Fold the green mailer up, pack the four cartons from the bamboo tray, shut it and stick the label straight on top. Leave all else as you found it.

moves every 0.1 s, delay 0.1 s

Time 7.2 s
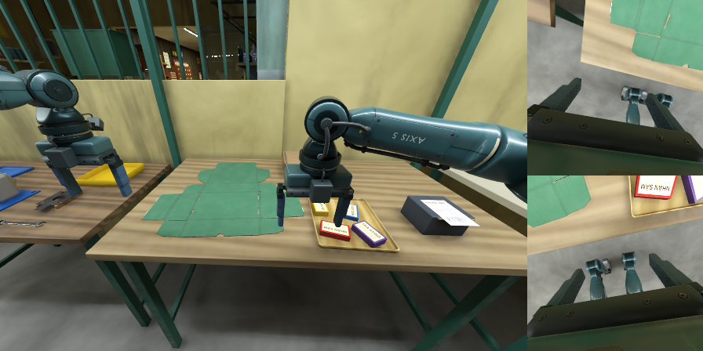C529 R524569320500600501600500499110e595527297 L406559333500600501600500500110e385504261 E501529

hold
R500498500 L500498500
R500493500e500493500 L500493500e500493500
R500486500e500485500 L500486500e500485500
R500479500e500479500 L500479500e500479500
R500474500e500477500 L500474500e501477500
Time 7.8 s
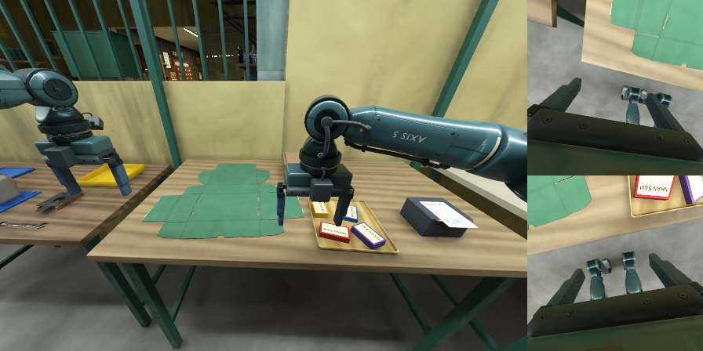C529 R524569320500600501600500499110e595526296 L406559333500600501600500500110e386504261 E501529

R500473500e499476500 L500473500e501477500
R500476500e500477500 L500476500e501478500
R500479500e500479500 L500479500e500479500
R500480500e500479500 L500479500e500479500
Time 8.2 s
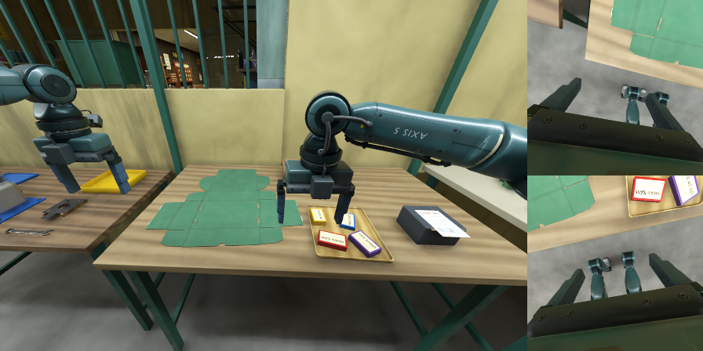C529 R524567320500600501600500499110e594526296 L406557333500600501600500499110e386503261 E501529

R500480500e500480500 L500479500e500479500
R500480500e500480500 L500480500e500479500
R500480500e500480500 L500481500e500480500
R500480500e500480500 L500481500e500480500
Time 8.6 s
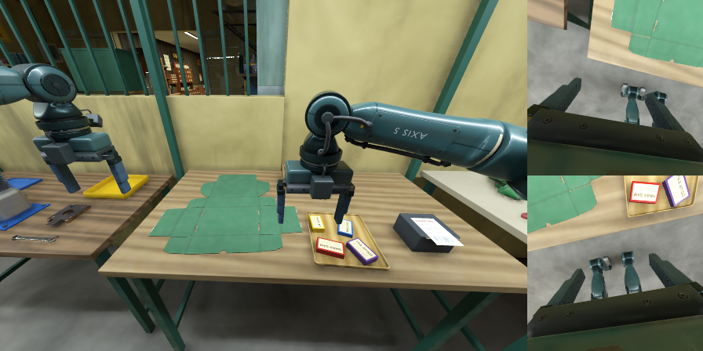C529 R524567320500600501600500499110e594526296 L406557333500600501600500500110e386503261 E501529

R500481500e500480500 L500481500e499480500
R500481500e500479500 L500480500e499479500
R500483500e501480500 L500483500e499480500
R500488500e501485500 L500488500e499484500
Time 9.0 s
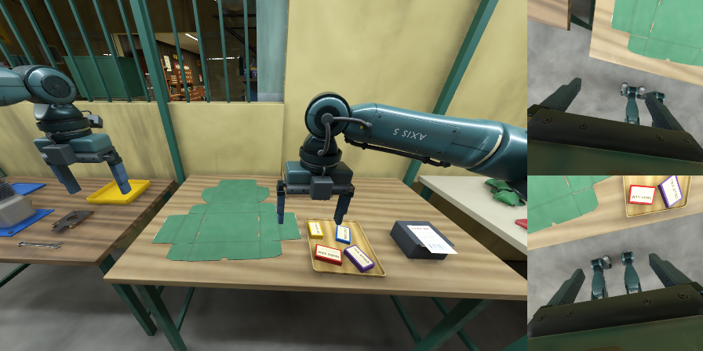C529 R524568320500600501600500499110e594526296 L406558333500600501600500500110e386503261 E501529

hold
hold
hold
L500499500
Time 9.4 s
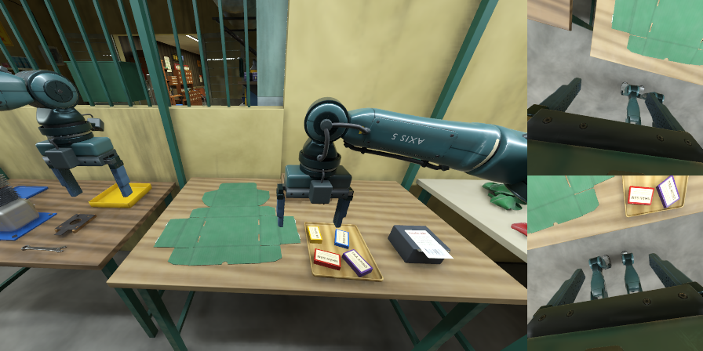C529 R524569320500600501600500499110e595527297 L406560333500600500600500500110e385504261 E501529

hold
R500499500 B501501500
B507504501
B517511503
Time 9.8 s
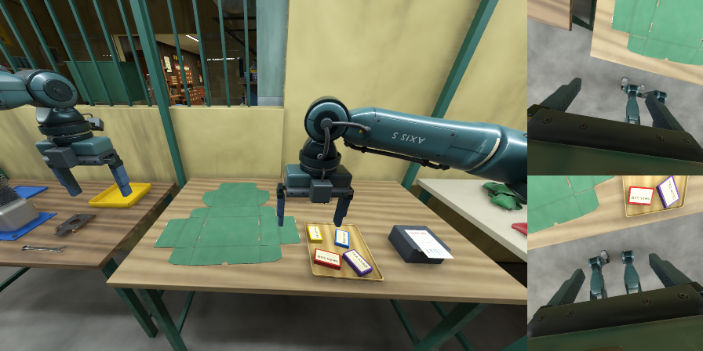C529 R524569320500600501600500499110e595527296 L406559333500600501600500500110e385504261 E501529

B529519505
B539526506
B546531507
B550534507
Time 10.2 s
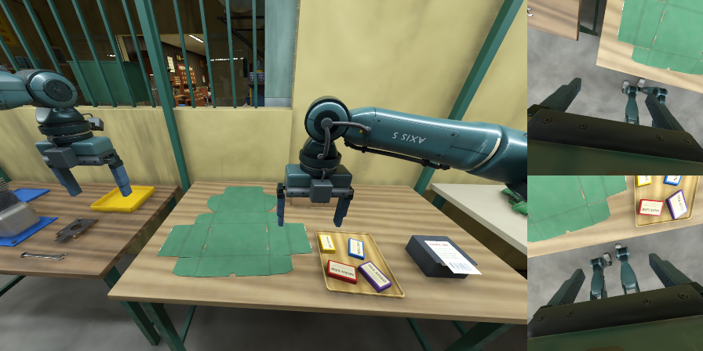C529 R524569320500600501600500499110e596527294 L406559333500600501600500500110e387504259 E501529

B551534508
B550533508
B545530507
B538525505
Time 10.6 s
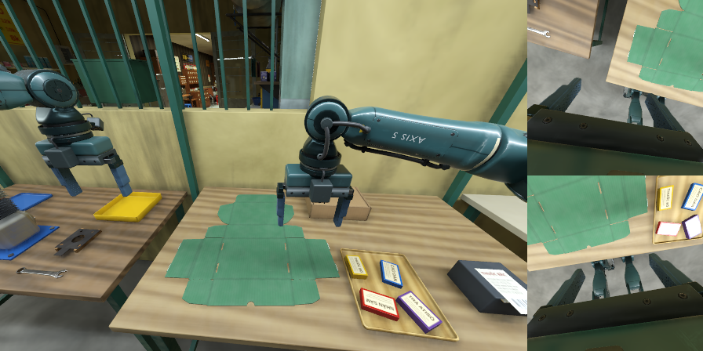C529 R524569320500600501600500499110e597527294 L406559333500600500600500500110e387504258 E501529

B528519504
B517512503
hold
hold
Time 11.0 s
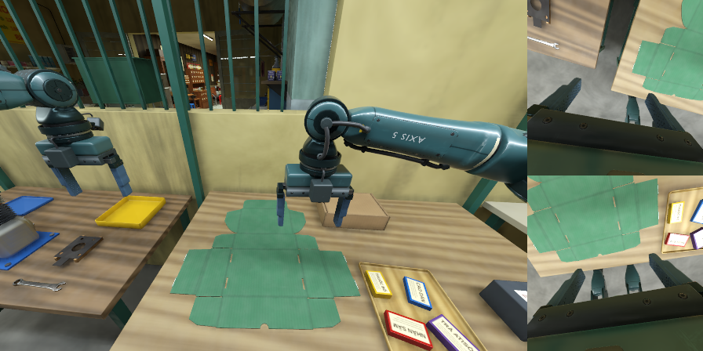C529 R524569320500600501600500499110e595527296 L406560333501600500600499500110e386504260 E501529

hold
hold
hold
hold
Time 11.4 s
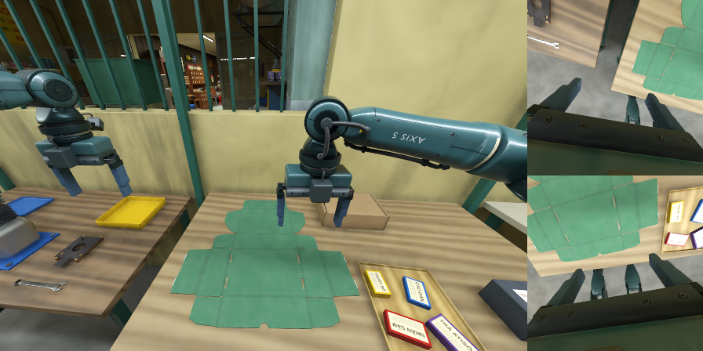C529 R524569320500600501600500499110e595527296 L406559333500600501600500500110e385504261 E501529

hold
E497504
E483522
E463547
E448566
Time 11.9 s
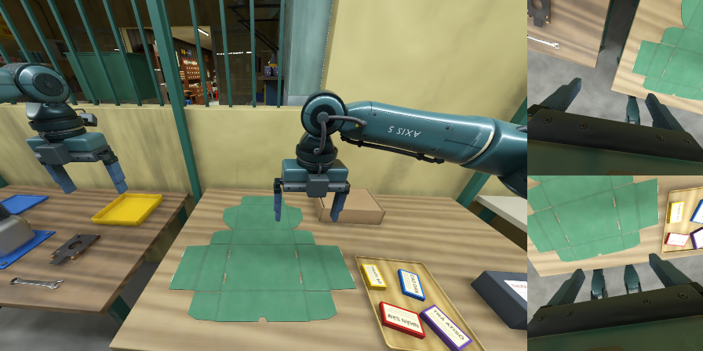C531 R521568321500600501600500502110e592526300 L402558330500600501600500503110e384503257 E499531

E449564
E466544
hold
hold
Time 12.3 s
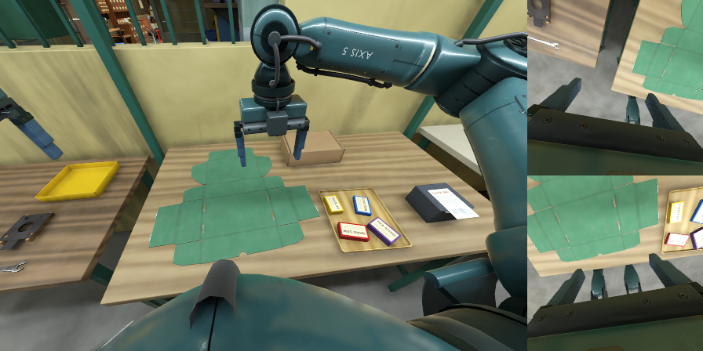C545 R503562325500600501598500521110e577520318 L385553312500600501598500522110e381497237 E488545

hold
hold
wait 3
L498500499500499500500
L494500496500498500500
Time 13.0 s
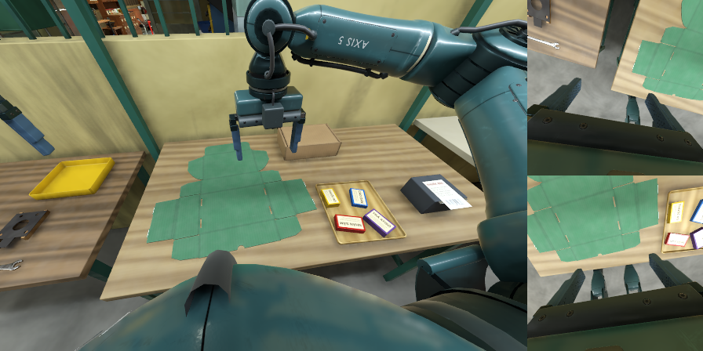C546 R502562325500600501597500522110e576520319 L384552311500600501597500523110e380497236 E488546

L489499492501496499500
L484499488501494498500
L479500484501492498500e494505483
L476501480500491497500e493506480
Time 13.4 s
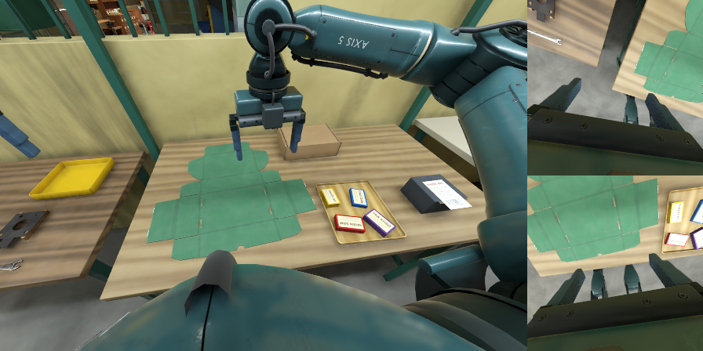C546 R502562325500600501597500522110e576520319 L378552307502600502596498529110e379499232 E488546

L474503477501490496500e491511476
L473507473501488495500e490515473
L474512471500487494500e489520473
L477516470500488492500e489524474
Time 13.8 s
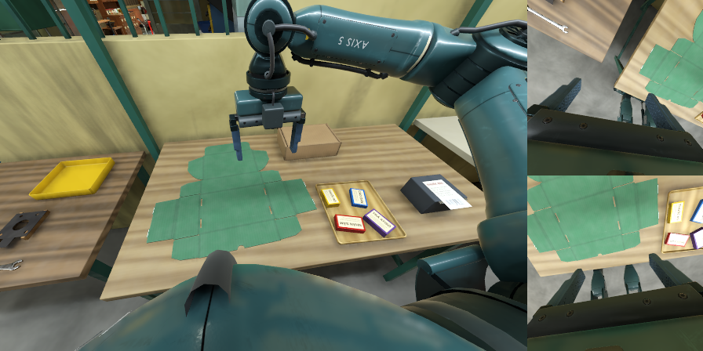C546 R502562325500600501597500522110e576520319 L367554297508600504589491544110e375503222 E488546

L480521471500488490500e489529474
L485527472499489489500e490533477
L492532476499491488500e491537480
L500537481498492486500e492543484
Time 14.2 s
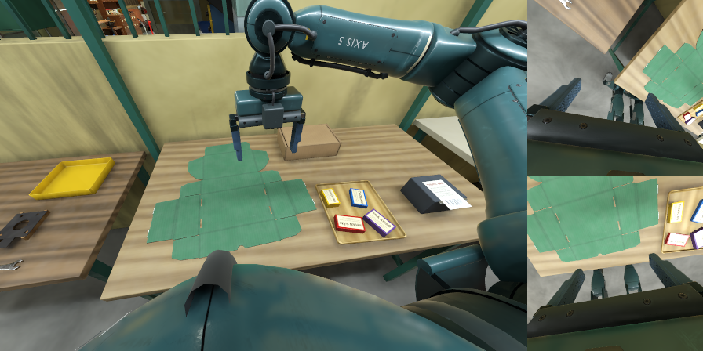C546 R502562325500600501597500522110e576520319 L360564285522597506579478558110e371515211 E488546

L508539488498494485500e493546491
L516542495498497485500e493547499
L524542503497500485500
L532540512497503485500e498548517
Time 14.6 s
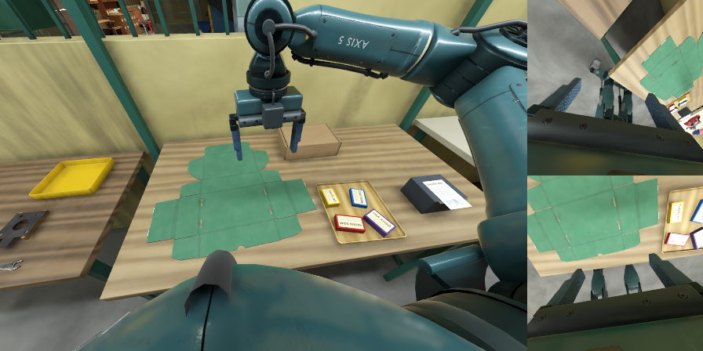C546 R502562325500600501597500522110e576520319 L364581281542590507568464564110e368534207 E488546

L536539519497505487500e501549524
L539537528498507489500e504545532
L540536535498507492500e506537540
L540534541498508496500e509530546
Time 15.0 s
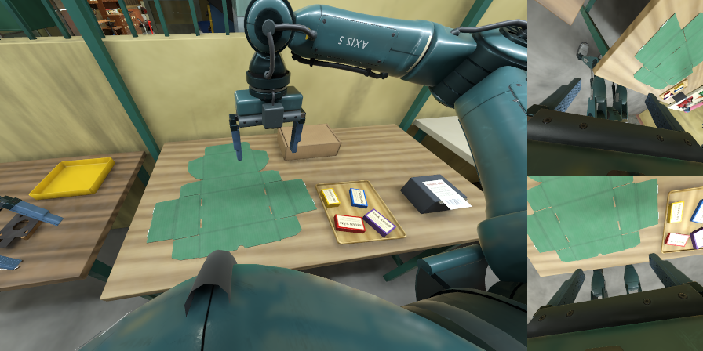C546 R502562325500600501597500522110e576520319 L379597290558581499565454560110e368554216 E488546

L540531546499508501500e512524551
L540528549500508504500e515517553
L538525549500508508500e517508554
L535520549501509511500e520501554
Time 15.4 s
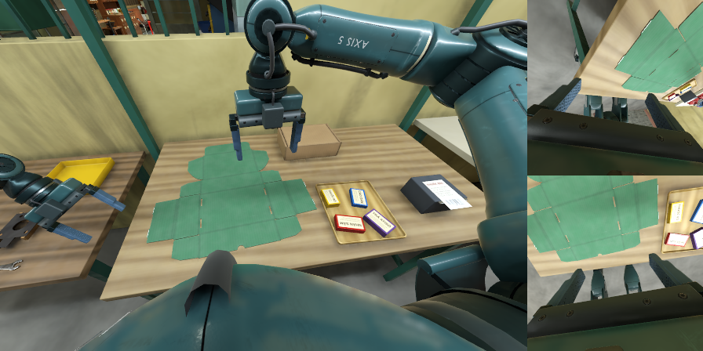C546 R502562325500600501597500522110e576520319 L396610310557582490573456553110e373564237 E488546

L531514548503509513500e521495551
L527508545504509515500e522490548
L523503542504509516500e523485544
L519497540505509517500e524482541
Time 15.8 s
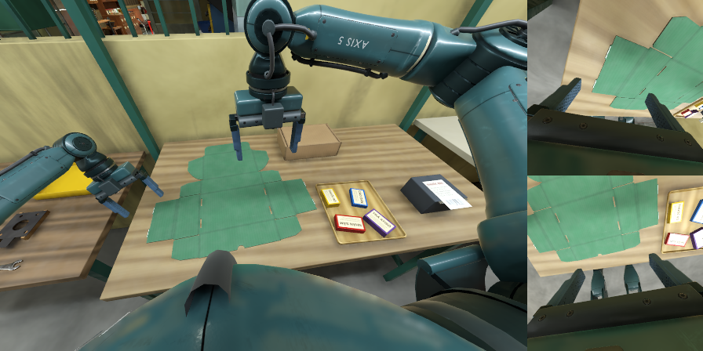C546 R502562325500600501597500522110e576520319 L408615329538592486586471541110e381563259 E488546

L514493537506508517500e523481535
L511490534506507516500e522481529
L508488530506506515500e519480523
L505487527506506514500e518482520
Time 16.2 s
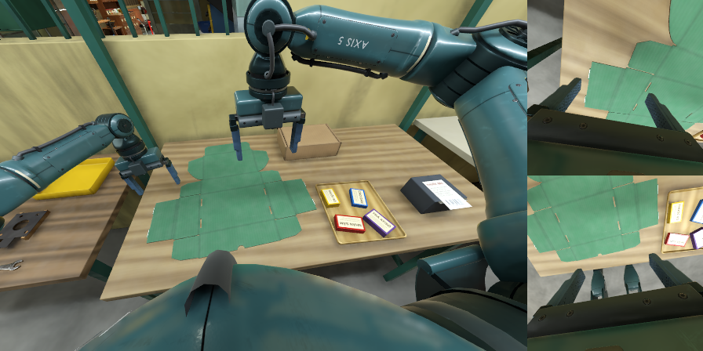C546 R502562325500600501597500522110e576520319 L414612345514599490595490529110e391555275 E488546

L503487522506505512500e514484515
L502488518505503510500e512486512
L501491513504502508500e509490509
L501494509502502505500e507493506
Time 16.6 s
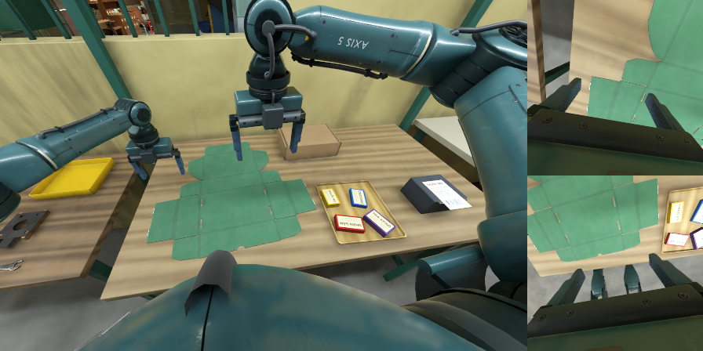C546 R502562325500600501597500522110e576520319 L415607353496600497597504523110e398548282 E488546

L500497504501501502500
L500499501
hold
hold
hold
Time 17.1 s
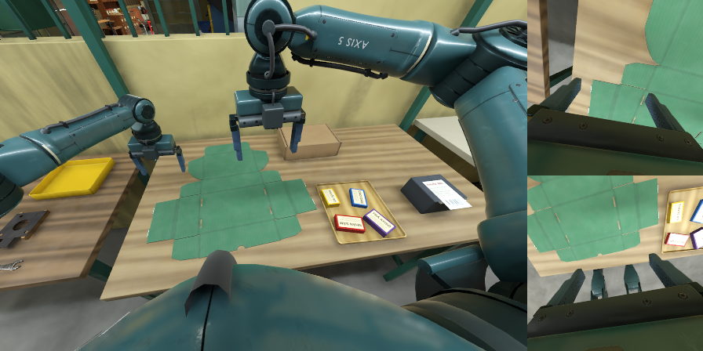C546 R502562325500600501597500522110e576520319 L415606355493600499597507522110e399546284 E488546

R505515513500500500486 L500504500500500500486
R509529526500500499473 L500508500500500500473
R512537532 L500510500
R512536532500500499471 L501510500500500500468
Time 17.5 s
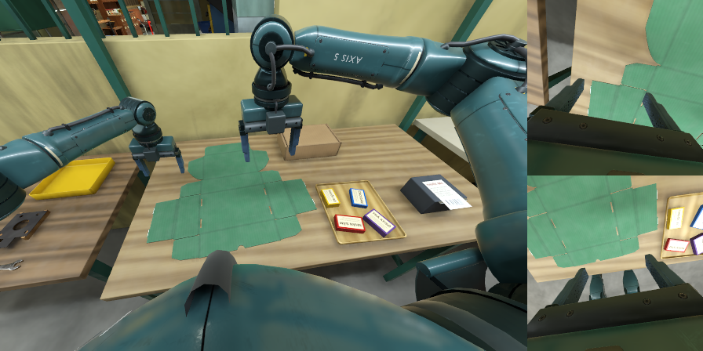C546 R504570332501600501598499522094e577523319 L415608355493600499597507522096e399547283 E488546

R512536531501500499500 L500510499
R512536532501500498475 L500510500500500500472
R512536532 L500509500
R511536531500500499479 L501509500500500500477
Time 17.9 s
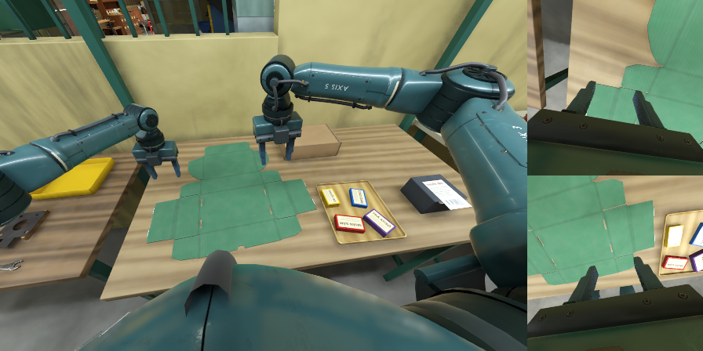C546 R509585346503600501597497522058e578531320 L415612355493600499597507522060e400549283 E488546

R512536531500500499500 L501510500
R511536532501500499481 L500510500500500500481
R512536532501500499500 L500510500
R511535531501500499481 L500509500500500500481
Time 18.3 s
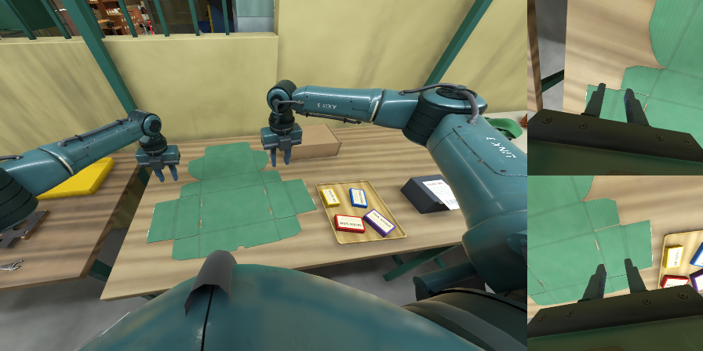C546 R514600359504600501597496522028e577538321 L416616355493600499597507522029e401551284 E488546

R511535531501500499500 L500510500
R512536531501500499481 L500510500500500500481
R512536532500500499500 L500510499
R511533530500500499500 L500508500
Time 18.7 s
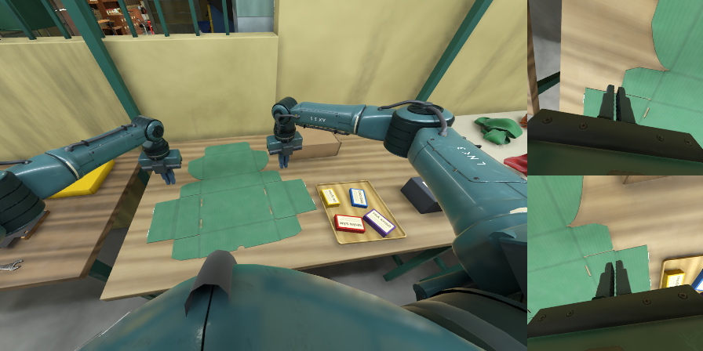C546 R519615372506600501597494522001e571546322 L416620355493600498597507522001e401553284 E488546

R506520519501500499500 L500505500
R502507507 L500502500
hold
hold
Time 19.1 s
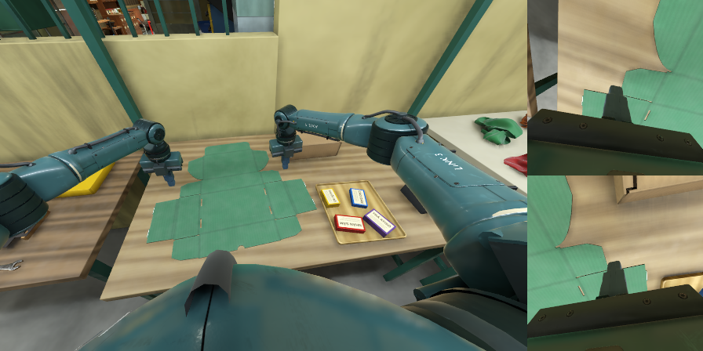C546 R521622379507600501597493522000e564551322 L416622355493600499597507522000e402555284 E488546

R498514499 L501515498
R497526498500499500500 L502528496
R497530498 L502531496
R498522500 L501522498
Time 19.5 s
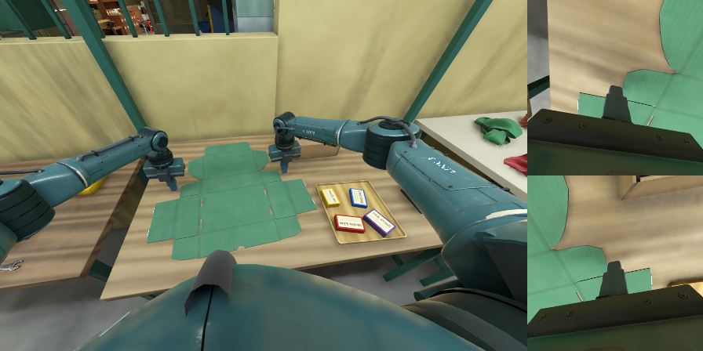C546 R520629379507600501597493523000e563554322 L416629354493600498597507522000e403557283 E488546

R495512499 L505512500
R492504498 L508504502
R492501498 L508501502
L505501501500500499500
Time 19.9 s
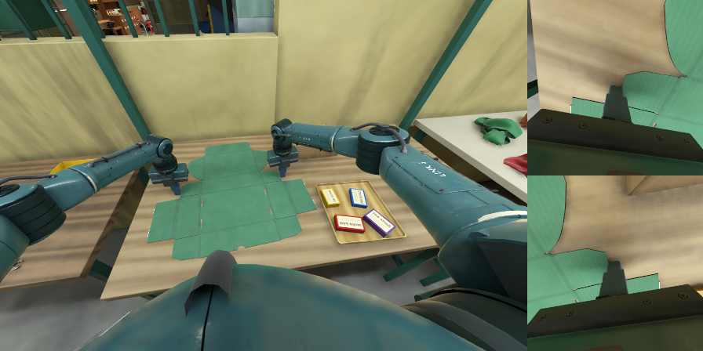C546 R519633379508600502597492523000e560557322 L417634354492600498597508523000e405561284 E488546

hold
hold
R489499498 L501499501e499496501
R485497497 L499497500
R484491496 L500491500
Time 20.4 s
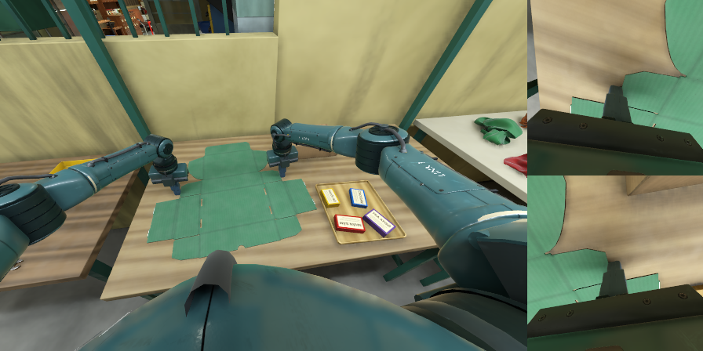C546 R519633379508600502597492522000e559557322 L417633354492600498597508523000e404560284 E488546

R487485496 L505486501
R487481497 L510481502
R486481497 L513480503
R487486497 L512486503
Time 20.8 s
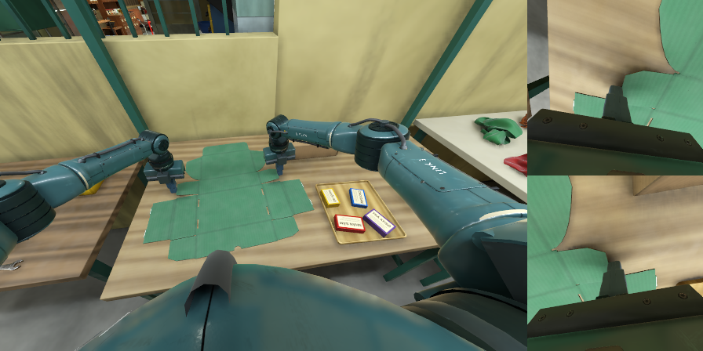C546 R516628378509600502597491522000e559554322 L415629353492600498597509523000e402557284 E488546

hold
hold
hold
R501509500498500506500 L498509499501500494500
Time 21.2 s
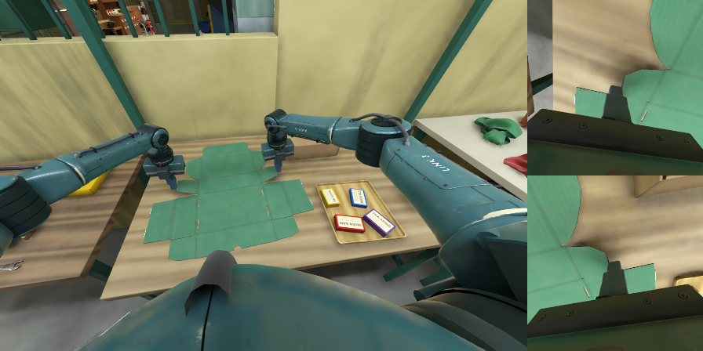C546 R514624378509600502597491522000e559552323 L417625354492600498597509523000e402556284 E488546

R509516502498500509500 L491516498502500491500
R509522502498500507500 L490522498
R505519501 L495519499
R498512499 L503512500500501499500
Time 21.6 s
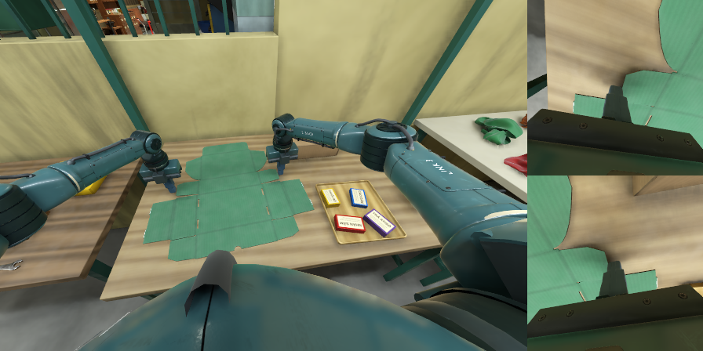C546 R517630378501600500597499523000e562556322 L414630353499600500597501523000e400559281 E488546

R494503499 L507503502
R492493498 L507492502500500500500
R491484498 L509484502
R485475497 L515475503
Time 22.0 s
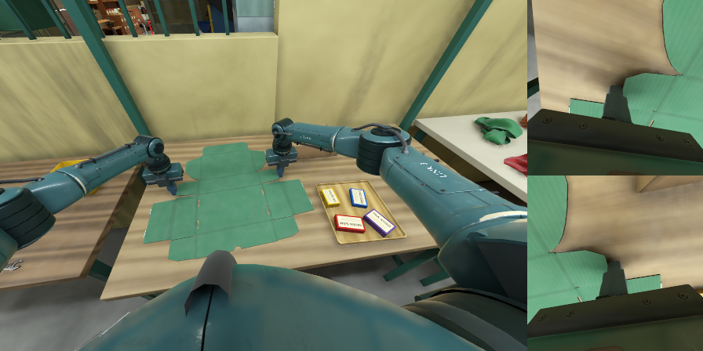C546 R516632378501600500597499522000e561557321 L415632353499600499597501523000e401560282 E488546

R478471495500500502500 L522471505e502486505
R469473493499499504500 L530473506501501496500e504486507
R464479492499499506500 L536480508501501494500
R459489491498500508500 L539490508501500492500
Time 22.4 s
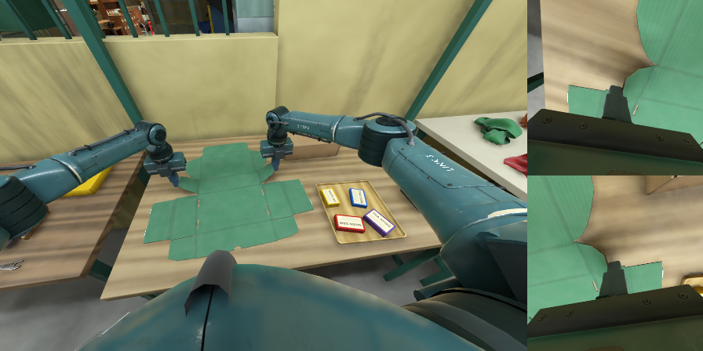C546 R509621377499600500597501523000e560552323 L422621355500600500597499523000e401555284 E488546

R462495492498501508500 L538495509502500492500
R463505491498500508500 L537504508502500492500
R465514492499500508500 L535514508502500492500
R471522493498500508500 L529523506502500492500
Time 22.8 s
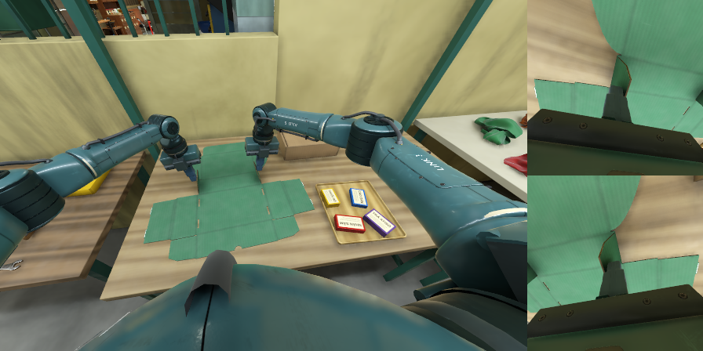C546 R493619372488599497597512523000e553553323 L438619359512599503597488523000e407556287 E488546

R478526495498500508500 L523527505502500492500
R486524497499500506500 L514524503501500494500
R494515499 L506515501
R503488501501500497500 L497488499500500503500
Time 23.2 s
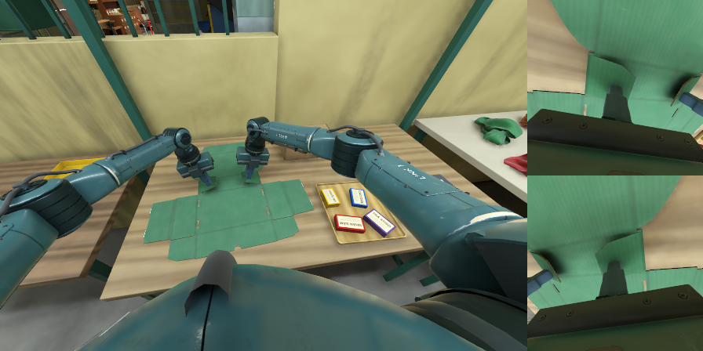C546 R484628370478597494595523522000e547559321 L448629361522597505595478522000e413563288 E488546

R511463503502500491500 L488463497498500509500e491475504
R522453504504500486500e508464508 L479452495497500515500e490466505
R530459501504500483500e511466506 L472459489496500517500e488470501
R537472492502500488500 L470473477497500512500
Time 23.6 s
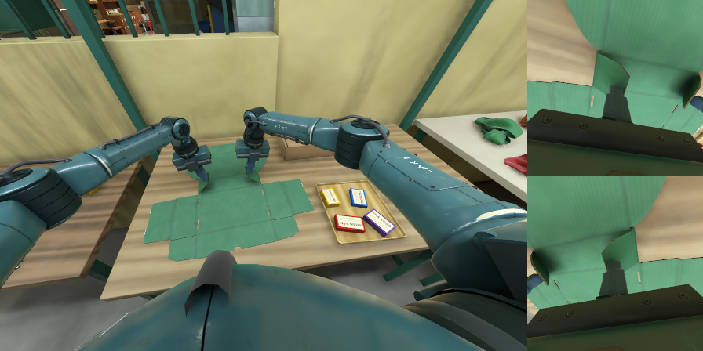C546 R488618371489599498597512523000e549552323 L444618360511599503597489523000e411555289 E488546

R540485479500500494500 L471485464
R541495468 L477495454
R538500461 L484500448
R535504457 L487504446e462499465
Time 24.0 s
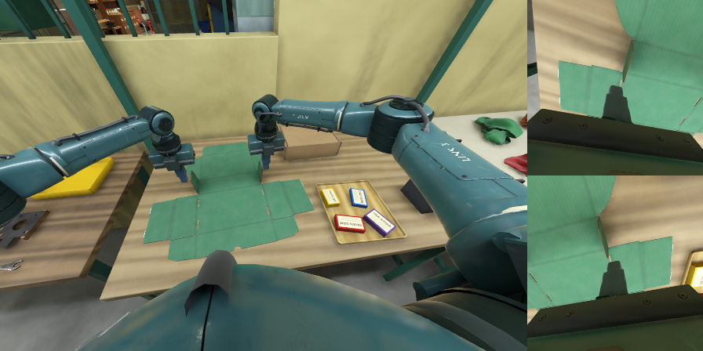C546 R504609364500600500597500523000e566544323 L432610346500600500597500523000e396550280 E488546

R534505456 L489505446
R533506455 L490506445
R532507455 L491507445
R529511456 L492511448499500500500
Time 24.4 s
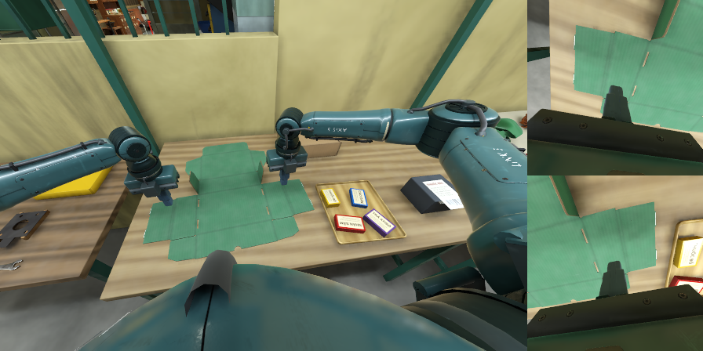C546 R518611346500600500597500523000e586543317 L427612324500600501597500523000e381550265 E488546

R526518460500500498500 L494518453499500502500
R520530465501500495500 L497530460498500504500
R514536471501500494500 L500537468498500505500
R507526483500500496500 L501527481498500504500
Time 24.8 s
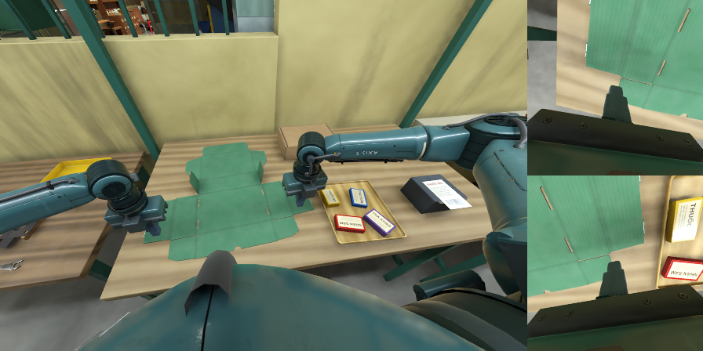C546 R529619329503600501597497523000e598546311 L425619304497600500597503523000e374553252 E488546

R502510494
hold
hold
R499509501 L501510502e502501504
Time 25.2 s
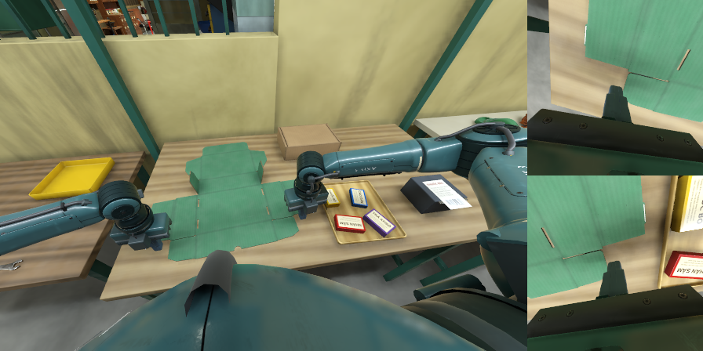C546 R531626325507600501597493523000e598549310 L425626299493600498597507523000e375555251 E488546

R498518502e494505503 L502518504
R499520502 L502520503
R498515501 L502515502
R495508498 L505508501
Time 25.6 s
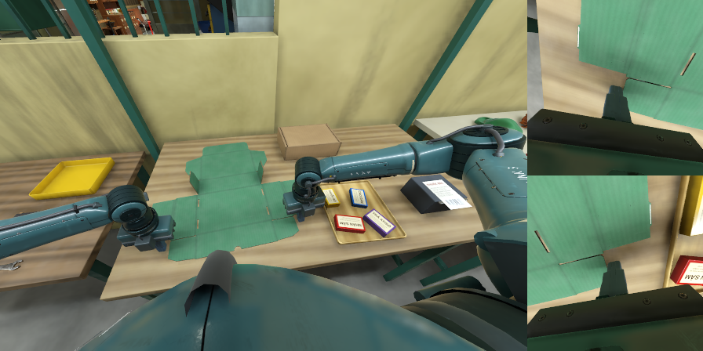C546 R530631326507600501597493523000e596551311 L426632300493600498597507523000e376557253 E488546

R492502498 L508502502
R493500499 L508500501
hold
hold
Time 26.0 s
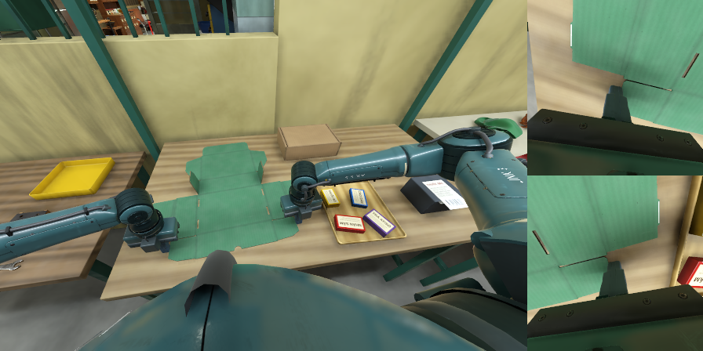C546 R529633325508600501597492522000e594552312 L427634301492600498597508523000e377558255 E488546

R495495499 L506495501
R494488499 L507488502
R491480498 L510480503
R488477497 L513477503
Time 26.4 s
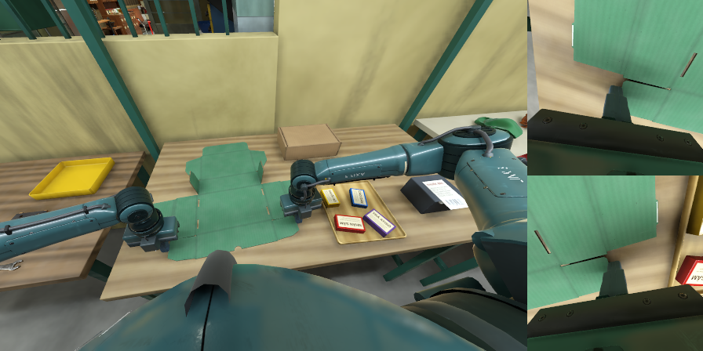C546 R529631325508600501597491522000e594552312 L427632301491600497597509523000e377558255 E488546

R489484497 L511484502
R492494498 L508494501
hold
hold
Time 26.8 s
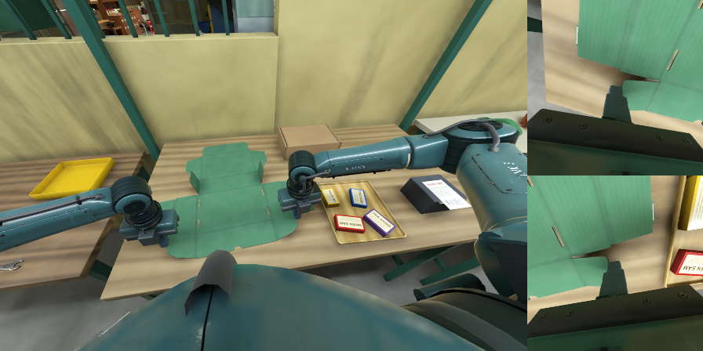C546 R527625325509600502597491522000e593549313 L429625302491600498597509524000e377556256 E488546

R503508501499499506500 L497508499502501494500
R510516502498499509500 L490516497502501491500
R510521502499500507500 L491521497502500493500
R506519501 L495519499
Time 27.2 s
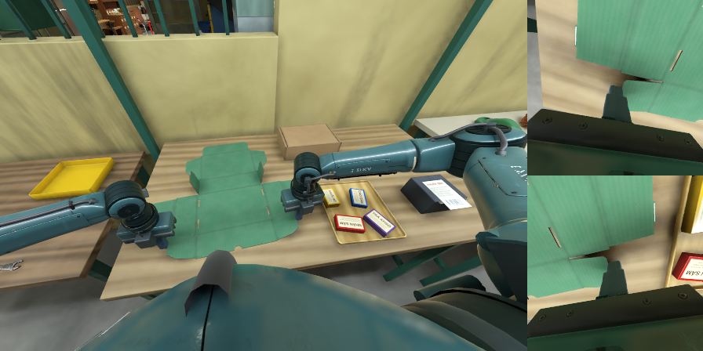C546 R529628325502600500597498523000e597550311 L427628301497600499597503523000e375556252 E488546

R498513500 L502513501500500499500
R493504498 L507503502
R492492499 L508492501
R492483499 L508483502
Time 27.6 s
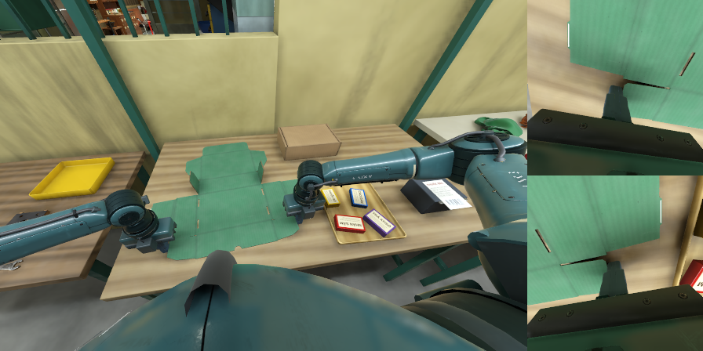C546 R529633325500600500597500523000e598553310 L427634301500600500597500523000e375558251 E488546

R486475497 L514476503e501489509
R479471495 L521471505e504490514
R470472494499500504500 L530473506501501496500e508495517
R465479492498500506500 L535479507501501494500e509500517
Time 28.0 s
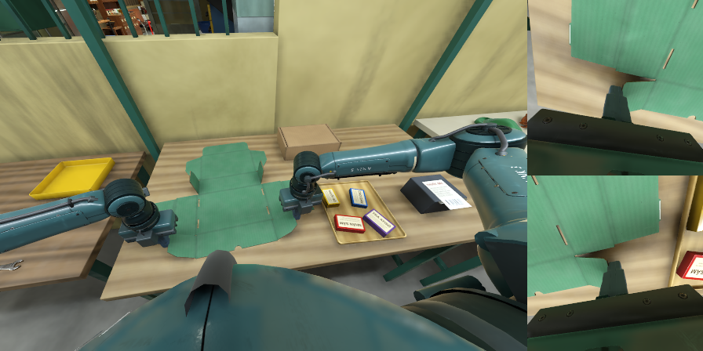C546 R525624324501600500597499523000e595550312 L431624302499600500597501524000e376555254 E488546

R461489491498500508500 L539489508501501492500e511504518
R461495492498500508500 L539495509502500492500e513504519
R463505492498500508500 L537505508502500492500e514511516
R466514492498500508500 L534514508502500492500e513515512
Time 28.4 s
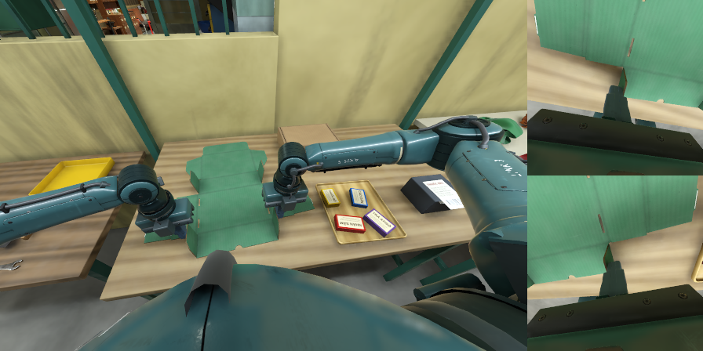C546 R510618321491600498597509523000e588549316 L447618305509600502597491523000e380556262 E488546

R471522493499500509500 L529523506502500492500e511517507
R478526495499500508500 L522526505502500492500
R487524497499500506500 L514524502501500494500
R494515498499500503500 L506514501
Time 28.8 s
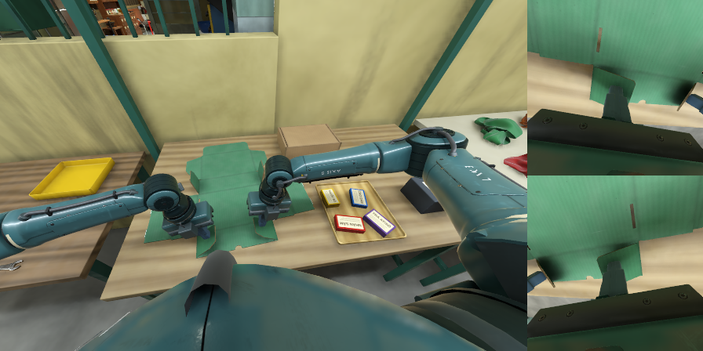C546 R498626318480598495595520522000e582557317 L459627308520598505595480522000e385563265 E488546

R503488501501500497500 L497488500500500503500
R512462503502500491500 L488462498498500509500
R521452507503500485500e498465508 L477453497497500515500
R530458511504500483500e498464506 L467459497496500517500
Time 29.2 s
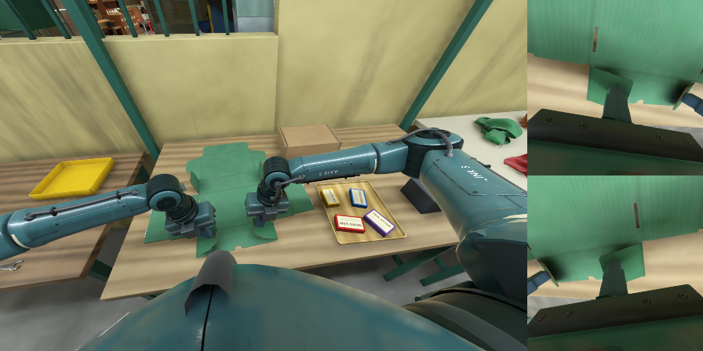C546 R498623318483599496596517523000e581554318 L458623308517599504596483523000e386561267 E488546

R536473521503500488500 L458473504497500512500
R540487531 L451487511
R541499537 L448499516e481490476
R541506538500500499500 L447506517500500501500e484492478
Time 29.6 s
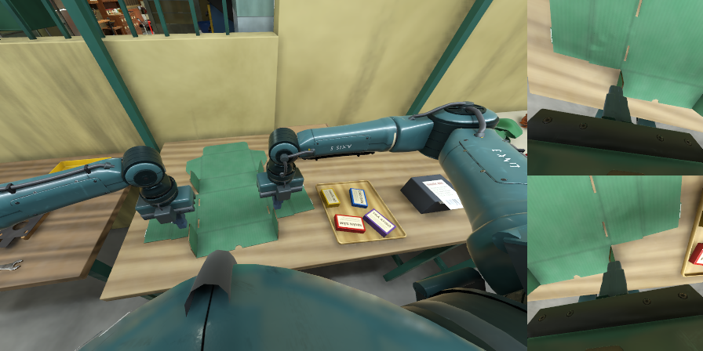C546 R512610326499600500597501523000e586544317 L442611309501600500597499523000e381552265 E488546

R541511538 L447510517
R541512538 L447512517
R540512538 L448512518
R539515536500500499500 L449515517500500501500
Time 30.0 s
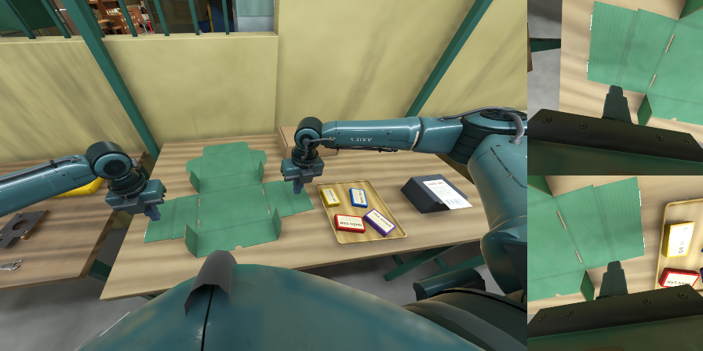C546 R529614342500600500597500523000e596544312 L420614316500600500597500523000e376550256 E488546

R533525531501500496500 L456525514499500504500
R526533524502500493500 L466533510499500507500
R514524514 L482525506499500506500
R505509505 L493510502
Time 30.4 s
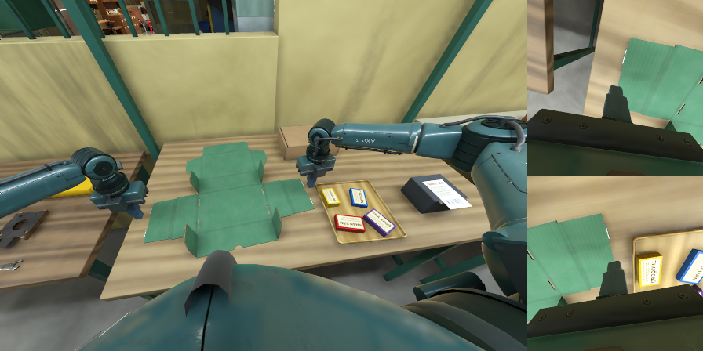C546 R543623356505600500597495523000e597548311 L401624322496600498597504523000e376553255 E488546

hold
R500500499
R500500500500500499500
hold
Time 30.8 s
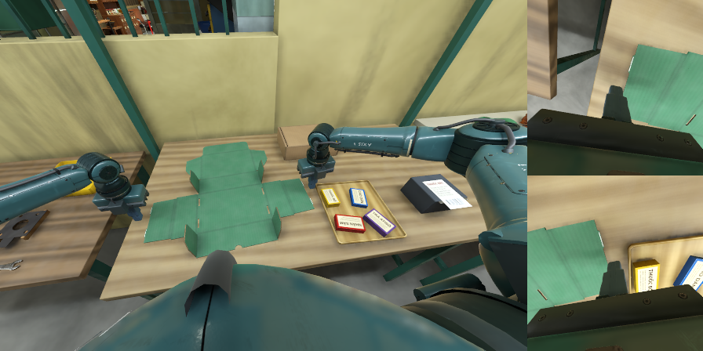C546 R544626357506600501597494523000e597548311 L399626322493600498597507523000e376554256 E488546

R499505500 L501504501
R499514501 L503513503
R500520501 L504519503
R500518501 L502518501e504504505
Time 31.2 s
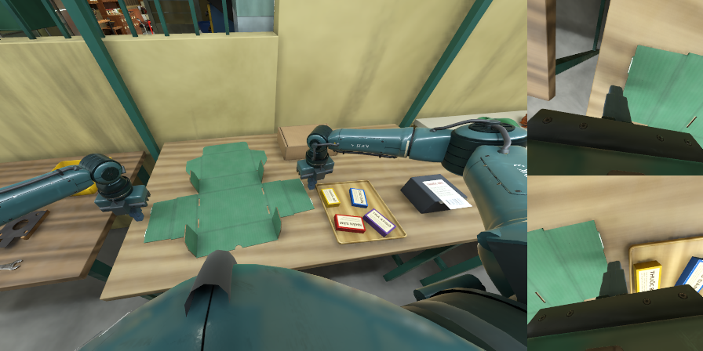C546 R544628357507600501597493523000e596550312 L400628323493600498597507523000e377555256 E488546

R497511499 L503511500
R492504498 L507504502
R491501498 L509502502
hold
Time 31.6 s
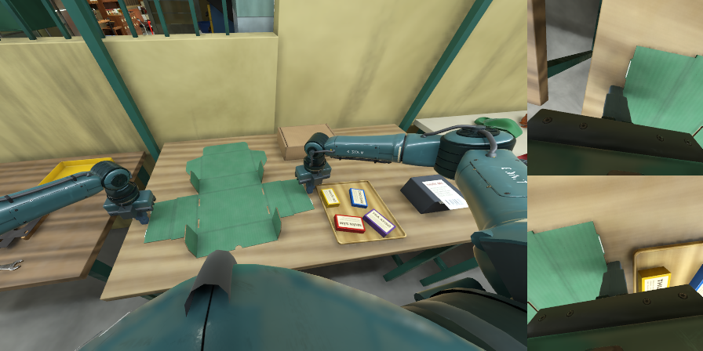C546 R543633357507600501597493522000e594552313 L401633324493600498597507524000e378556258 E488546

hold
R494496499 L507496501
R492490499 L508490502
R489480498500499502500 L511480503
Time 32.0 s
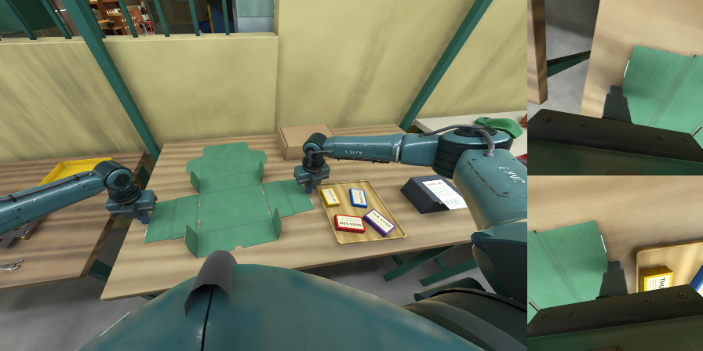C546 R543633357508600501597491522000e593552313 L402633323492600498597509524000e379556258 E488546

R485473497 L515473504
R479472496 L521472505
R476476495e492489506 L523476505
R481486496e493492505 L518487504
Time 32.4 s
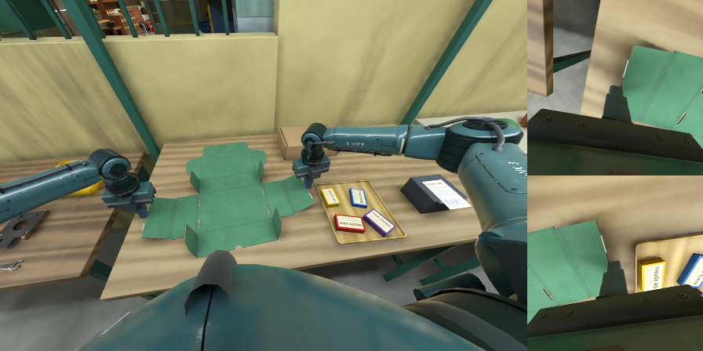C546 R540623357509600502597491522000e593548314 L404623324491600498597509524000e378553259 E488546

R488497497 L511497502
hold
L505503501
hold
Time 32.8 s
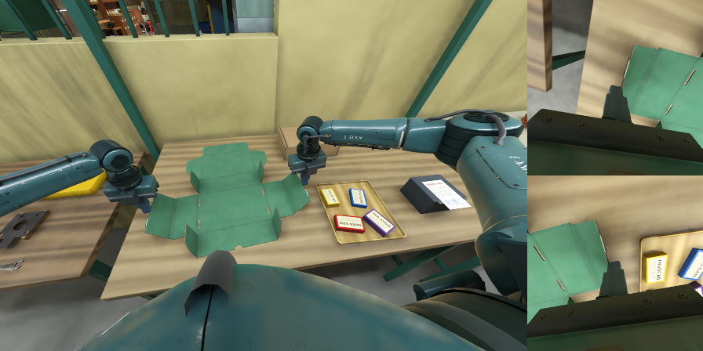C546 R536619356508600502597491522000e592546315 L408619325492600498597508524000e379552261 E488546

R498506500 L501506500500501498500
R511515503499499505500 L488516497501501495500
R524527506498500508500 L475527494501501492500
R521534505498500507500 L479533495501500493500
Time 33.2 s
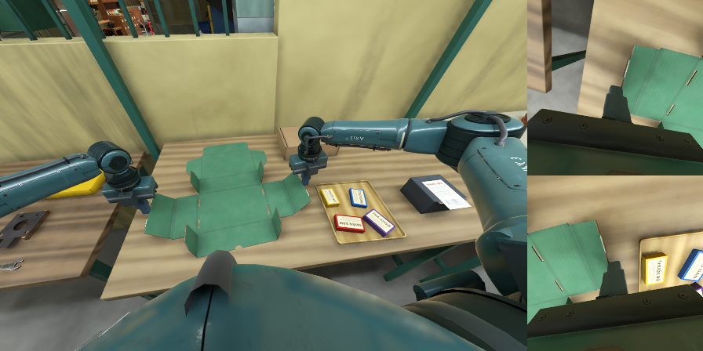C546 R538621356506600501597494523000e594547314 L406621325494600499597506524000e378553259 E488546

R510532502 L490531498501500497500
R498520499 L503521500
R492506498 L508507502
R492492498 L509492502
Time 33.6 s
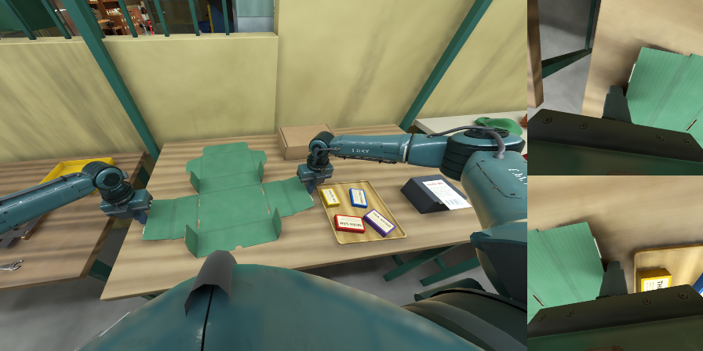C546 R543633357500600499597500523000e596552311 L401633323500600500597500523000e377557255 E488546

R492483498 L508483502e499491503
R488474497 L512473503
R484466497 L516467504
R478461496 L522462505
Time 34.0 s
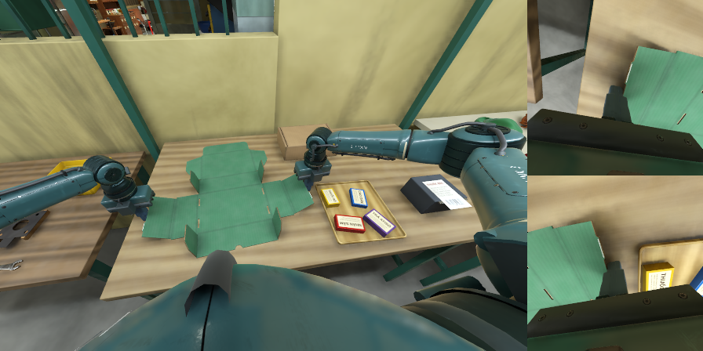C546 R540627356501600500597500523000e596550312 L404627324500600500597500523000e377555257 E488546

R472460494500500501500 L527461506
R467463492499500503500 L533463507500500497500
R463467492499500506500e487488508 L537467508501500494500
R459474491498500509500e486490508 L541474509502500491500
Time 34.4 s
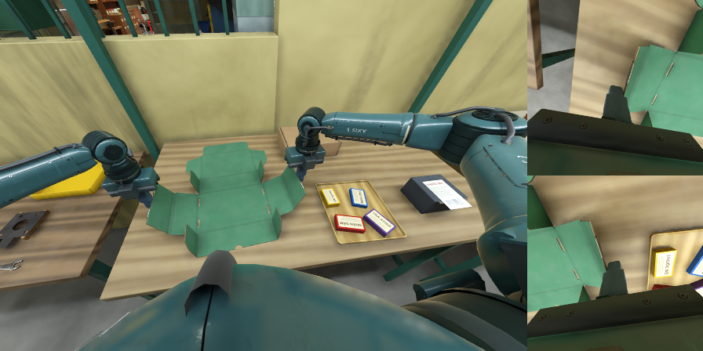C546 R529611354499600499597501523000e593544314 L415612327501600500597499523000e379550261 E488546

R456480491497500511500e486496507 L543480510503500489500e509496514
R454488490497500512500 L545487510502500488500
R453495489497500512500 L547494511503500488500
R453503489497500513500 L548503511503500487500
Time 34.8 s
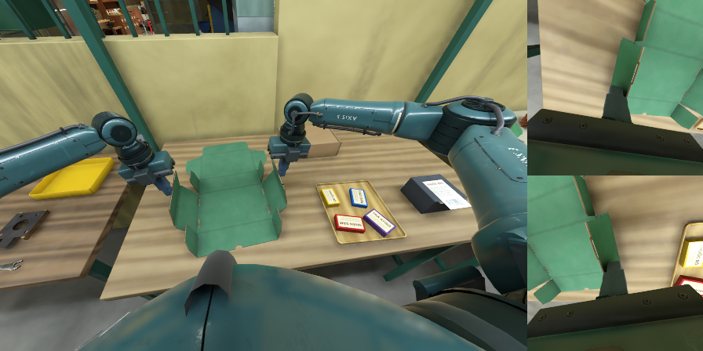C546 R512602350484599496596516523000e586542317 L433602331515599504596484523000e382549267 E488546

R454510490497500513500 L546510510503500487500
R460515491497500512500 L540516509502500488500
R467518492498500510500 L533518507502500490500
R476517494498501508500 L524517505502500492500
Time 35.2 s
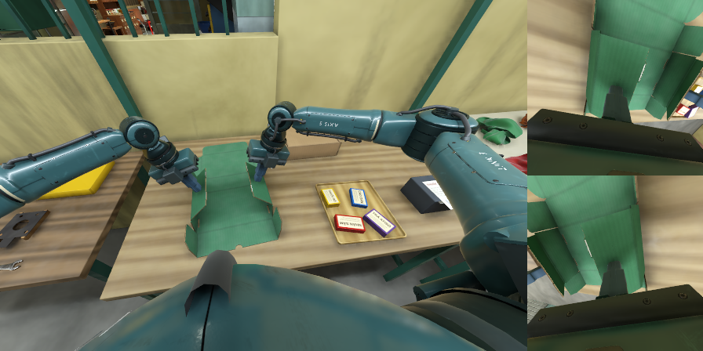C546 R493605345467594492591534522000e579548320 L452605335533594508592466522000e388555272 E488546

R484512496499501506500 L517511503501500494500e505506503
R495492499499500503500 L506492501
R503471501 L496471500
R509462503501500496500 L490462499500500504500
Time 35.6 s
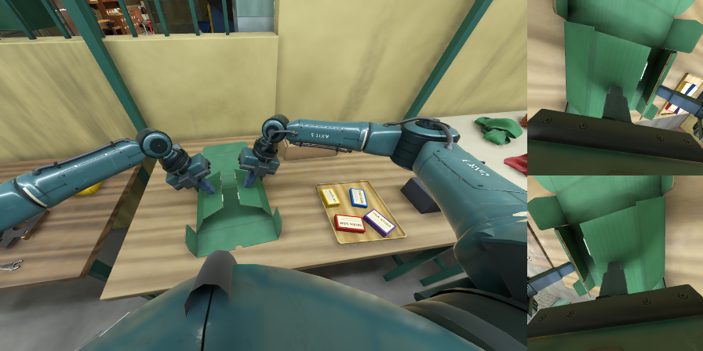C546 R486608343459591490588542521000e577552319 L459608337541591509588458521000e390557273 E488546

R512466503502500491500 L488465497498500509500
R515471504504500484500 L485472497496500516500
R517477504505499480500e483468506 L483478497495500520500e506485508
R511486503503500485500 L488486498497500515500e508480510
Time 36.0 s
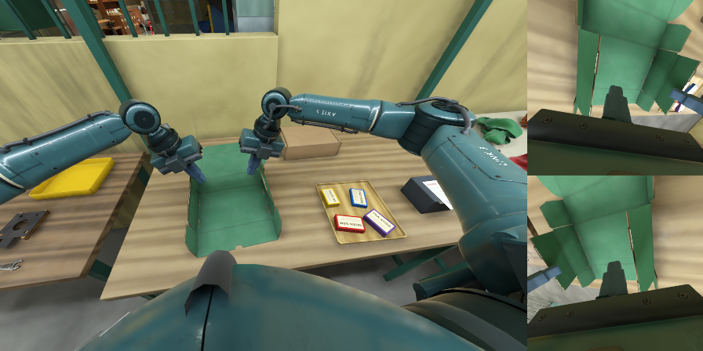C546 R490594344470595493593530522000e576543321 L454594336529595507593470522000e390549275 E488546

Le503487504
R501501500500500499500
L500501500
hold
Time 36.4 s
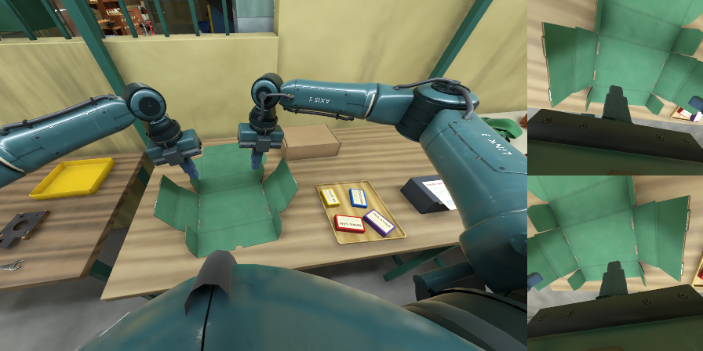C546 R493591345483598496596517522000e573537322 L451591335517599504596483523000e392544278 E488546

hold
R498502489501490498515 L499503480
R495505478502480496530 L498505460
R493506471503476495500 L497505450
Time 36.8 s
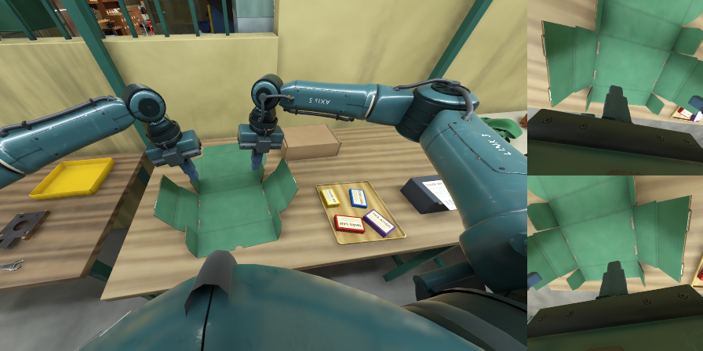C546 R493591344484599496595516527000e573537322 L451591332517599504596483523000e390545276 E488546

R494507472504476495538 L498506451
R495507473504476495500 L498510452e481502475
R494507473503476495535 L499514454499500499500e482503475
R491509473503476495500 L499520457
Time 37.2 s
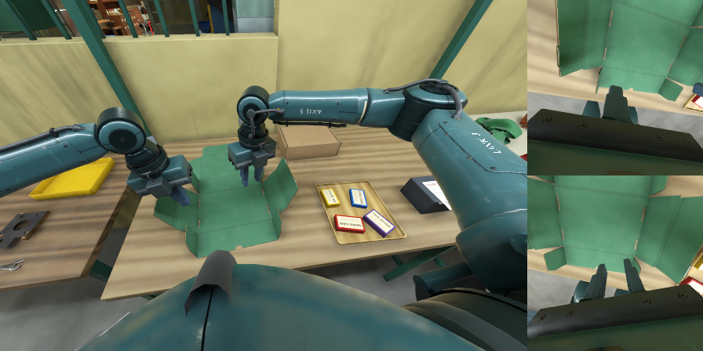C546 R491594332493600497580507559034e569537323 L450594312516599505596483523000e381547265 E488546

R489514474502476495532 L500526460
R486519476500476497500 L500529462500500499500
R483523478498476500530 L501529465500500498500
R479526480497476501500 L501519478
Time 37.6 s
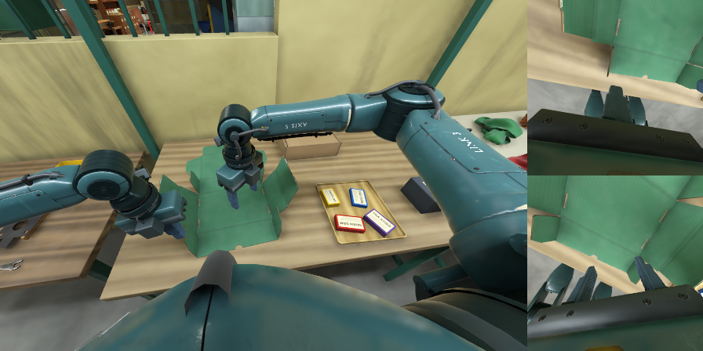C546 R486599321500600499555501583070e561538324 L450604295517598504596482523000e376550255 E488546

R477529480497477500527 L501507492
R476531481497477500500
R477529482497478501500
R486518488498486501500
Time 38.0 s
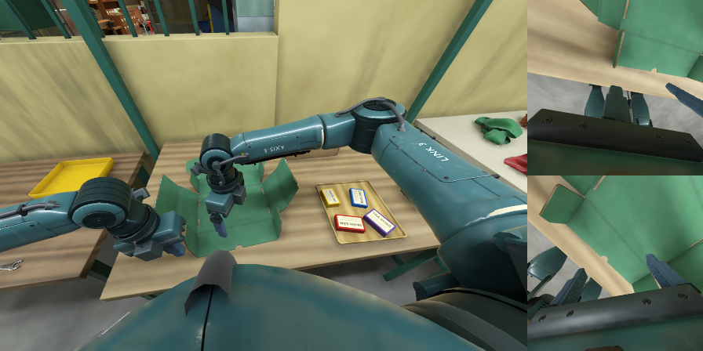C546 R477611313501600495524505597106e550545323 L451609290519598504595481523000e374552252 E488546

R495507496
R500501501500500500500 L500500500
R500500500
R500502500 L500502500
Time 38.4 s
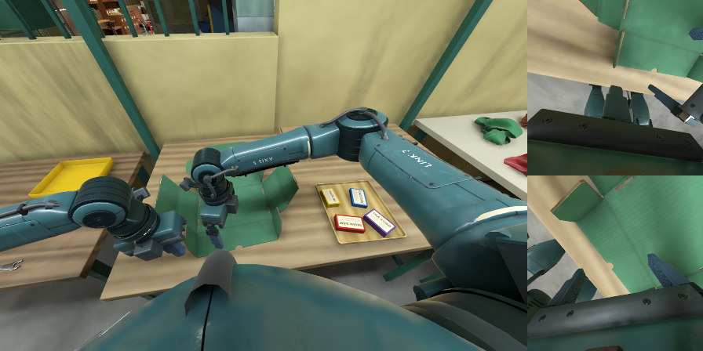C546 R473616310502600493512506599106e546548323 L450609290519598504595481523000e374552252 E488546

R500514500 L500511501
R499527500 L501522501
R499532499 L501528501
R499529500 L501528501
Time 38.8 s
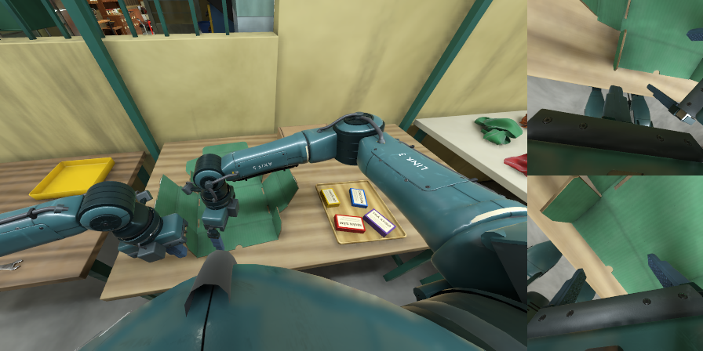C546 R473621310502600493512507599106e545552322 L451613290519598504595481523000e375554252 E488546

R499524500 L502527501
R500520500 L502525502e504508503
R500517500 L500514504
R500516500 L498501506
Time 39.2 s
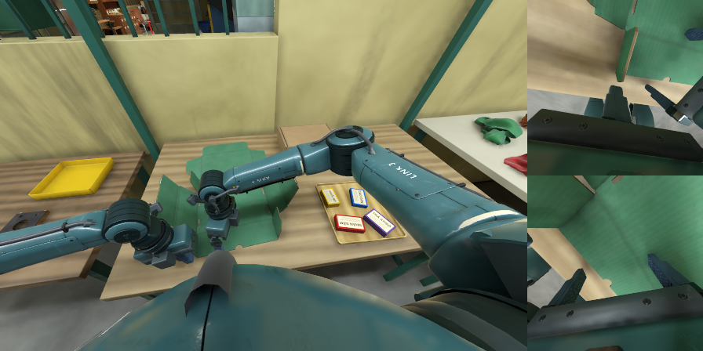C546 R473632310502600493512506599106e544557321 L451625291519598504595481523000e376559252 E488546

R500516500 L497492508
L496487511
L496483515
L496481519
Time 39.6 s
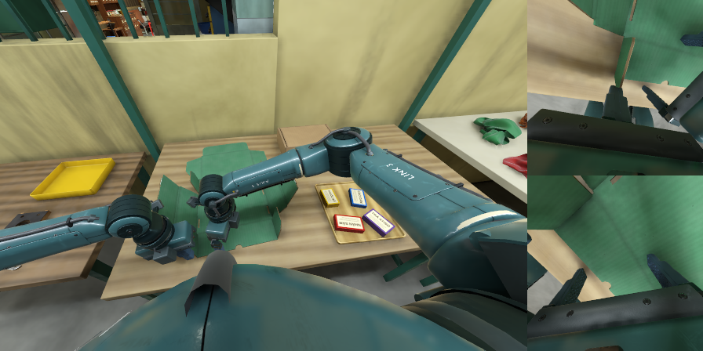C546 R472633311502600498512502599104e543557321 L450623294518598504595481523000e376558254 E488546

R501514499 L495483524500500501500
L495485527500500502500
L495489530500500503500
L494493533500500504500
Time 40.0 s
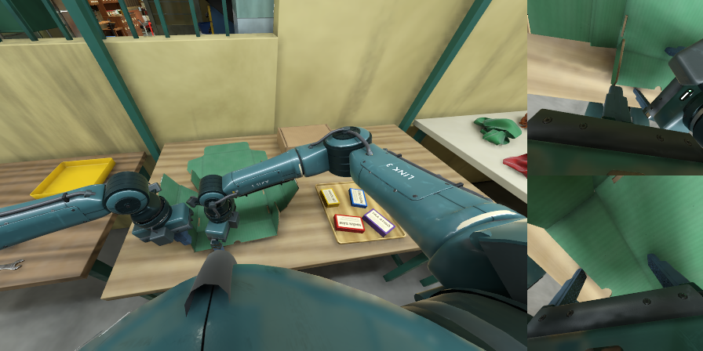C546 R472633311501600499513501599106e542557321 L449615301518598503596482523000e377555258 E488546

L494499533500500505500
L494504531500499504500
L495508527500499503500
L496511522499500502500
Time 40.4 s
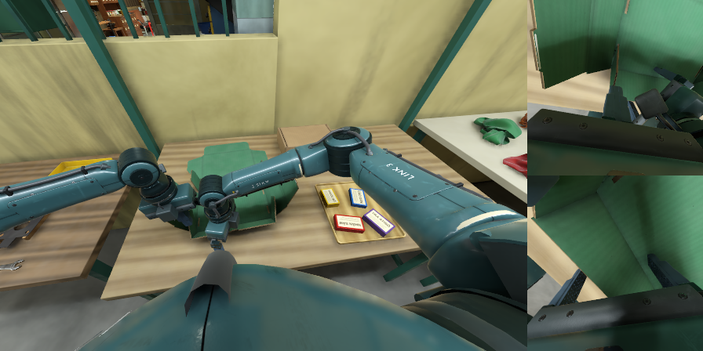C546 R472633311501600499513501599106e542557321 L447612313512599503596487523000e381554265 E488546

L497514515
L498516509e504501505
Le502502502
L499512500
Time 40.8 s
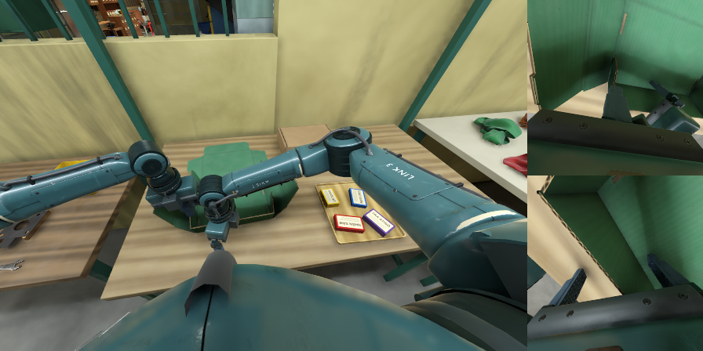C546 R472633311501600499513501599106e542557321 L446614320511599503597489523000e384554269 E488546

hold
L500512499
R502512497493499499485
R502506498 L500510499
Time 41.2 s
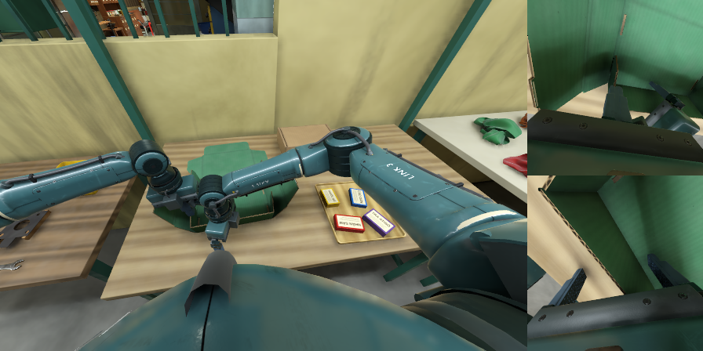C546 R472633312501600499513501599106e542557322 L446614321511599503597489523000e384554269 E488546

R501498498493499500476 L499509499
R500496498494499500500
R498495504497499500481 L500508498
R497496510
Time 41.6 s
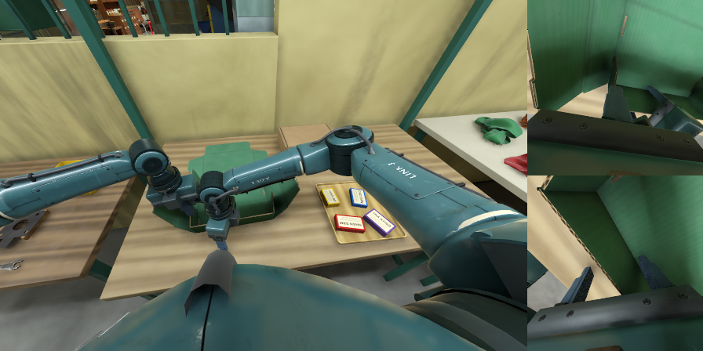C546 R473632312502600495512504599075e543557321 L446614320511599503597489523000e385553269 E488546

R497498512500500501481
R497500513501500501500
R497500514502500501479
R497500513
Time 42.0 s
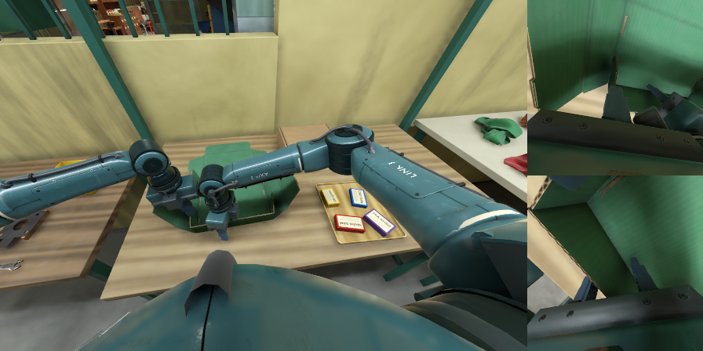C546 R471631316501600496511504599047e543556321 L446614320510599503597489523000e385553269 E488546

R497501512501500500500
R497505509
R498511505499500500500
R499516502498500499500e494503498
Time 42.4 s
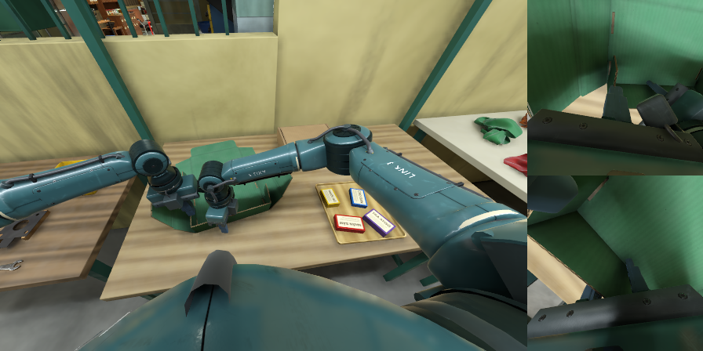C546 R470631320500600497511502599037e542556321 L446614320511599503597489523000e385553269 E488546

R500518501e488487500 L498505498499500501510
R501516501498501499500e487483501 L497491501499497501507
L495478507498492502517
L492477522498483502500
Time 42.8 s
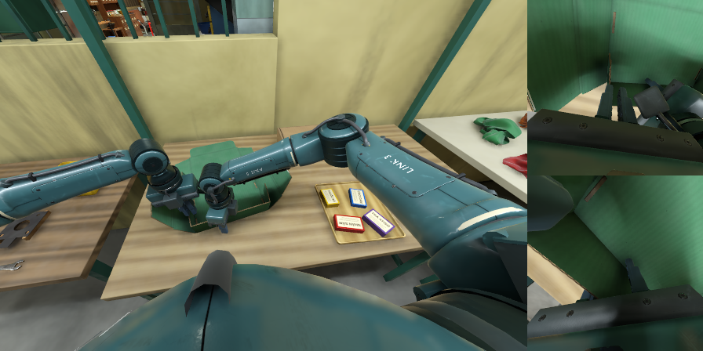C546 R470633321500600498511502599036e539551322 L446611321510599503596490527005e385553270 E488546

L490487533497475503528
L488494538497471504500
L488496538497470504524
L489497538498469504500
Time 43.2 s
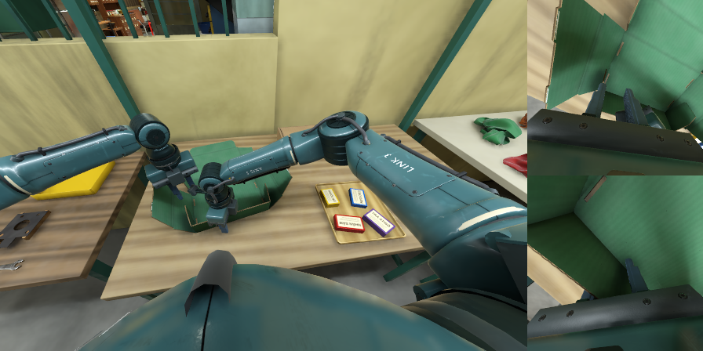C546 R470633321500600498511502599036e538550322 L441605333504600502581496559036e389550275 E488546

L490499536498468503519e521494519
L491502535499466501500
L491505534499464499518
L491508533500462498500
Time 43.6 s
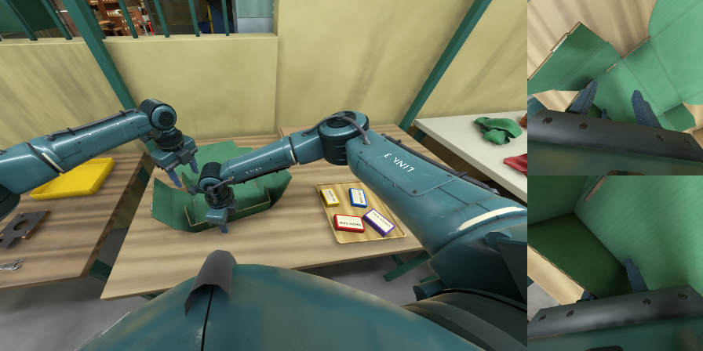C546 R470633321500600498511502599036e538549322 L437604348501600500544500590063e397548283 E488546

L492510532500462498518
L492511531500462498500
L493510529500464498500
L495507519500477499500
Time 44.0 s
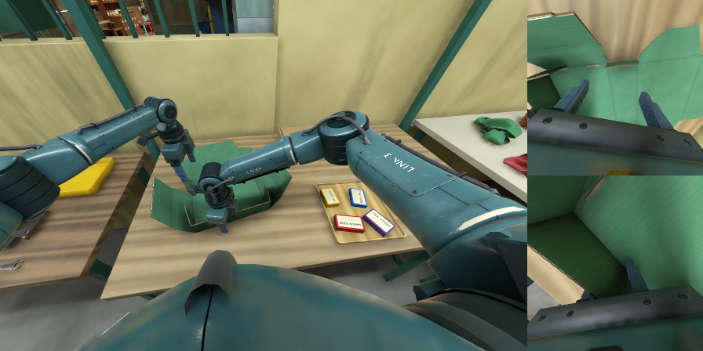C546 R470633321500600498511502599036e538549322 L434608360505600500490500599086e407550288 E488546

hold
hold
hold
hold
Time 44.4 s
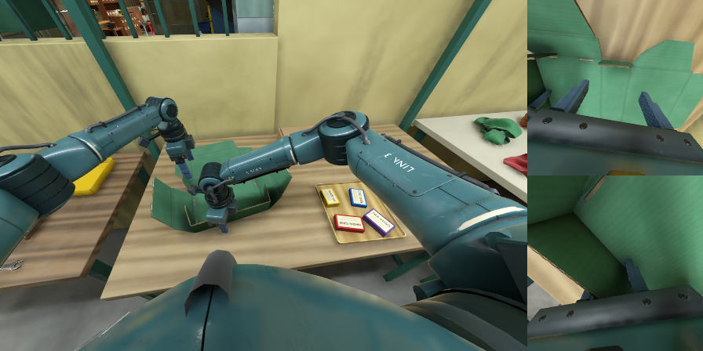C546 R470633321500600498511502599036e538549322 L434608363505600501477500597086e411551291 E488546

hold
L499503503
hold
L499503503
hold
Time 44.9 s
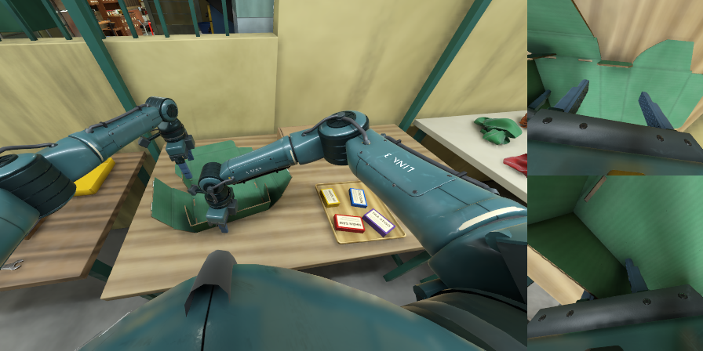C546 R470633321500600498511502599036e538549322 L434609363505600501477500597086e411551291 E488546

hold
hold
R502516498 L495515500500497500500
R503517498 L491528498500494500500e495509496
L488536496499493500500
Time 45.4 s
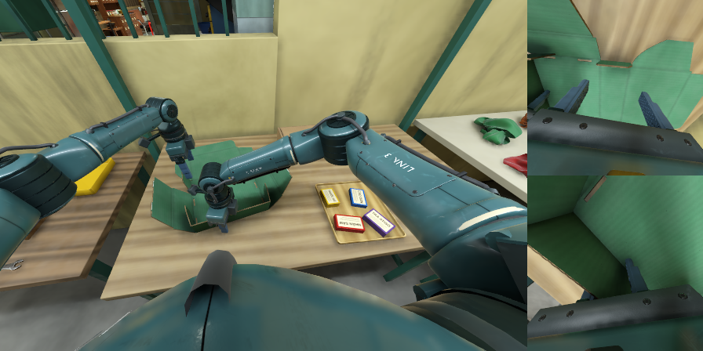C546 R470633321500600498511502599036e538549322 L433610364505600502476499597086e411552291 E488546

L489534497500493499500
L490531497500494499500
L491524497500495500500
L495509495
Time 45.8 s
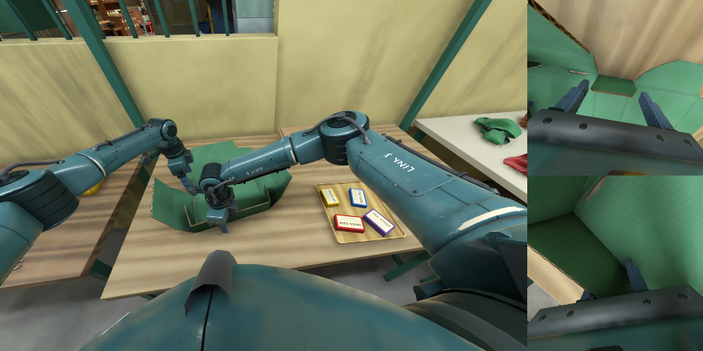C546 R470633321500600498511502599036e539549322 L429624361505600502466500594086e410558288 E488546

L499495493
L502486491
L503483489
L506482486
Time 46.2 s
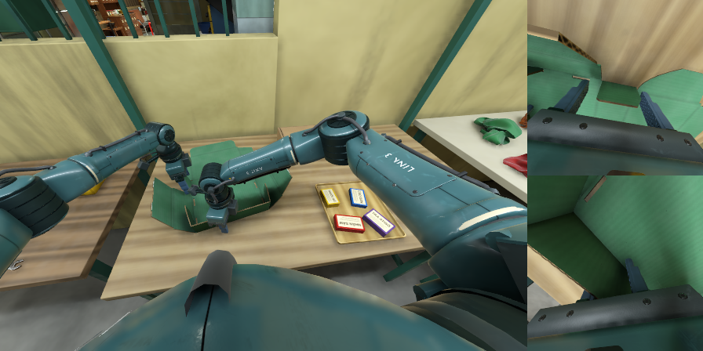C546 R470633321500600498511502599036e539549322 L428623358505600503464499593087e405558286 E488546

L508483481
L511486477496500499500e485492491
R503517498 L512490474494500498500e488493493
L513494473491500496500
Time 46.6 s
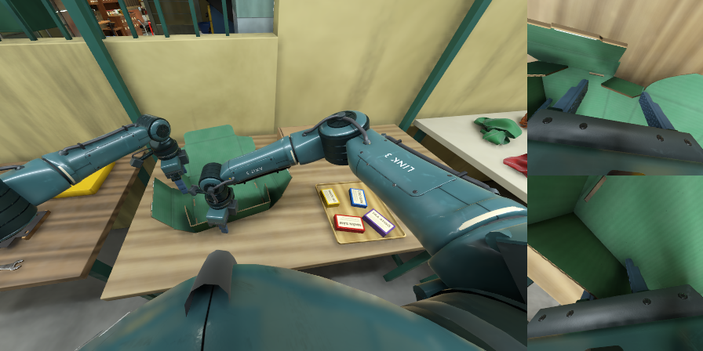C546 R470633321500600498511502599036e539549322 L430615352504600503464499593088e398554282 E488546

L512497472488500496500
L512502473489500496500
L511507475491500497495
L507510480496502499500
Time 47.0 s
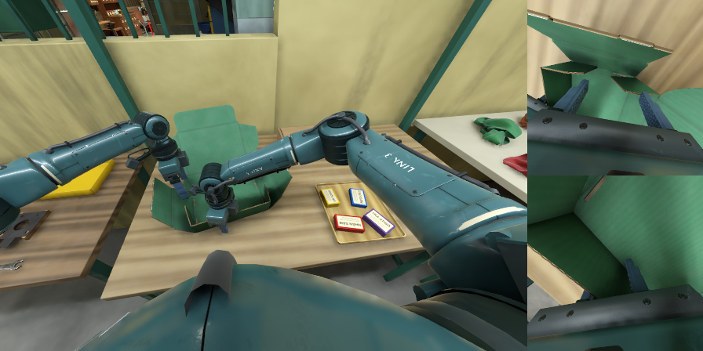C546 R470633321500600498511502599036e538550322 L435611341509599493463510593087e395553280 E488546

L505512486501504500500
L503512491505505501500
L502511494506505502493
L502511496504501501500
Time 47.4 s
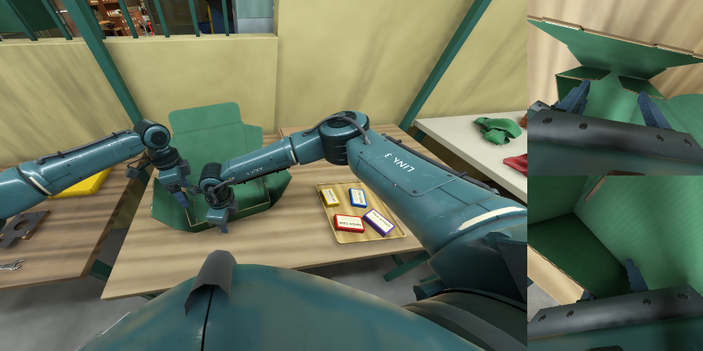C546 R470633321500600498511502599036e539550322 L438613335507600496467506594082e391555276 E488546

L503509498501498500492
L503511498499496500500
L503513499499495500495
L503516499499496500500
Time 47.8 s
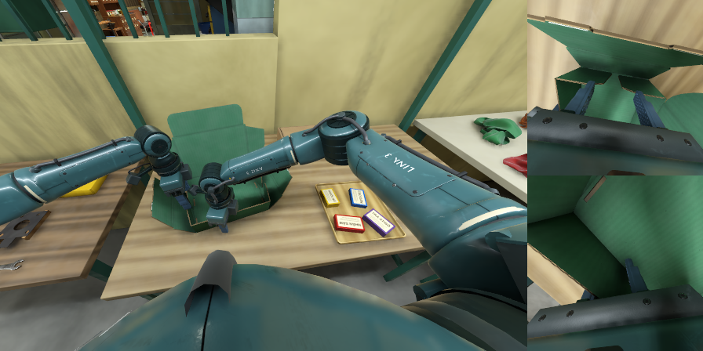C546 R470633321500600498511502599035e539550322 L439614334506600501466501594067e390555275 E488546

L503518499499497500500
L502518498
hold
hold
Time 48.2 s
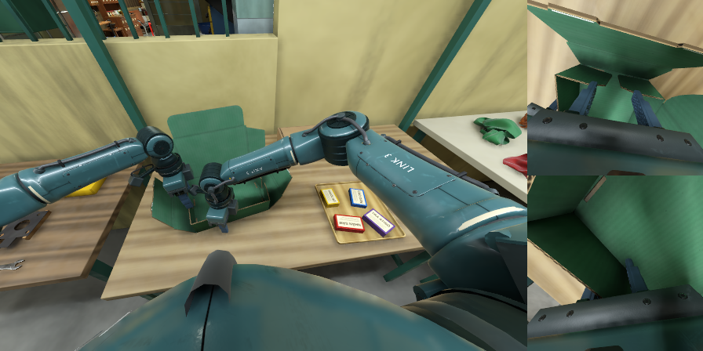C546 R470633322500600498511502599035e538550322 L439615335506600501462501592060e390556275 E488546

R501507503498502499500 L501518498
R499496508499504499500
R498479511500504499500 L500517499
R499463509
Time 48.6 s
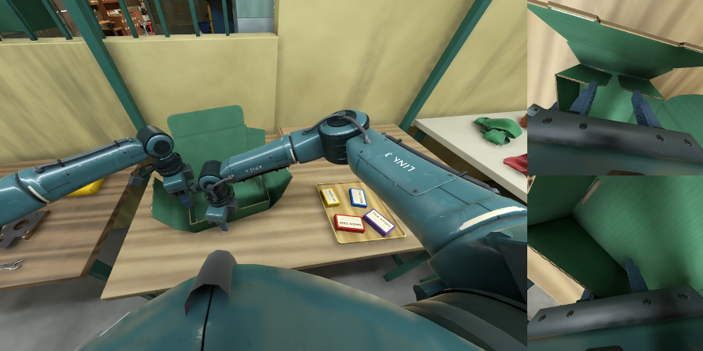C546 R470631323501600498514502599036e538549322 L440615334506600501462501592058e390556275 E488546

R502452508 L499517498
R508452509500502500500 L499518498497500499494
R518458514502507502500 L499519498
R528465520504513503510 L499518498498501500490
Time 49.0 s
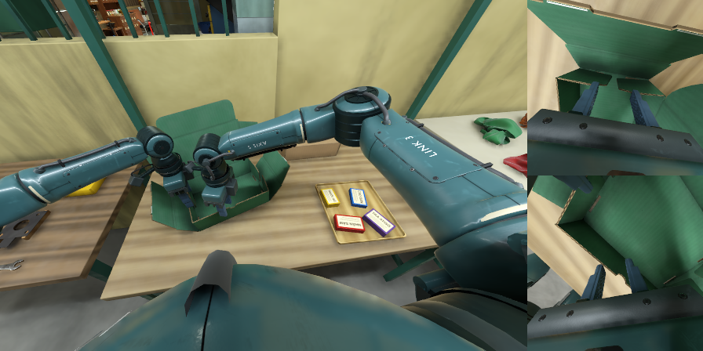C546 R472613326500600500517500599036e542539323 L440615335506600501461501592050e391556275 E488546

R535472524505516503500 L498518498
R538476527506517503500
R539479530506517503500e542483495 L499516498498500500500
R539481533506518504500e541485493 Le501501501
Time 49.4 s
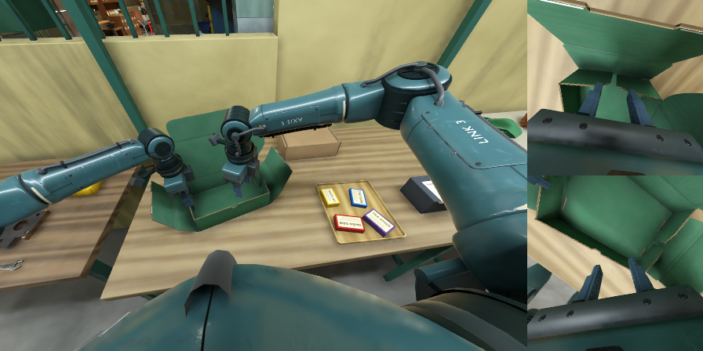C546 R487600336496600509539494592046e559531324 L440616335506600501462501592043e391556275 E488546

R537485535507521506500
R536489538508525508500 L498515497
R535493540508527509500
R535495541508526510500
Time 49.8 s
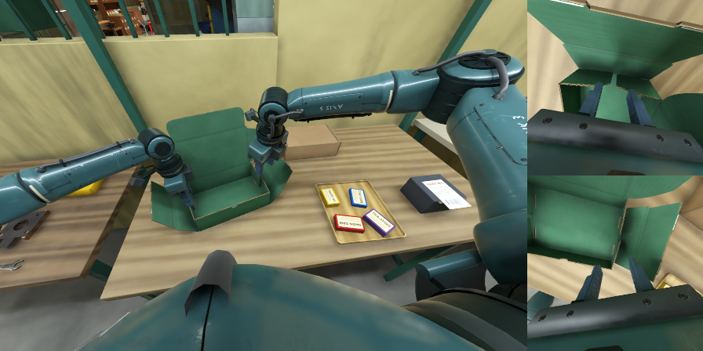C546 R502594351490597521567491574046e576526320 L440616335506600501462501592042e390555275 E488546

R536500540507524509500
R538506538506521509500
R539512535505518509500
R538514531505516508500
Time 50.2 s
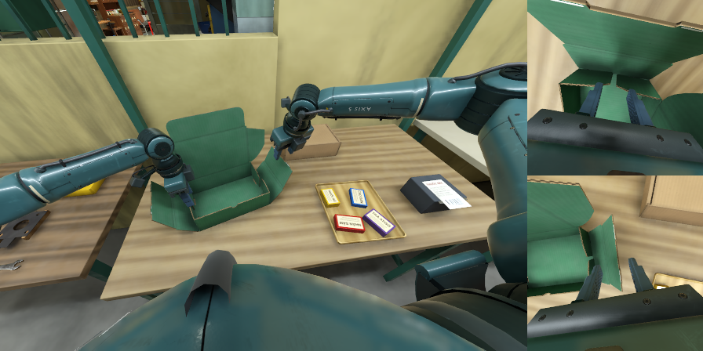C546 R518594367486593534588496547046e590529316 L440616335506600501462501592042e391555275 E488546

R524510519503510505500
R509505508
hold
hold
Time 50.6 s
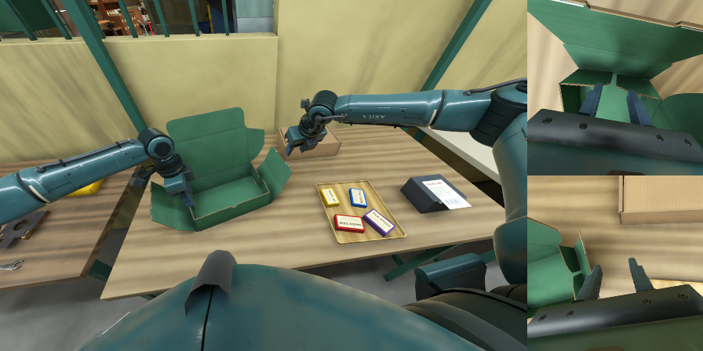C546 R527597373484591539593501536046e597533312 L440616335506600501462501593042e390555275 E488546

hold
hold
R498501501
R497502501
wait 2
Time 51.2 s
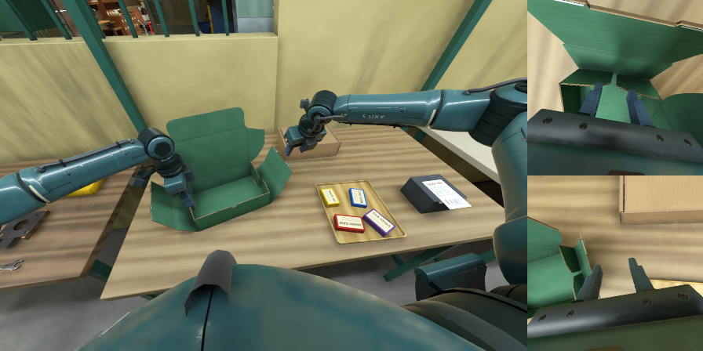C546 R526597373484591539593500536046e596533312 L440616335506600501462501593042e390555275 E488546

hold
R497516512500497500500e492502505
R492528521500494500509e483510511
R483524516500494499500
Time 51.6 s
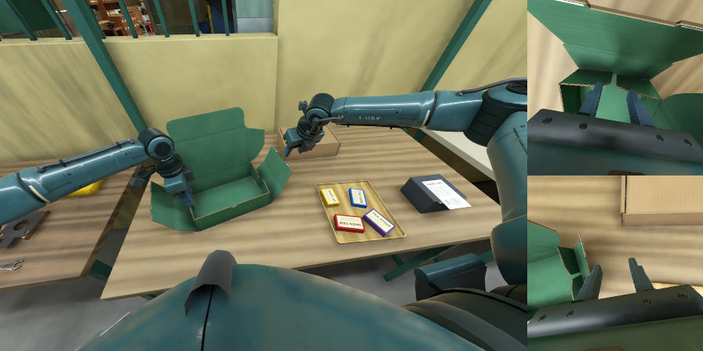C546 R525601376483591539592500539046e595533313 L440616335506600502462501593042e390555275 E488546

R473508503500497500513
R464494492
R460490485
R458491483
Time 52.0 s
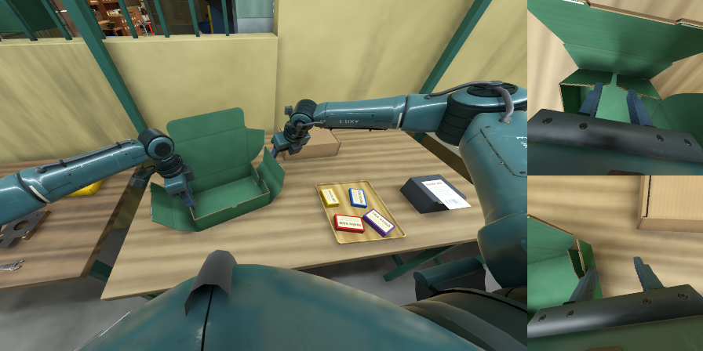C546 R514603376481591538591501543062e587536318 L440616335506600501462501592042e390555275 E488546

R459497483
R461506484
R464513485
R469521487
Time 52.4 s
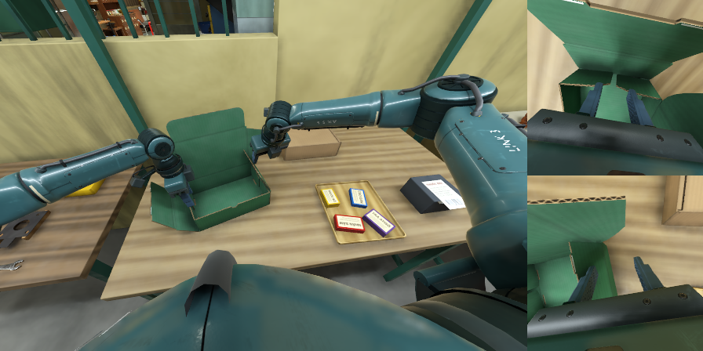C546 R498602369482591538591500542062e577534321 L440616335506600501462501592042e391555275 E488546

R475528489500499500500e475510506
R483533493
R491535496499499500490
R498534499499500500500
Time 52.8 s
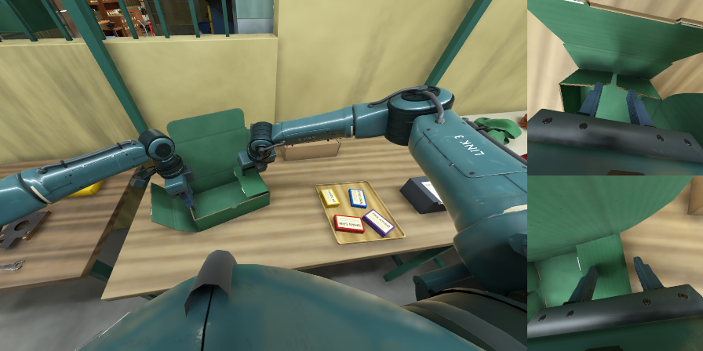C546 R489614365482590539590500543061e567539323 L440617335506600501462501592042e391556275 E488546

R503532502500500500484
R506528503
R506524504500500499484 L498512498
R506518504 L497494498
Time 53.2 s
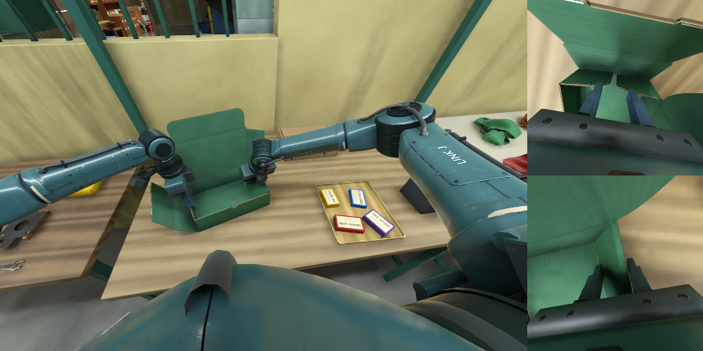C546 R490626365481590539590501543037e565546323 L440617335506600501462501593042e391556275 E488546

R505511503499500499479 L496475498498501501506
R506505502 L494463499501507502500
R506504503500500499490 L491463500504515504506
R506504503500500499490 L487471499506523507500
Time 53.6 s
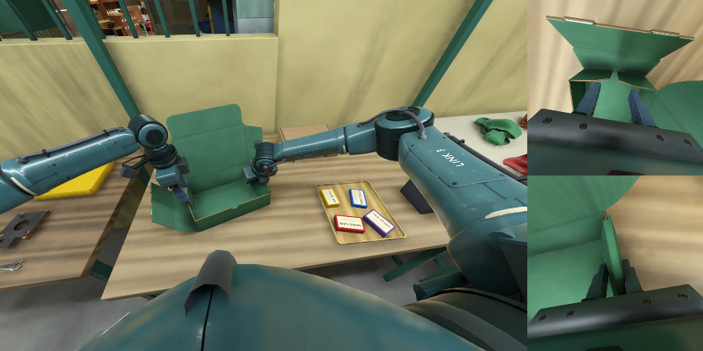C546 R491628366481591538590502543025e566548323 L438606334504600501469500595052e390552275 E488546

R504504502500500498490 L485477498507529508506
R503504501501500498490 L484481497507532509500
R503504501501500498490 L485483497507531509500
L490489499505520506500
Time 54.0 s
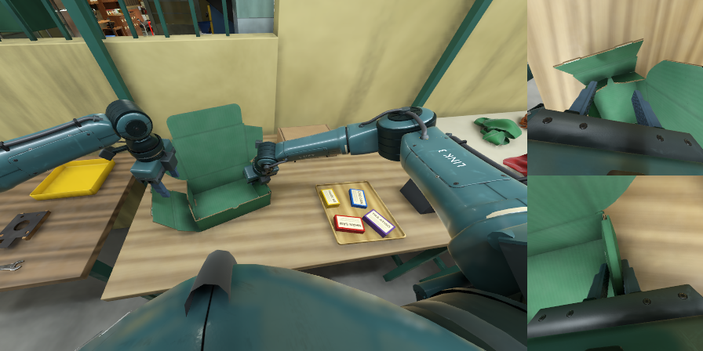C546 R492628366480590538590502543022e567548323 L432596332495599512510489599060e385546271 E488546

hold
hold
hold
hold
L500501500
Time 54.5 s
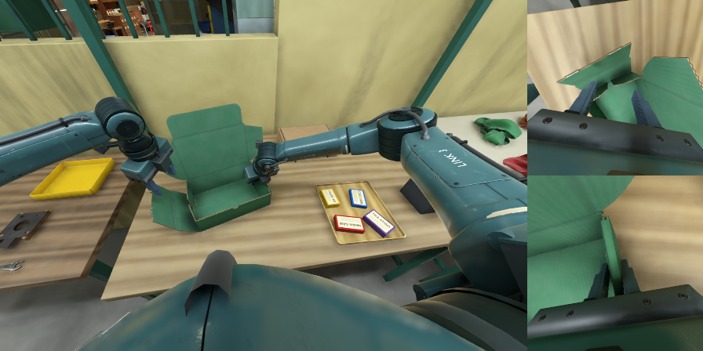C546 R492628366480590538590502543021e568548323 L430594332493598516522486596060e383544269 E488546

L500501499
L501500499
hold
hold
hold
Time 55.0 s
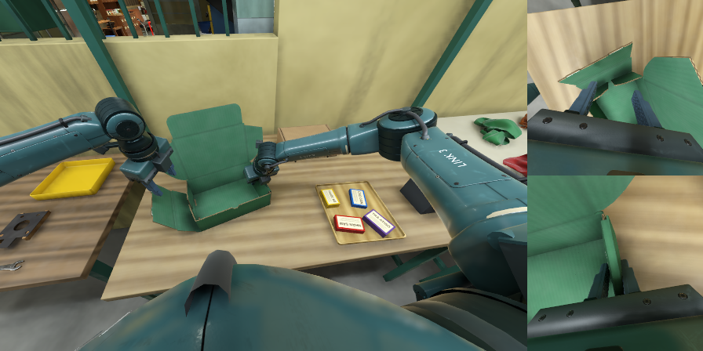C546 R492628366480590538590502543021e568548323 L430594332493598516522486597060e383544268 E488546

R500500500500500500500
hold
R500500500500500499490
hold
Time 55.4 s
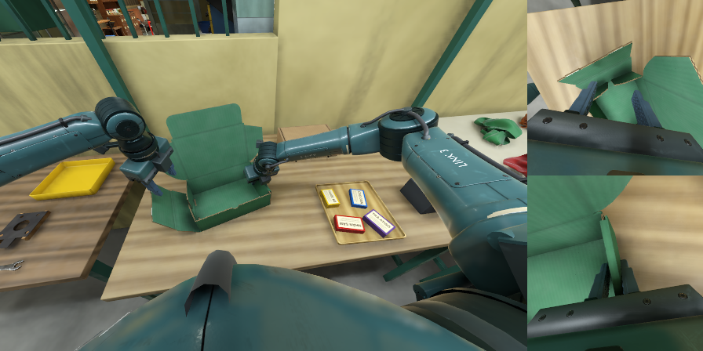C546 R492628366479590537590503543020e568548322 L430594332493598516522486597060e383544268 E488546

R500501501
R502503501501500498500
R502505501501500497510
R503505501501500497504
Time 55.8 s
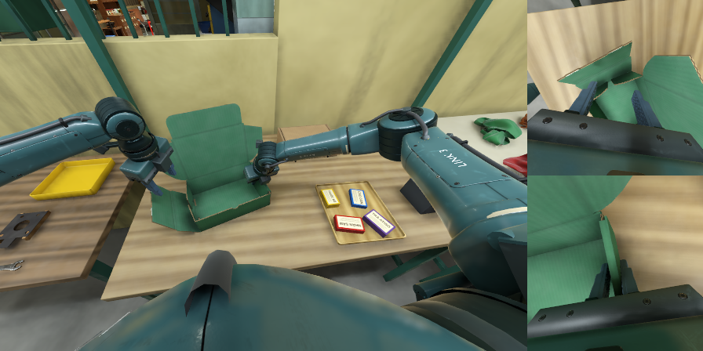C546 R492628366480590537590503543019e568548322 L430594332493598516522486597060e383544268 E488546

R501503501501500498478
R500498500
R499497500
R500497500
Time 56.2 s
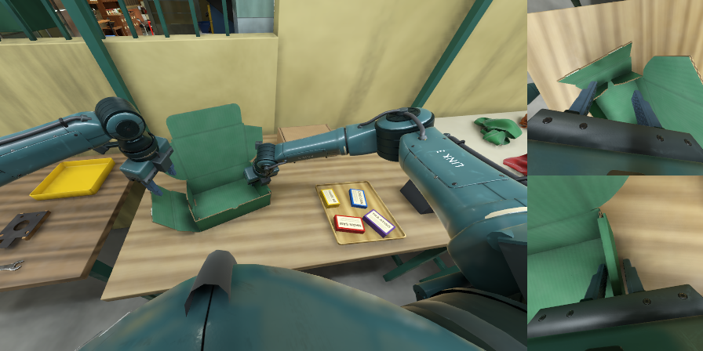C546 R493629366482591538590500543028e567548322 L430594332493598516522486597060e383544268 E488546

R500498500
hold
hold
hold
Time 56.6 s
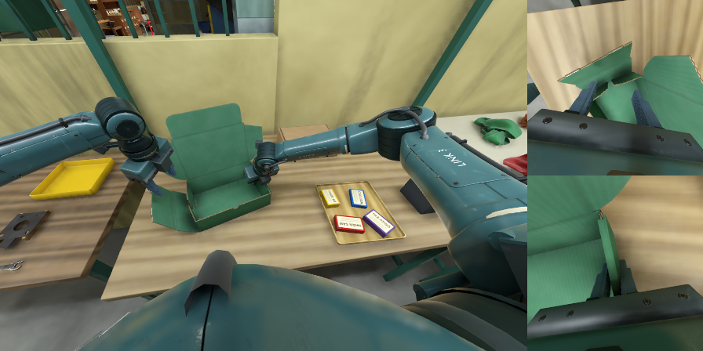C546 R493628366481591538590501543015e567548322 L430594332493598516522486597060e383544268 E488546

hold
hold
hold
hold
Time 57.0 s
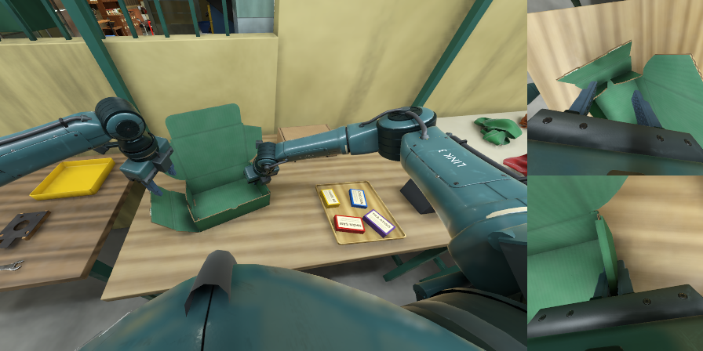C546 R493629366482591538590500543009e567548322 L430594332493598516522486597060e383544268 E488546

hold
R500499500
R501498500
hold
hold
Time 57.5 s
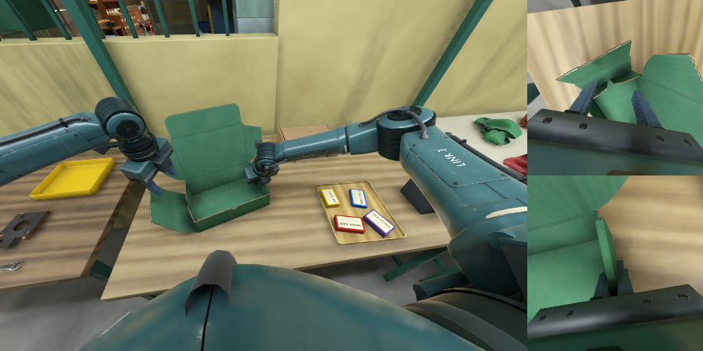C546 R493628366482591538590500543009e567547322 L430594332493598516522486597060e383544268 E488546

hold
R500503500 L487503495501512505496
R500506500 L474506490503524509492
R500508500 L467508488504530511500
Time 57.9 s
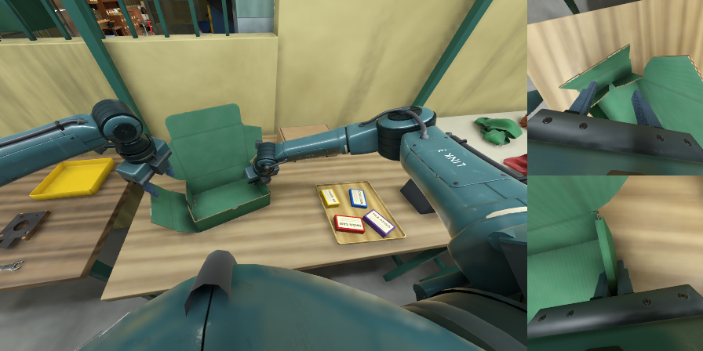C546 R493629366482591538590500543009e567548322 L427595330490598518533487593056e382544267 E488546

R500510499500500500507 L467508489504530512496
R500514499 L468508490503530512500
R500517499 L468509490503530512497
R500516499 L467508490503530512500
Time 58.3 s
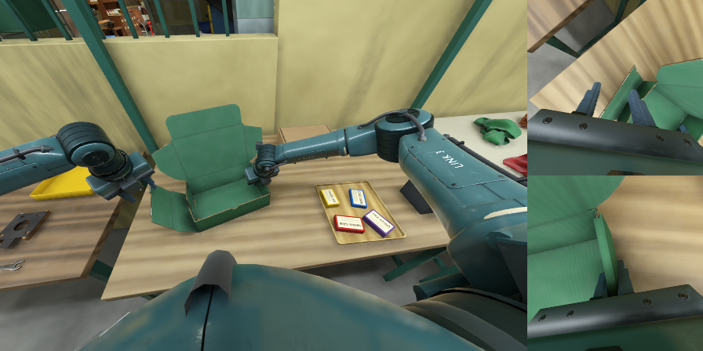C546 R493631366482590538590500543010e567549323 L413598326484594529571491569045e374544255 E488546

R500516499 L469508490503528512500
R500518499 L481505494502518507500
R500520499
hold
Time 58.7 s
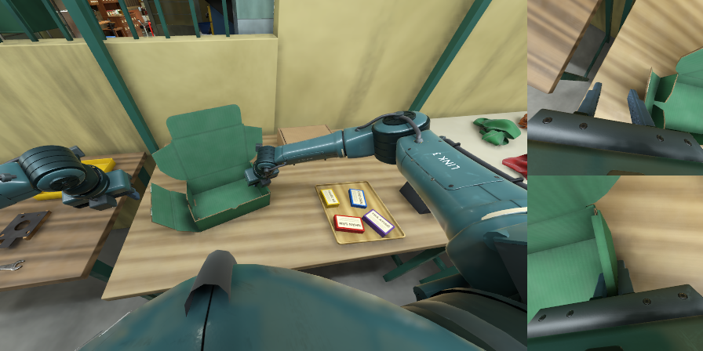C546 R493632367482591538590500543010e566550323 L403600322482591538590500543045e369544242 E488546

R500519499
hold
L499501502
hold
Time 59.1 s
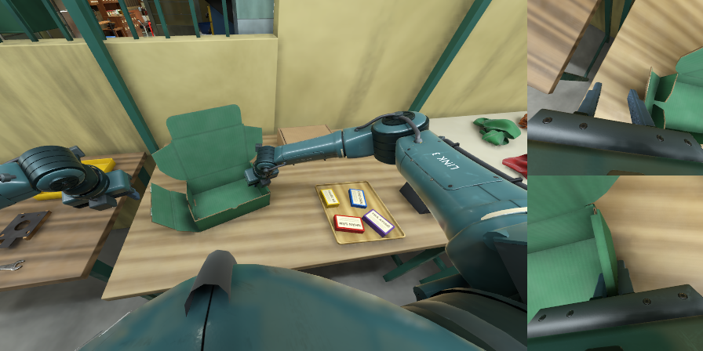C546 R493632367482591538590500543010e566550323 L403600322482591538590500543045e369544241 E488546

hold
R500518500501500501500 L499501503e500497501
L498501504e500497501
L499501504e500498501
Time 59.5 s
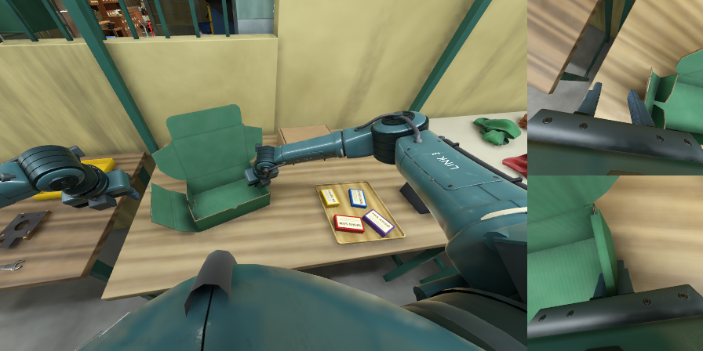C546 R493632367483591537590500543010e566550323 L403600322482591538590500543045e369544241 E488546

L500502503
hold
hold
R500518499 L504517503
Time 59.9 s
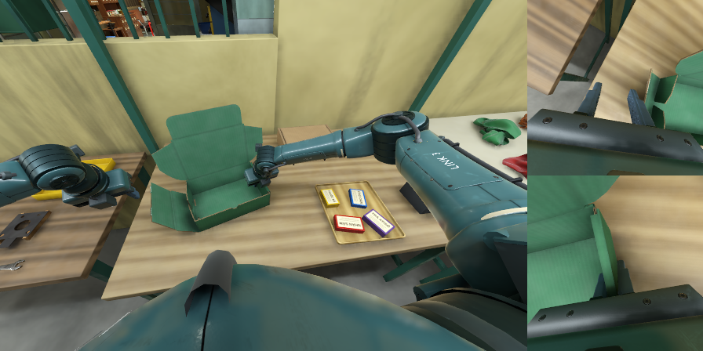C546 R493632367483591537590500543010e566550323 L403600323482591538590500543045e369543242 E488546

R501519499 L511529505500500500509
L522520510
L530499515500499500516
L537488519
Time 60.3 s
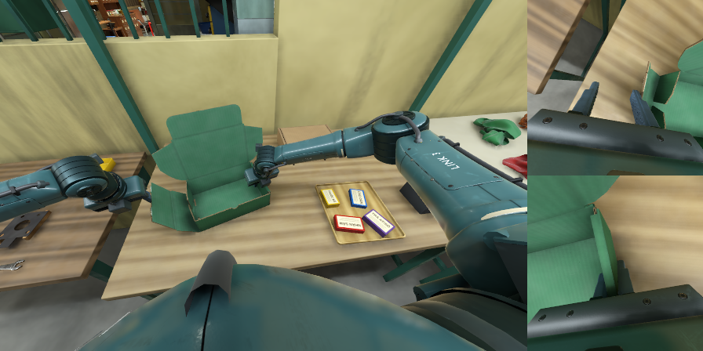C546 R493632367483591537590500543010e566550323 L409607325482591538590500543058e371547246 E488546

L540488520e519497539
L540492521e522498539
L539497520e524500537
L537507519e524504533
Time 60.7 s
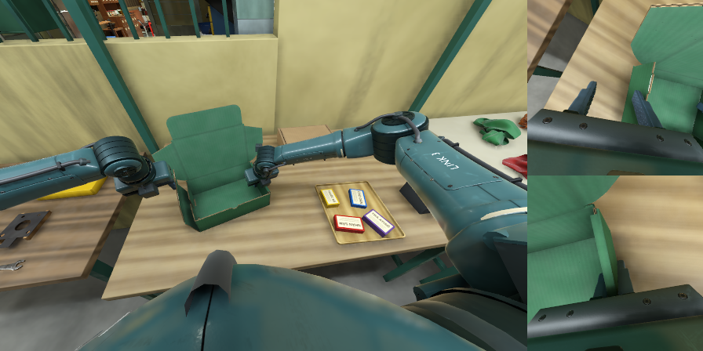C546 R493632367483591537590500543010e566550323 L425602333482591538590499544062e378546262 E488546

L534513518
L529522516
L524528513500501500500
L516533509
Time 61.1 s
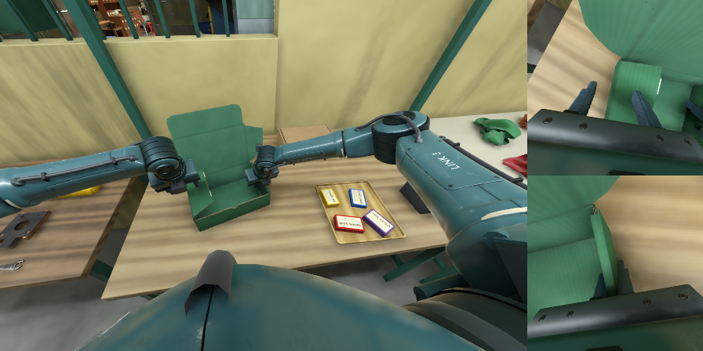C546 R493632367482591537590500543010e566550323 L438608340481591538590500544061e388549274 E488546

L509534505500501500491
L501533502
L496531499499500500484e500510497
L494529498
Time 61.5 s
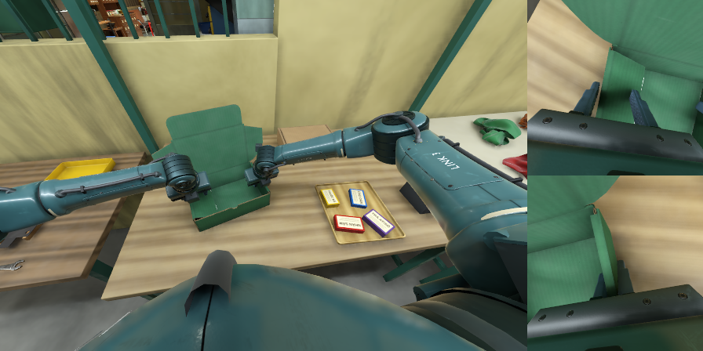C546 R493632366483591537590500543010e566550323 L441621341481590538590500544049e392556277 E488546

L494525499500500500483
L494518499
L494509499499500500490
L494505499499500500483
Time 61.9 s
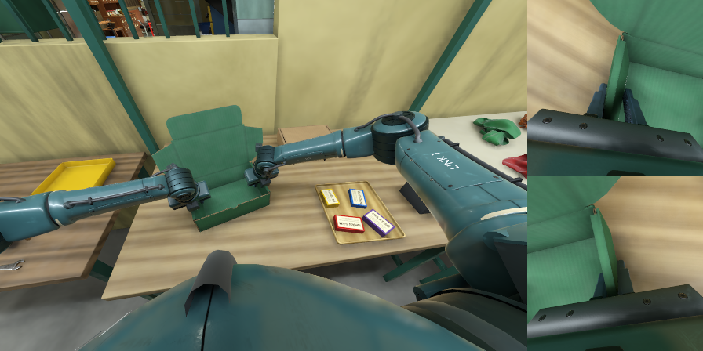C546 R493632367483591537590500543010e566550323 L440628340481590539590500544028e392560275 E488546

L494503499
L494503499498500501490
L495503499498500502490
L495504499498500502490
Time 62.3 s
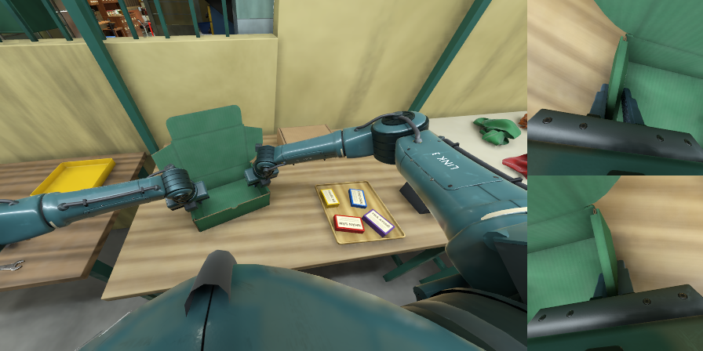C546 R493632366482591537590500543010e565550323 L439628340483590539590498544023e391560274 E488546

L495504499498500502490
hold
hold
hold
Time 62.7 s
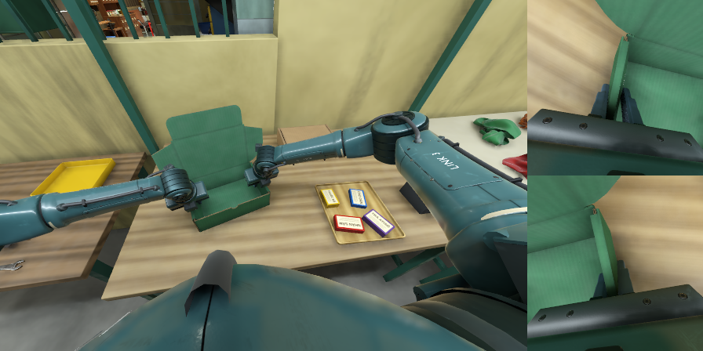C546 R493632366482591537590500543010e565550323 L439628340484590539590497544021e390560274 E488546

hold
hold
L496505500498500502510
L496506500
L496506500498500502490
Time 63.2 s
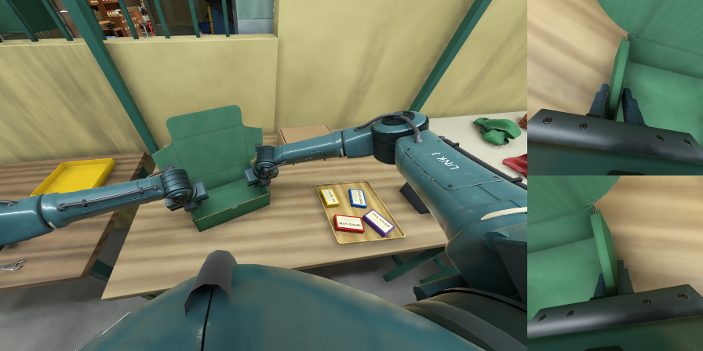C546 R493632366483591537590500543010e565550323 L438629339483591539590498544029e391560274 E488546

L499502501499500502468
L498501501
L495500501
L496499501
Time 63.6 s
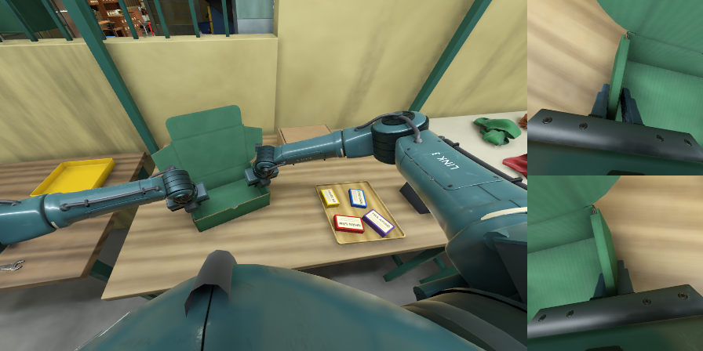C546 R493632366482591537590500543010e565550323 L438629339482591538590499544018e391560274 E488546

hold
hold
L501503503500501500500
L501506503
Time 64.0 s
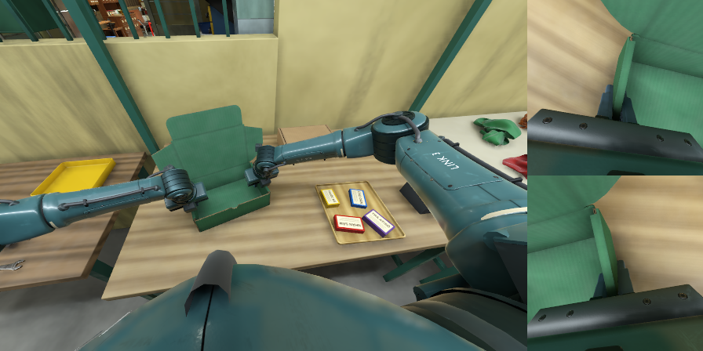C546 R493632366483591537590500543010e566550323 L438629339481591538590500544009e391560274 E488546

L501509503
L501512503500501500507
L501516503
L501519503
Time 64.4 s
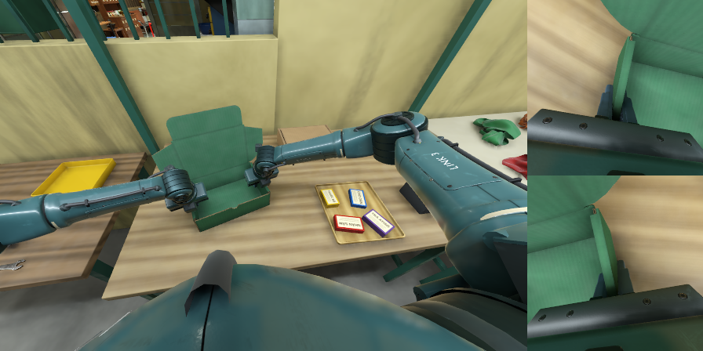C546 R493632367483591537590500543010e565550323 L437630339481591538590501544010e391560274 E488546

L501516502500501499500
L502516502
L502518501
L502520501
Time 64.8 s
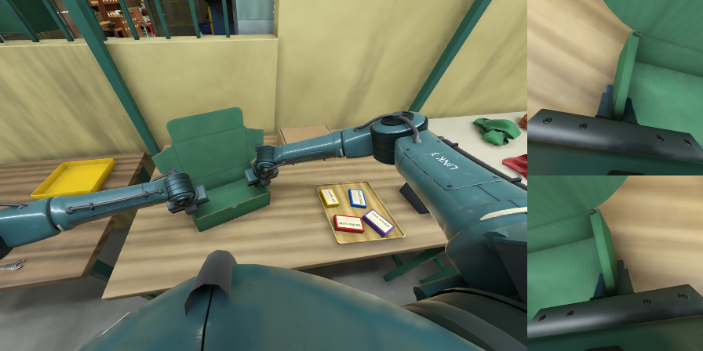C546 R493632367483591537590500543010e565550324 L437632340481590538590500545010e392562275 E488546

hold
hold
L501519502
hold
R501517499 L501518502
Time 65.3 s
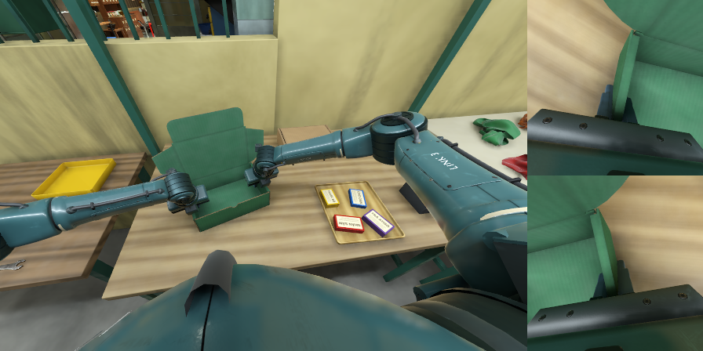C546 R493632367483591537590500543010e565550324 L437633340481591537590500545010e392562275 E488546

R501509500 L500510502e500500500
R502501499 L500502502
R506499493502503501500 L502500500501504500500
R509499486502505501500 L504500499501507500500
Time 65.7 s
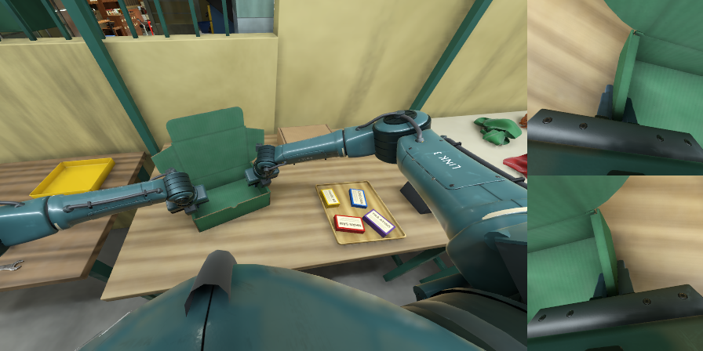C546 R493632365483591537591500542010e566549322 L438632338482591537590500543010e392561273 E488546

R511500480502507500500 L506501496501508500500
R511501479501507500500 L507502496501508500500
R511501480501506500500 L507502495501507500500
R511501480500506500500 L507502495501507500500
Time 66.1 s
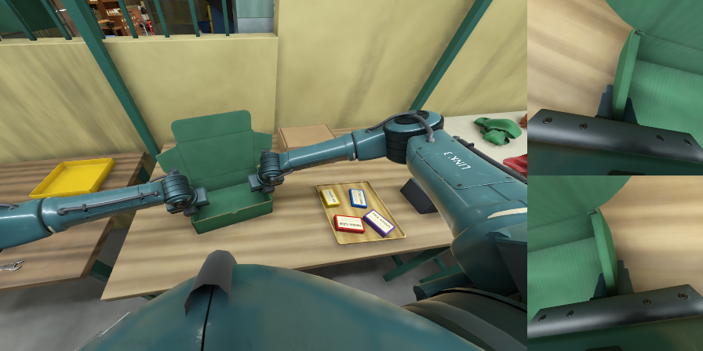C546 R498631358487591540595500532010e571549322 L440632337486591539594500533010e390560272 E488546

R511501479500507500500 L507502496501507500500
R510501481500506500500 L506502496501507500500
R506501488501504500500 L504502497501504500500
R502502495501501500500
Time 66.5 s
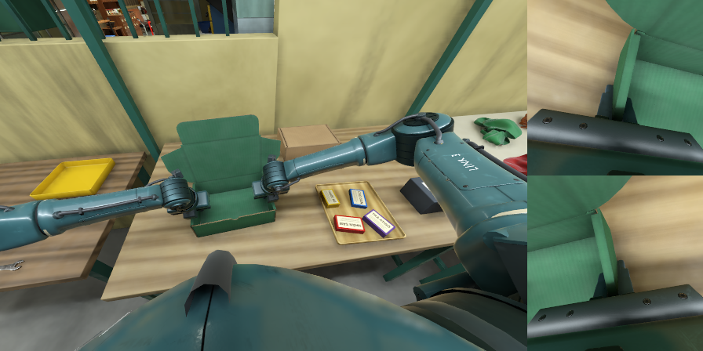C546 R503631350490591541597500523010e575550321 L443632335490591541597500523010e389560272 E488546

R500502499 L501503500500500500500
R500502500
hold
R500501501501499500510 L500502500501500500510
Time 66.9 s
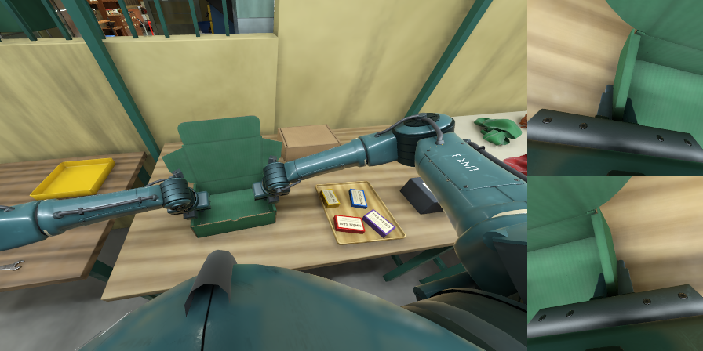C546 R503632349491591540598500522010e575550320 L443632335491591540597500523010e389560272 E488546

R500500501501499500506 L500501501501500500506
R500499501501499500513 L500500501501500500512
R500498501 L499499502
R500494500 L499495501
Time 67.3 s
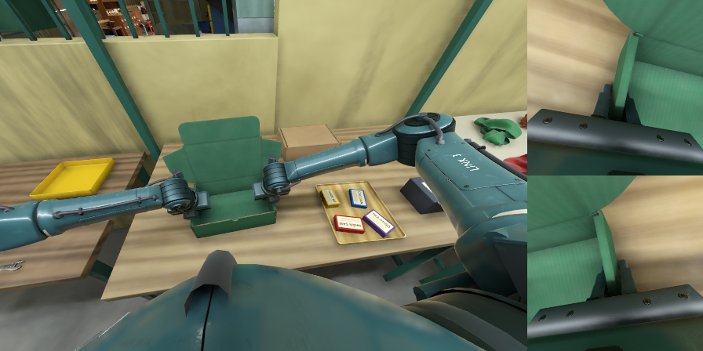C546 R503631349491591541597500523020e576550320 L443632335491591540597500523021e389560272 E488546

R501476498 L500478499
R502457495500501501500 L501461496e493479500
R508451491499503501500 L498453494
R517459487497507501515 L493455492500499500504
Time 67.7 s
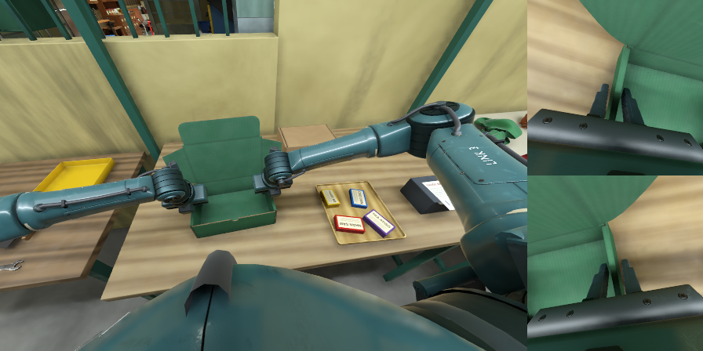C546 R504619348490591541598501522024e578544320 L443621334491591541597500523024e388556271 E488546

R531471482491520502500 L486459489498497500500
R542483477484533503526 L479464486495496499508
R551491473481540504500 L472468483494495498500
R555495472481542505521 L468471481494494498504
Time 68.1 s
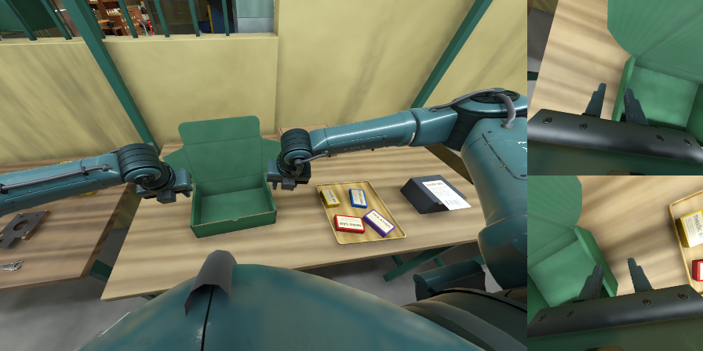C546 R518608340498596528599505489048e589538316 L436604329490592537596499527032e382547266 E488546

R555499472481542505500e544497470 L466472480494494499500e481482472
R554502475482541504500 L465472480494494499504
R551506480488543503500 L464471481494494499500
R549510483494544501500 L467474482494494498500
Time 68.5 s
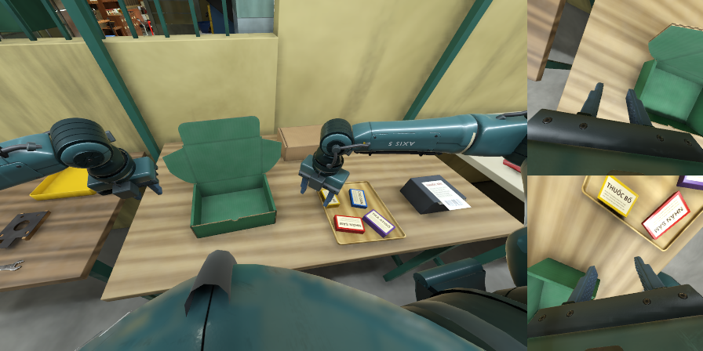C546 R541607329500600503575502433064e607537304 L422592320490595529594500535040e374540254 E488546

R547514487498545500500 L479483488496496499500
R546516491500545500500
R545518493500545499500
R542517493500542499500
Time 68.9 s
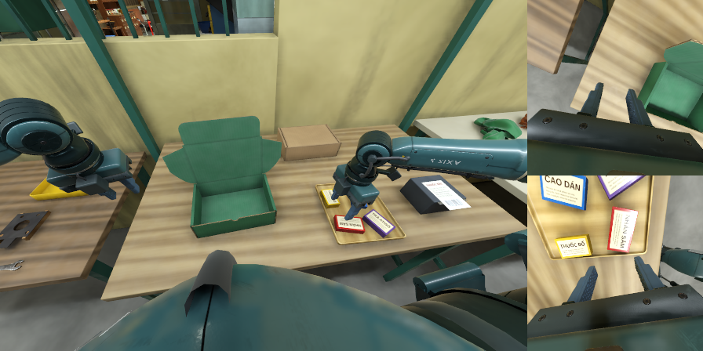C546 R560613324499600500518500402064e621540287 L415586316490597524592500539040e371537246 E488546

R526511495500527499500
hold
hold
hold
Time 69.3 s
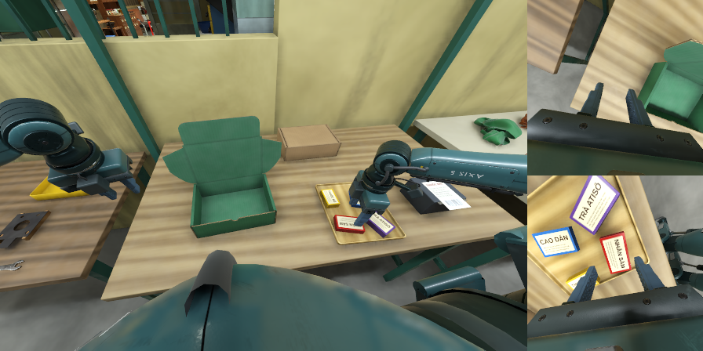C546 R569617322500600500486500401064e626541278 L415586316490597524592500539040e371538247 E488546

R500500500500500500500
hold
L500500499
L501499498
hold
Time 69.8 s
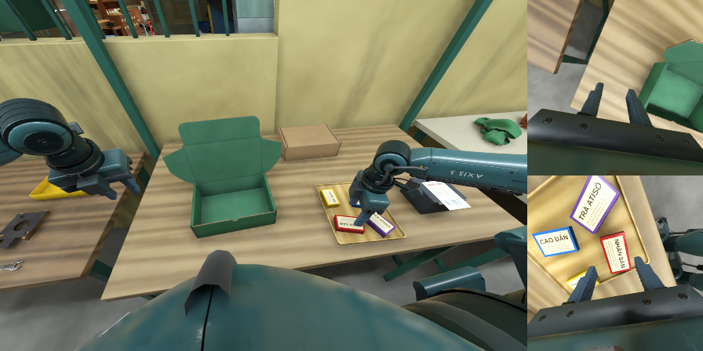C546 R569617323500600500486500401064e626541278 L415586316490597524592500539040e371538247 E488546

hold
hold
R501513499500499500500
R501525497500497500500
R501528497
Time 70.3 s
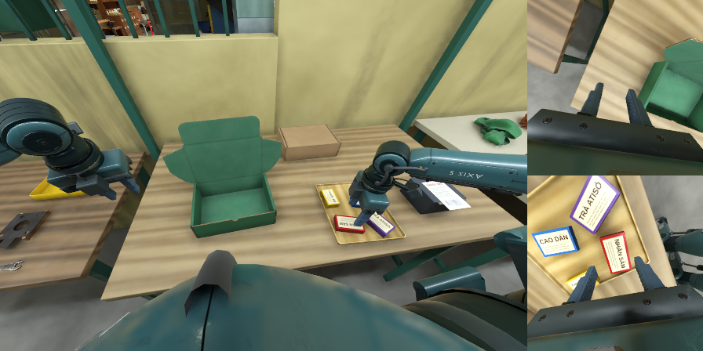C546 R569619323500600500487500401064e626542279 L415586316490597524592500539040e371537247 E488546

R500523498
R500520499
R500517499
R500510500
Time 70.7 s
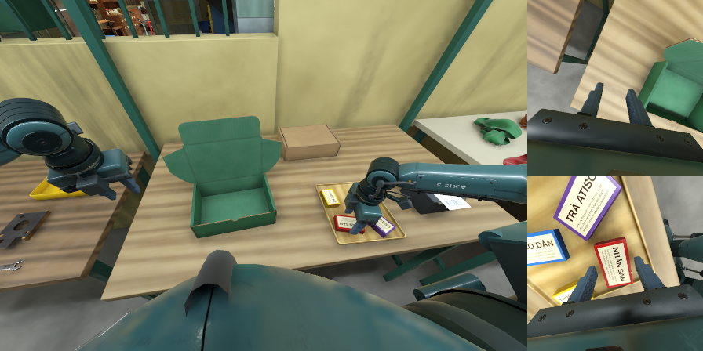C546 R570629322500600500489500401064e625544281 L415586316490597524592500539040e371537247 E488546

hold
R500500500
R500500500500500500483
hold
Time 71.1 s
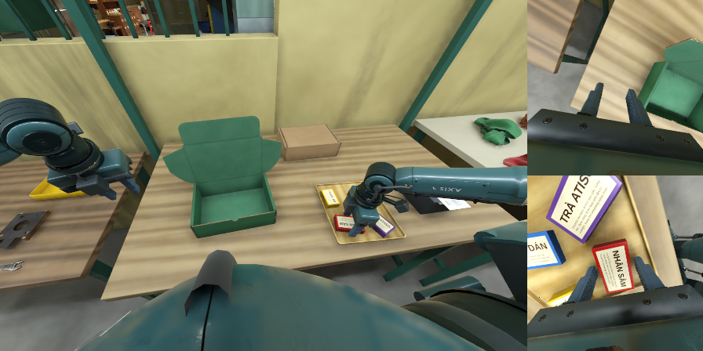C546 R570632322500600500489500401064e624544282 L415586316490597524592500539040e371537247 E488546

hold
hold
hold
hold
R498479500
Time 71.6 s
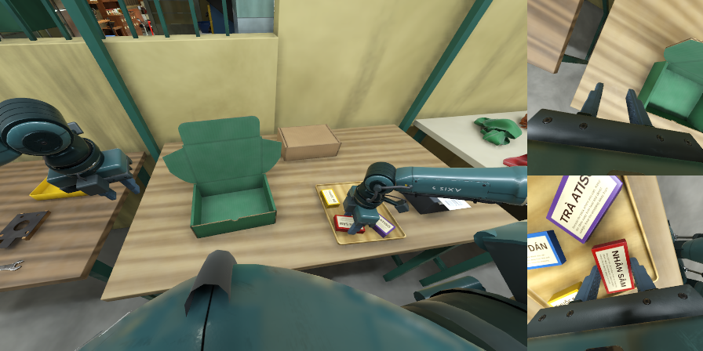C546 R570632322500600500489500401049e624544282 L415586316490597524592500539040e371537247 E488546

R492458501500499500500e505489494
R477454504501496500500e496490508
R460463508500492500500e486492528
R448471511499490500500e474492544
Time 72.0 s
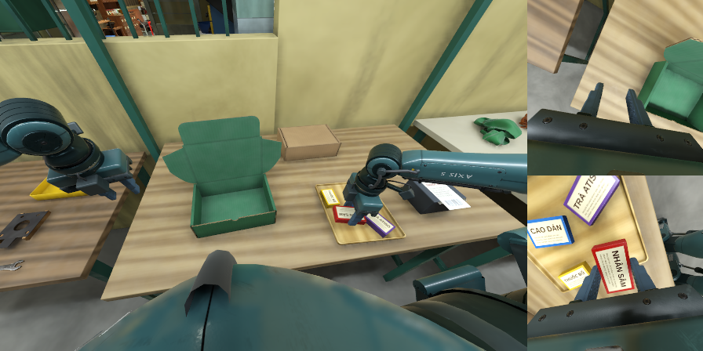C546 R563617323500600501493501400049e625541282 L415586316490597524592500539040e371537247 E488546

R443475513500490500500
R441481516500491500500
R441488520500492500500
R441494524500492500500
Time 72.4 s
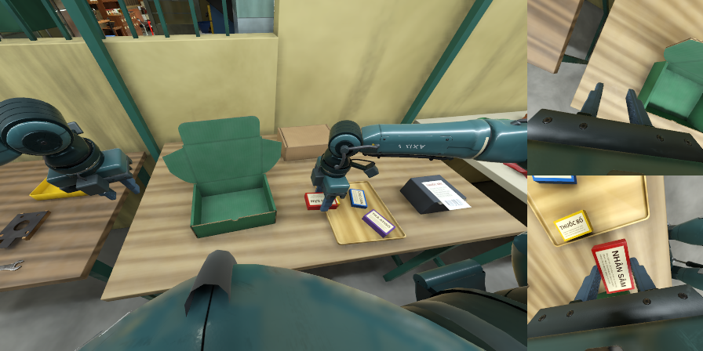C546 R539607328500600500507500400049e611538301 L415586316490597524592500539040e371537247 E488546

R441499525500492501500
R441501524500492501500
R442502521500493501500e445502526
R442503515501495501500e445501520
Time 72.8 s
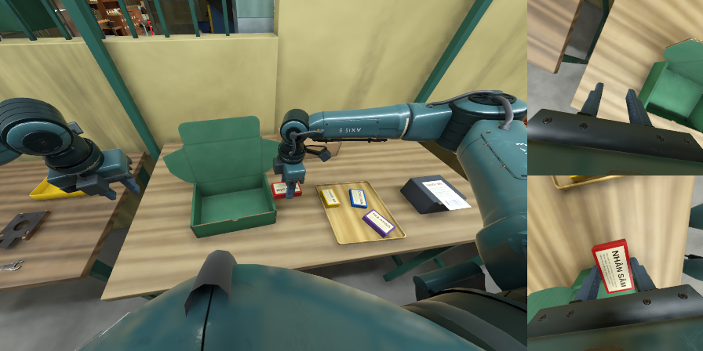C546 R515607338500600500518499402049e589539316 L415586316490597524592500539040e371537247 E488546

R443504508501497500500e445503515
R445505500500498500500e447504511
R445505494
R446506490
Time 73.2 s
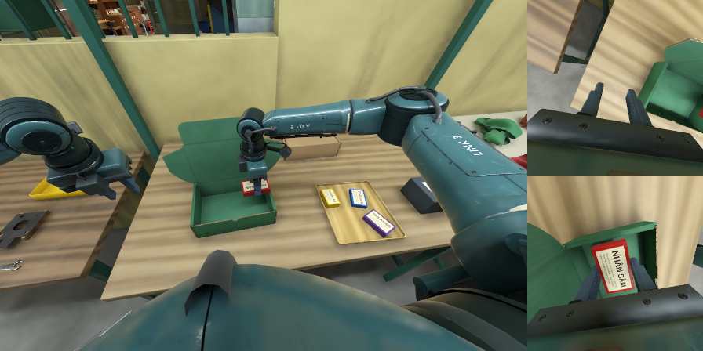C546 R491608340501600499522499403049e565539323 L415585316490597524592500539040e371537247 E488546

R446505488
R446505488
R449504489
R468503493
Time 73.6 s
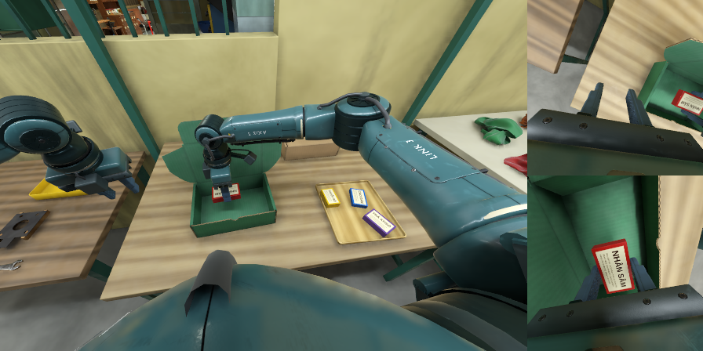C546 R468610335501600499522499403049e543542323 L415585316490597524592500539040e371537247 E488546

R488501498
R500500501
R501500500501500501500 L500500500
hold
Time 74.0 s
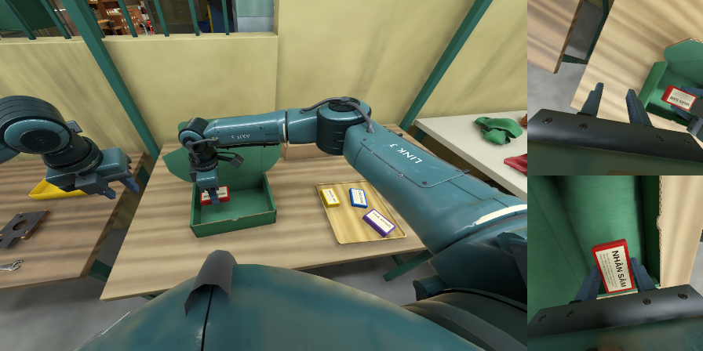C546 R463610334500600500522500403049e535543321 L415585316490597524592500539040e371537247 E488546

hold
hold
hold
R500518500
R501536500
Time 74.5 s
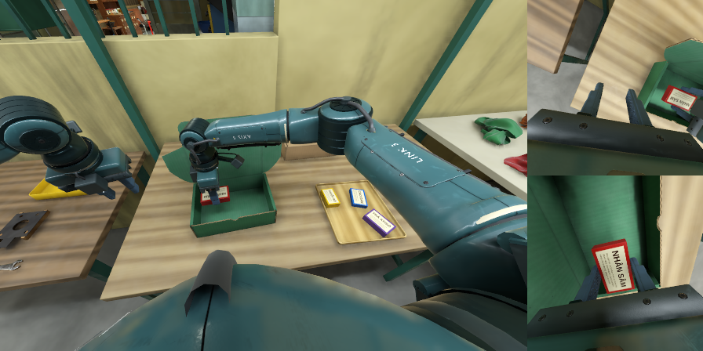C546 R463611334499600500522501402049e536543321 L415585316490597524592500539040e371537247 E488546

R501544499
R501539499
R500530499
R500521500500500500513
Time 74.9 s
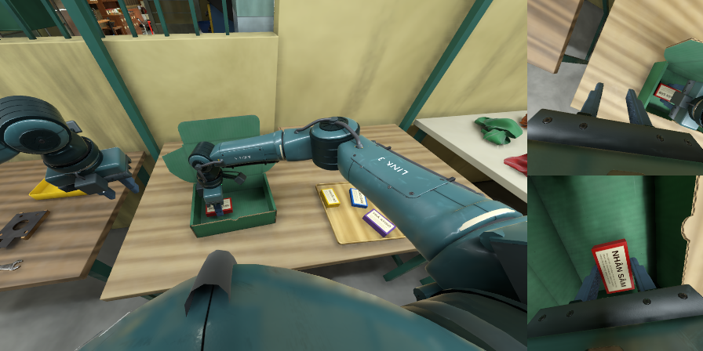C546 R463628334500600500522500402049e534551320 L415585316490597524592500539040e371537247 E488546

R500510499
hold
R500500500
hold
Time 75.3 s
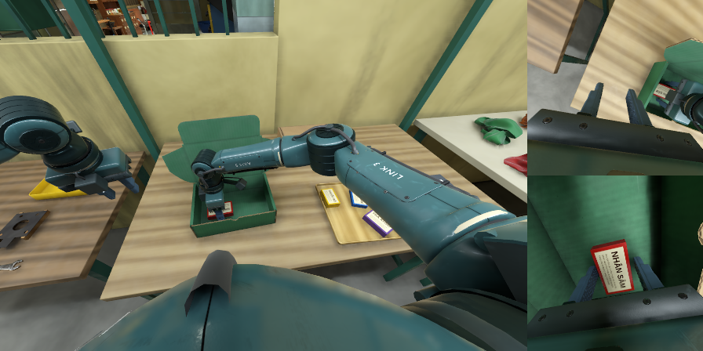C546 R463632333500600500522500403062e533555319 L415585316490597524592500539040e371537247 E488546

hold
hold
R503476500
R508454502
R524453506
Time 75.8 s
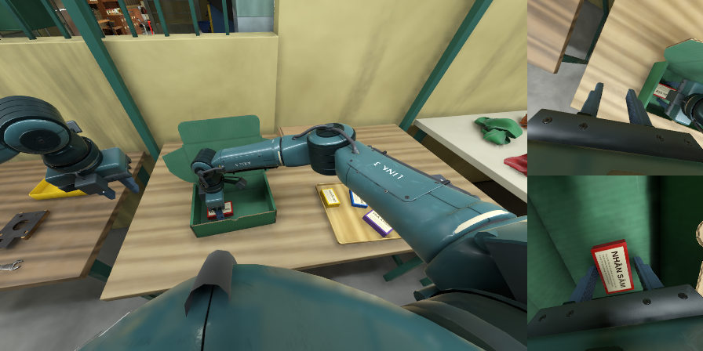C546 R463629333500600500522500403062e534553319 L415585316490597524592500539040e371537246 E488546

R541468509
R554478512
R559482512
R562486508500501499500
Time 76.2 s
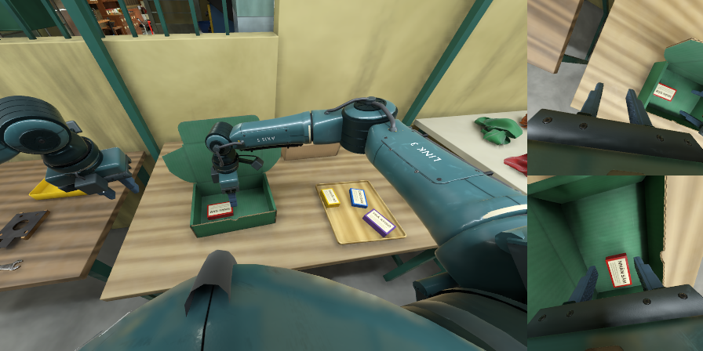C546 R478613337499600500522501402062e551543323 L415585316490597524592500539040e371537247 E488546

R563488504500503499500
R564490497499510500500
R564492491499517500500e559491482
R565495486499521499500e559492476
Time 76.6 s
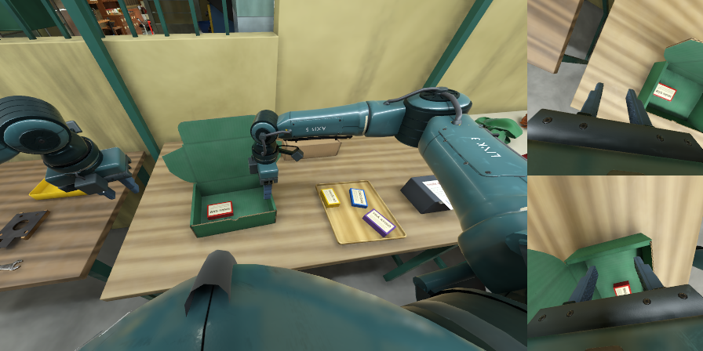C546 R504608339499600500516501401062e576539321 L415585316490597524592500539040e371537247 E488546

R565497483500522499500e560494469
R566500482500522499500
R565501484500522499500
R565504486499523499500
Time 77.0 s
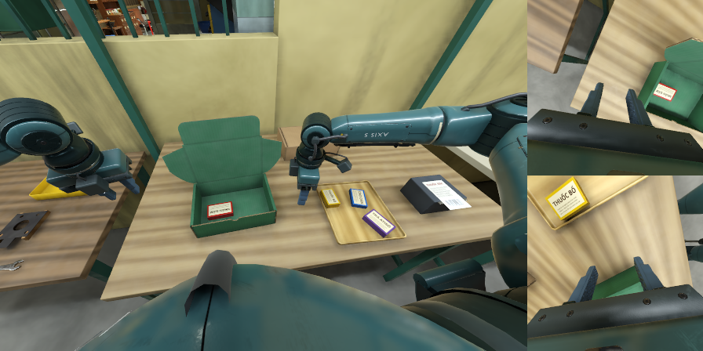C546 R532607332499600501485501401062e602537308 L415585316490597524592500539040e371537247 E488546

R564507487499524499500
R563510489500525499500
R562512491500525500500
R563513492500525500500
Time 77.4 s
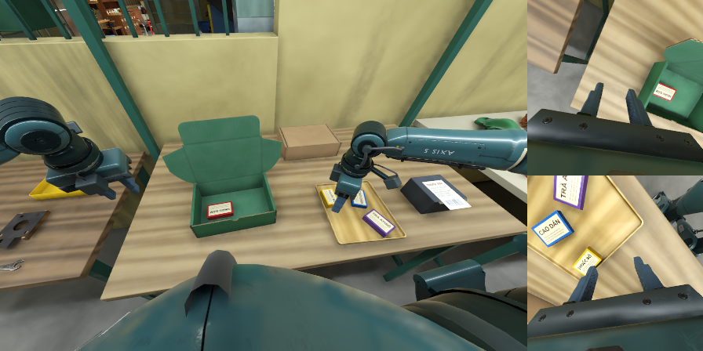C546 R558609327500600500453500412062e621539288 L415585316490597524592500539040e371537247 E488546

R563513492500525499500
R562513492500525499500
R558512493500523499500
R537508495500515500500
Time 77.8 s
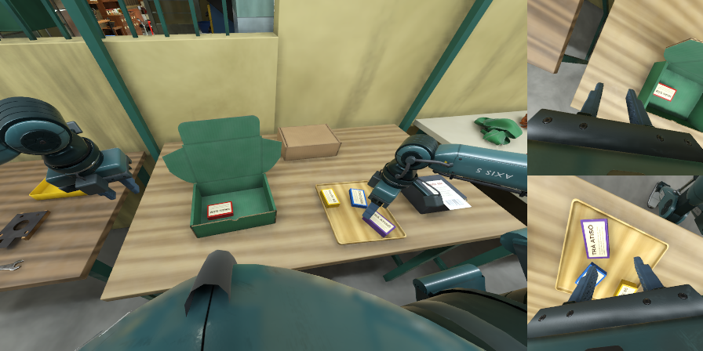C546 R585615324500600500424500435062e630540267 L415585316490597524592500539040e371537247 E488546

R514503498
hold
hold
hold
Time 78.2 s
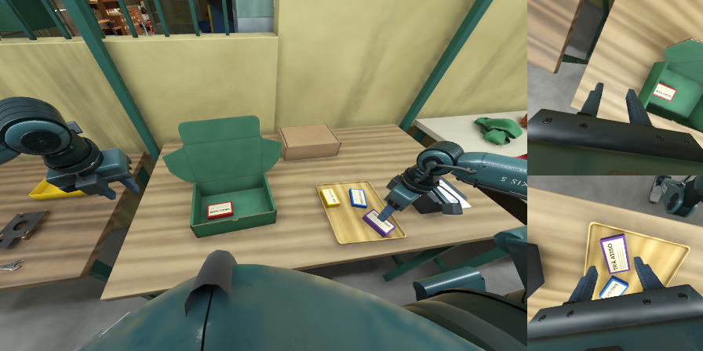C546 R594617323499600501416500445062e632540261 L415585316490597524592500539040e371537247 E488546

hold
R499512500500501499500
R498525500500502499500
R498528500500502500500
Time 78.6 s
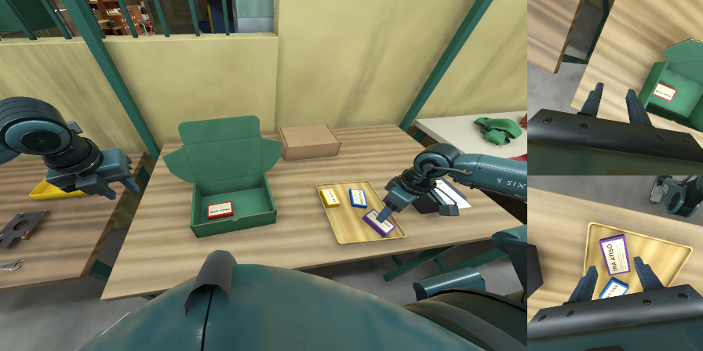C546 R594620323500600500416501446062e632540262 L415585316490597524592500539040e371537247 E488546

R499524500
R500519500500501500500
R500517499
R500510500
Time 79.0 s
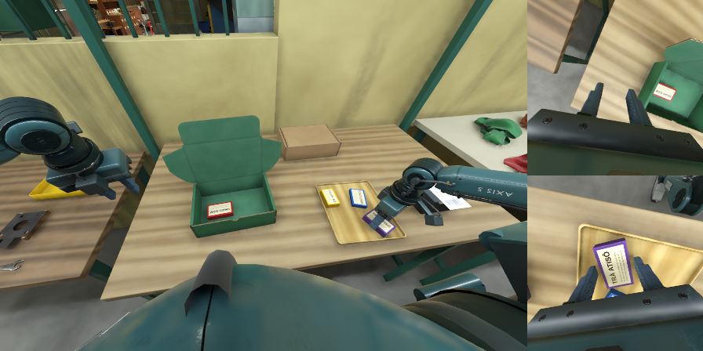C546 R594630323500600500415500448062e631541266 L415585316490597524592500539040e371537247 E488546

hold
hold
R500500500500500500484
hold
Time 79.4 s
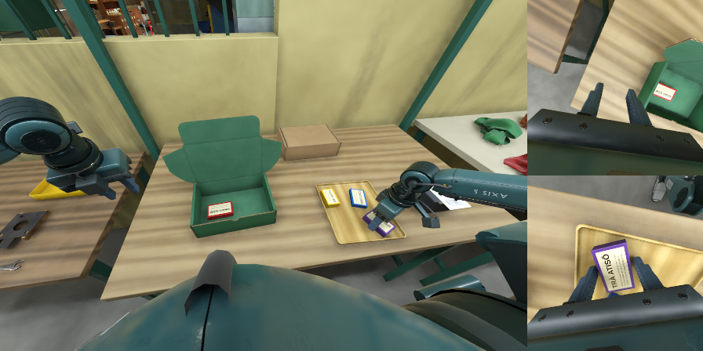C546 R594631323500600500415500448062e630541267 L415585316490597524592500539040e371537247 E488546

hold
hold
hold
hold
R497479500
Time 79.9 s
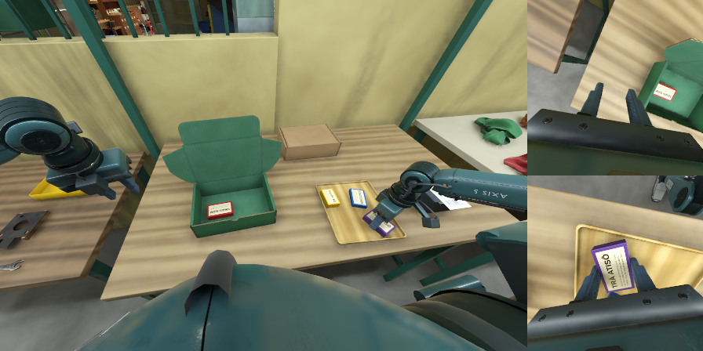C546 R594631323500600500415500448049e630541267 L415585316490597524592500539040e371537247 E488546

R492461500500498500500
R478460503500491500500
R461471505499483500500
R448480508499478500500e490499534
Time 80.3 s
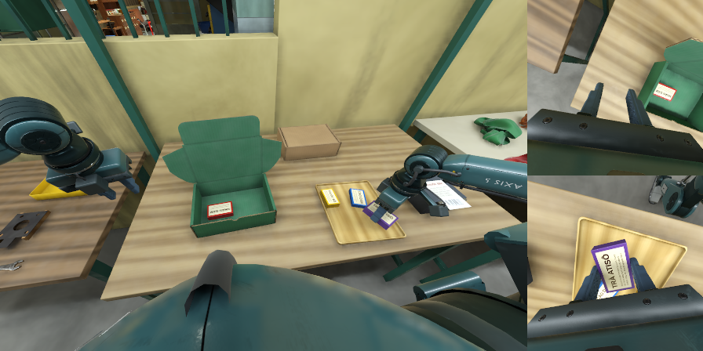C546 R587618323500600500419500441049e631540265 L415585316490597524592500539040e371537247 E488546

R442483508500476501500
R440485508500475501500
R440486508500475500500
R441486510500475500500
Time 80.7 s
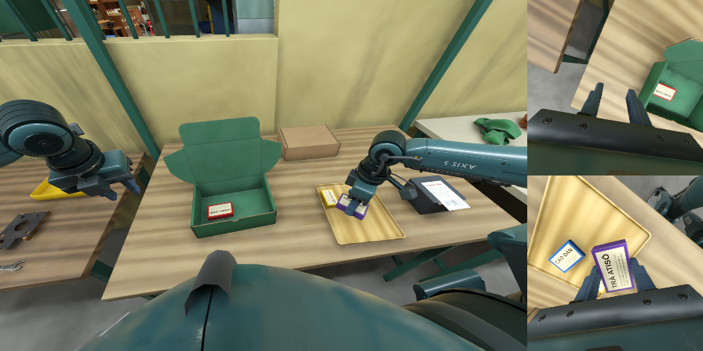C546 R563612326500600500445500417049e625542281 L415586316490597524592500539040e371538247 E488546

R441488511500475501500
R441491513500476501500
R441494516500477501500
R441497519500477500500
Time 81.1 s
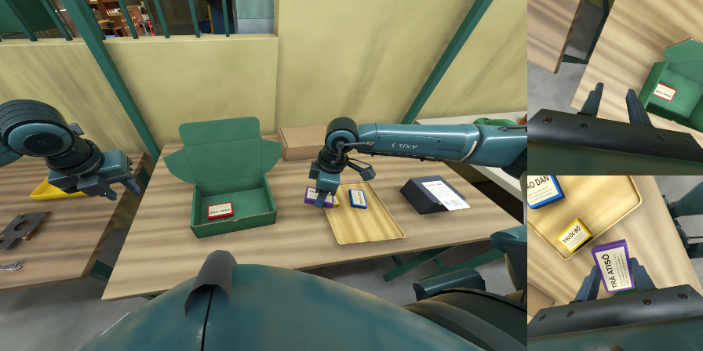C546 R538607331500600500478500403049e610543301 L415586316490597524592500539040e371538247 E488546

R442500520500478500500
R442502520500478501500
R443503518500479501500
R445505512501484501500
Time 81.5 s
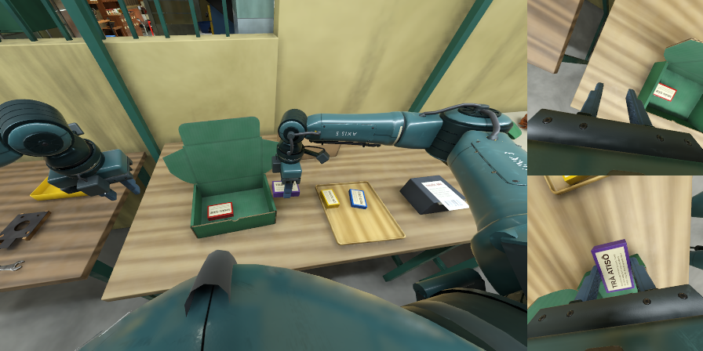C546 R514607339500600499510499400049e588544316 L415586316490597524592500539040e371538247 E488546

R446507504501491500500e447480516
R448509497e447480512
R452508494
R470507493500500501500
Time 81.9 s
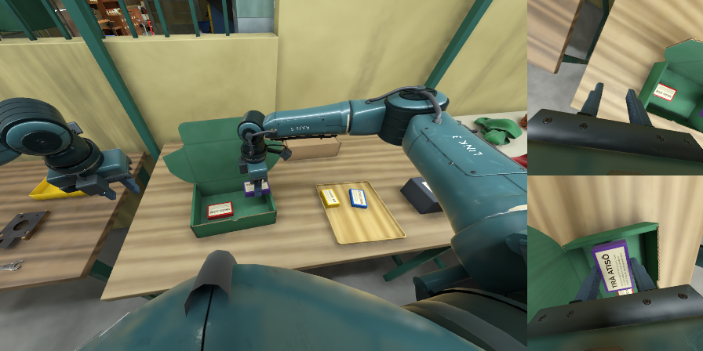C546 R492609340501600500522500402049e565539323 L415585316490597524592500539040e371537247 E488546

R489502498
R500500500
hold
hold
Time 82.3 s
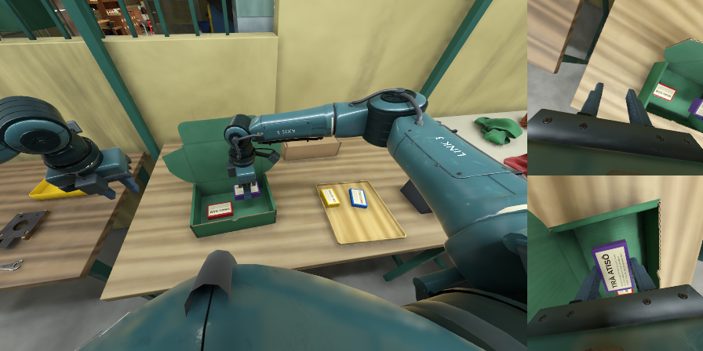C546 R486611339500600500522500402049e558541324 L415585316490597524592500539040e371537247 E488546

hold
R500518500
R500536500
R501544500
R501539500
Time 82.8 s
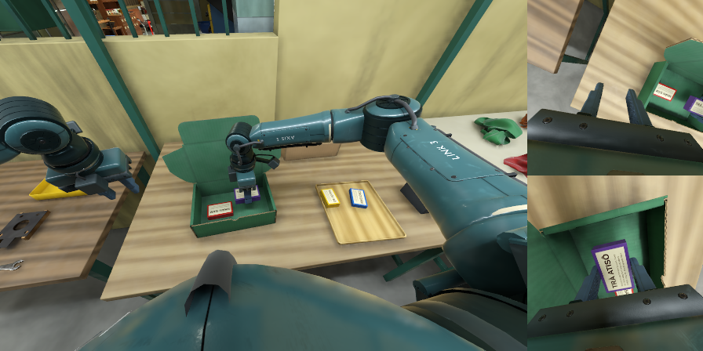C546 R486618339500600500522500402049e557544324 L415585316490597524592500539040e371537247 E488546

R500530500
R500521500500500500513
R500510500
hold
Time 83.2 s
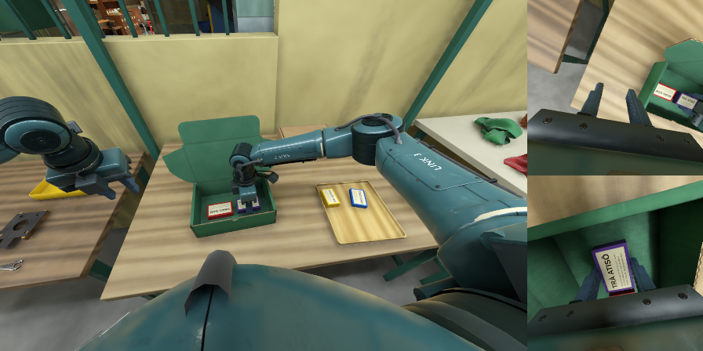C546 R486631339500600500522500402050e555552323 L415585316490597524592500539040e371537247 E488546

R500500500
hold
hold
R502476501
R505453502
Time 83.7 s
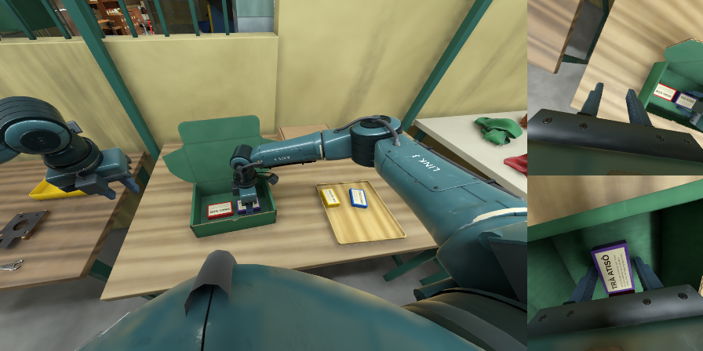C546 R486632339500600500522500402062e555552323 L415585316490597524592500539040e371537247 E488546

R518446505
R533456506500499500503
R547468508500494500500
R556478506499488500500
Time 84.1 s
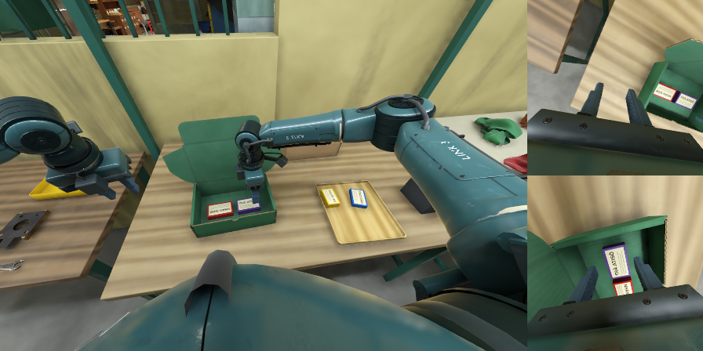C546 R494613340500600501522501402065e565542323 L415585316490597524592500539040e371537247 E488546

R562488505499483500500e553490484
R565494504500480500500e554493479
R566498504500478500500e553496474
R565501503500477499500e548500472
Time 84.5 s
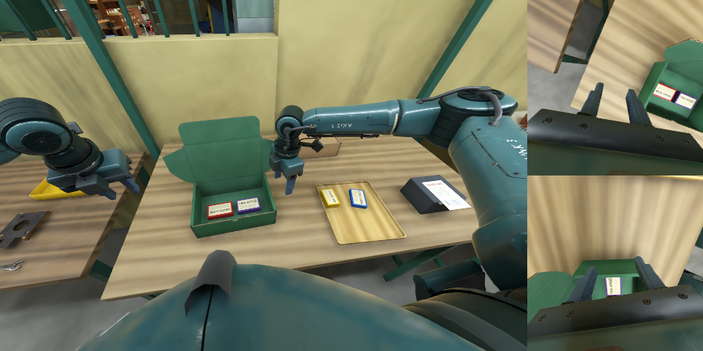C546 R519607343499600500543501410065e588538317 L415586316490597524592500539040e371538247 E488546

R564504504499476499500e543500470
R562506504499476500500
R562510505500475500500
R561512505500475500500
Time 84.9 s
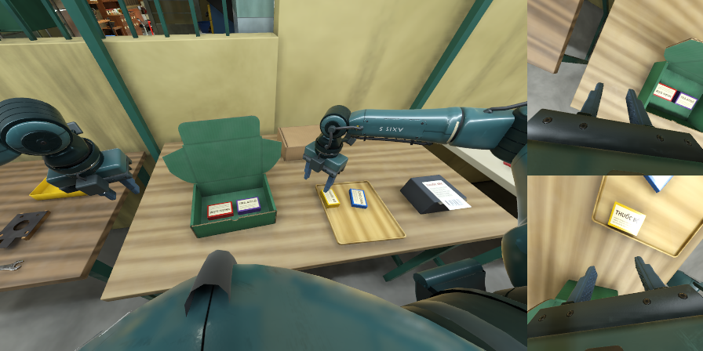C546 R546608345499600500571500429065e607538304 L415585316490597524592500539040e371537247 E488546

R561513506500475500500
R560513506500475500500
R560514505500474500500
R556513505500476499500
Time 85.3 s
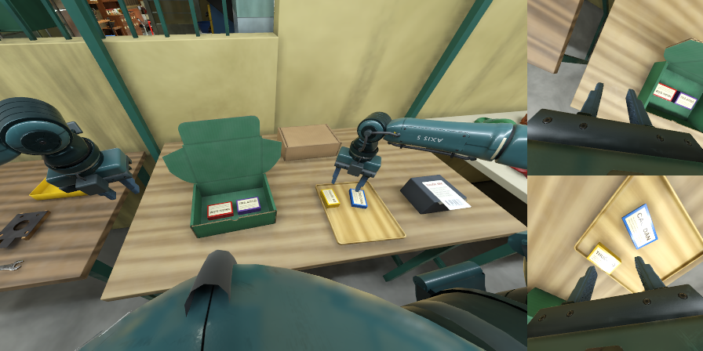C546 R571613347499600500591501459065e618540292 L415585316490597524592500539040e371537247 E488546

R536508503500485499500
hold
R500500500
hold
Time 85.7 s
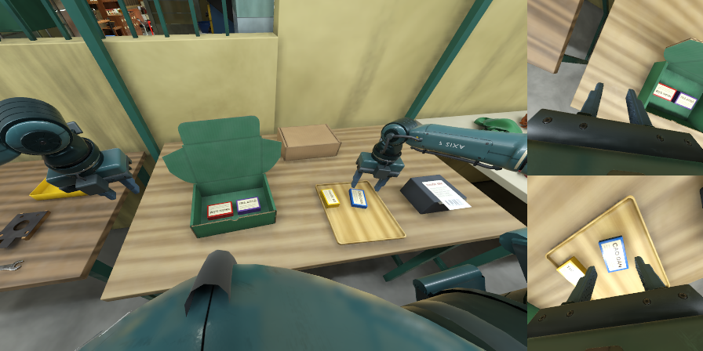C546 R587617349500600500598500480065e622541286 L415585316490597524592500539040e371537247 E488546

hold
R500500500500499500500
R500507501
R500519502e496501507
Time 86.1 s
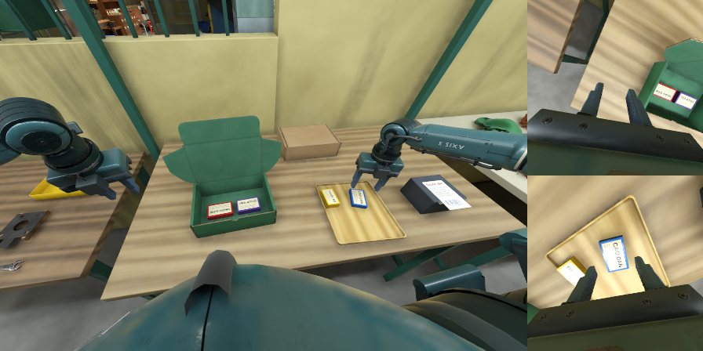C546 R587617349500600500598500481065e622541286 L415585316490597524592500539040e371537247 E488546

R500527502500501500500
R500525502
R500522500
R501519500
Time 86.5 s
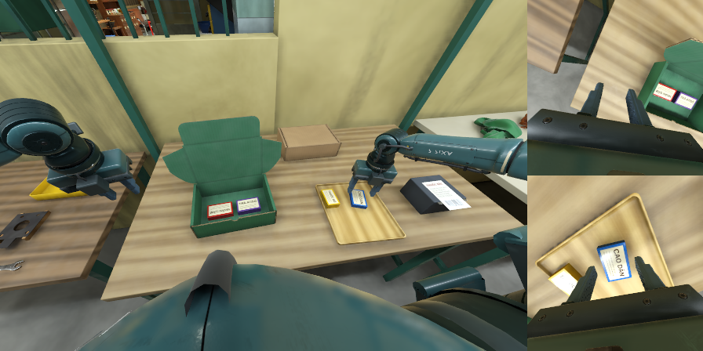C546 R586626349500600500598500480065e620543289 L415586316490597524592500539040e371537247 E488546

R500514500
hold
R500501500
hold
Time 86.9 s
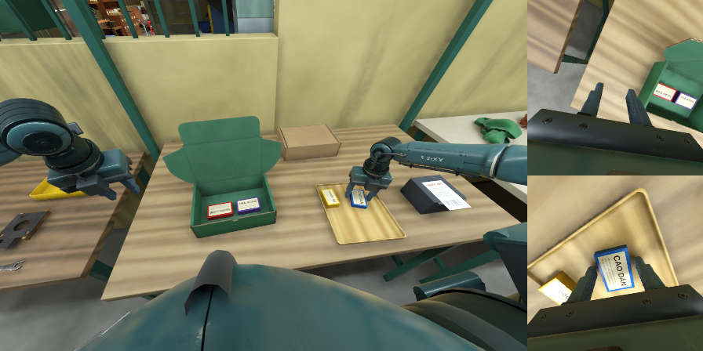C546 R586632349500600500598500480065e619544290 L415586316490597524592500539040e371537247 E488546

R500500500500500500482
R500500500
hold
hold
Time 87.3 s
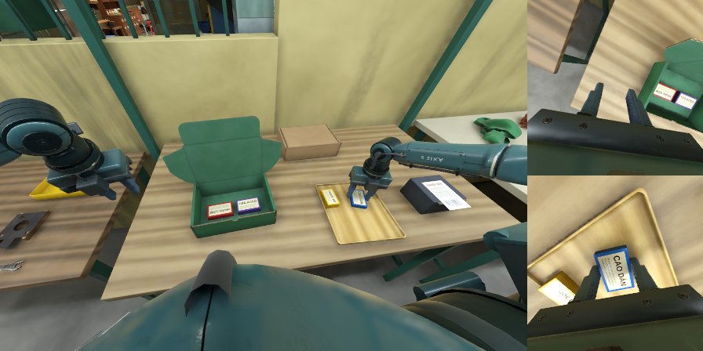C546 R587632350500600500598500480050e619544291 L415586316490597524592500539040e371537247 E488546

hold
hold
R500500500500500500497
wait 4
R498479500
R492460499500501500500
R476458498500509500500
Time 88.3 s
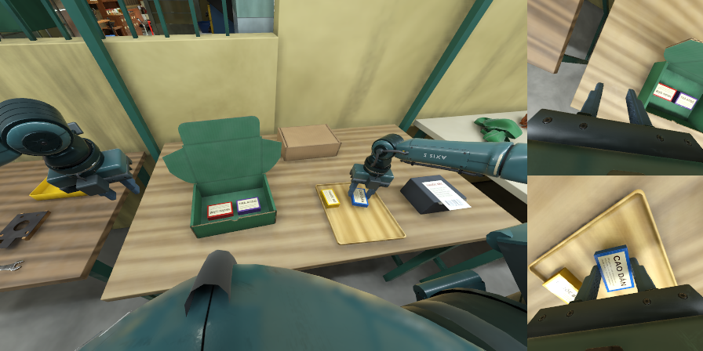C546 R586626349500600500598500480049e620544290 L415586316490597524592500539040e371537246 E488546

R459470496500518500500
R445478496500524500500e487493520
R440482495500525500500e481493526
R438483494500526500500e476494529
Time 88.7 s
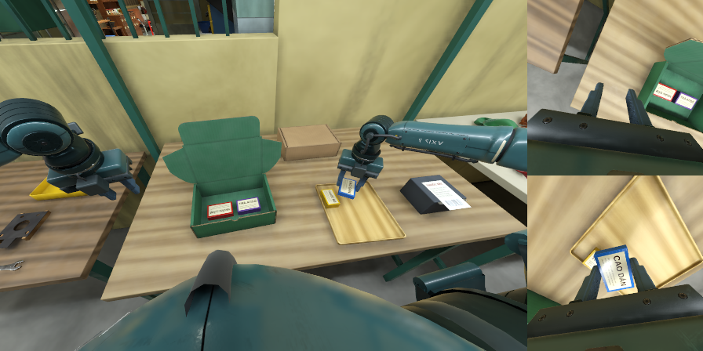C546 R568614348500600500589500455049e618540292 L415586316490597524592500539040e371537247 E488546

R438485494500526500500e472495530
R437487495500526500500
R437489495500526500500
R436493496500526500500
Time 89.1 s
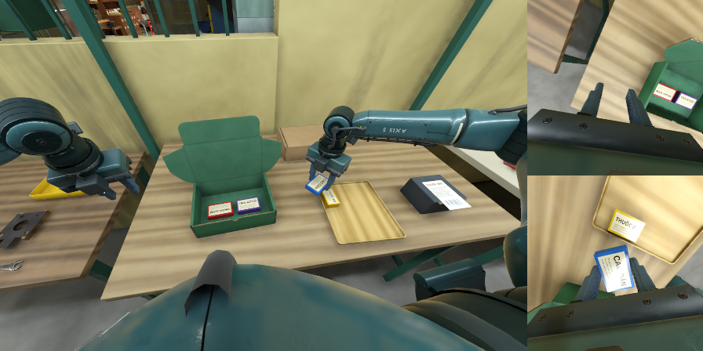C546 R542608345500600500567500426049e606538305 L415585316490597524592500539040e371537247 E488546

R436497496500526500500
R437500497500526500500e452500526
R438502496500525501500e450499522
R440503494500519501500
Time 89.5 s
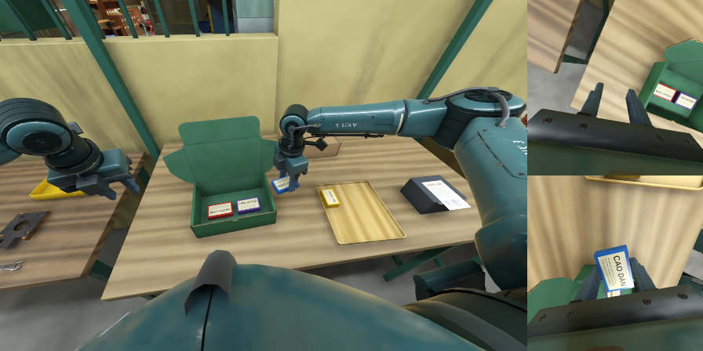C546 R515607343501600500536500407049e587538317 L415586316490597524592500539040e371538247 E488546

R442504492500511500500
R443504491
R445504490
R446505489
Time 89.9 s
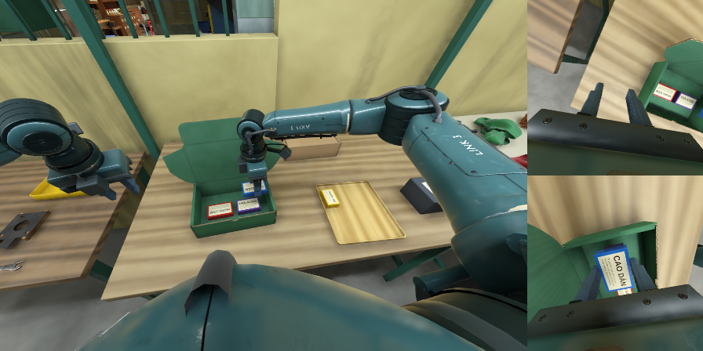C546 R491609340501600500522500402049e565539323 L415586316490597524592500539040e371537247 E488546

R446505489
R446505489
R450504489
R468503492
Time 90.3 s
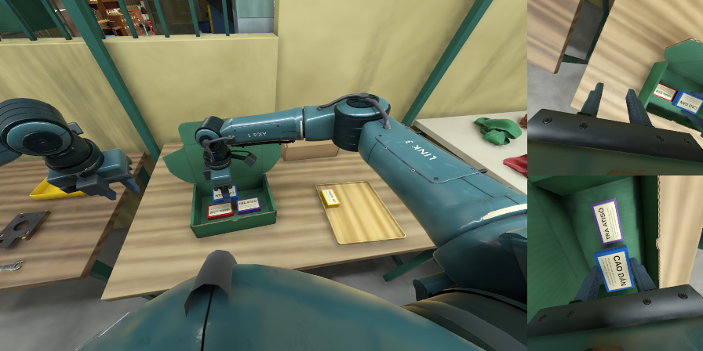C546 R468611335501600500522499403049e543542323 L415586316490597524592500539040e371537247 E488546

hold
hold
hold
hold
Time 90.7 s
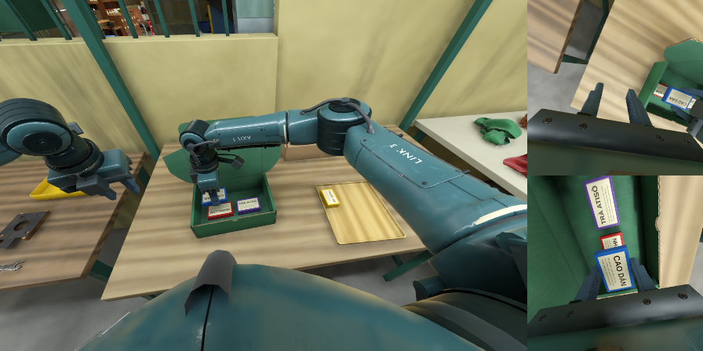C546 R463611333500600500522500403049e535543321 L415586316490597524592500539040e371537247 E488546

hold
R500515501
R500530501500501500500
R500535499
R500528499
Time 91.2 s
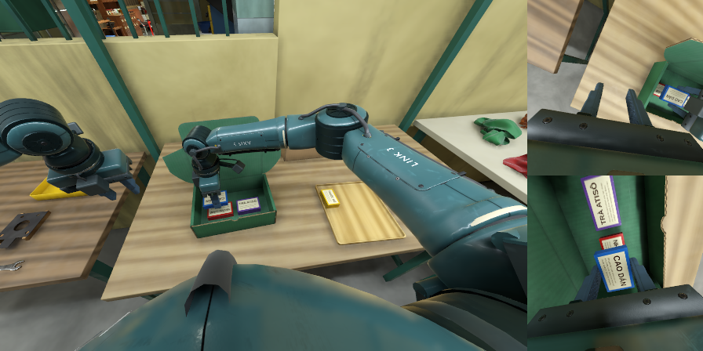C546 R463617334500600500522500402049e535547321 L415586316490597524592500539040e371537247 E488546

R500521500
R500515500500500500513
R500508500
hold
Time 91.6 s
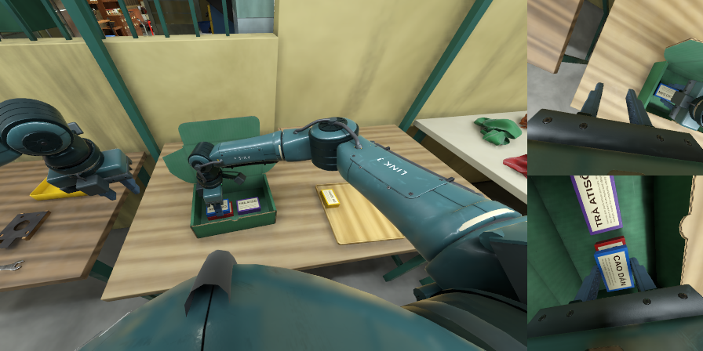C546 R463627334500600500521500402054e534552319 L415586316490597524592500539040e371537247 E488546

hold
hold
hold
R508479502
R518461504
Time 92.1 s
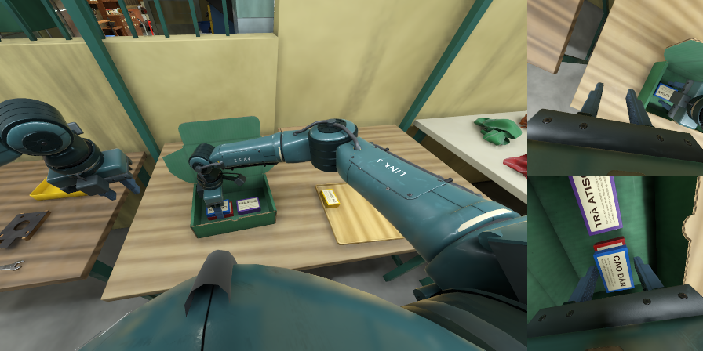C546 R463627333500600500522500402062e534552319 L415586316490597524592500539040e371537247 E488546

R536462509
R552476511
R562483513
R564485513500500500504e560484500
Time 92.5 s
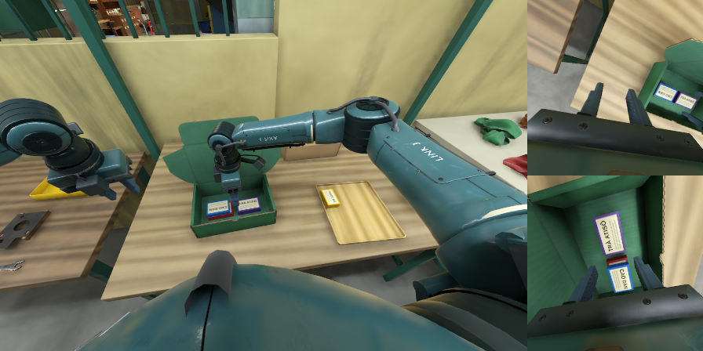C546 R480613337500600500522500402062e549544323 L415586316490597524592500539040e371537246 E488546

R564487512
R565490510499501500511
R568492508
R569495507500502499510
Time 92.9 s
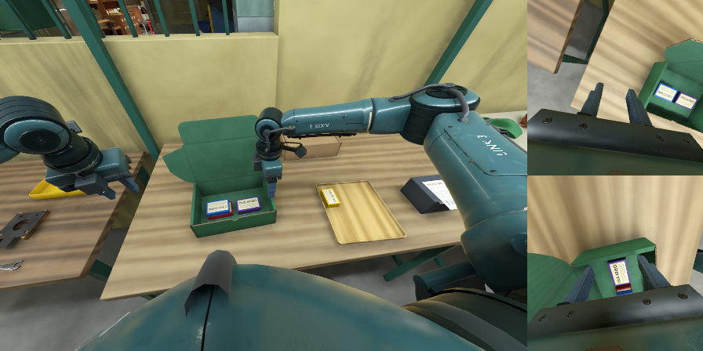C546 R507607342499600500521500402074e574538321 L415585316490597524592500539040e371537247 E488546

R569498507500502499500
R567501506
R565508506500502500500e543499471
R563515506500503500500
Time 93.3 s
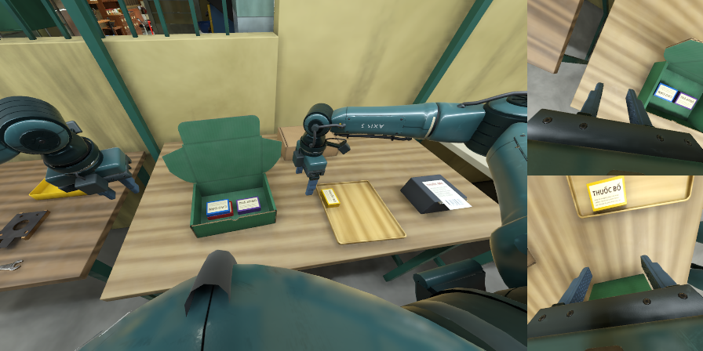C546 R535607345500600500519500402084e598537311 L415585316490597524592500539040e371537247 E488546

R561522507
R555525506500502499500
R535517503
R513506501
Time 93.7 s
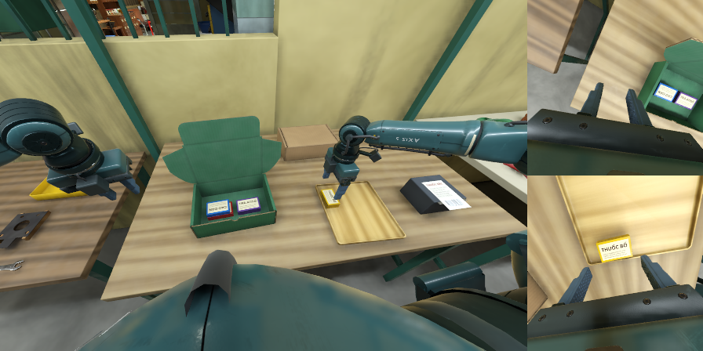C546 R559616348500600500515500401084e612540300 L415586316490597524592500539040e371538247 E488546

hold
hold
R499513500
R499525499
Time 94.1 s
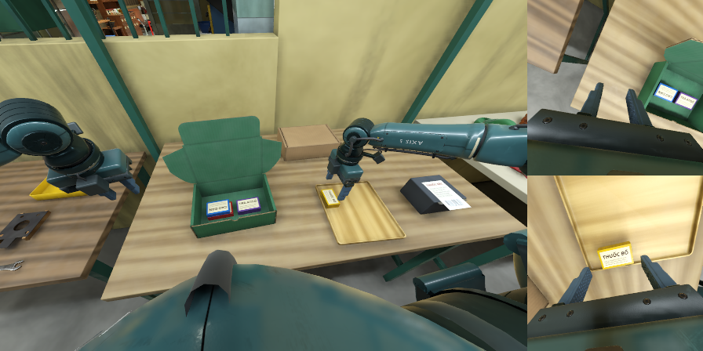C546 R561617348500600501515501401084e613541298 L415586316490597524592500539040e371537247 E488546

R499528498
R499524499
R500520499
R500517500
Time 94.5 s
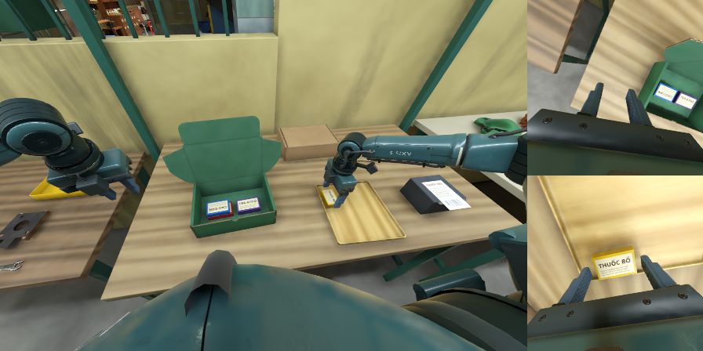C546 R560628347500600500515500401084e611544300 L415586316490597524592500539040e371537247 E488546

R500510500
hold
hold
R500500500500501500483
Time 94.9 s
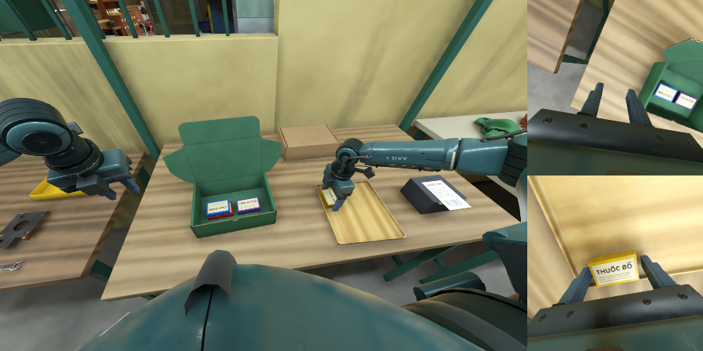C546 R560632347500600500515500401084e610546301 L415586316490597524592500539040e371537247 E488546

hold
hold
hold
hold
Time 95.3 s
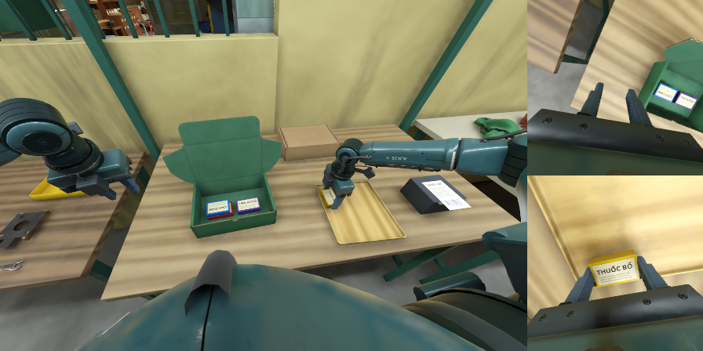C546 R560632347500600500514500401069e610546301 L415586316490597524592500539040e371537247 E488546

hold
R497478500
R492457500e505482497
R478451498500499500500
R462459496499498500500
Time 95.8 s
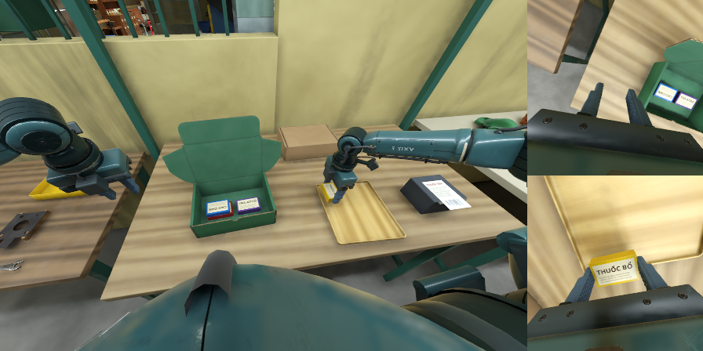C546 R558620347500600501514501401069e611542300 L415585316490597524592500539040e371537247 E488546

R449467496499497500500
R443474496500497500500
R439483495500498500500
R437491496500498500500
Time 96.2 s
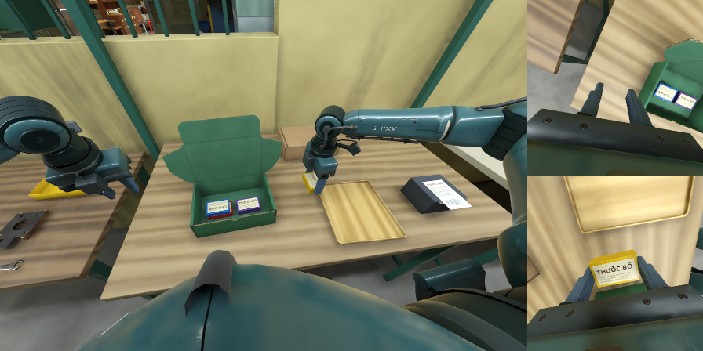C546 R537607345500600500518500402069e603537308 L415585316490597524592500539040e371537247 E488546

R436499496500498500500e449498528
R435502496500498501500
R438505494
R440507492500499500500
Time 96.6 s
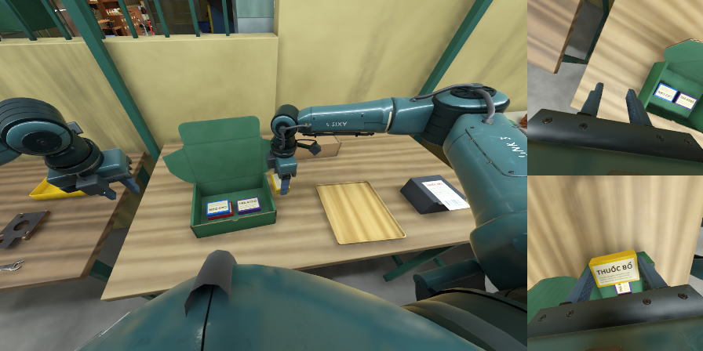C546 R510607343500600500521500402069e582537319 L415586316490597524592500539040e371537247 E488546

R443509491
R448509490
R468506493
hold
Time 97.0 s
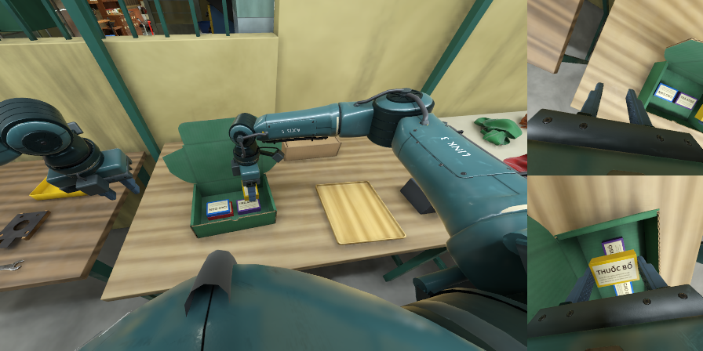C546 R487611339501600500522499402069e561541324 L415586316490597524592500539040e371537247 E488546

R500500501
R501500500500500501500
R500503500
R501515500
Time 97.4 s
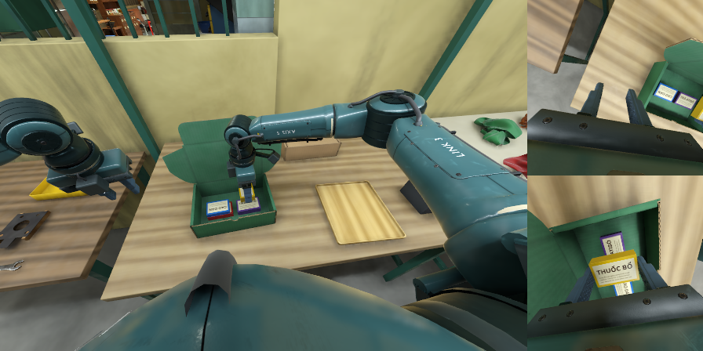C546 R486611339500600500522500402069e558541324 L415586316490597524592500539040e371537247 E488546

R501528500
R501532500
R500528500
R500521500
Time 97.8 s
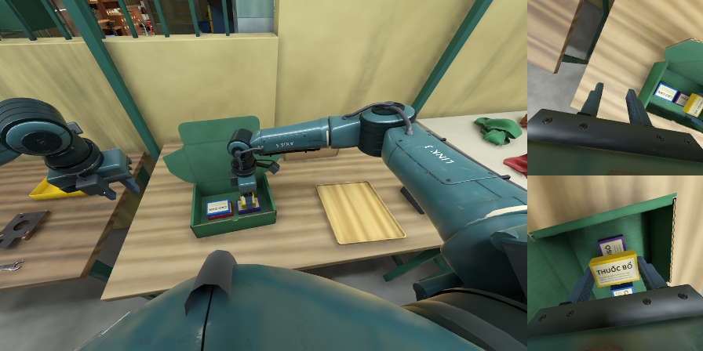C546 R487622339500600500521500402069e557546323 L415586316490597524592500539040e371537247 E488546

R500514500500500500513
R500507500
hold
hold
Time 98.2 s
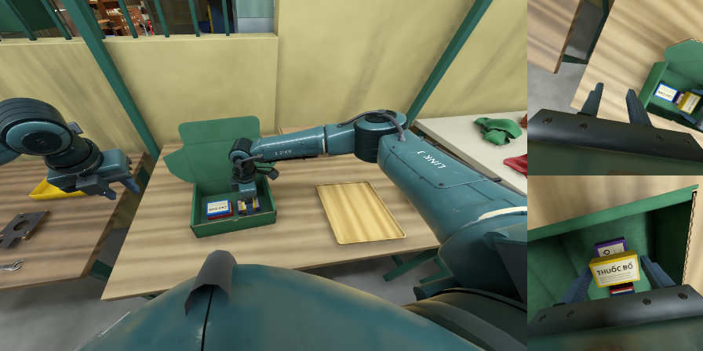C546 R486627339500600500521500402082e556550323 L415586316490597524592500539040e371537247 E488546

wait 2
R501478501 L510488507500502500500
R502458501500499500493e508475502 L521476515500505500495
R507453503500495500500e511470502 L527469519500506500500
R514462503500489500480e517478501 L526470519500506500491e515486528
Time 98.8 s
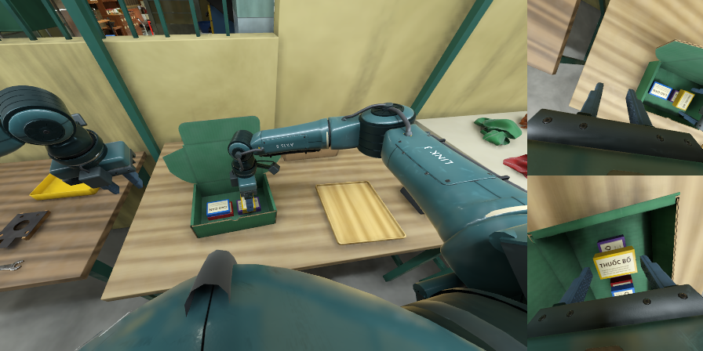C546 R487619339500600500522500402081e558545323 L419581319491597524593500536039e373536251 E488546

R523472505500482500500e525485498 L524471519500506500500e516484526
R530478507500477500480 L525470519500506500500e518483526
R535485508500474500500 L527473520500505500500e521485527
R535485508499473500480 L528474523500505500500
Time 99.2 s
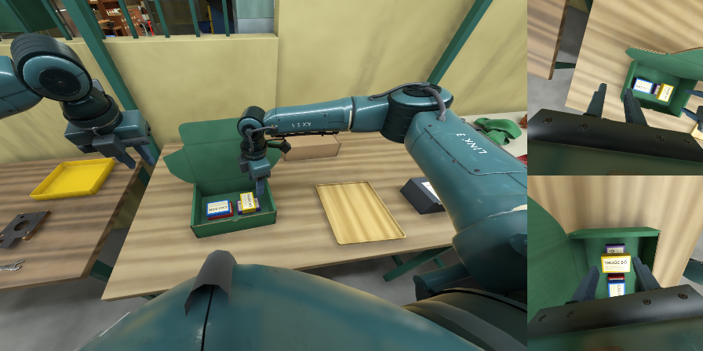C546 R496606341500600500544500410053e567537323 L430569327493597524596500528030e380530263 E488546

R534485508499473500500 L530478526500504500500
R533485510500473500484 L532482529
R530485512500473501500 L534485534501501500500
R526484515501472503491 L536487537
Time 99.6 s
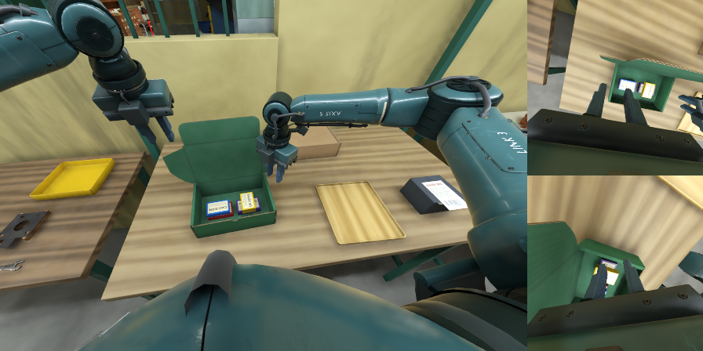C546 R510599345500600500575500434024e580535320 L442559337495597524597500522030e391524275 E488546

R521484518501471506500 L537489538
R517485520501470507485 L535491535
R514485522501469508500 L522494523e530493514
R512485523502469508500 Le511495504
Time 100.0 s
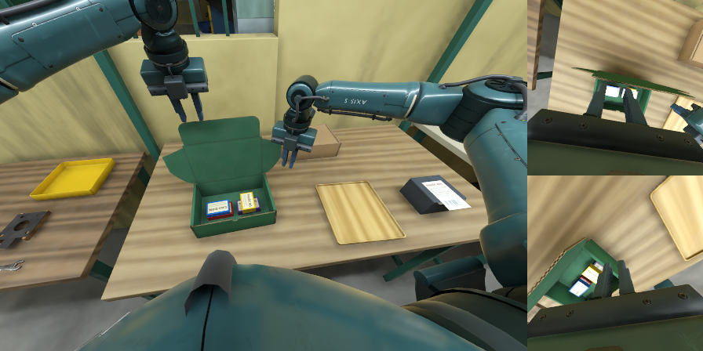C546 R519593352492600500595507470007e589534316 L457554352495597524598500522030e409521287 E488546

R511485524502470508500
R508486525502471508500
R498490532501480506500
R488493536501490503500
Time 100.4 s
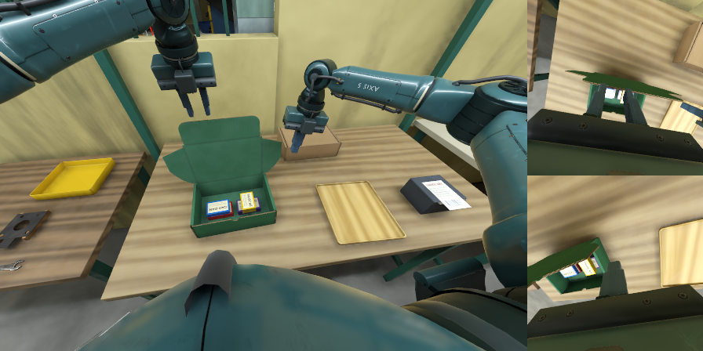C546 R524586362482598497597519512000e591535315 L459553355495597525598500522030e412519288 E488546

R487497524
R494499509
L501500500
hold
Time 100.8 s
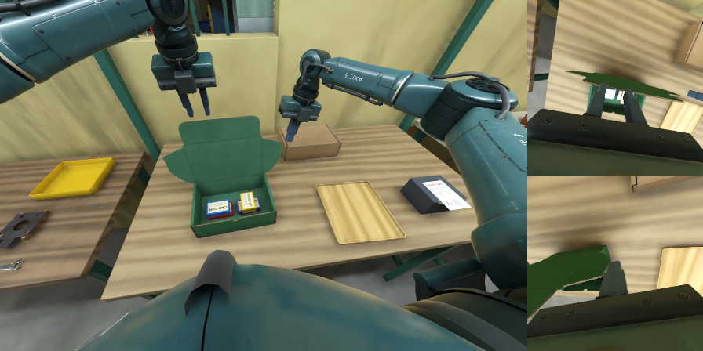C546 R520584372479598495595521521000e582535319 L459553355495597525598500522030e412519288 E488546

L500502501
L500507502
L501513502
L501515502
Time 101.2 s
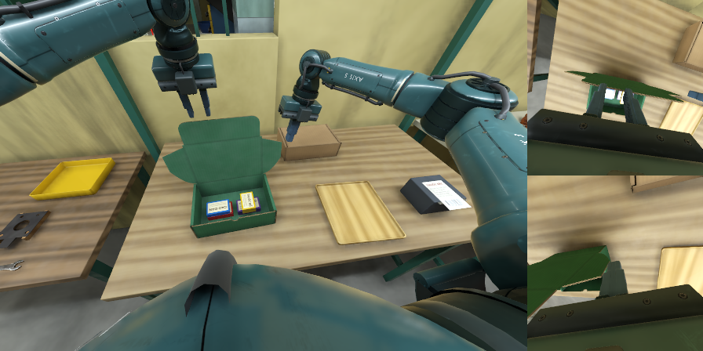C546 R520584372479598496595521521000e582535319 L459554355495597525598500522030e412520289 E488546

L500512499
L501507493
L502507486
L503509481
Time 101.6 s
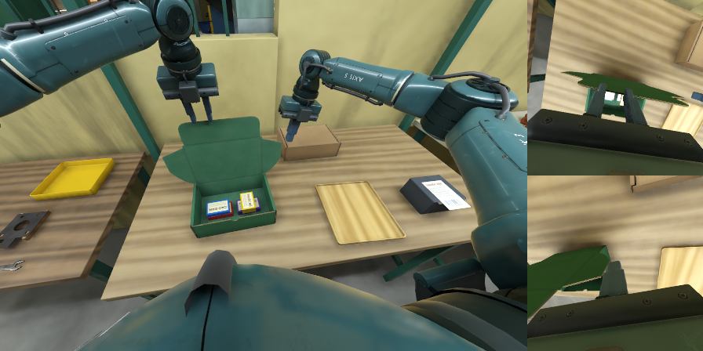C546 R520584372479598496595521521000e582535319 L459558355495596526598499522030e411522289 E488546

L504512477
L505518474
L505524474e488507495
L504532477
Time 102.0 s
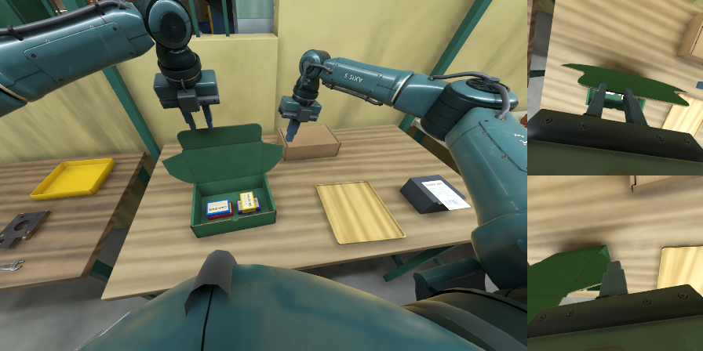C546 R520584372479598496595521521000e582535319 L461559346495596527598499522030e406523287 E488546

L503538483
L502537489498501500500
L501534493
L500534499
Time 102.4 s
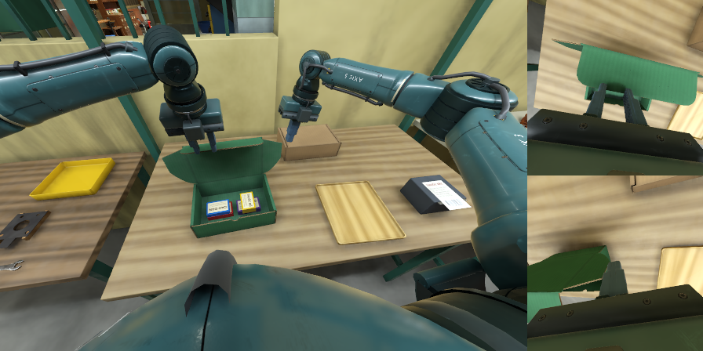C546 R520584372479598496595521521000e582535319 L463571338495597526598500522030e403528285 E488546

L498533504
L497528506
L495520502
L491509490e489502493
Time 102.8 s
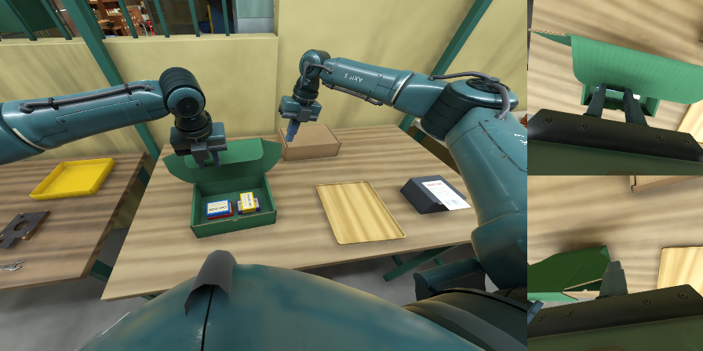C546 R520584372479598496595521521000e582535319 L463583338495597525598500521029e402534286 E488546

L484500478500500500491e482496487
L471496478
L458497484500499500480
L451498492
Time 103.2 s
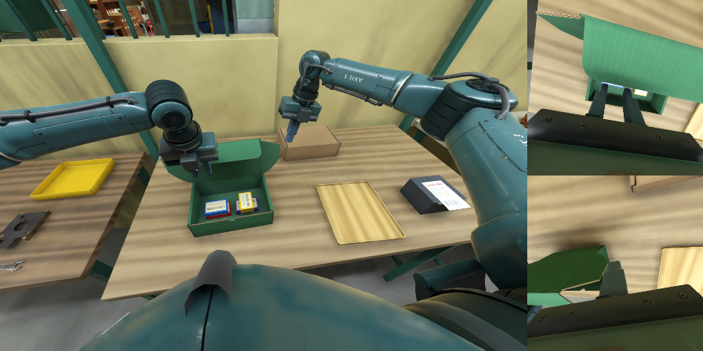C546 R520584372479598496595521521000e582535319 L456585332495597526598500521021e394534280 E488546

L449499497498500499488
L450500504494501495500
L453502512490501489500
L456503520487501485500
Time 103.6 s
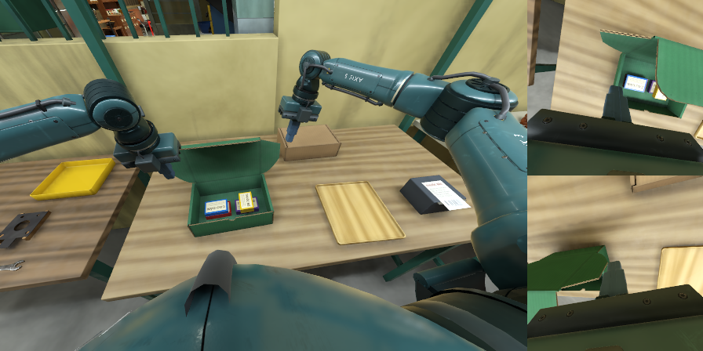C546 R520584372479598496595521521000e582535319 L436584330498597522598497521000e382536267 E488546

L461503526487502484500
Re500501500 L474501536491502489500e516501520
L489500541495501495500e525498530
L498498529e520498523
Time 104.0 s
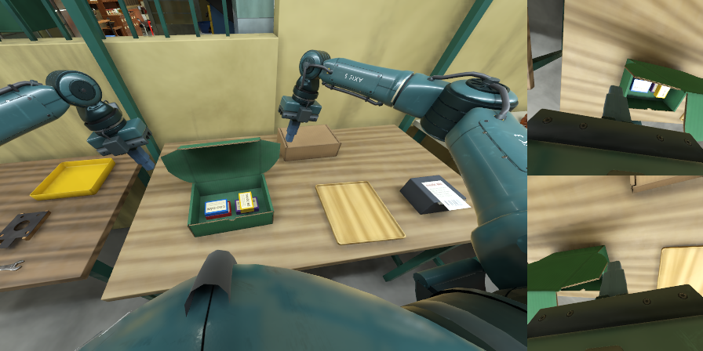C546 R520584372479598496595521521000e583535319 L420585341519598506596480521000e383539268 E488546

L500500512500500500500e509498509
Le501499501
Re499496500
L501499500
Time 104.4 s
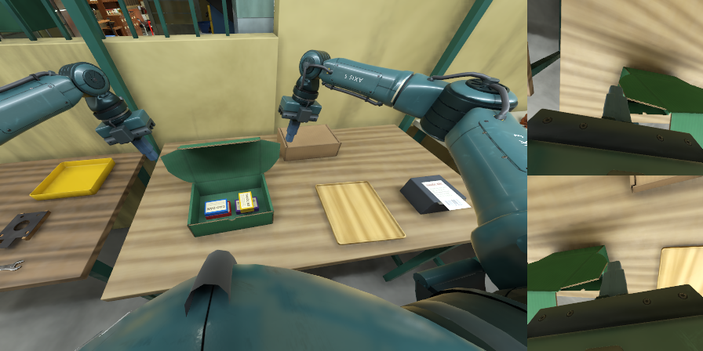C546 R520584372479598496595521521000e582535319 L419585348521598504595479521000e388538274 E488546

hold
hold
R494502496 L502501500
R489504492500501500500 L505503501500501500500
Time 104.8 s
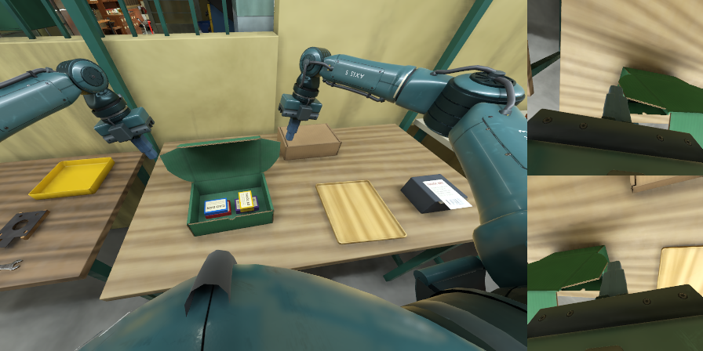C546 R520583372479598496595521521000e582533319 L419583348520598504596479521000e388537274 E488546

R487504491 L507503501
R489503492499501500500 L507502500500501500500
R490502494 L508502499
R492502496500501500500 L508502499
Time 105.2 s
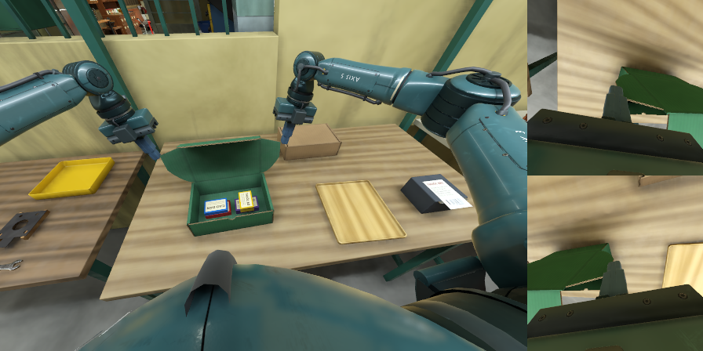C546 R516584368479598496596521520000e581533319 L421584348520598504596479520000e388538275 E488546

R495501497 L506501500
R495501498
hold
R495501499500499501500
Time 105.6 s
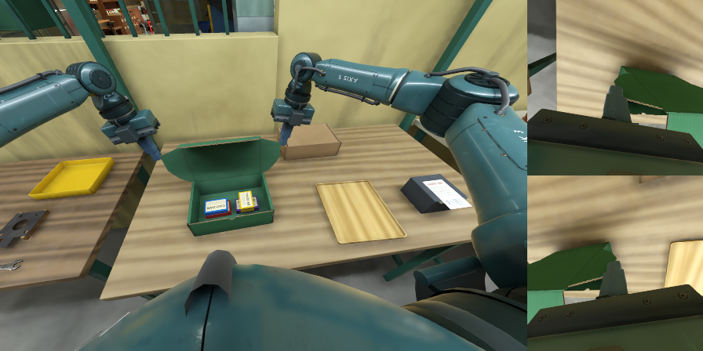C546 R515585368480598496596520519000e581533319 L422584348519598504596480520000e388538275 E488546

R495501498 L505501500500500499500
R496502491498501501500 L507502493498498499500
R496503483495505500500 L510503486496495498500
R494504476489511498500 L514504480490489497500
R492504473484517496500 L517505478483483497500
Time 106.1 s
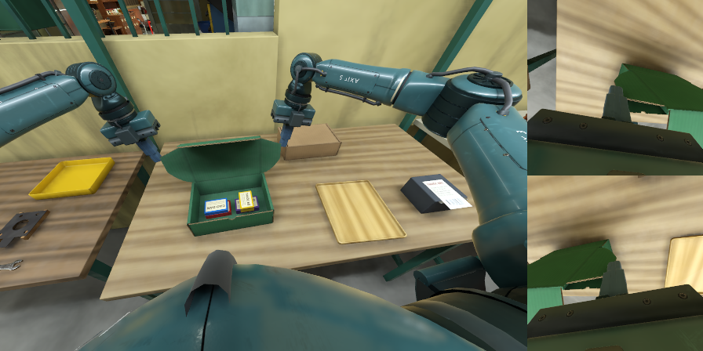C546 R515585365481598494597520516000e582533319 L423584345519598502595481524000e387538274 E488546

R487505473480521494500 L521506479479479498500
R485505475479523493500 L523506482478477499500
R481505478480523491500 L526505486478477501500
R478505480481521490500 L528505490478479502500e520501518
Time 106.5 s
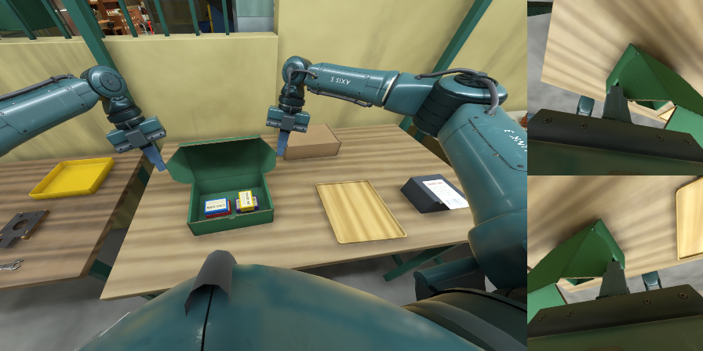C546 R511586354485595474598511484000e578534321 L431585337524595482584489553000e390539277 E488546

R477507484485517491500 L528507493482483502500
R479510487491513494500 L524510496489487502500
R488514487501507498500e503500499 L516515492501493503500
R497518485512503501500 L508519487512498503500
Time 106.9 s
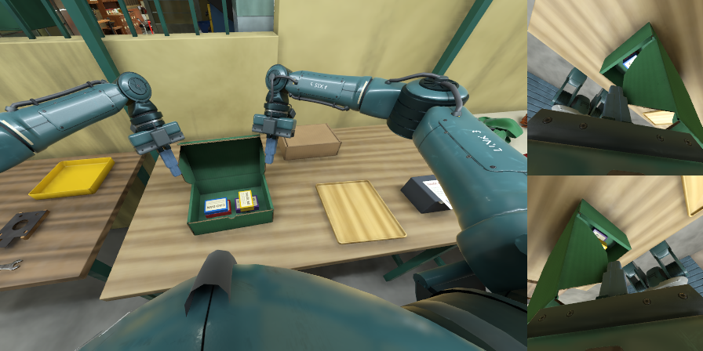C546 R503588346487590458591494460000e568536323 L441588333528590466568506573000e397540283 E488546

R503520485519501503500 L503522484518500504500
R504520485522500504500 L503521485521500504500
R504522486522500504500 L502522486522500504500
R504523488522500504500 L501523487522500504500
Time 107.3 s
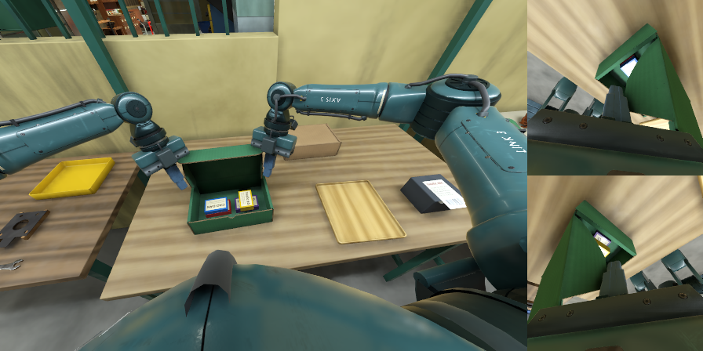C546 R502595340483597480590507457000e579534320 L444595328523597488567493574000e387542274 E488546

R505524490522500504500 L500524488522500504500
R506525492521500504500 L499524490522500504500e484507476
R507526494521500504500 L498524492521500503500e486509477
R506524496520500504500 L498522493520500503500e489510480
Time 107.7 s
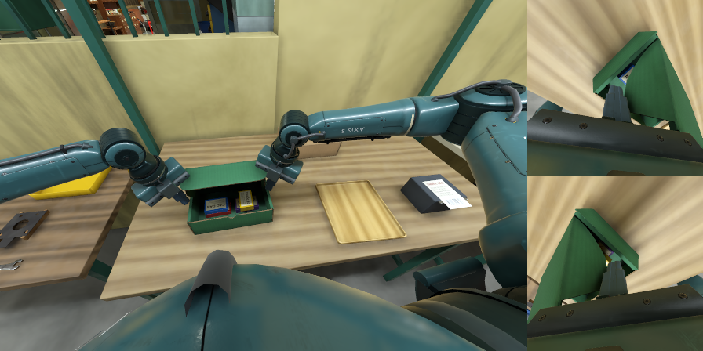C546 R504605336477597512589526463000e589536316 L444605323516597520568474569000e379545262 E488546

R504516497512500503500 L499513496513500502500
hold
L500500501
R500502501500500499500
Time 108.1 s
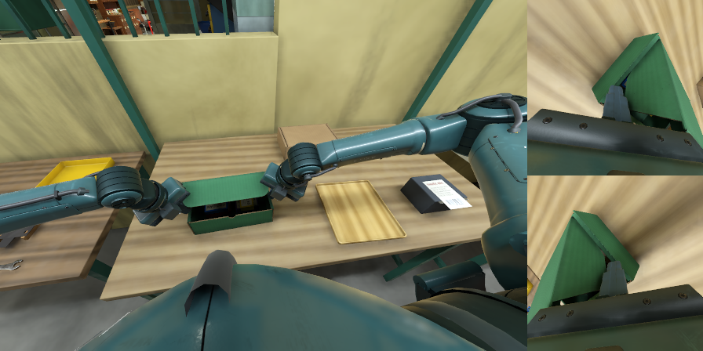C546 R506610334472591530588537469000e593539314 L443611321513591539569463563000e376548257 E488546

hold
hold
R502506500 L495479499
R503510499 L490458498500501500500
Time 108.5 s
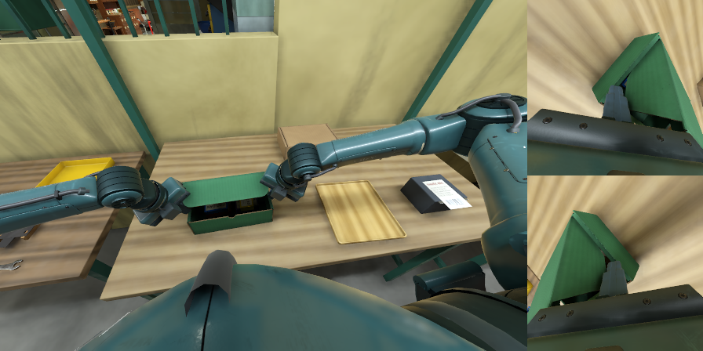C546 R506611334472591530588537469000e593539314 L443610321513592538569464563000e376548257 E488546

R504512498500500500500 L488450498498505502500
R503511499499500501500 L490455499495510504510
R502511500498499502500 L494462502491520508500
R503511500498499502500 L497467503487529512513
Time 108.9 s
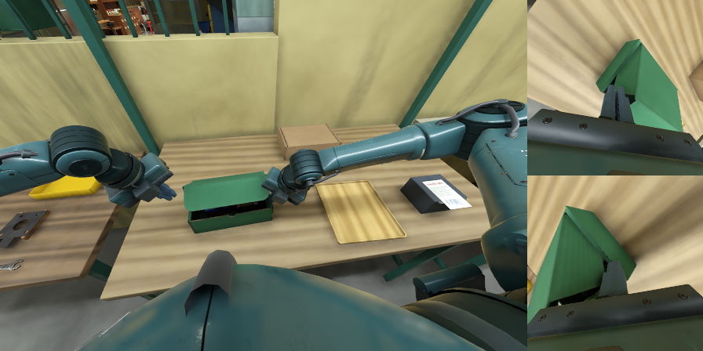C546 R506613334470590531587539470000e594541314 L439590320514593533576469557007e374540254 E488546

R503512500498499503500 L500471504485534514500
R503512500498499503500 L502474505484536514509e523479533
R503512500498499503500 L507479506487537512500e526480532
R503512500497498503500 L513485507491539509511
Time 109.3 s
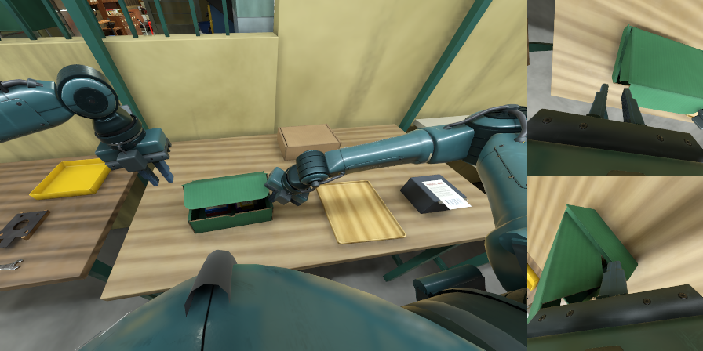C546 R506614334463588529585545472000e597542312 L439578321505600507598494516025e381532265 E488546

R503512500497498502500 L519492508495541505500
R503512500498498502500 L524496510498542502512
L528501510500543501500
L531503511500544500512e523499520
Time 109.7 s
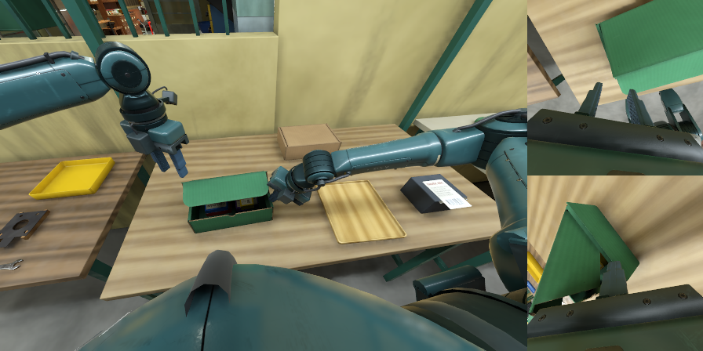C546 R506613334456586527582550474000e600543310 L448575324500600500591500459045e390528276 E488546

L531504511500544500500
L531503511500543500512
L531504511500543500500
L529503511500540499500
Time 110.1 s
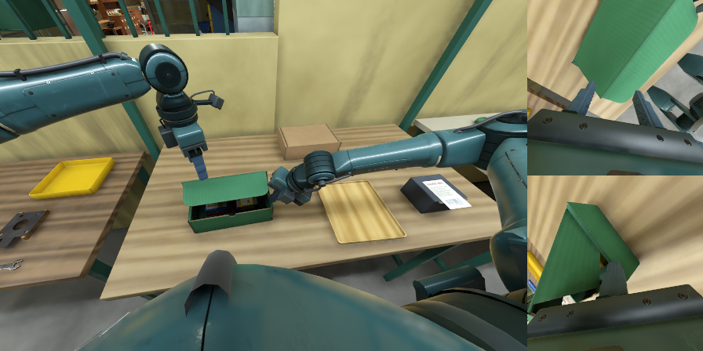C546 R506613334456586527582550474000e601543309 L461576329499600500549500413066e400528284 E488546

L519502507500526499500
hold
hold
L500501501500500500500
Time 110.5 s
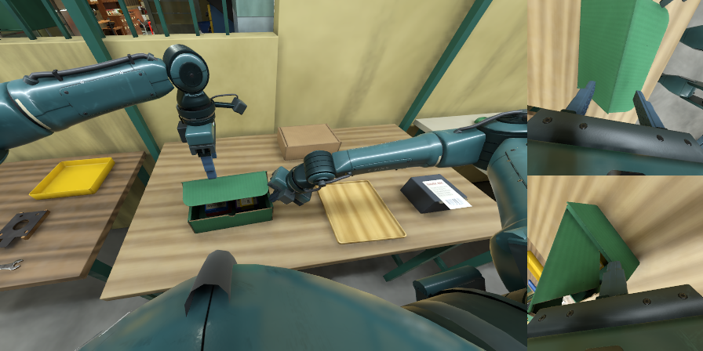C546 R506613334456586527582550474000e601543309 L467577331500600500520500402066e407530288 E488546

hold
L500503501
R503513500 L501513498
R503514500 L502524494
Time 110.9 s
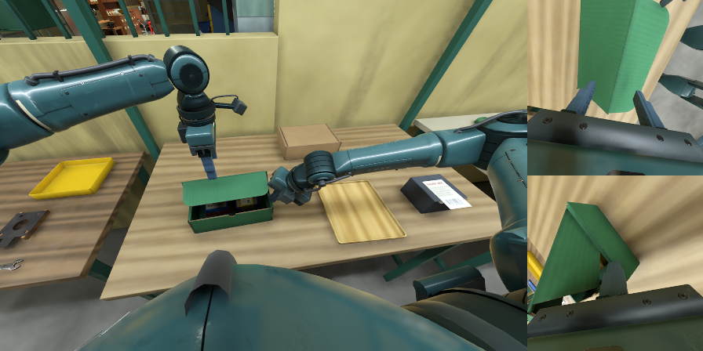C546 R506613334456586527582550474000e601543309 L467577331500600500520500402066e406530288 E488546

L502530493e496512499
L502530495500499500500e497510499
L501527499
L499524504501500500492
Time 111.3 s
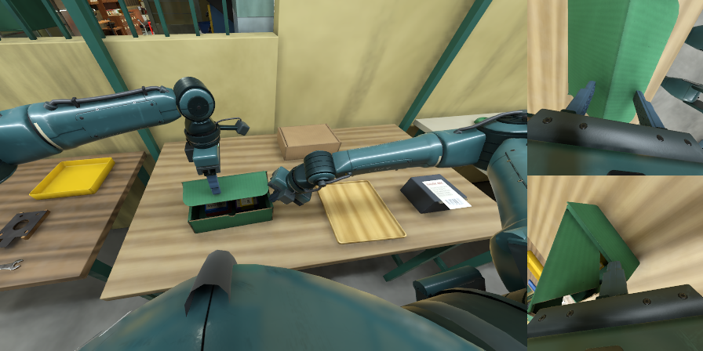C546 R506613334456586527582551474000e601543309 L468589328500600500521500402066e405534288 E488546

L499521507508500501500
L499522507515500503492
L499523503520500504500
L500524499521500505500
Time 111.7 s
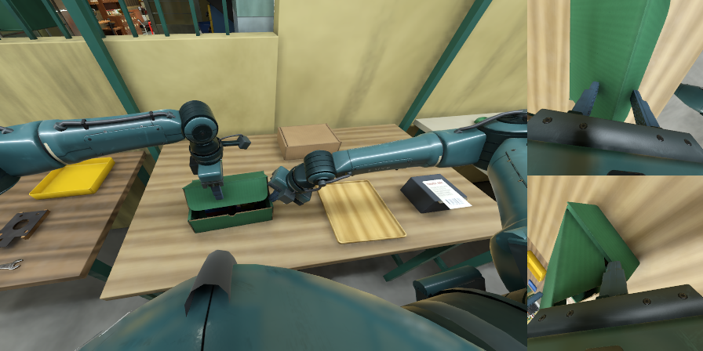C546 R506613334456586527582551474000e601543310 L468597330497599515520515403055e404538288 E488546

L500522496521500504500
L501522494519500504500
L501524494515500503500
L501519496512500502490
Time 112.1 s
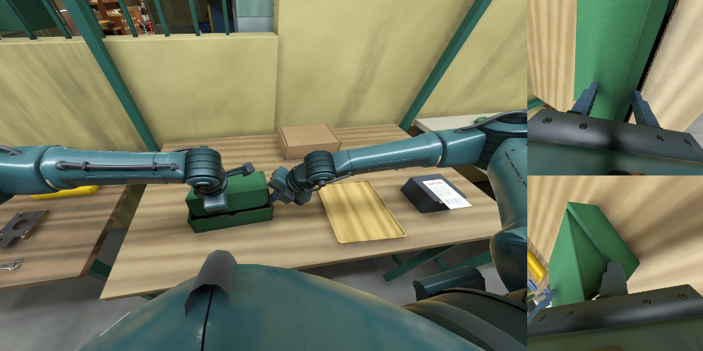C546 R506613334456586527582551474000e601543310 L468605328491590543519544412056e402541286 E488546

L500512498506500501500
L500506499
L500503499499500500506
hold
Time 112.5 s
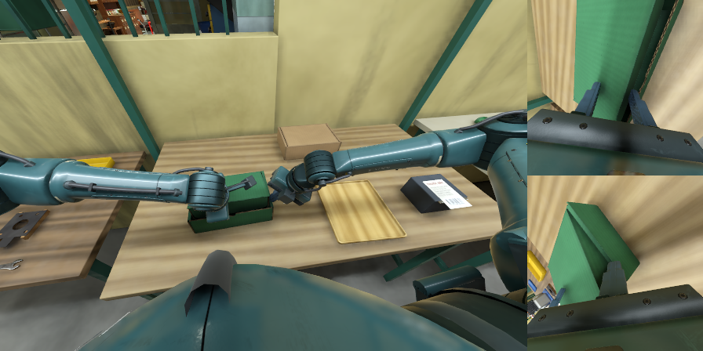C546 R506613334456586527582551474000e601543309 L469609327489585551518552417050e403544287 E488546

hold
hold
R507502500 L500502501490500499504
R514491501 L500501499481500497509e499492500
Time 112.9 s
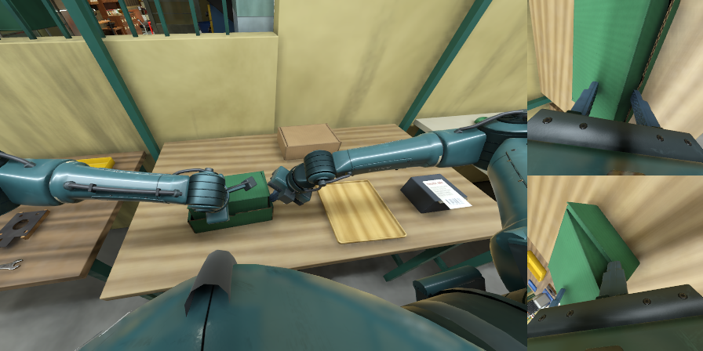C546 R506613334456586527582550474000e601543309 L469609326490586549518550416060e403544287 E488546

R525480506 L500500496477500496500
R536476508500503498515 L501500494477500495500
R539482510498512493500e517485484 L501504494477500495500e501502501
R536488512496522487530e501485498 L501509495478500496500e506508503
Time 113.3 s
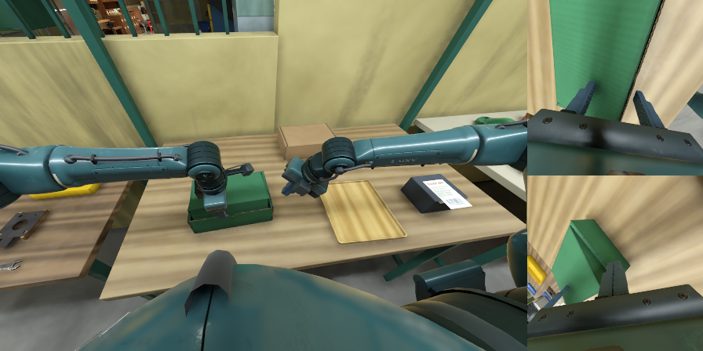C546 R518606336460588527583547470005e609539303 L469609324496598520520520404066e402542286 E488546

R534492511495528483500e493486507 L501511497482500497500
R536493509496528484500 L500513498487500498500
R542495505498521492500 L500512499493500499500
R547497500501513501500
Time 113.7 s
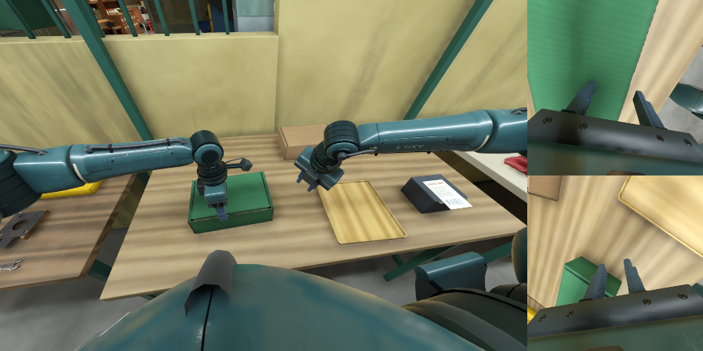C546 R533602339490595531573528438030e609534303 L470613323501600497520497402066e405546287 E488546

R552499495502508506500 L499495500
R554500492502506507500 L497483502500500500487
R554500492503506507500 L491482507
R555500492503506507504 L485488511500500500474
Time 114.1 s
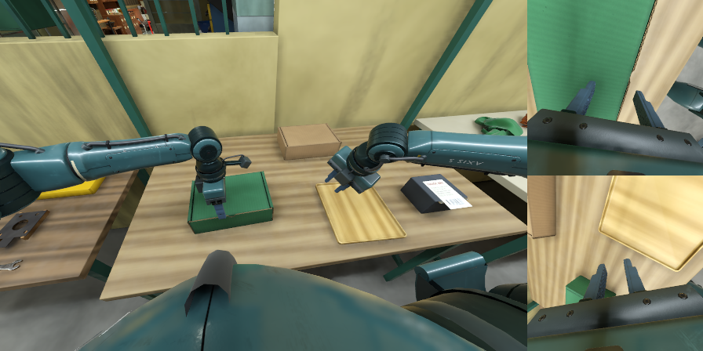C546 R555602338486593534563535430030e624537283 L469609324501600496520496402062e405545287 E488546

R555500491502506507500 L481494514501500501500
R556500491502507507500e512512434 L479497515501500501478
R556500492503507507500e505514440 L478498516502500501500
R555500492503506507500e500514446 L478498517502500500482
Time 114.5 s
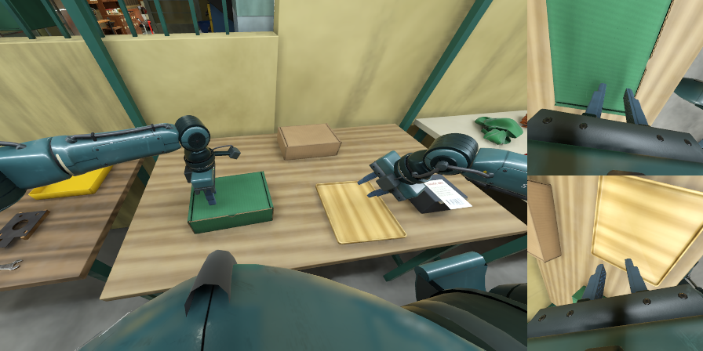C546 R578601334480590539552544427034e633542255 L460607330500600497520497402027e402544286 E488546

R555500492503506507500 L479498517
R555500492503506507500 L478498516501500500482
R556500491502507507500e494508467 L479498515501500501500
R555500491502506507506e494510476 L480497515
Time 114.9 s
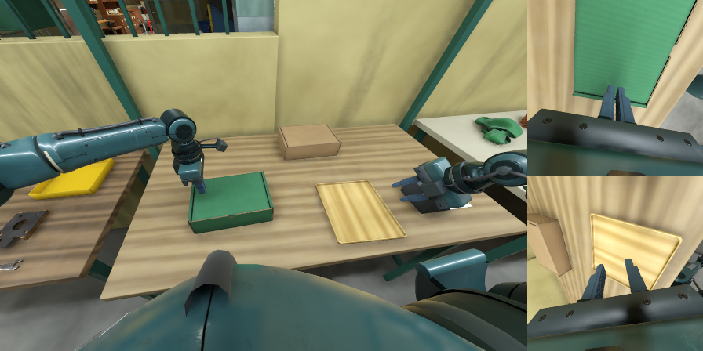C546 R602602331474585545540552425034e632547235 L451606336500600499520499402000e399543284 E488546

R555500492503506507500e494511481 L487498510501500500500
R555500492503506507500e495511488
R555500492503507507500e496510493
R555501492502506507500e498509499
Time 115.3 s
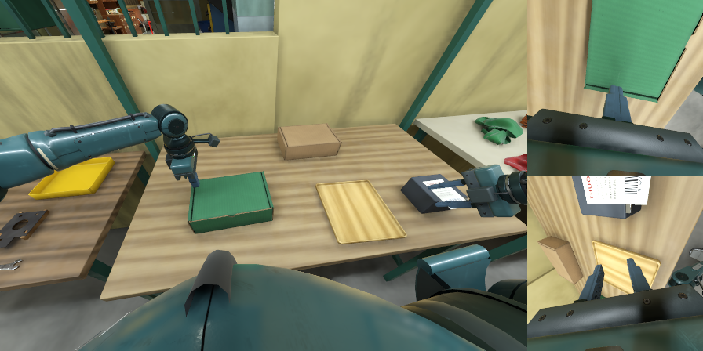C546 R625601328469580551527559424040e630551226 L447605340500600500520500402000e398543283 E488546

R556500492502506507500e499510504
R553502492502506506500
R543512491502505505500
R531522492502504504500
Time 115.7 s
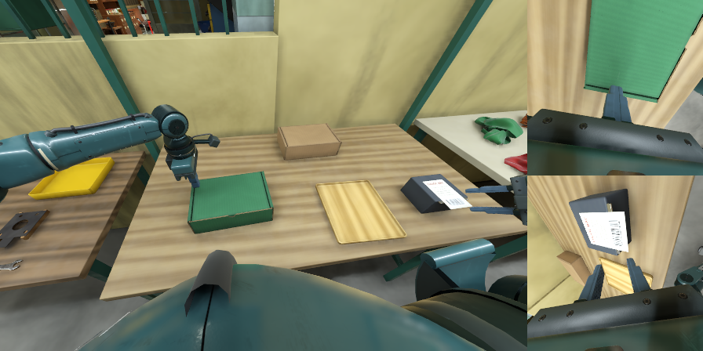C546 R647602324466575556514563424040e629555227 L447605339500600500520500402000e398543283 E488546

R516518495
hold
R500501500
R500500500
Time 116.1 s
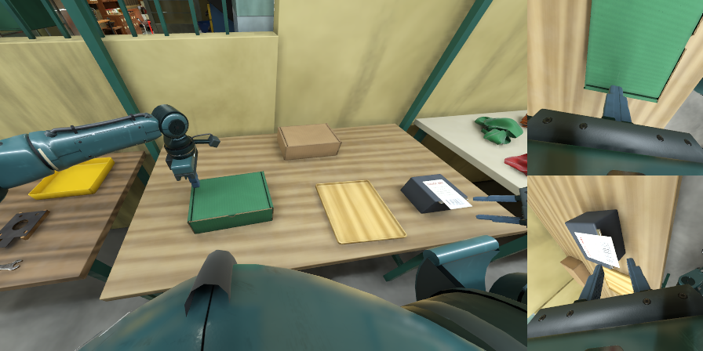C546 R653608322465574558511565424040e629557230 L447605339500600500520500402000e398543283 E488546

R500502501
R499507506
R499514512
R499514515
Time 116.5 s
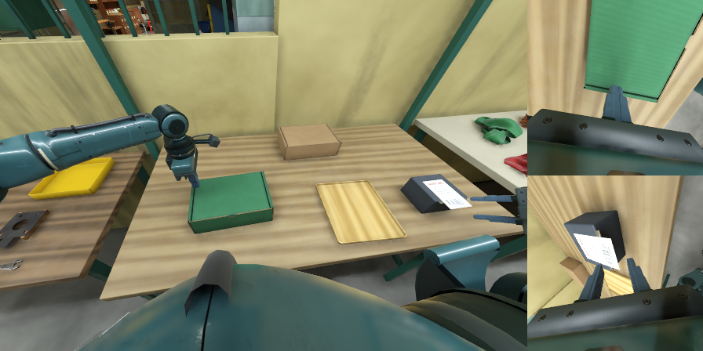C546 R653610324465574558511565424040e629557231 L447605339500600500520500402000e398543283 E488546

R498511516
R498507515
R498504515
R499498509
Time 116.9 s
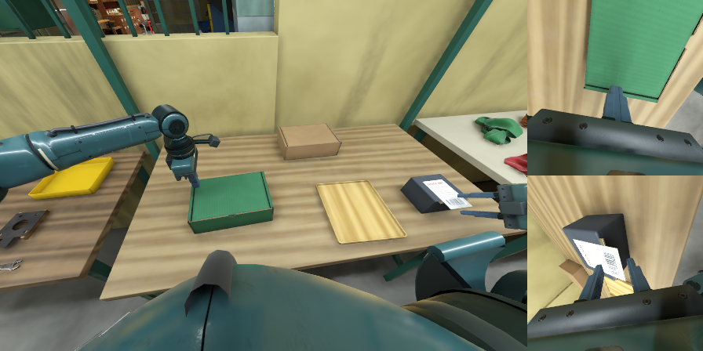C546 R652614331465574558511565424040e630558237 L447605339500600500520500402000e398543283 E488546

R499492503500500500485
R500490499
R500492499500500500475
R500494501
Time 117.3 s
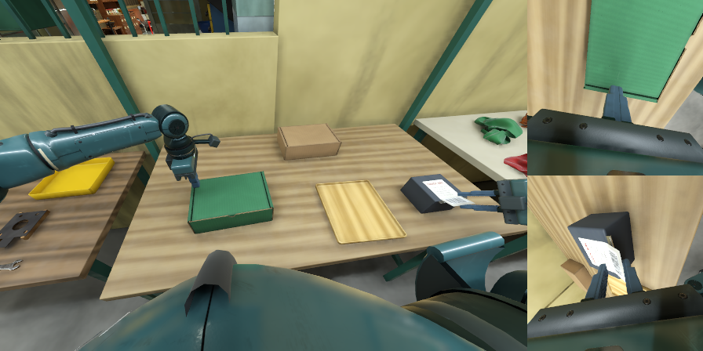C546 R652611332465574558511564424022e631557238 L447605339500600500520500402000e398543283 E488546

R500495501
R500497501
hold
hold
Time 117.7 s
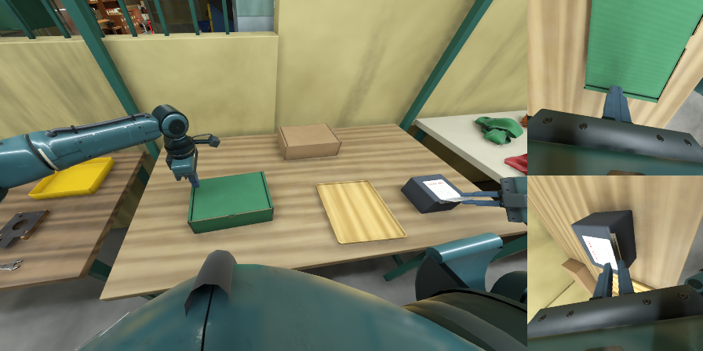C546 R652609332465574558511564424010e631556238 L447605339500600500520500402000e398543283 E488546

R500500500500500500490
hold
hold
hold
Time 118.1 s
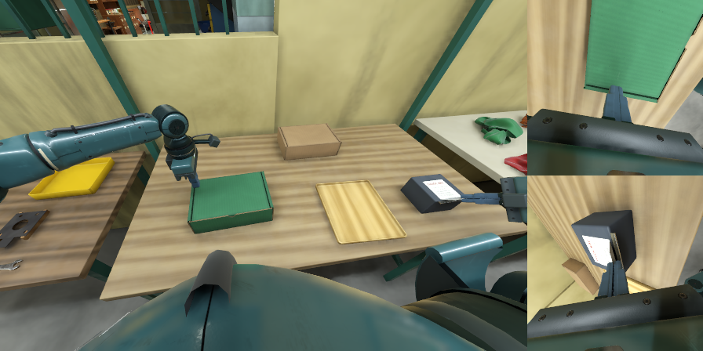C546 R652609332465574558511564424000e631556238 L447605339500600500520500402000e398543283 E488546

hold
hold
R500488501e500500499
R499475503e500498498
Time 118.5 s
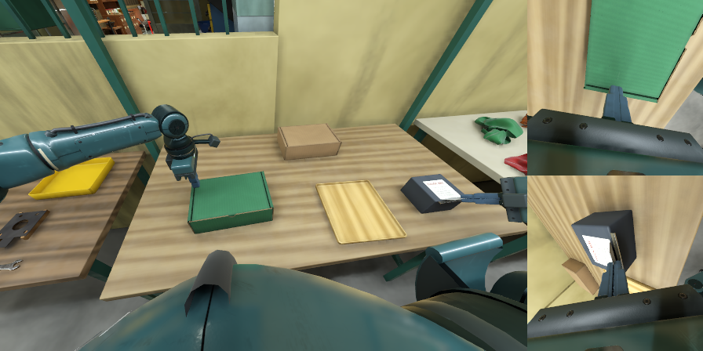C546 R652609332465574558511564424000e631556238 L447605339500600500520500402000e398543283 E488546

R499465504
R498461503
R492461504
R483466505
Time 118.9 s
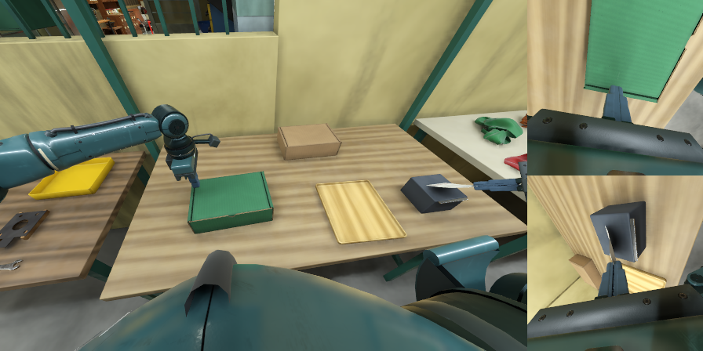C546 R651594333465574558511564424000e631554237 L447605339500600500520500402000e398543283 E488546

R468478506500499500500
R455490506e498502489
R448497506e497505488
R445500506e498502491
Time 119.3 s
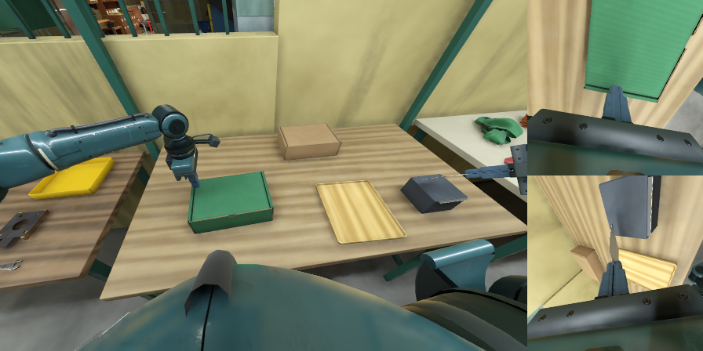C546 R637586335465574557511564424000e631552234 L447605339500600500520500402000e398543283 E488546

R444501506500499500500e499499494
R444501506e500497499
R444500506e501496503
R444500506
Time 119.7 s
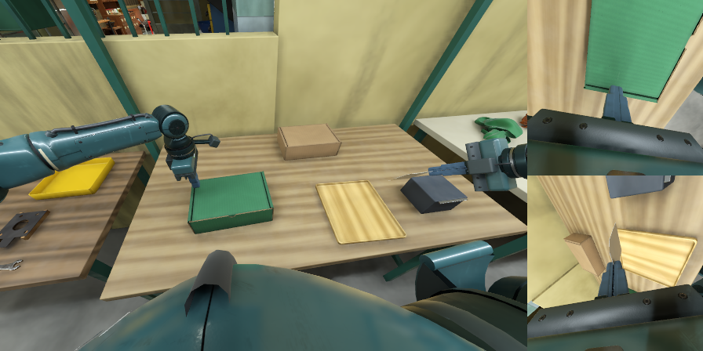C546 R613587338465574557512564424000e631552231 L447605339500600500520500402000e398543283 E488546

R444500506500499501500
R445501506
R445501506e504493522
R444500506500499500500e503494530
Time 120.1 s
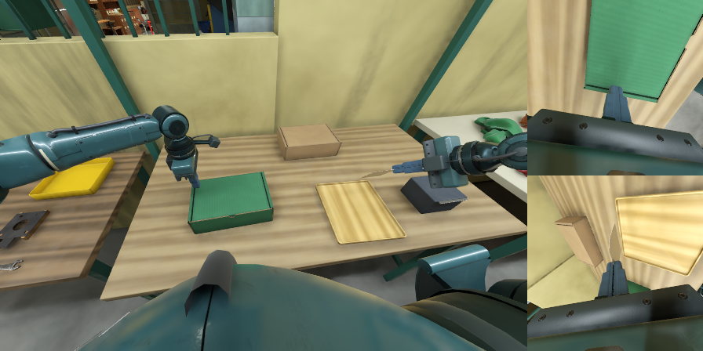C546 R590587340464574557512564424000e632548236 L447606339500600500520500402000e398543283 E488546

R444499507
R444500506
R445501506
R445501505
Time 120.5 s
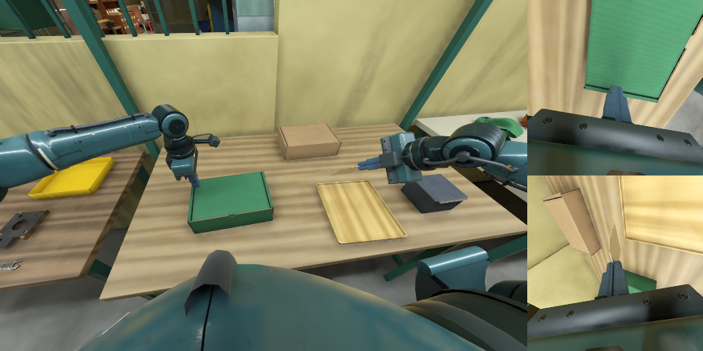C546 R566586343464574557513564425000e633544250 L447605339500600500520500402000e398542283 E488546

R444500504
R444500503500499500500
R444500501e478485557
R444500500e474484557
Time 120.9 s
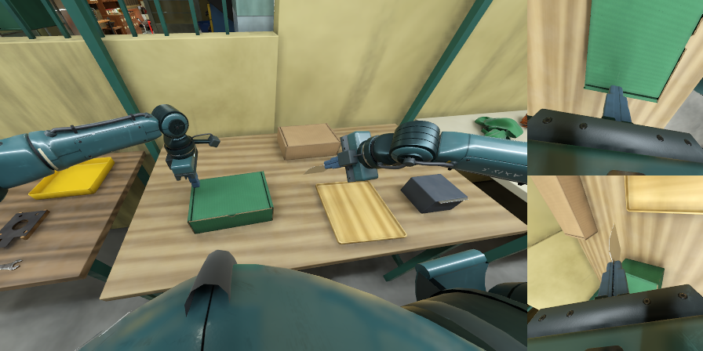C546 R543586344464574556514564425000e629539273 L447605339500600500520500402000e398542283 E488546

R445500498500500501500e467486555
R444501497e460489554
R444500497
R444500496500499500500
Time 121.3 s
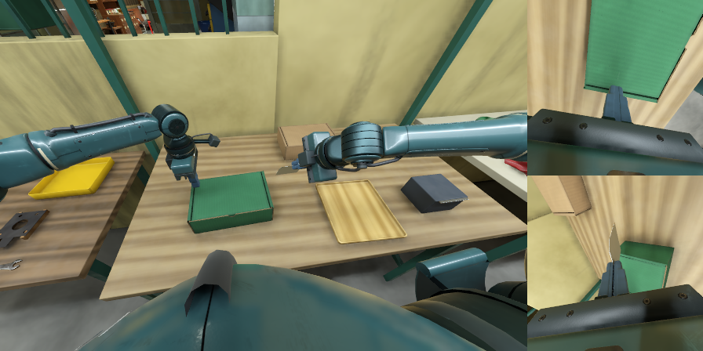C546 R519587343463574556514564425000e615533296 L447605339500600500520500402000e398543283 E488546

R444500496
R444500496e446495536
R444500497e443496531
R444500497e443498525
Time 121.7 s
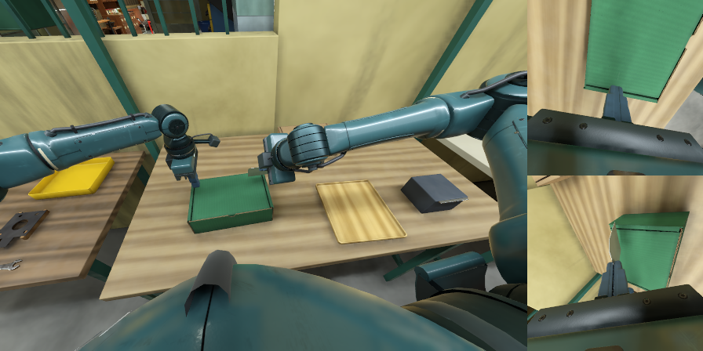C546 R496587341463574556515564425000e593531314 L447605339500600500520500402000e398542283 E488546

R444500496e442500519
R448500496500499500500e446501513 Le500499500
R466499497
hold
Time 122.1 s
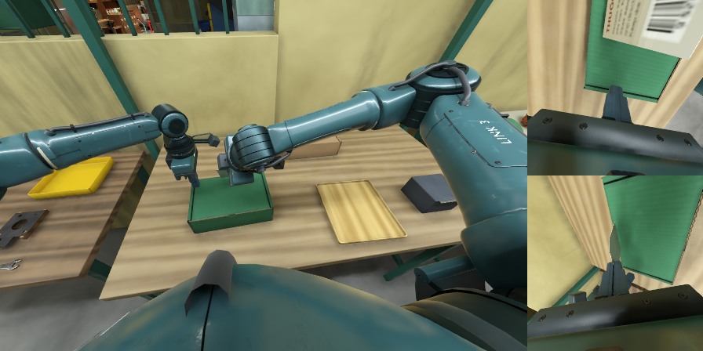C546 R474587340463574556515564425000e569531322 L447605339500600500520500402000e398542283 E488546

hold
hold
R500500500
hold
R500505500 L501500501
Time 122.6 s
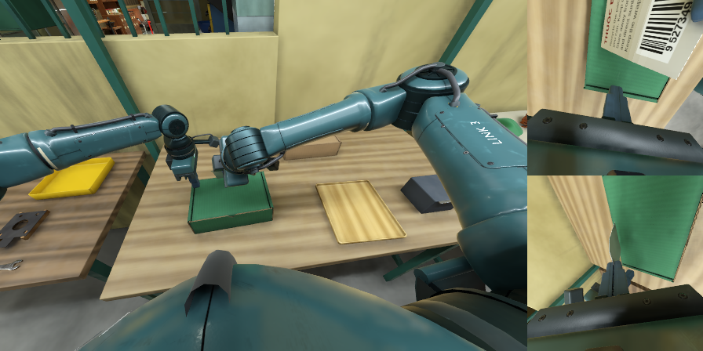C546 R473587339462574556515564425000e565531323 L447605339500600500520500402000e398542283 E488546

R500513500 L503500503
R501519497 L505499505
R502518491 L506499505
R503518486 L506499505
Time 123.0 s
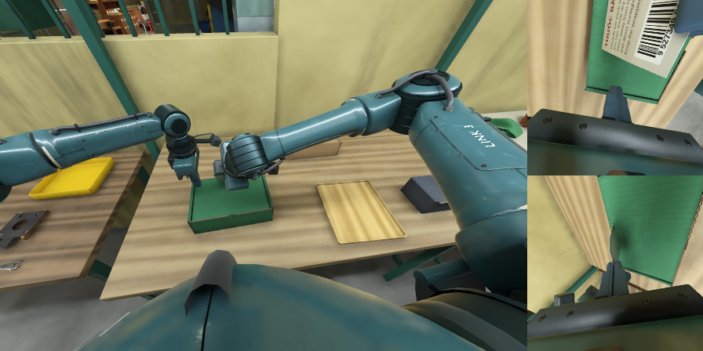C546 R473591339462574556515564425000e565534323 L448605340500600500520500402000e399542284 E488546

R503519484 L506499505
R503520485 L507500506
R502519487 L511501506
R502518491 L519502506498500498500
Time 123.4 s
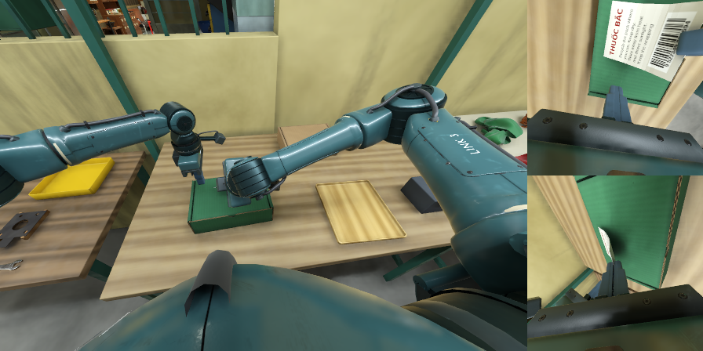C546 R474599333462574556515564425000e564539323 L451605343500600500520500402000e402542286 E488546

R502517493 L527504507496500494500
R501514495e497507500 L533507508494499491500
R501512497e498505500 L535510508494499490500
R500508498e499504500 L528513506496500493500
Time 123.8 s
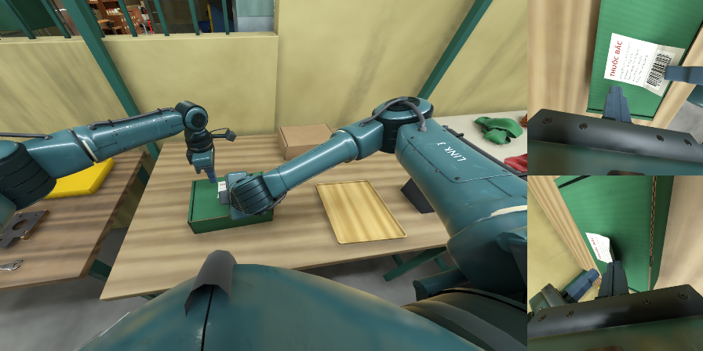C546 R475606330462574556515564425000e563544323 L461606346507600495520493402000e410545290 E488546

Re499501500 L515517503
L504518501500500499500
L500516500
L500511500
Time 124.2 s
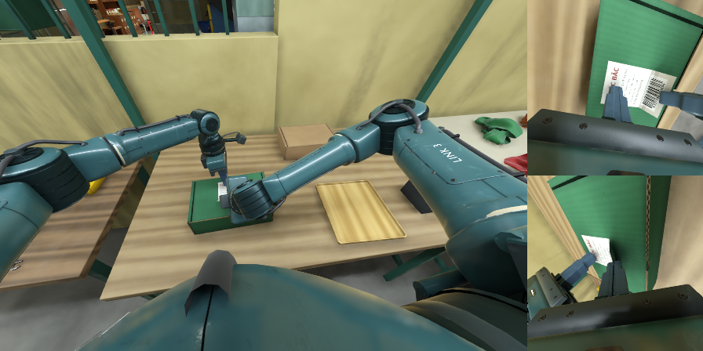C546 R475609330462574556515564425000e562545323 L468613347514599491520488403000e417550292 E488546

hold
hold
R500499500500500500510
R500498499500500500514
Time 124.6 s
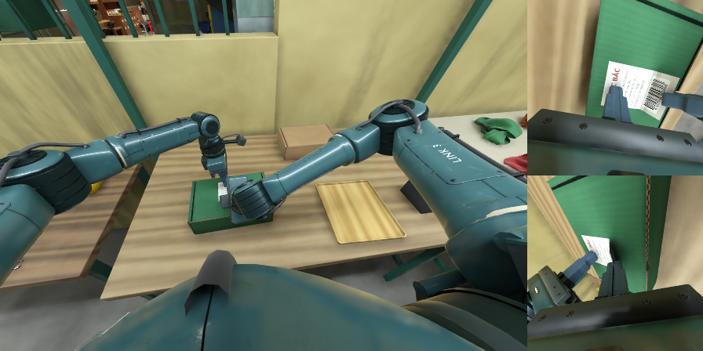C546 R475609330462574556515564425000e562545324 L468614348514599491520489403000e417551293 E488546

R500497499
R501496498
R504492496 L500508500
R508487492
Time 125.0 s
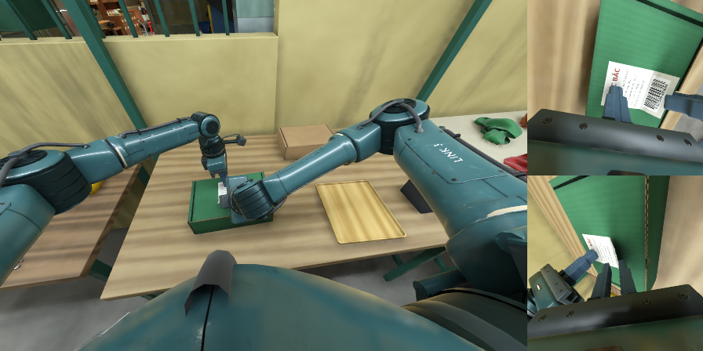C546 R475608329462574556515564425014e562545324 L468614348514599491520489403000e417551293 E488546

R516486493
R525489498 L500506499
R536493505 L500500498
R543496511500500500512 L501494495500500501500
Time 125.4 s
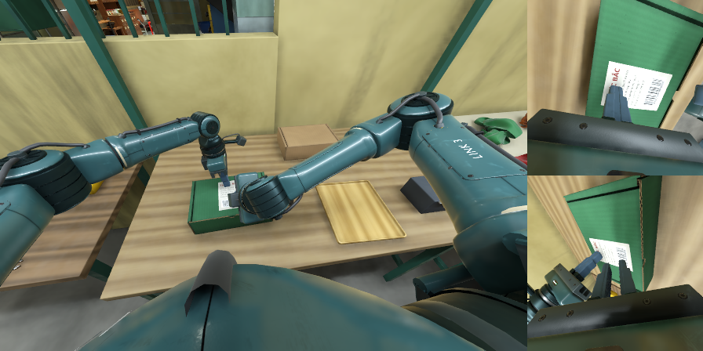C546 R483602327462574556515564425014e569541323 L468614348514599491520489403000e417551293 E488546

R545496516e553489482 L503493486504500503500e487492496
R544494518500500500520e551488478 L504496479508500504500e481490494
R542493521e548489474 L503502480508501504500
R538494520e544493473 L502507485505501503500
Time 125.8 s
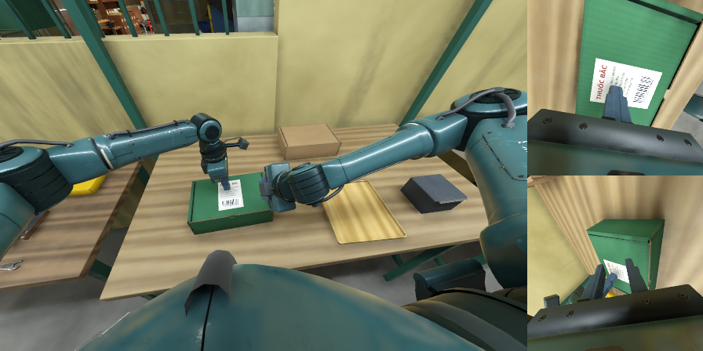C546 R502600333462574556515565425039e590537316 L470612342509600498520496402000e412548291 E488546

R524496514e527496482 L501510492
R509499505e510499493 L501509497
Re501499500 L500501498
L501495495
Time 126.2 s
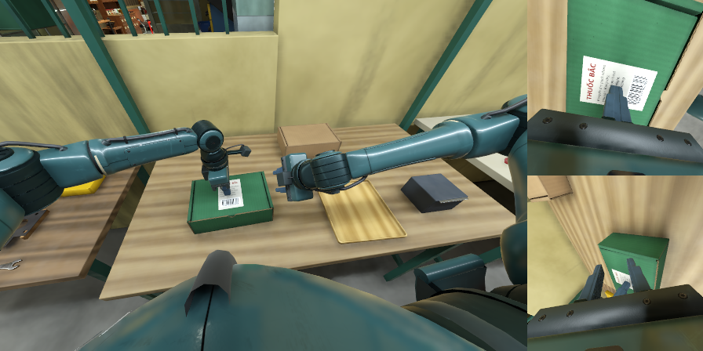C546 R510597338462574556515565425040e602535308 L470613339507600502520500402000e410548290 E488546

L503493486500500502500
L504495479500500503500
L503501479499500503500
L502506485
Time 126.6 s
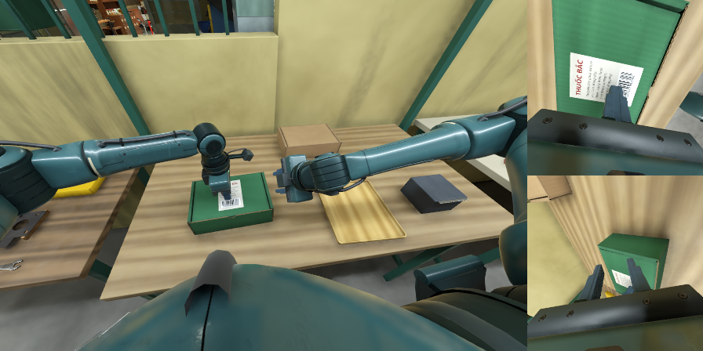C546 R510599338462574556515564425040e602535308 L472612332505600502520501402000e408547289 E488546

L502510492
L501511497
L500508499
hold
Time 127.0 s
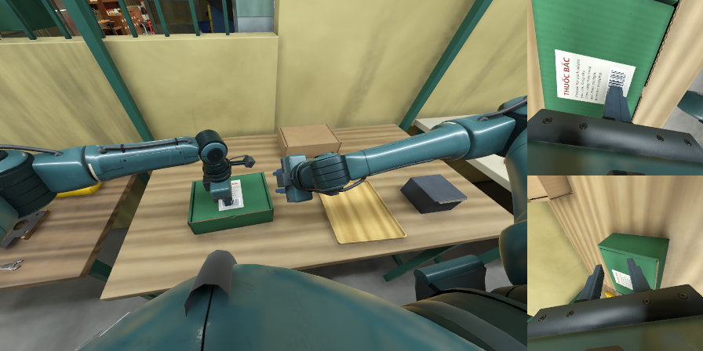C546 R510598338462574556515565425040e602535309 L472615330504600501520501402000e408548289 E488546

hold
L500508499499500500500
hold
R500501502
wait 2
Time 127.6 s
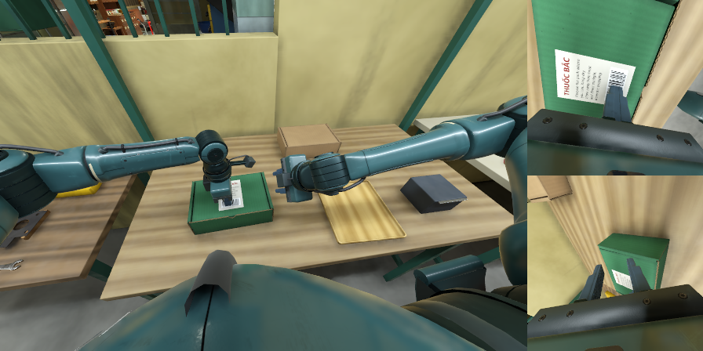C546 R510599338462574556515565425040e602536309 L472615330503600501520501402000e408548289 E488546

hold
R507496506495494490507 L498488499
R513491511490488480513 L495470498499499500510
R515487514488484476500 L486462498500496500509e487477495
R515487513487484476507 L476468494500492500518
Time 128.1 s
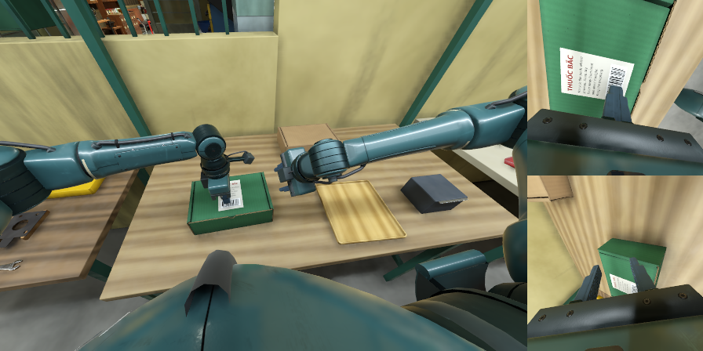C546 R513597340469582548530557423053e601529308 L471609329503600501520500402003e407545288 E488546

R516488513487484476500 L466478491499488501500
R514488511488485478500e477476508 L460484490499486501521
R509493506492490486500e483486506 L456487489499485501500
R503497502497496494500 L456487489500484501518
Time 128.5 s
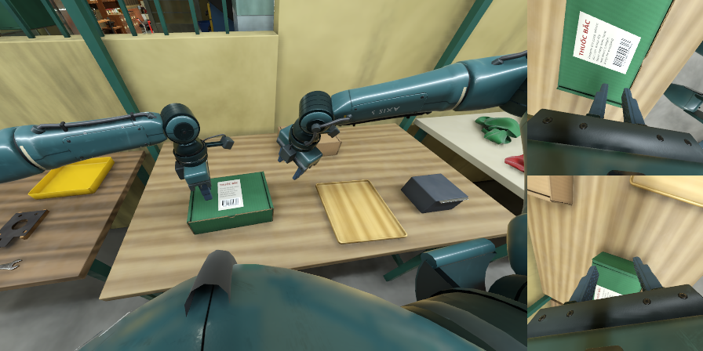C546 R519591346491596528561528426060e593518311 L458598326502600501535500406029e396538282 E488546

L457487489499484501500
L457487489499485501518
L456488488499485501500
L459489489499485501500
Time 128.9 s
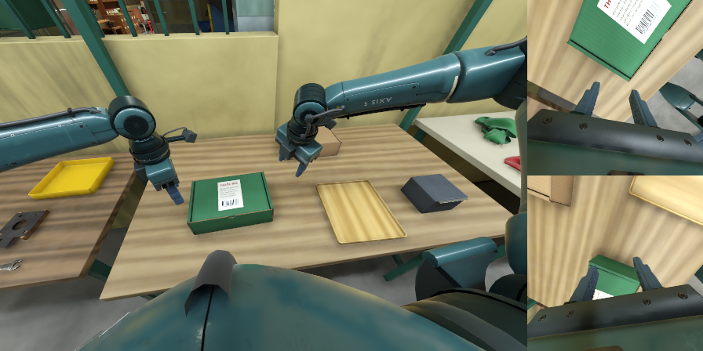C546 R520591346495597525565522428060e591517311 L440593321501600501555500417056e384536270 E488546

L474493493500491501500
L490497498500497501500
hold
hold
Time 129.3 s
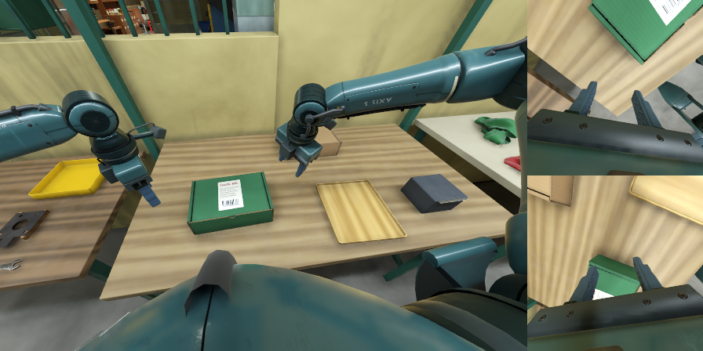C546 R520591346495597525565522428060e591517312 L428590317500600500566500425060e378535262 E488546

hold
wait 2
R500500499
hold
hold
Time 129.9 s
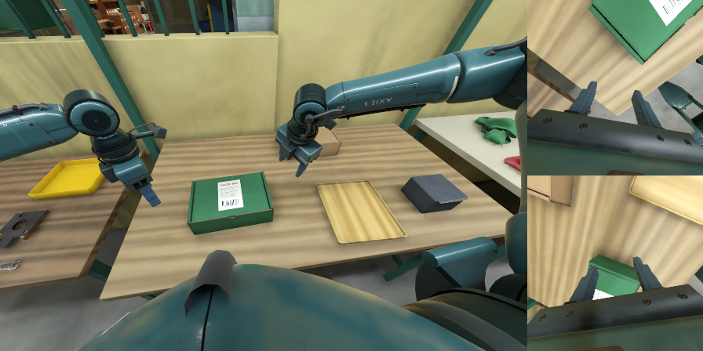C546 R520591346495597525565522427060e591517311 L429589318500600500566500425060e378535262 E488546

hold
hold
hold
hold
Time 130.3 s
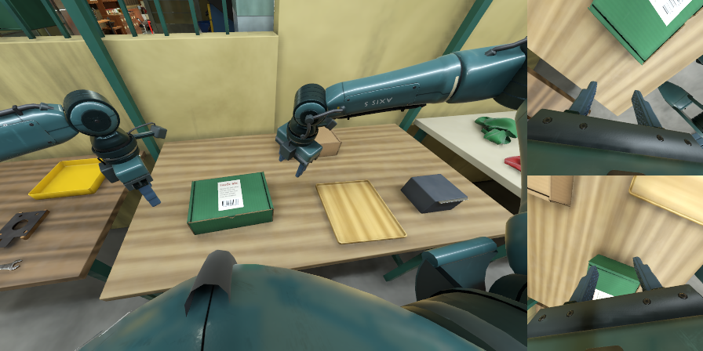C546 R520591346495597525565522427060e591517311 L429589318500600500566500425060e378535262 E488546

hold
hold
hold
hold
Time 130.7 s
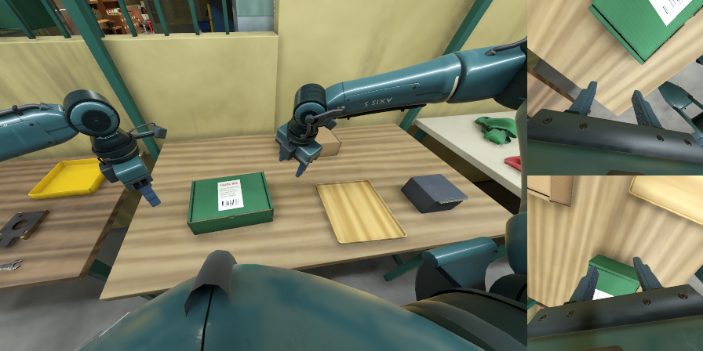C546 R520591346495597525565522427060e591517311 L429589318500600500566500425060e378535262 E488546

done
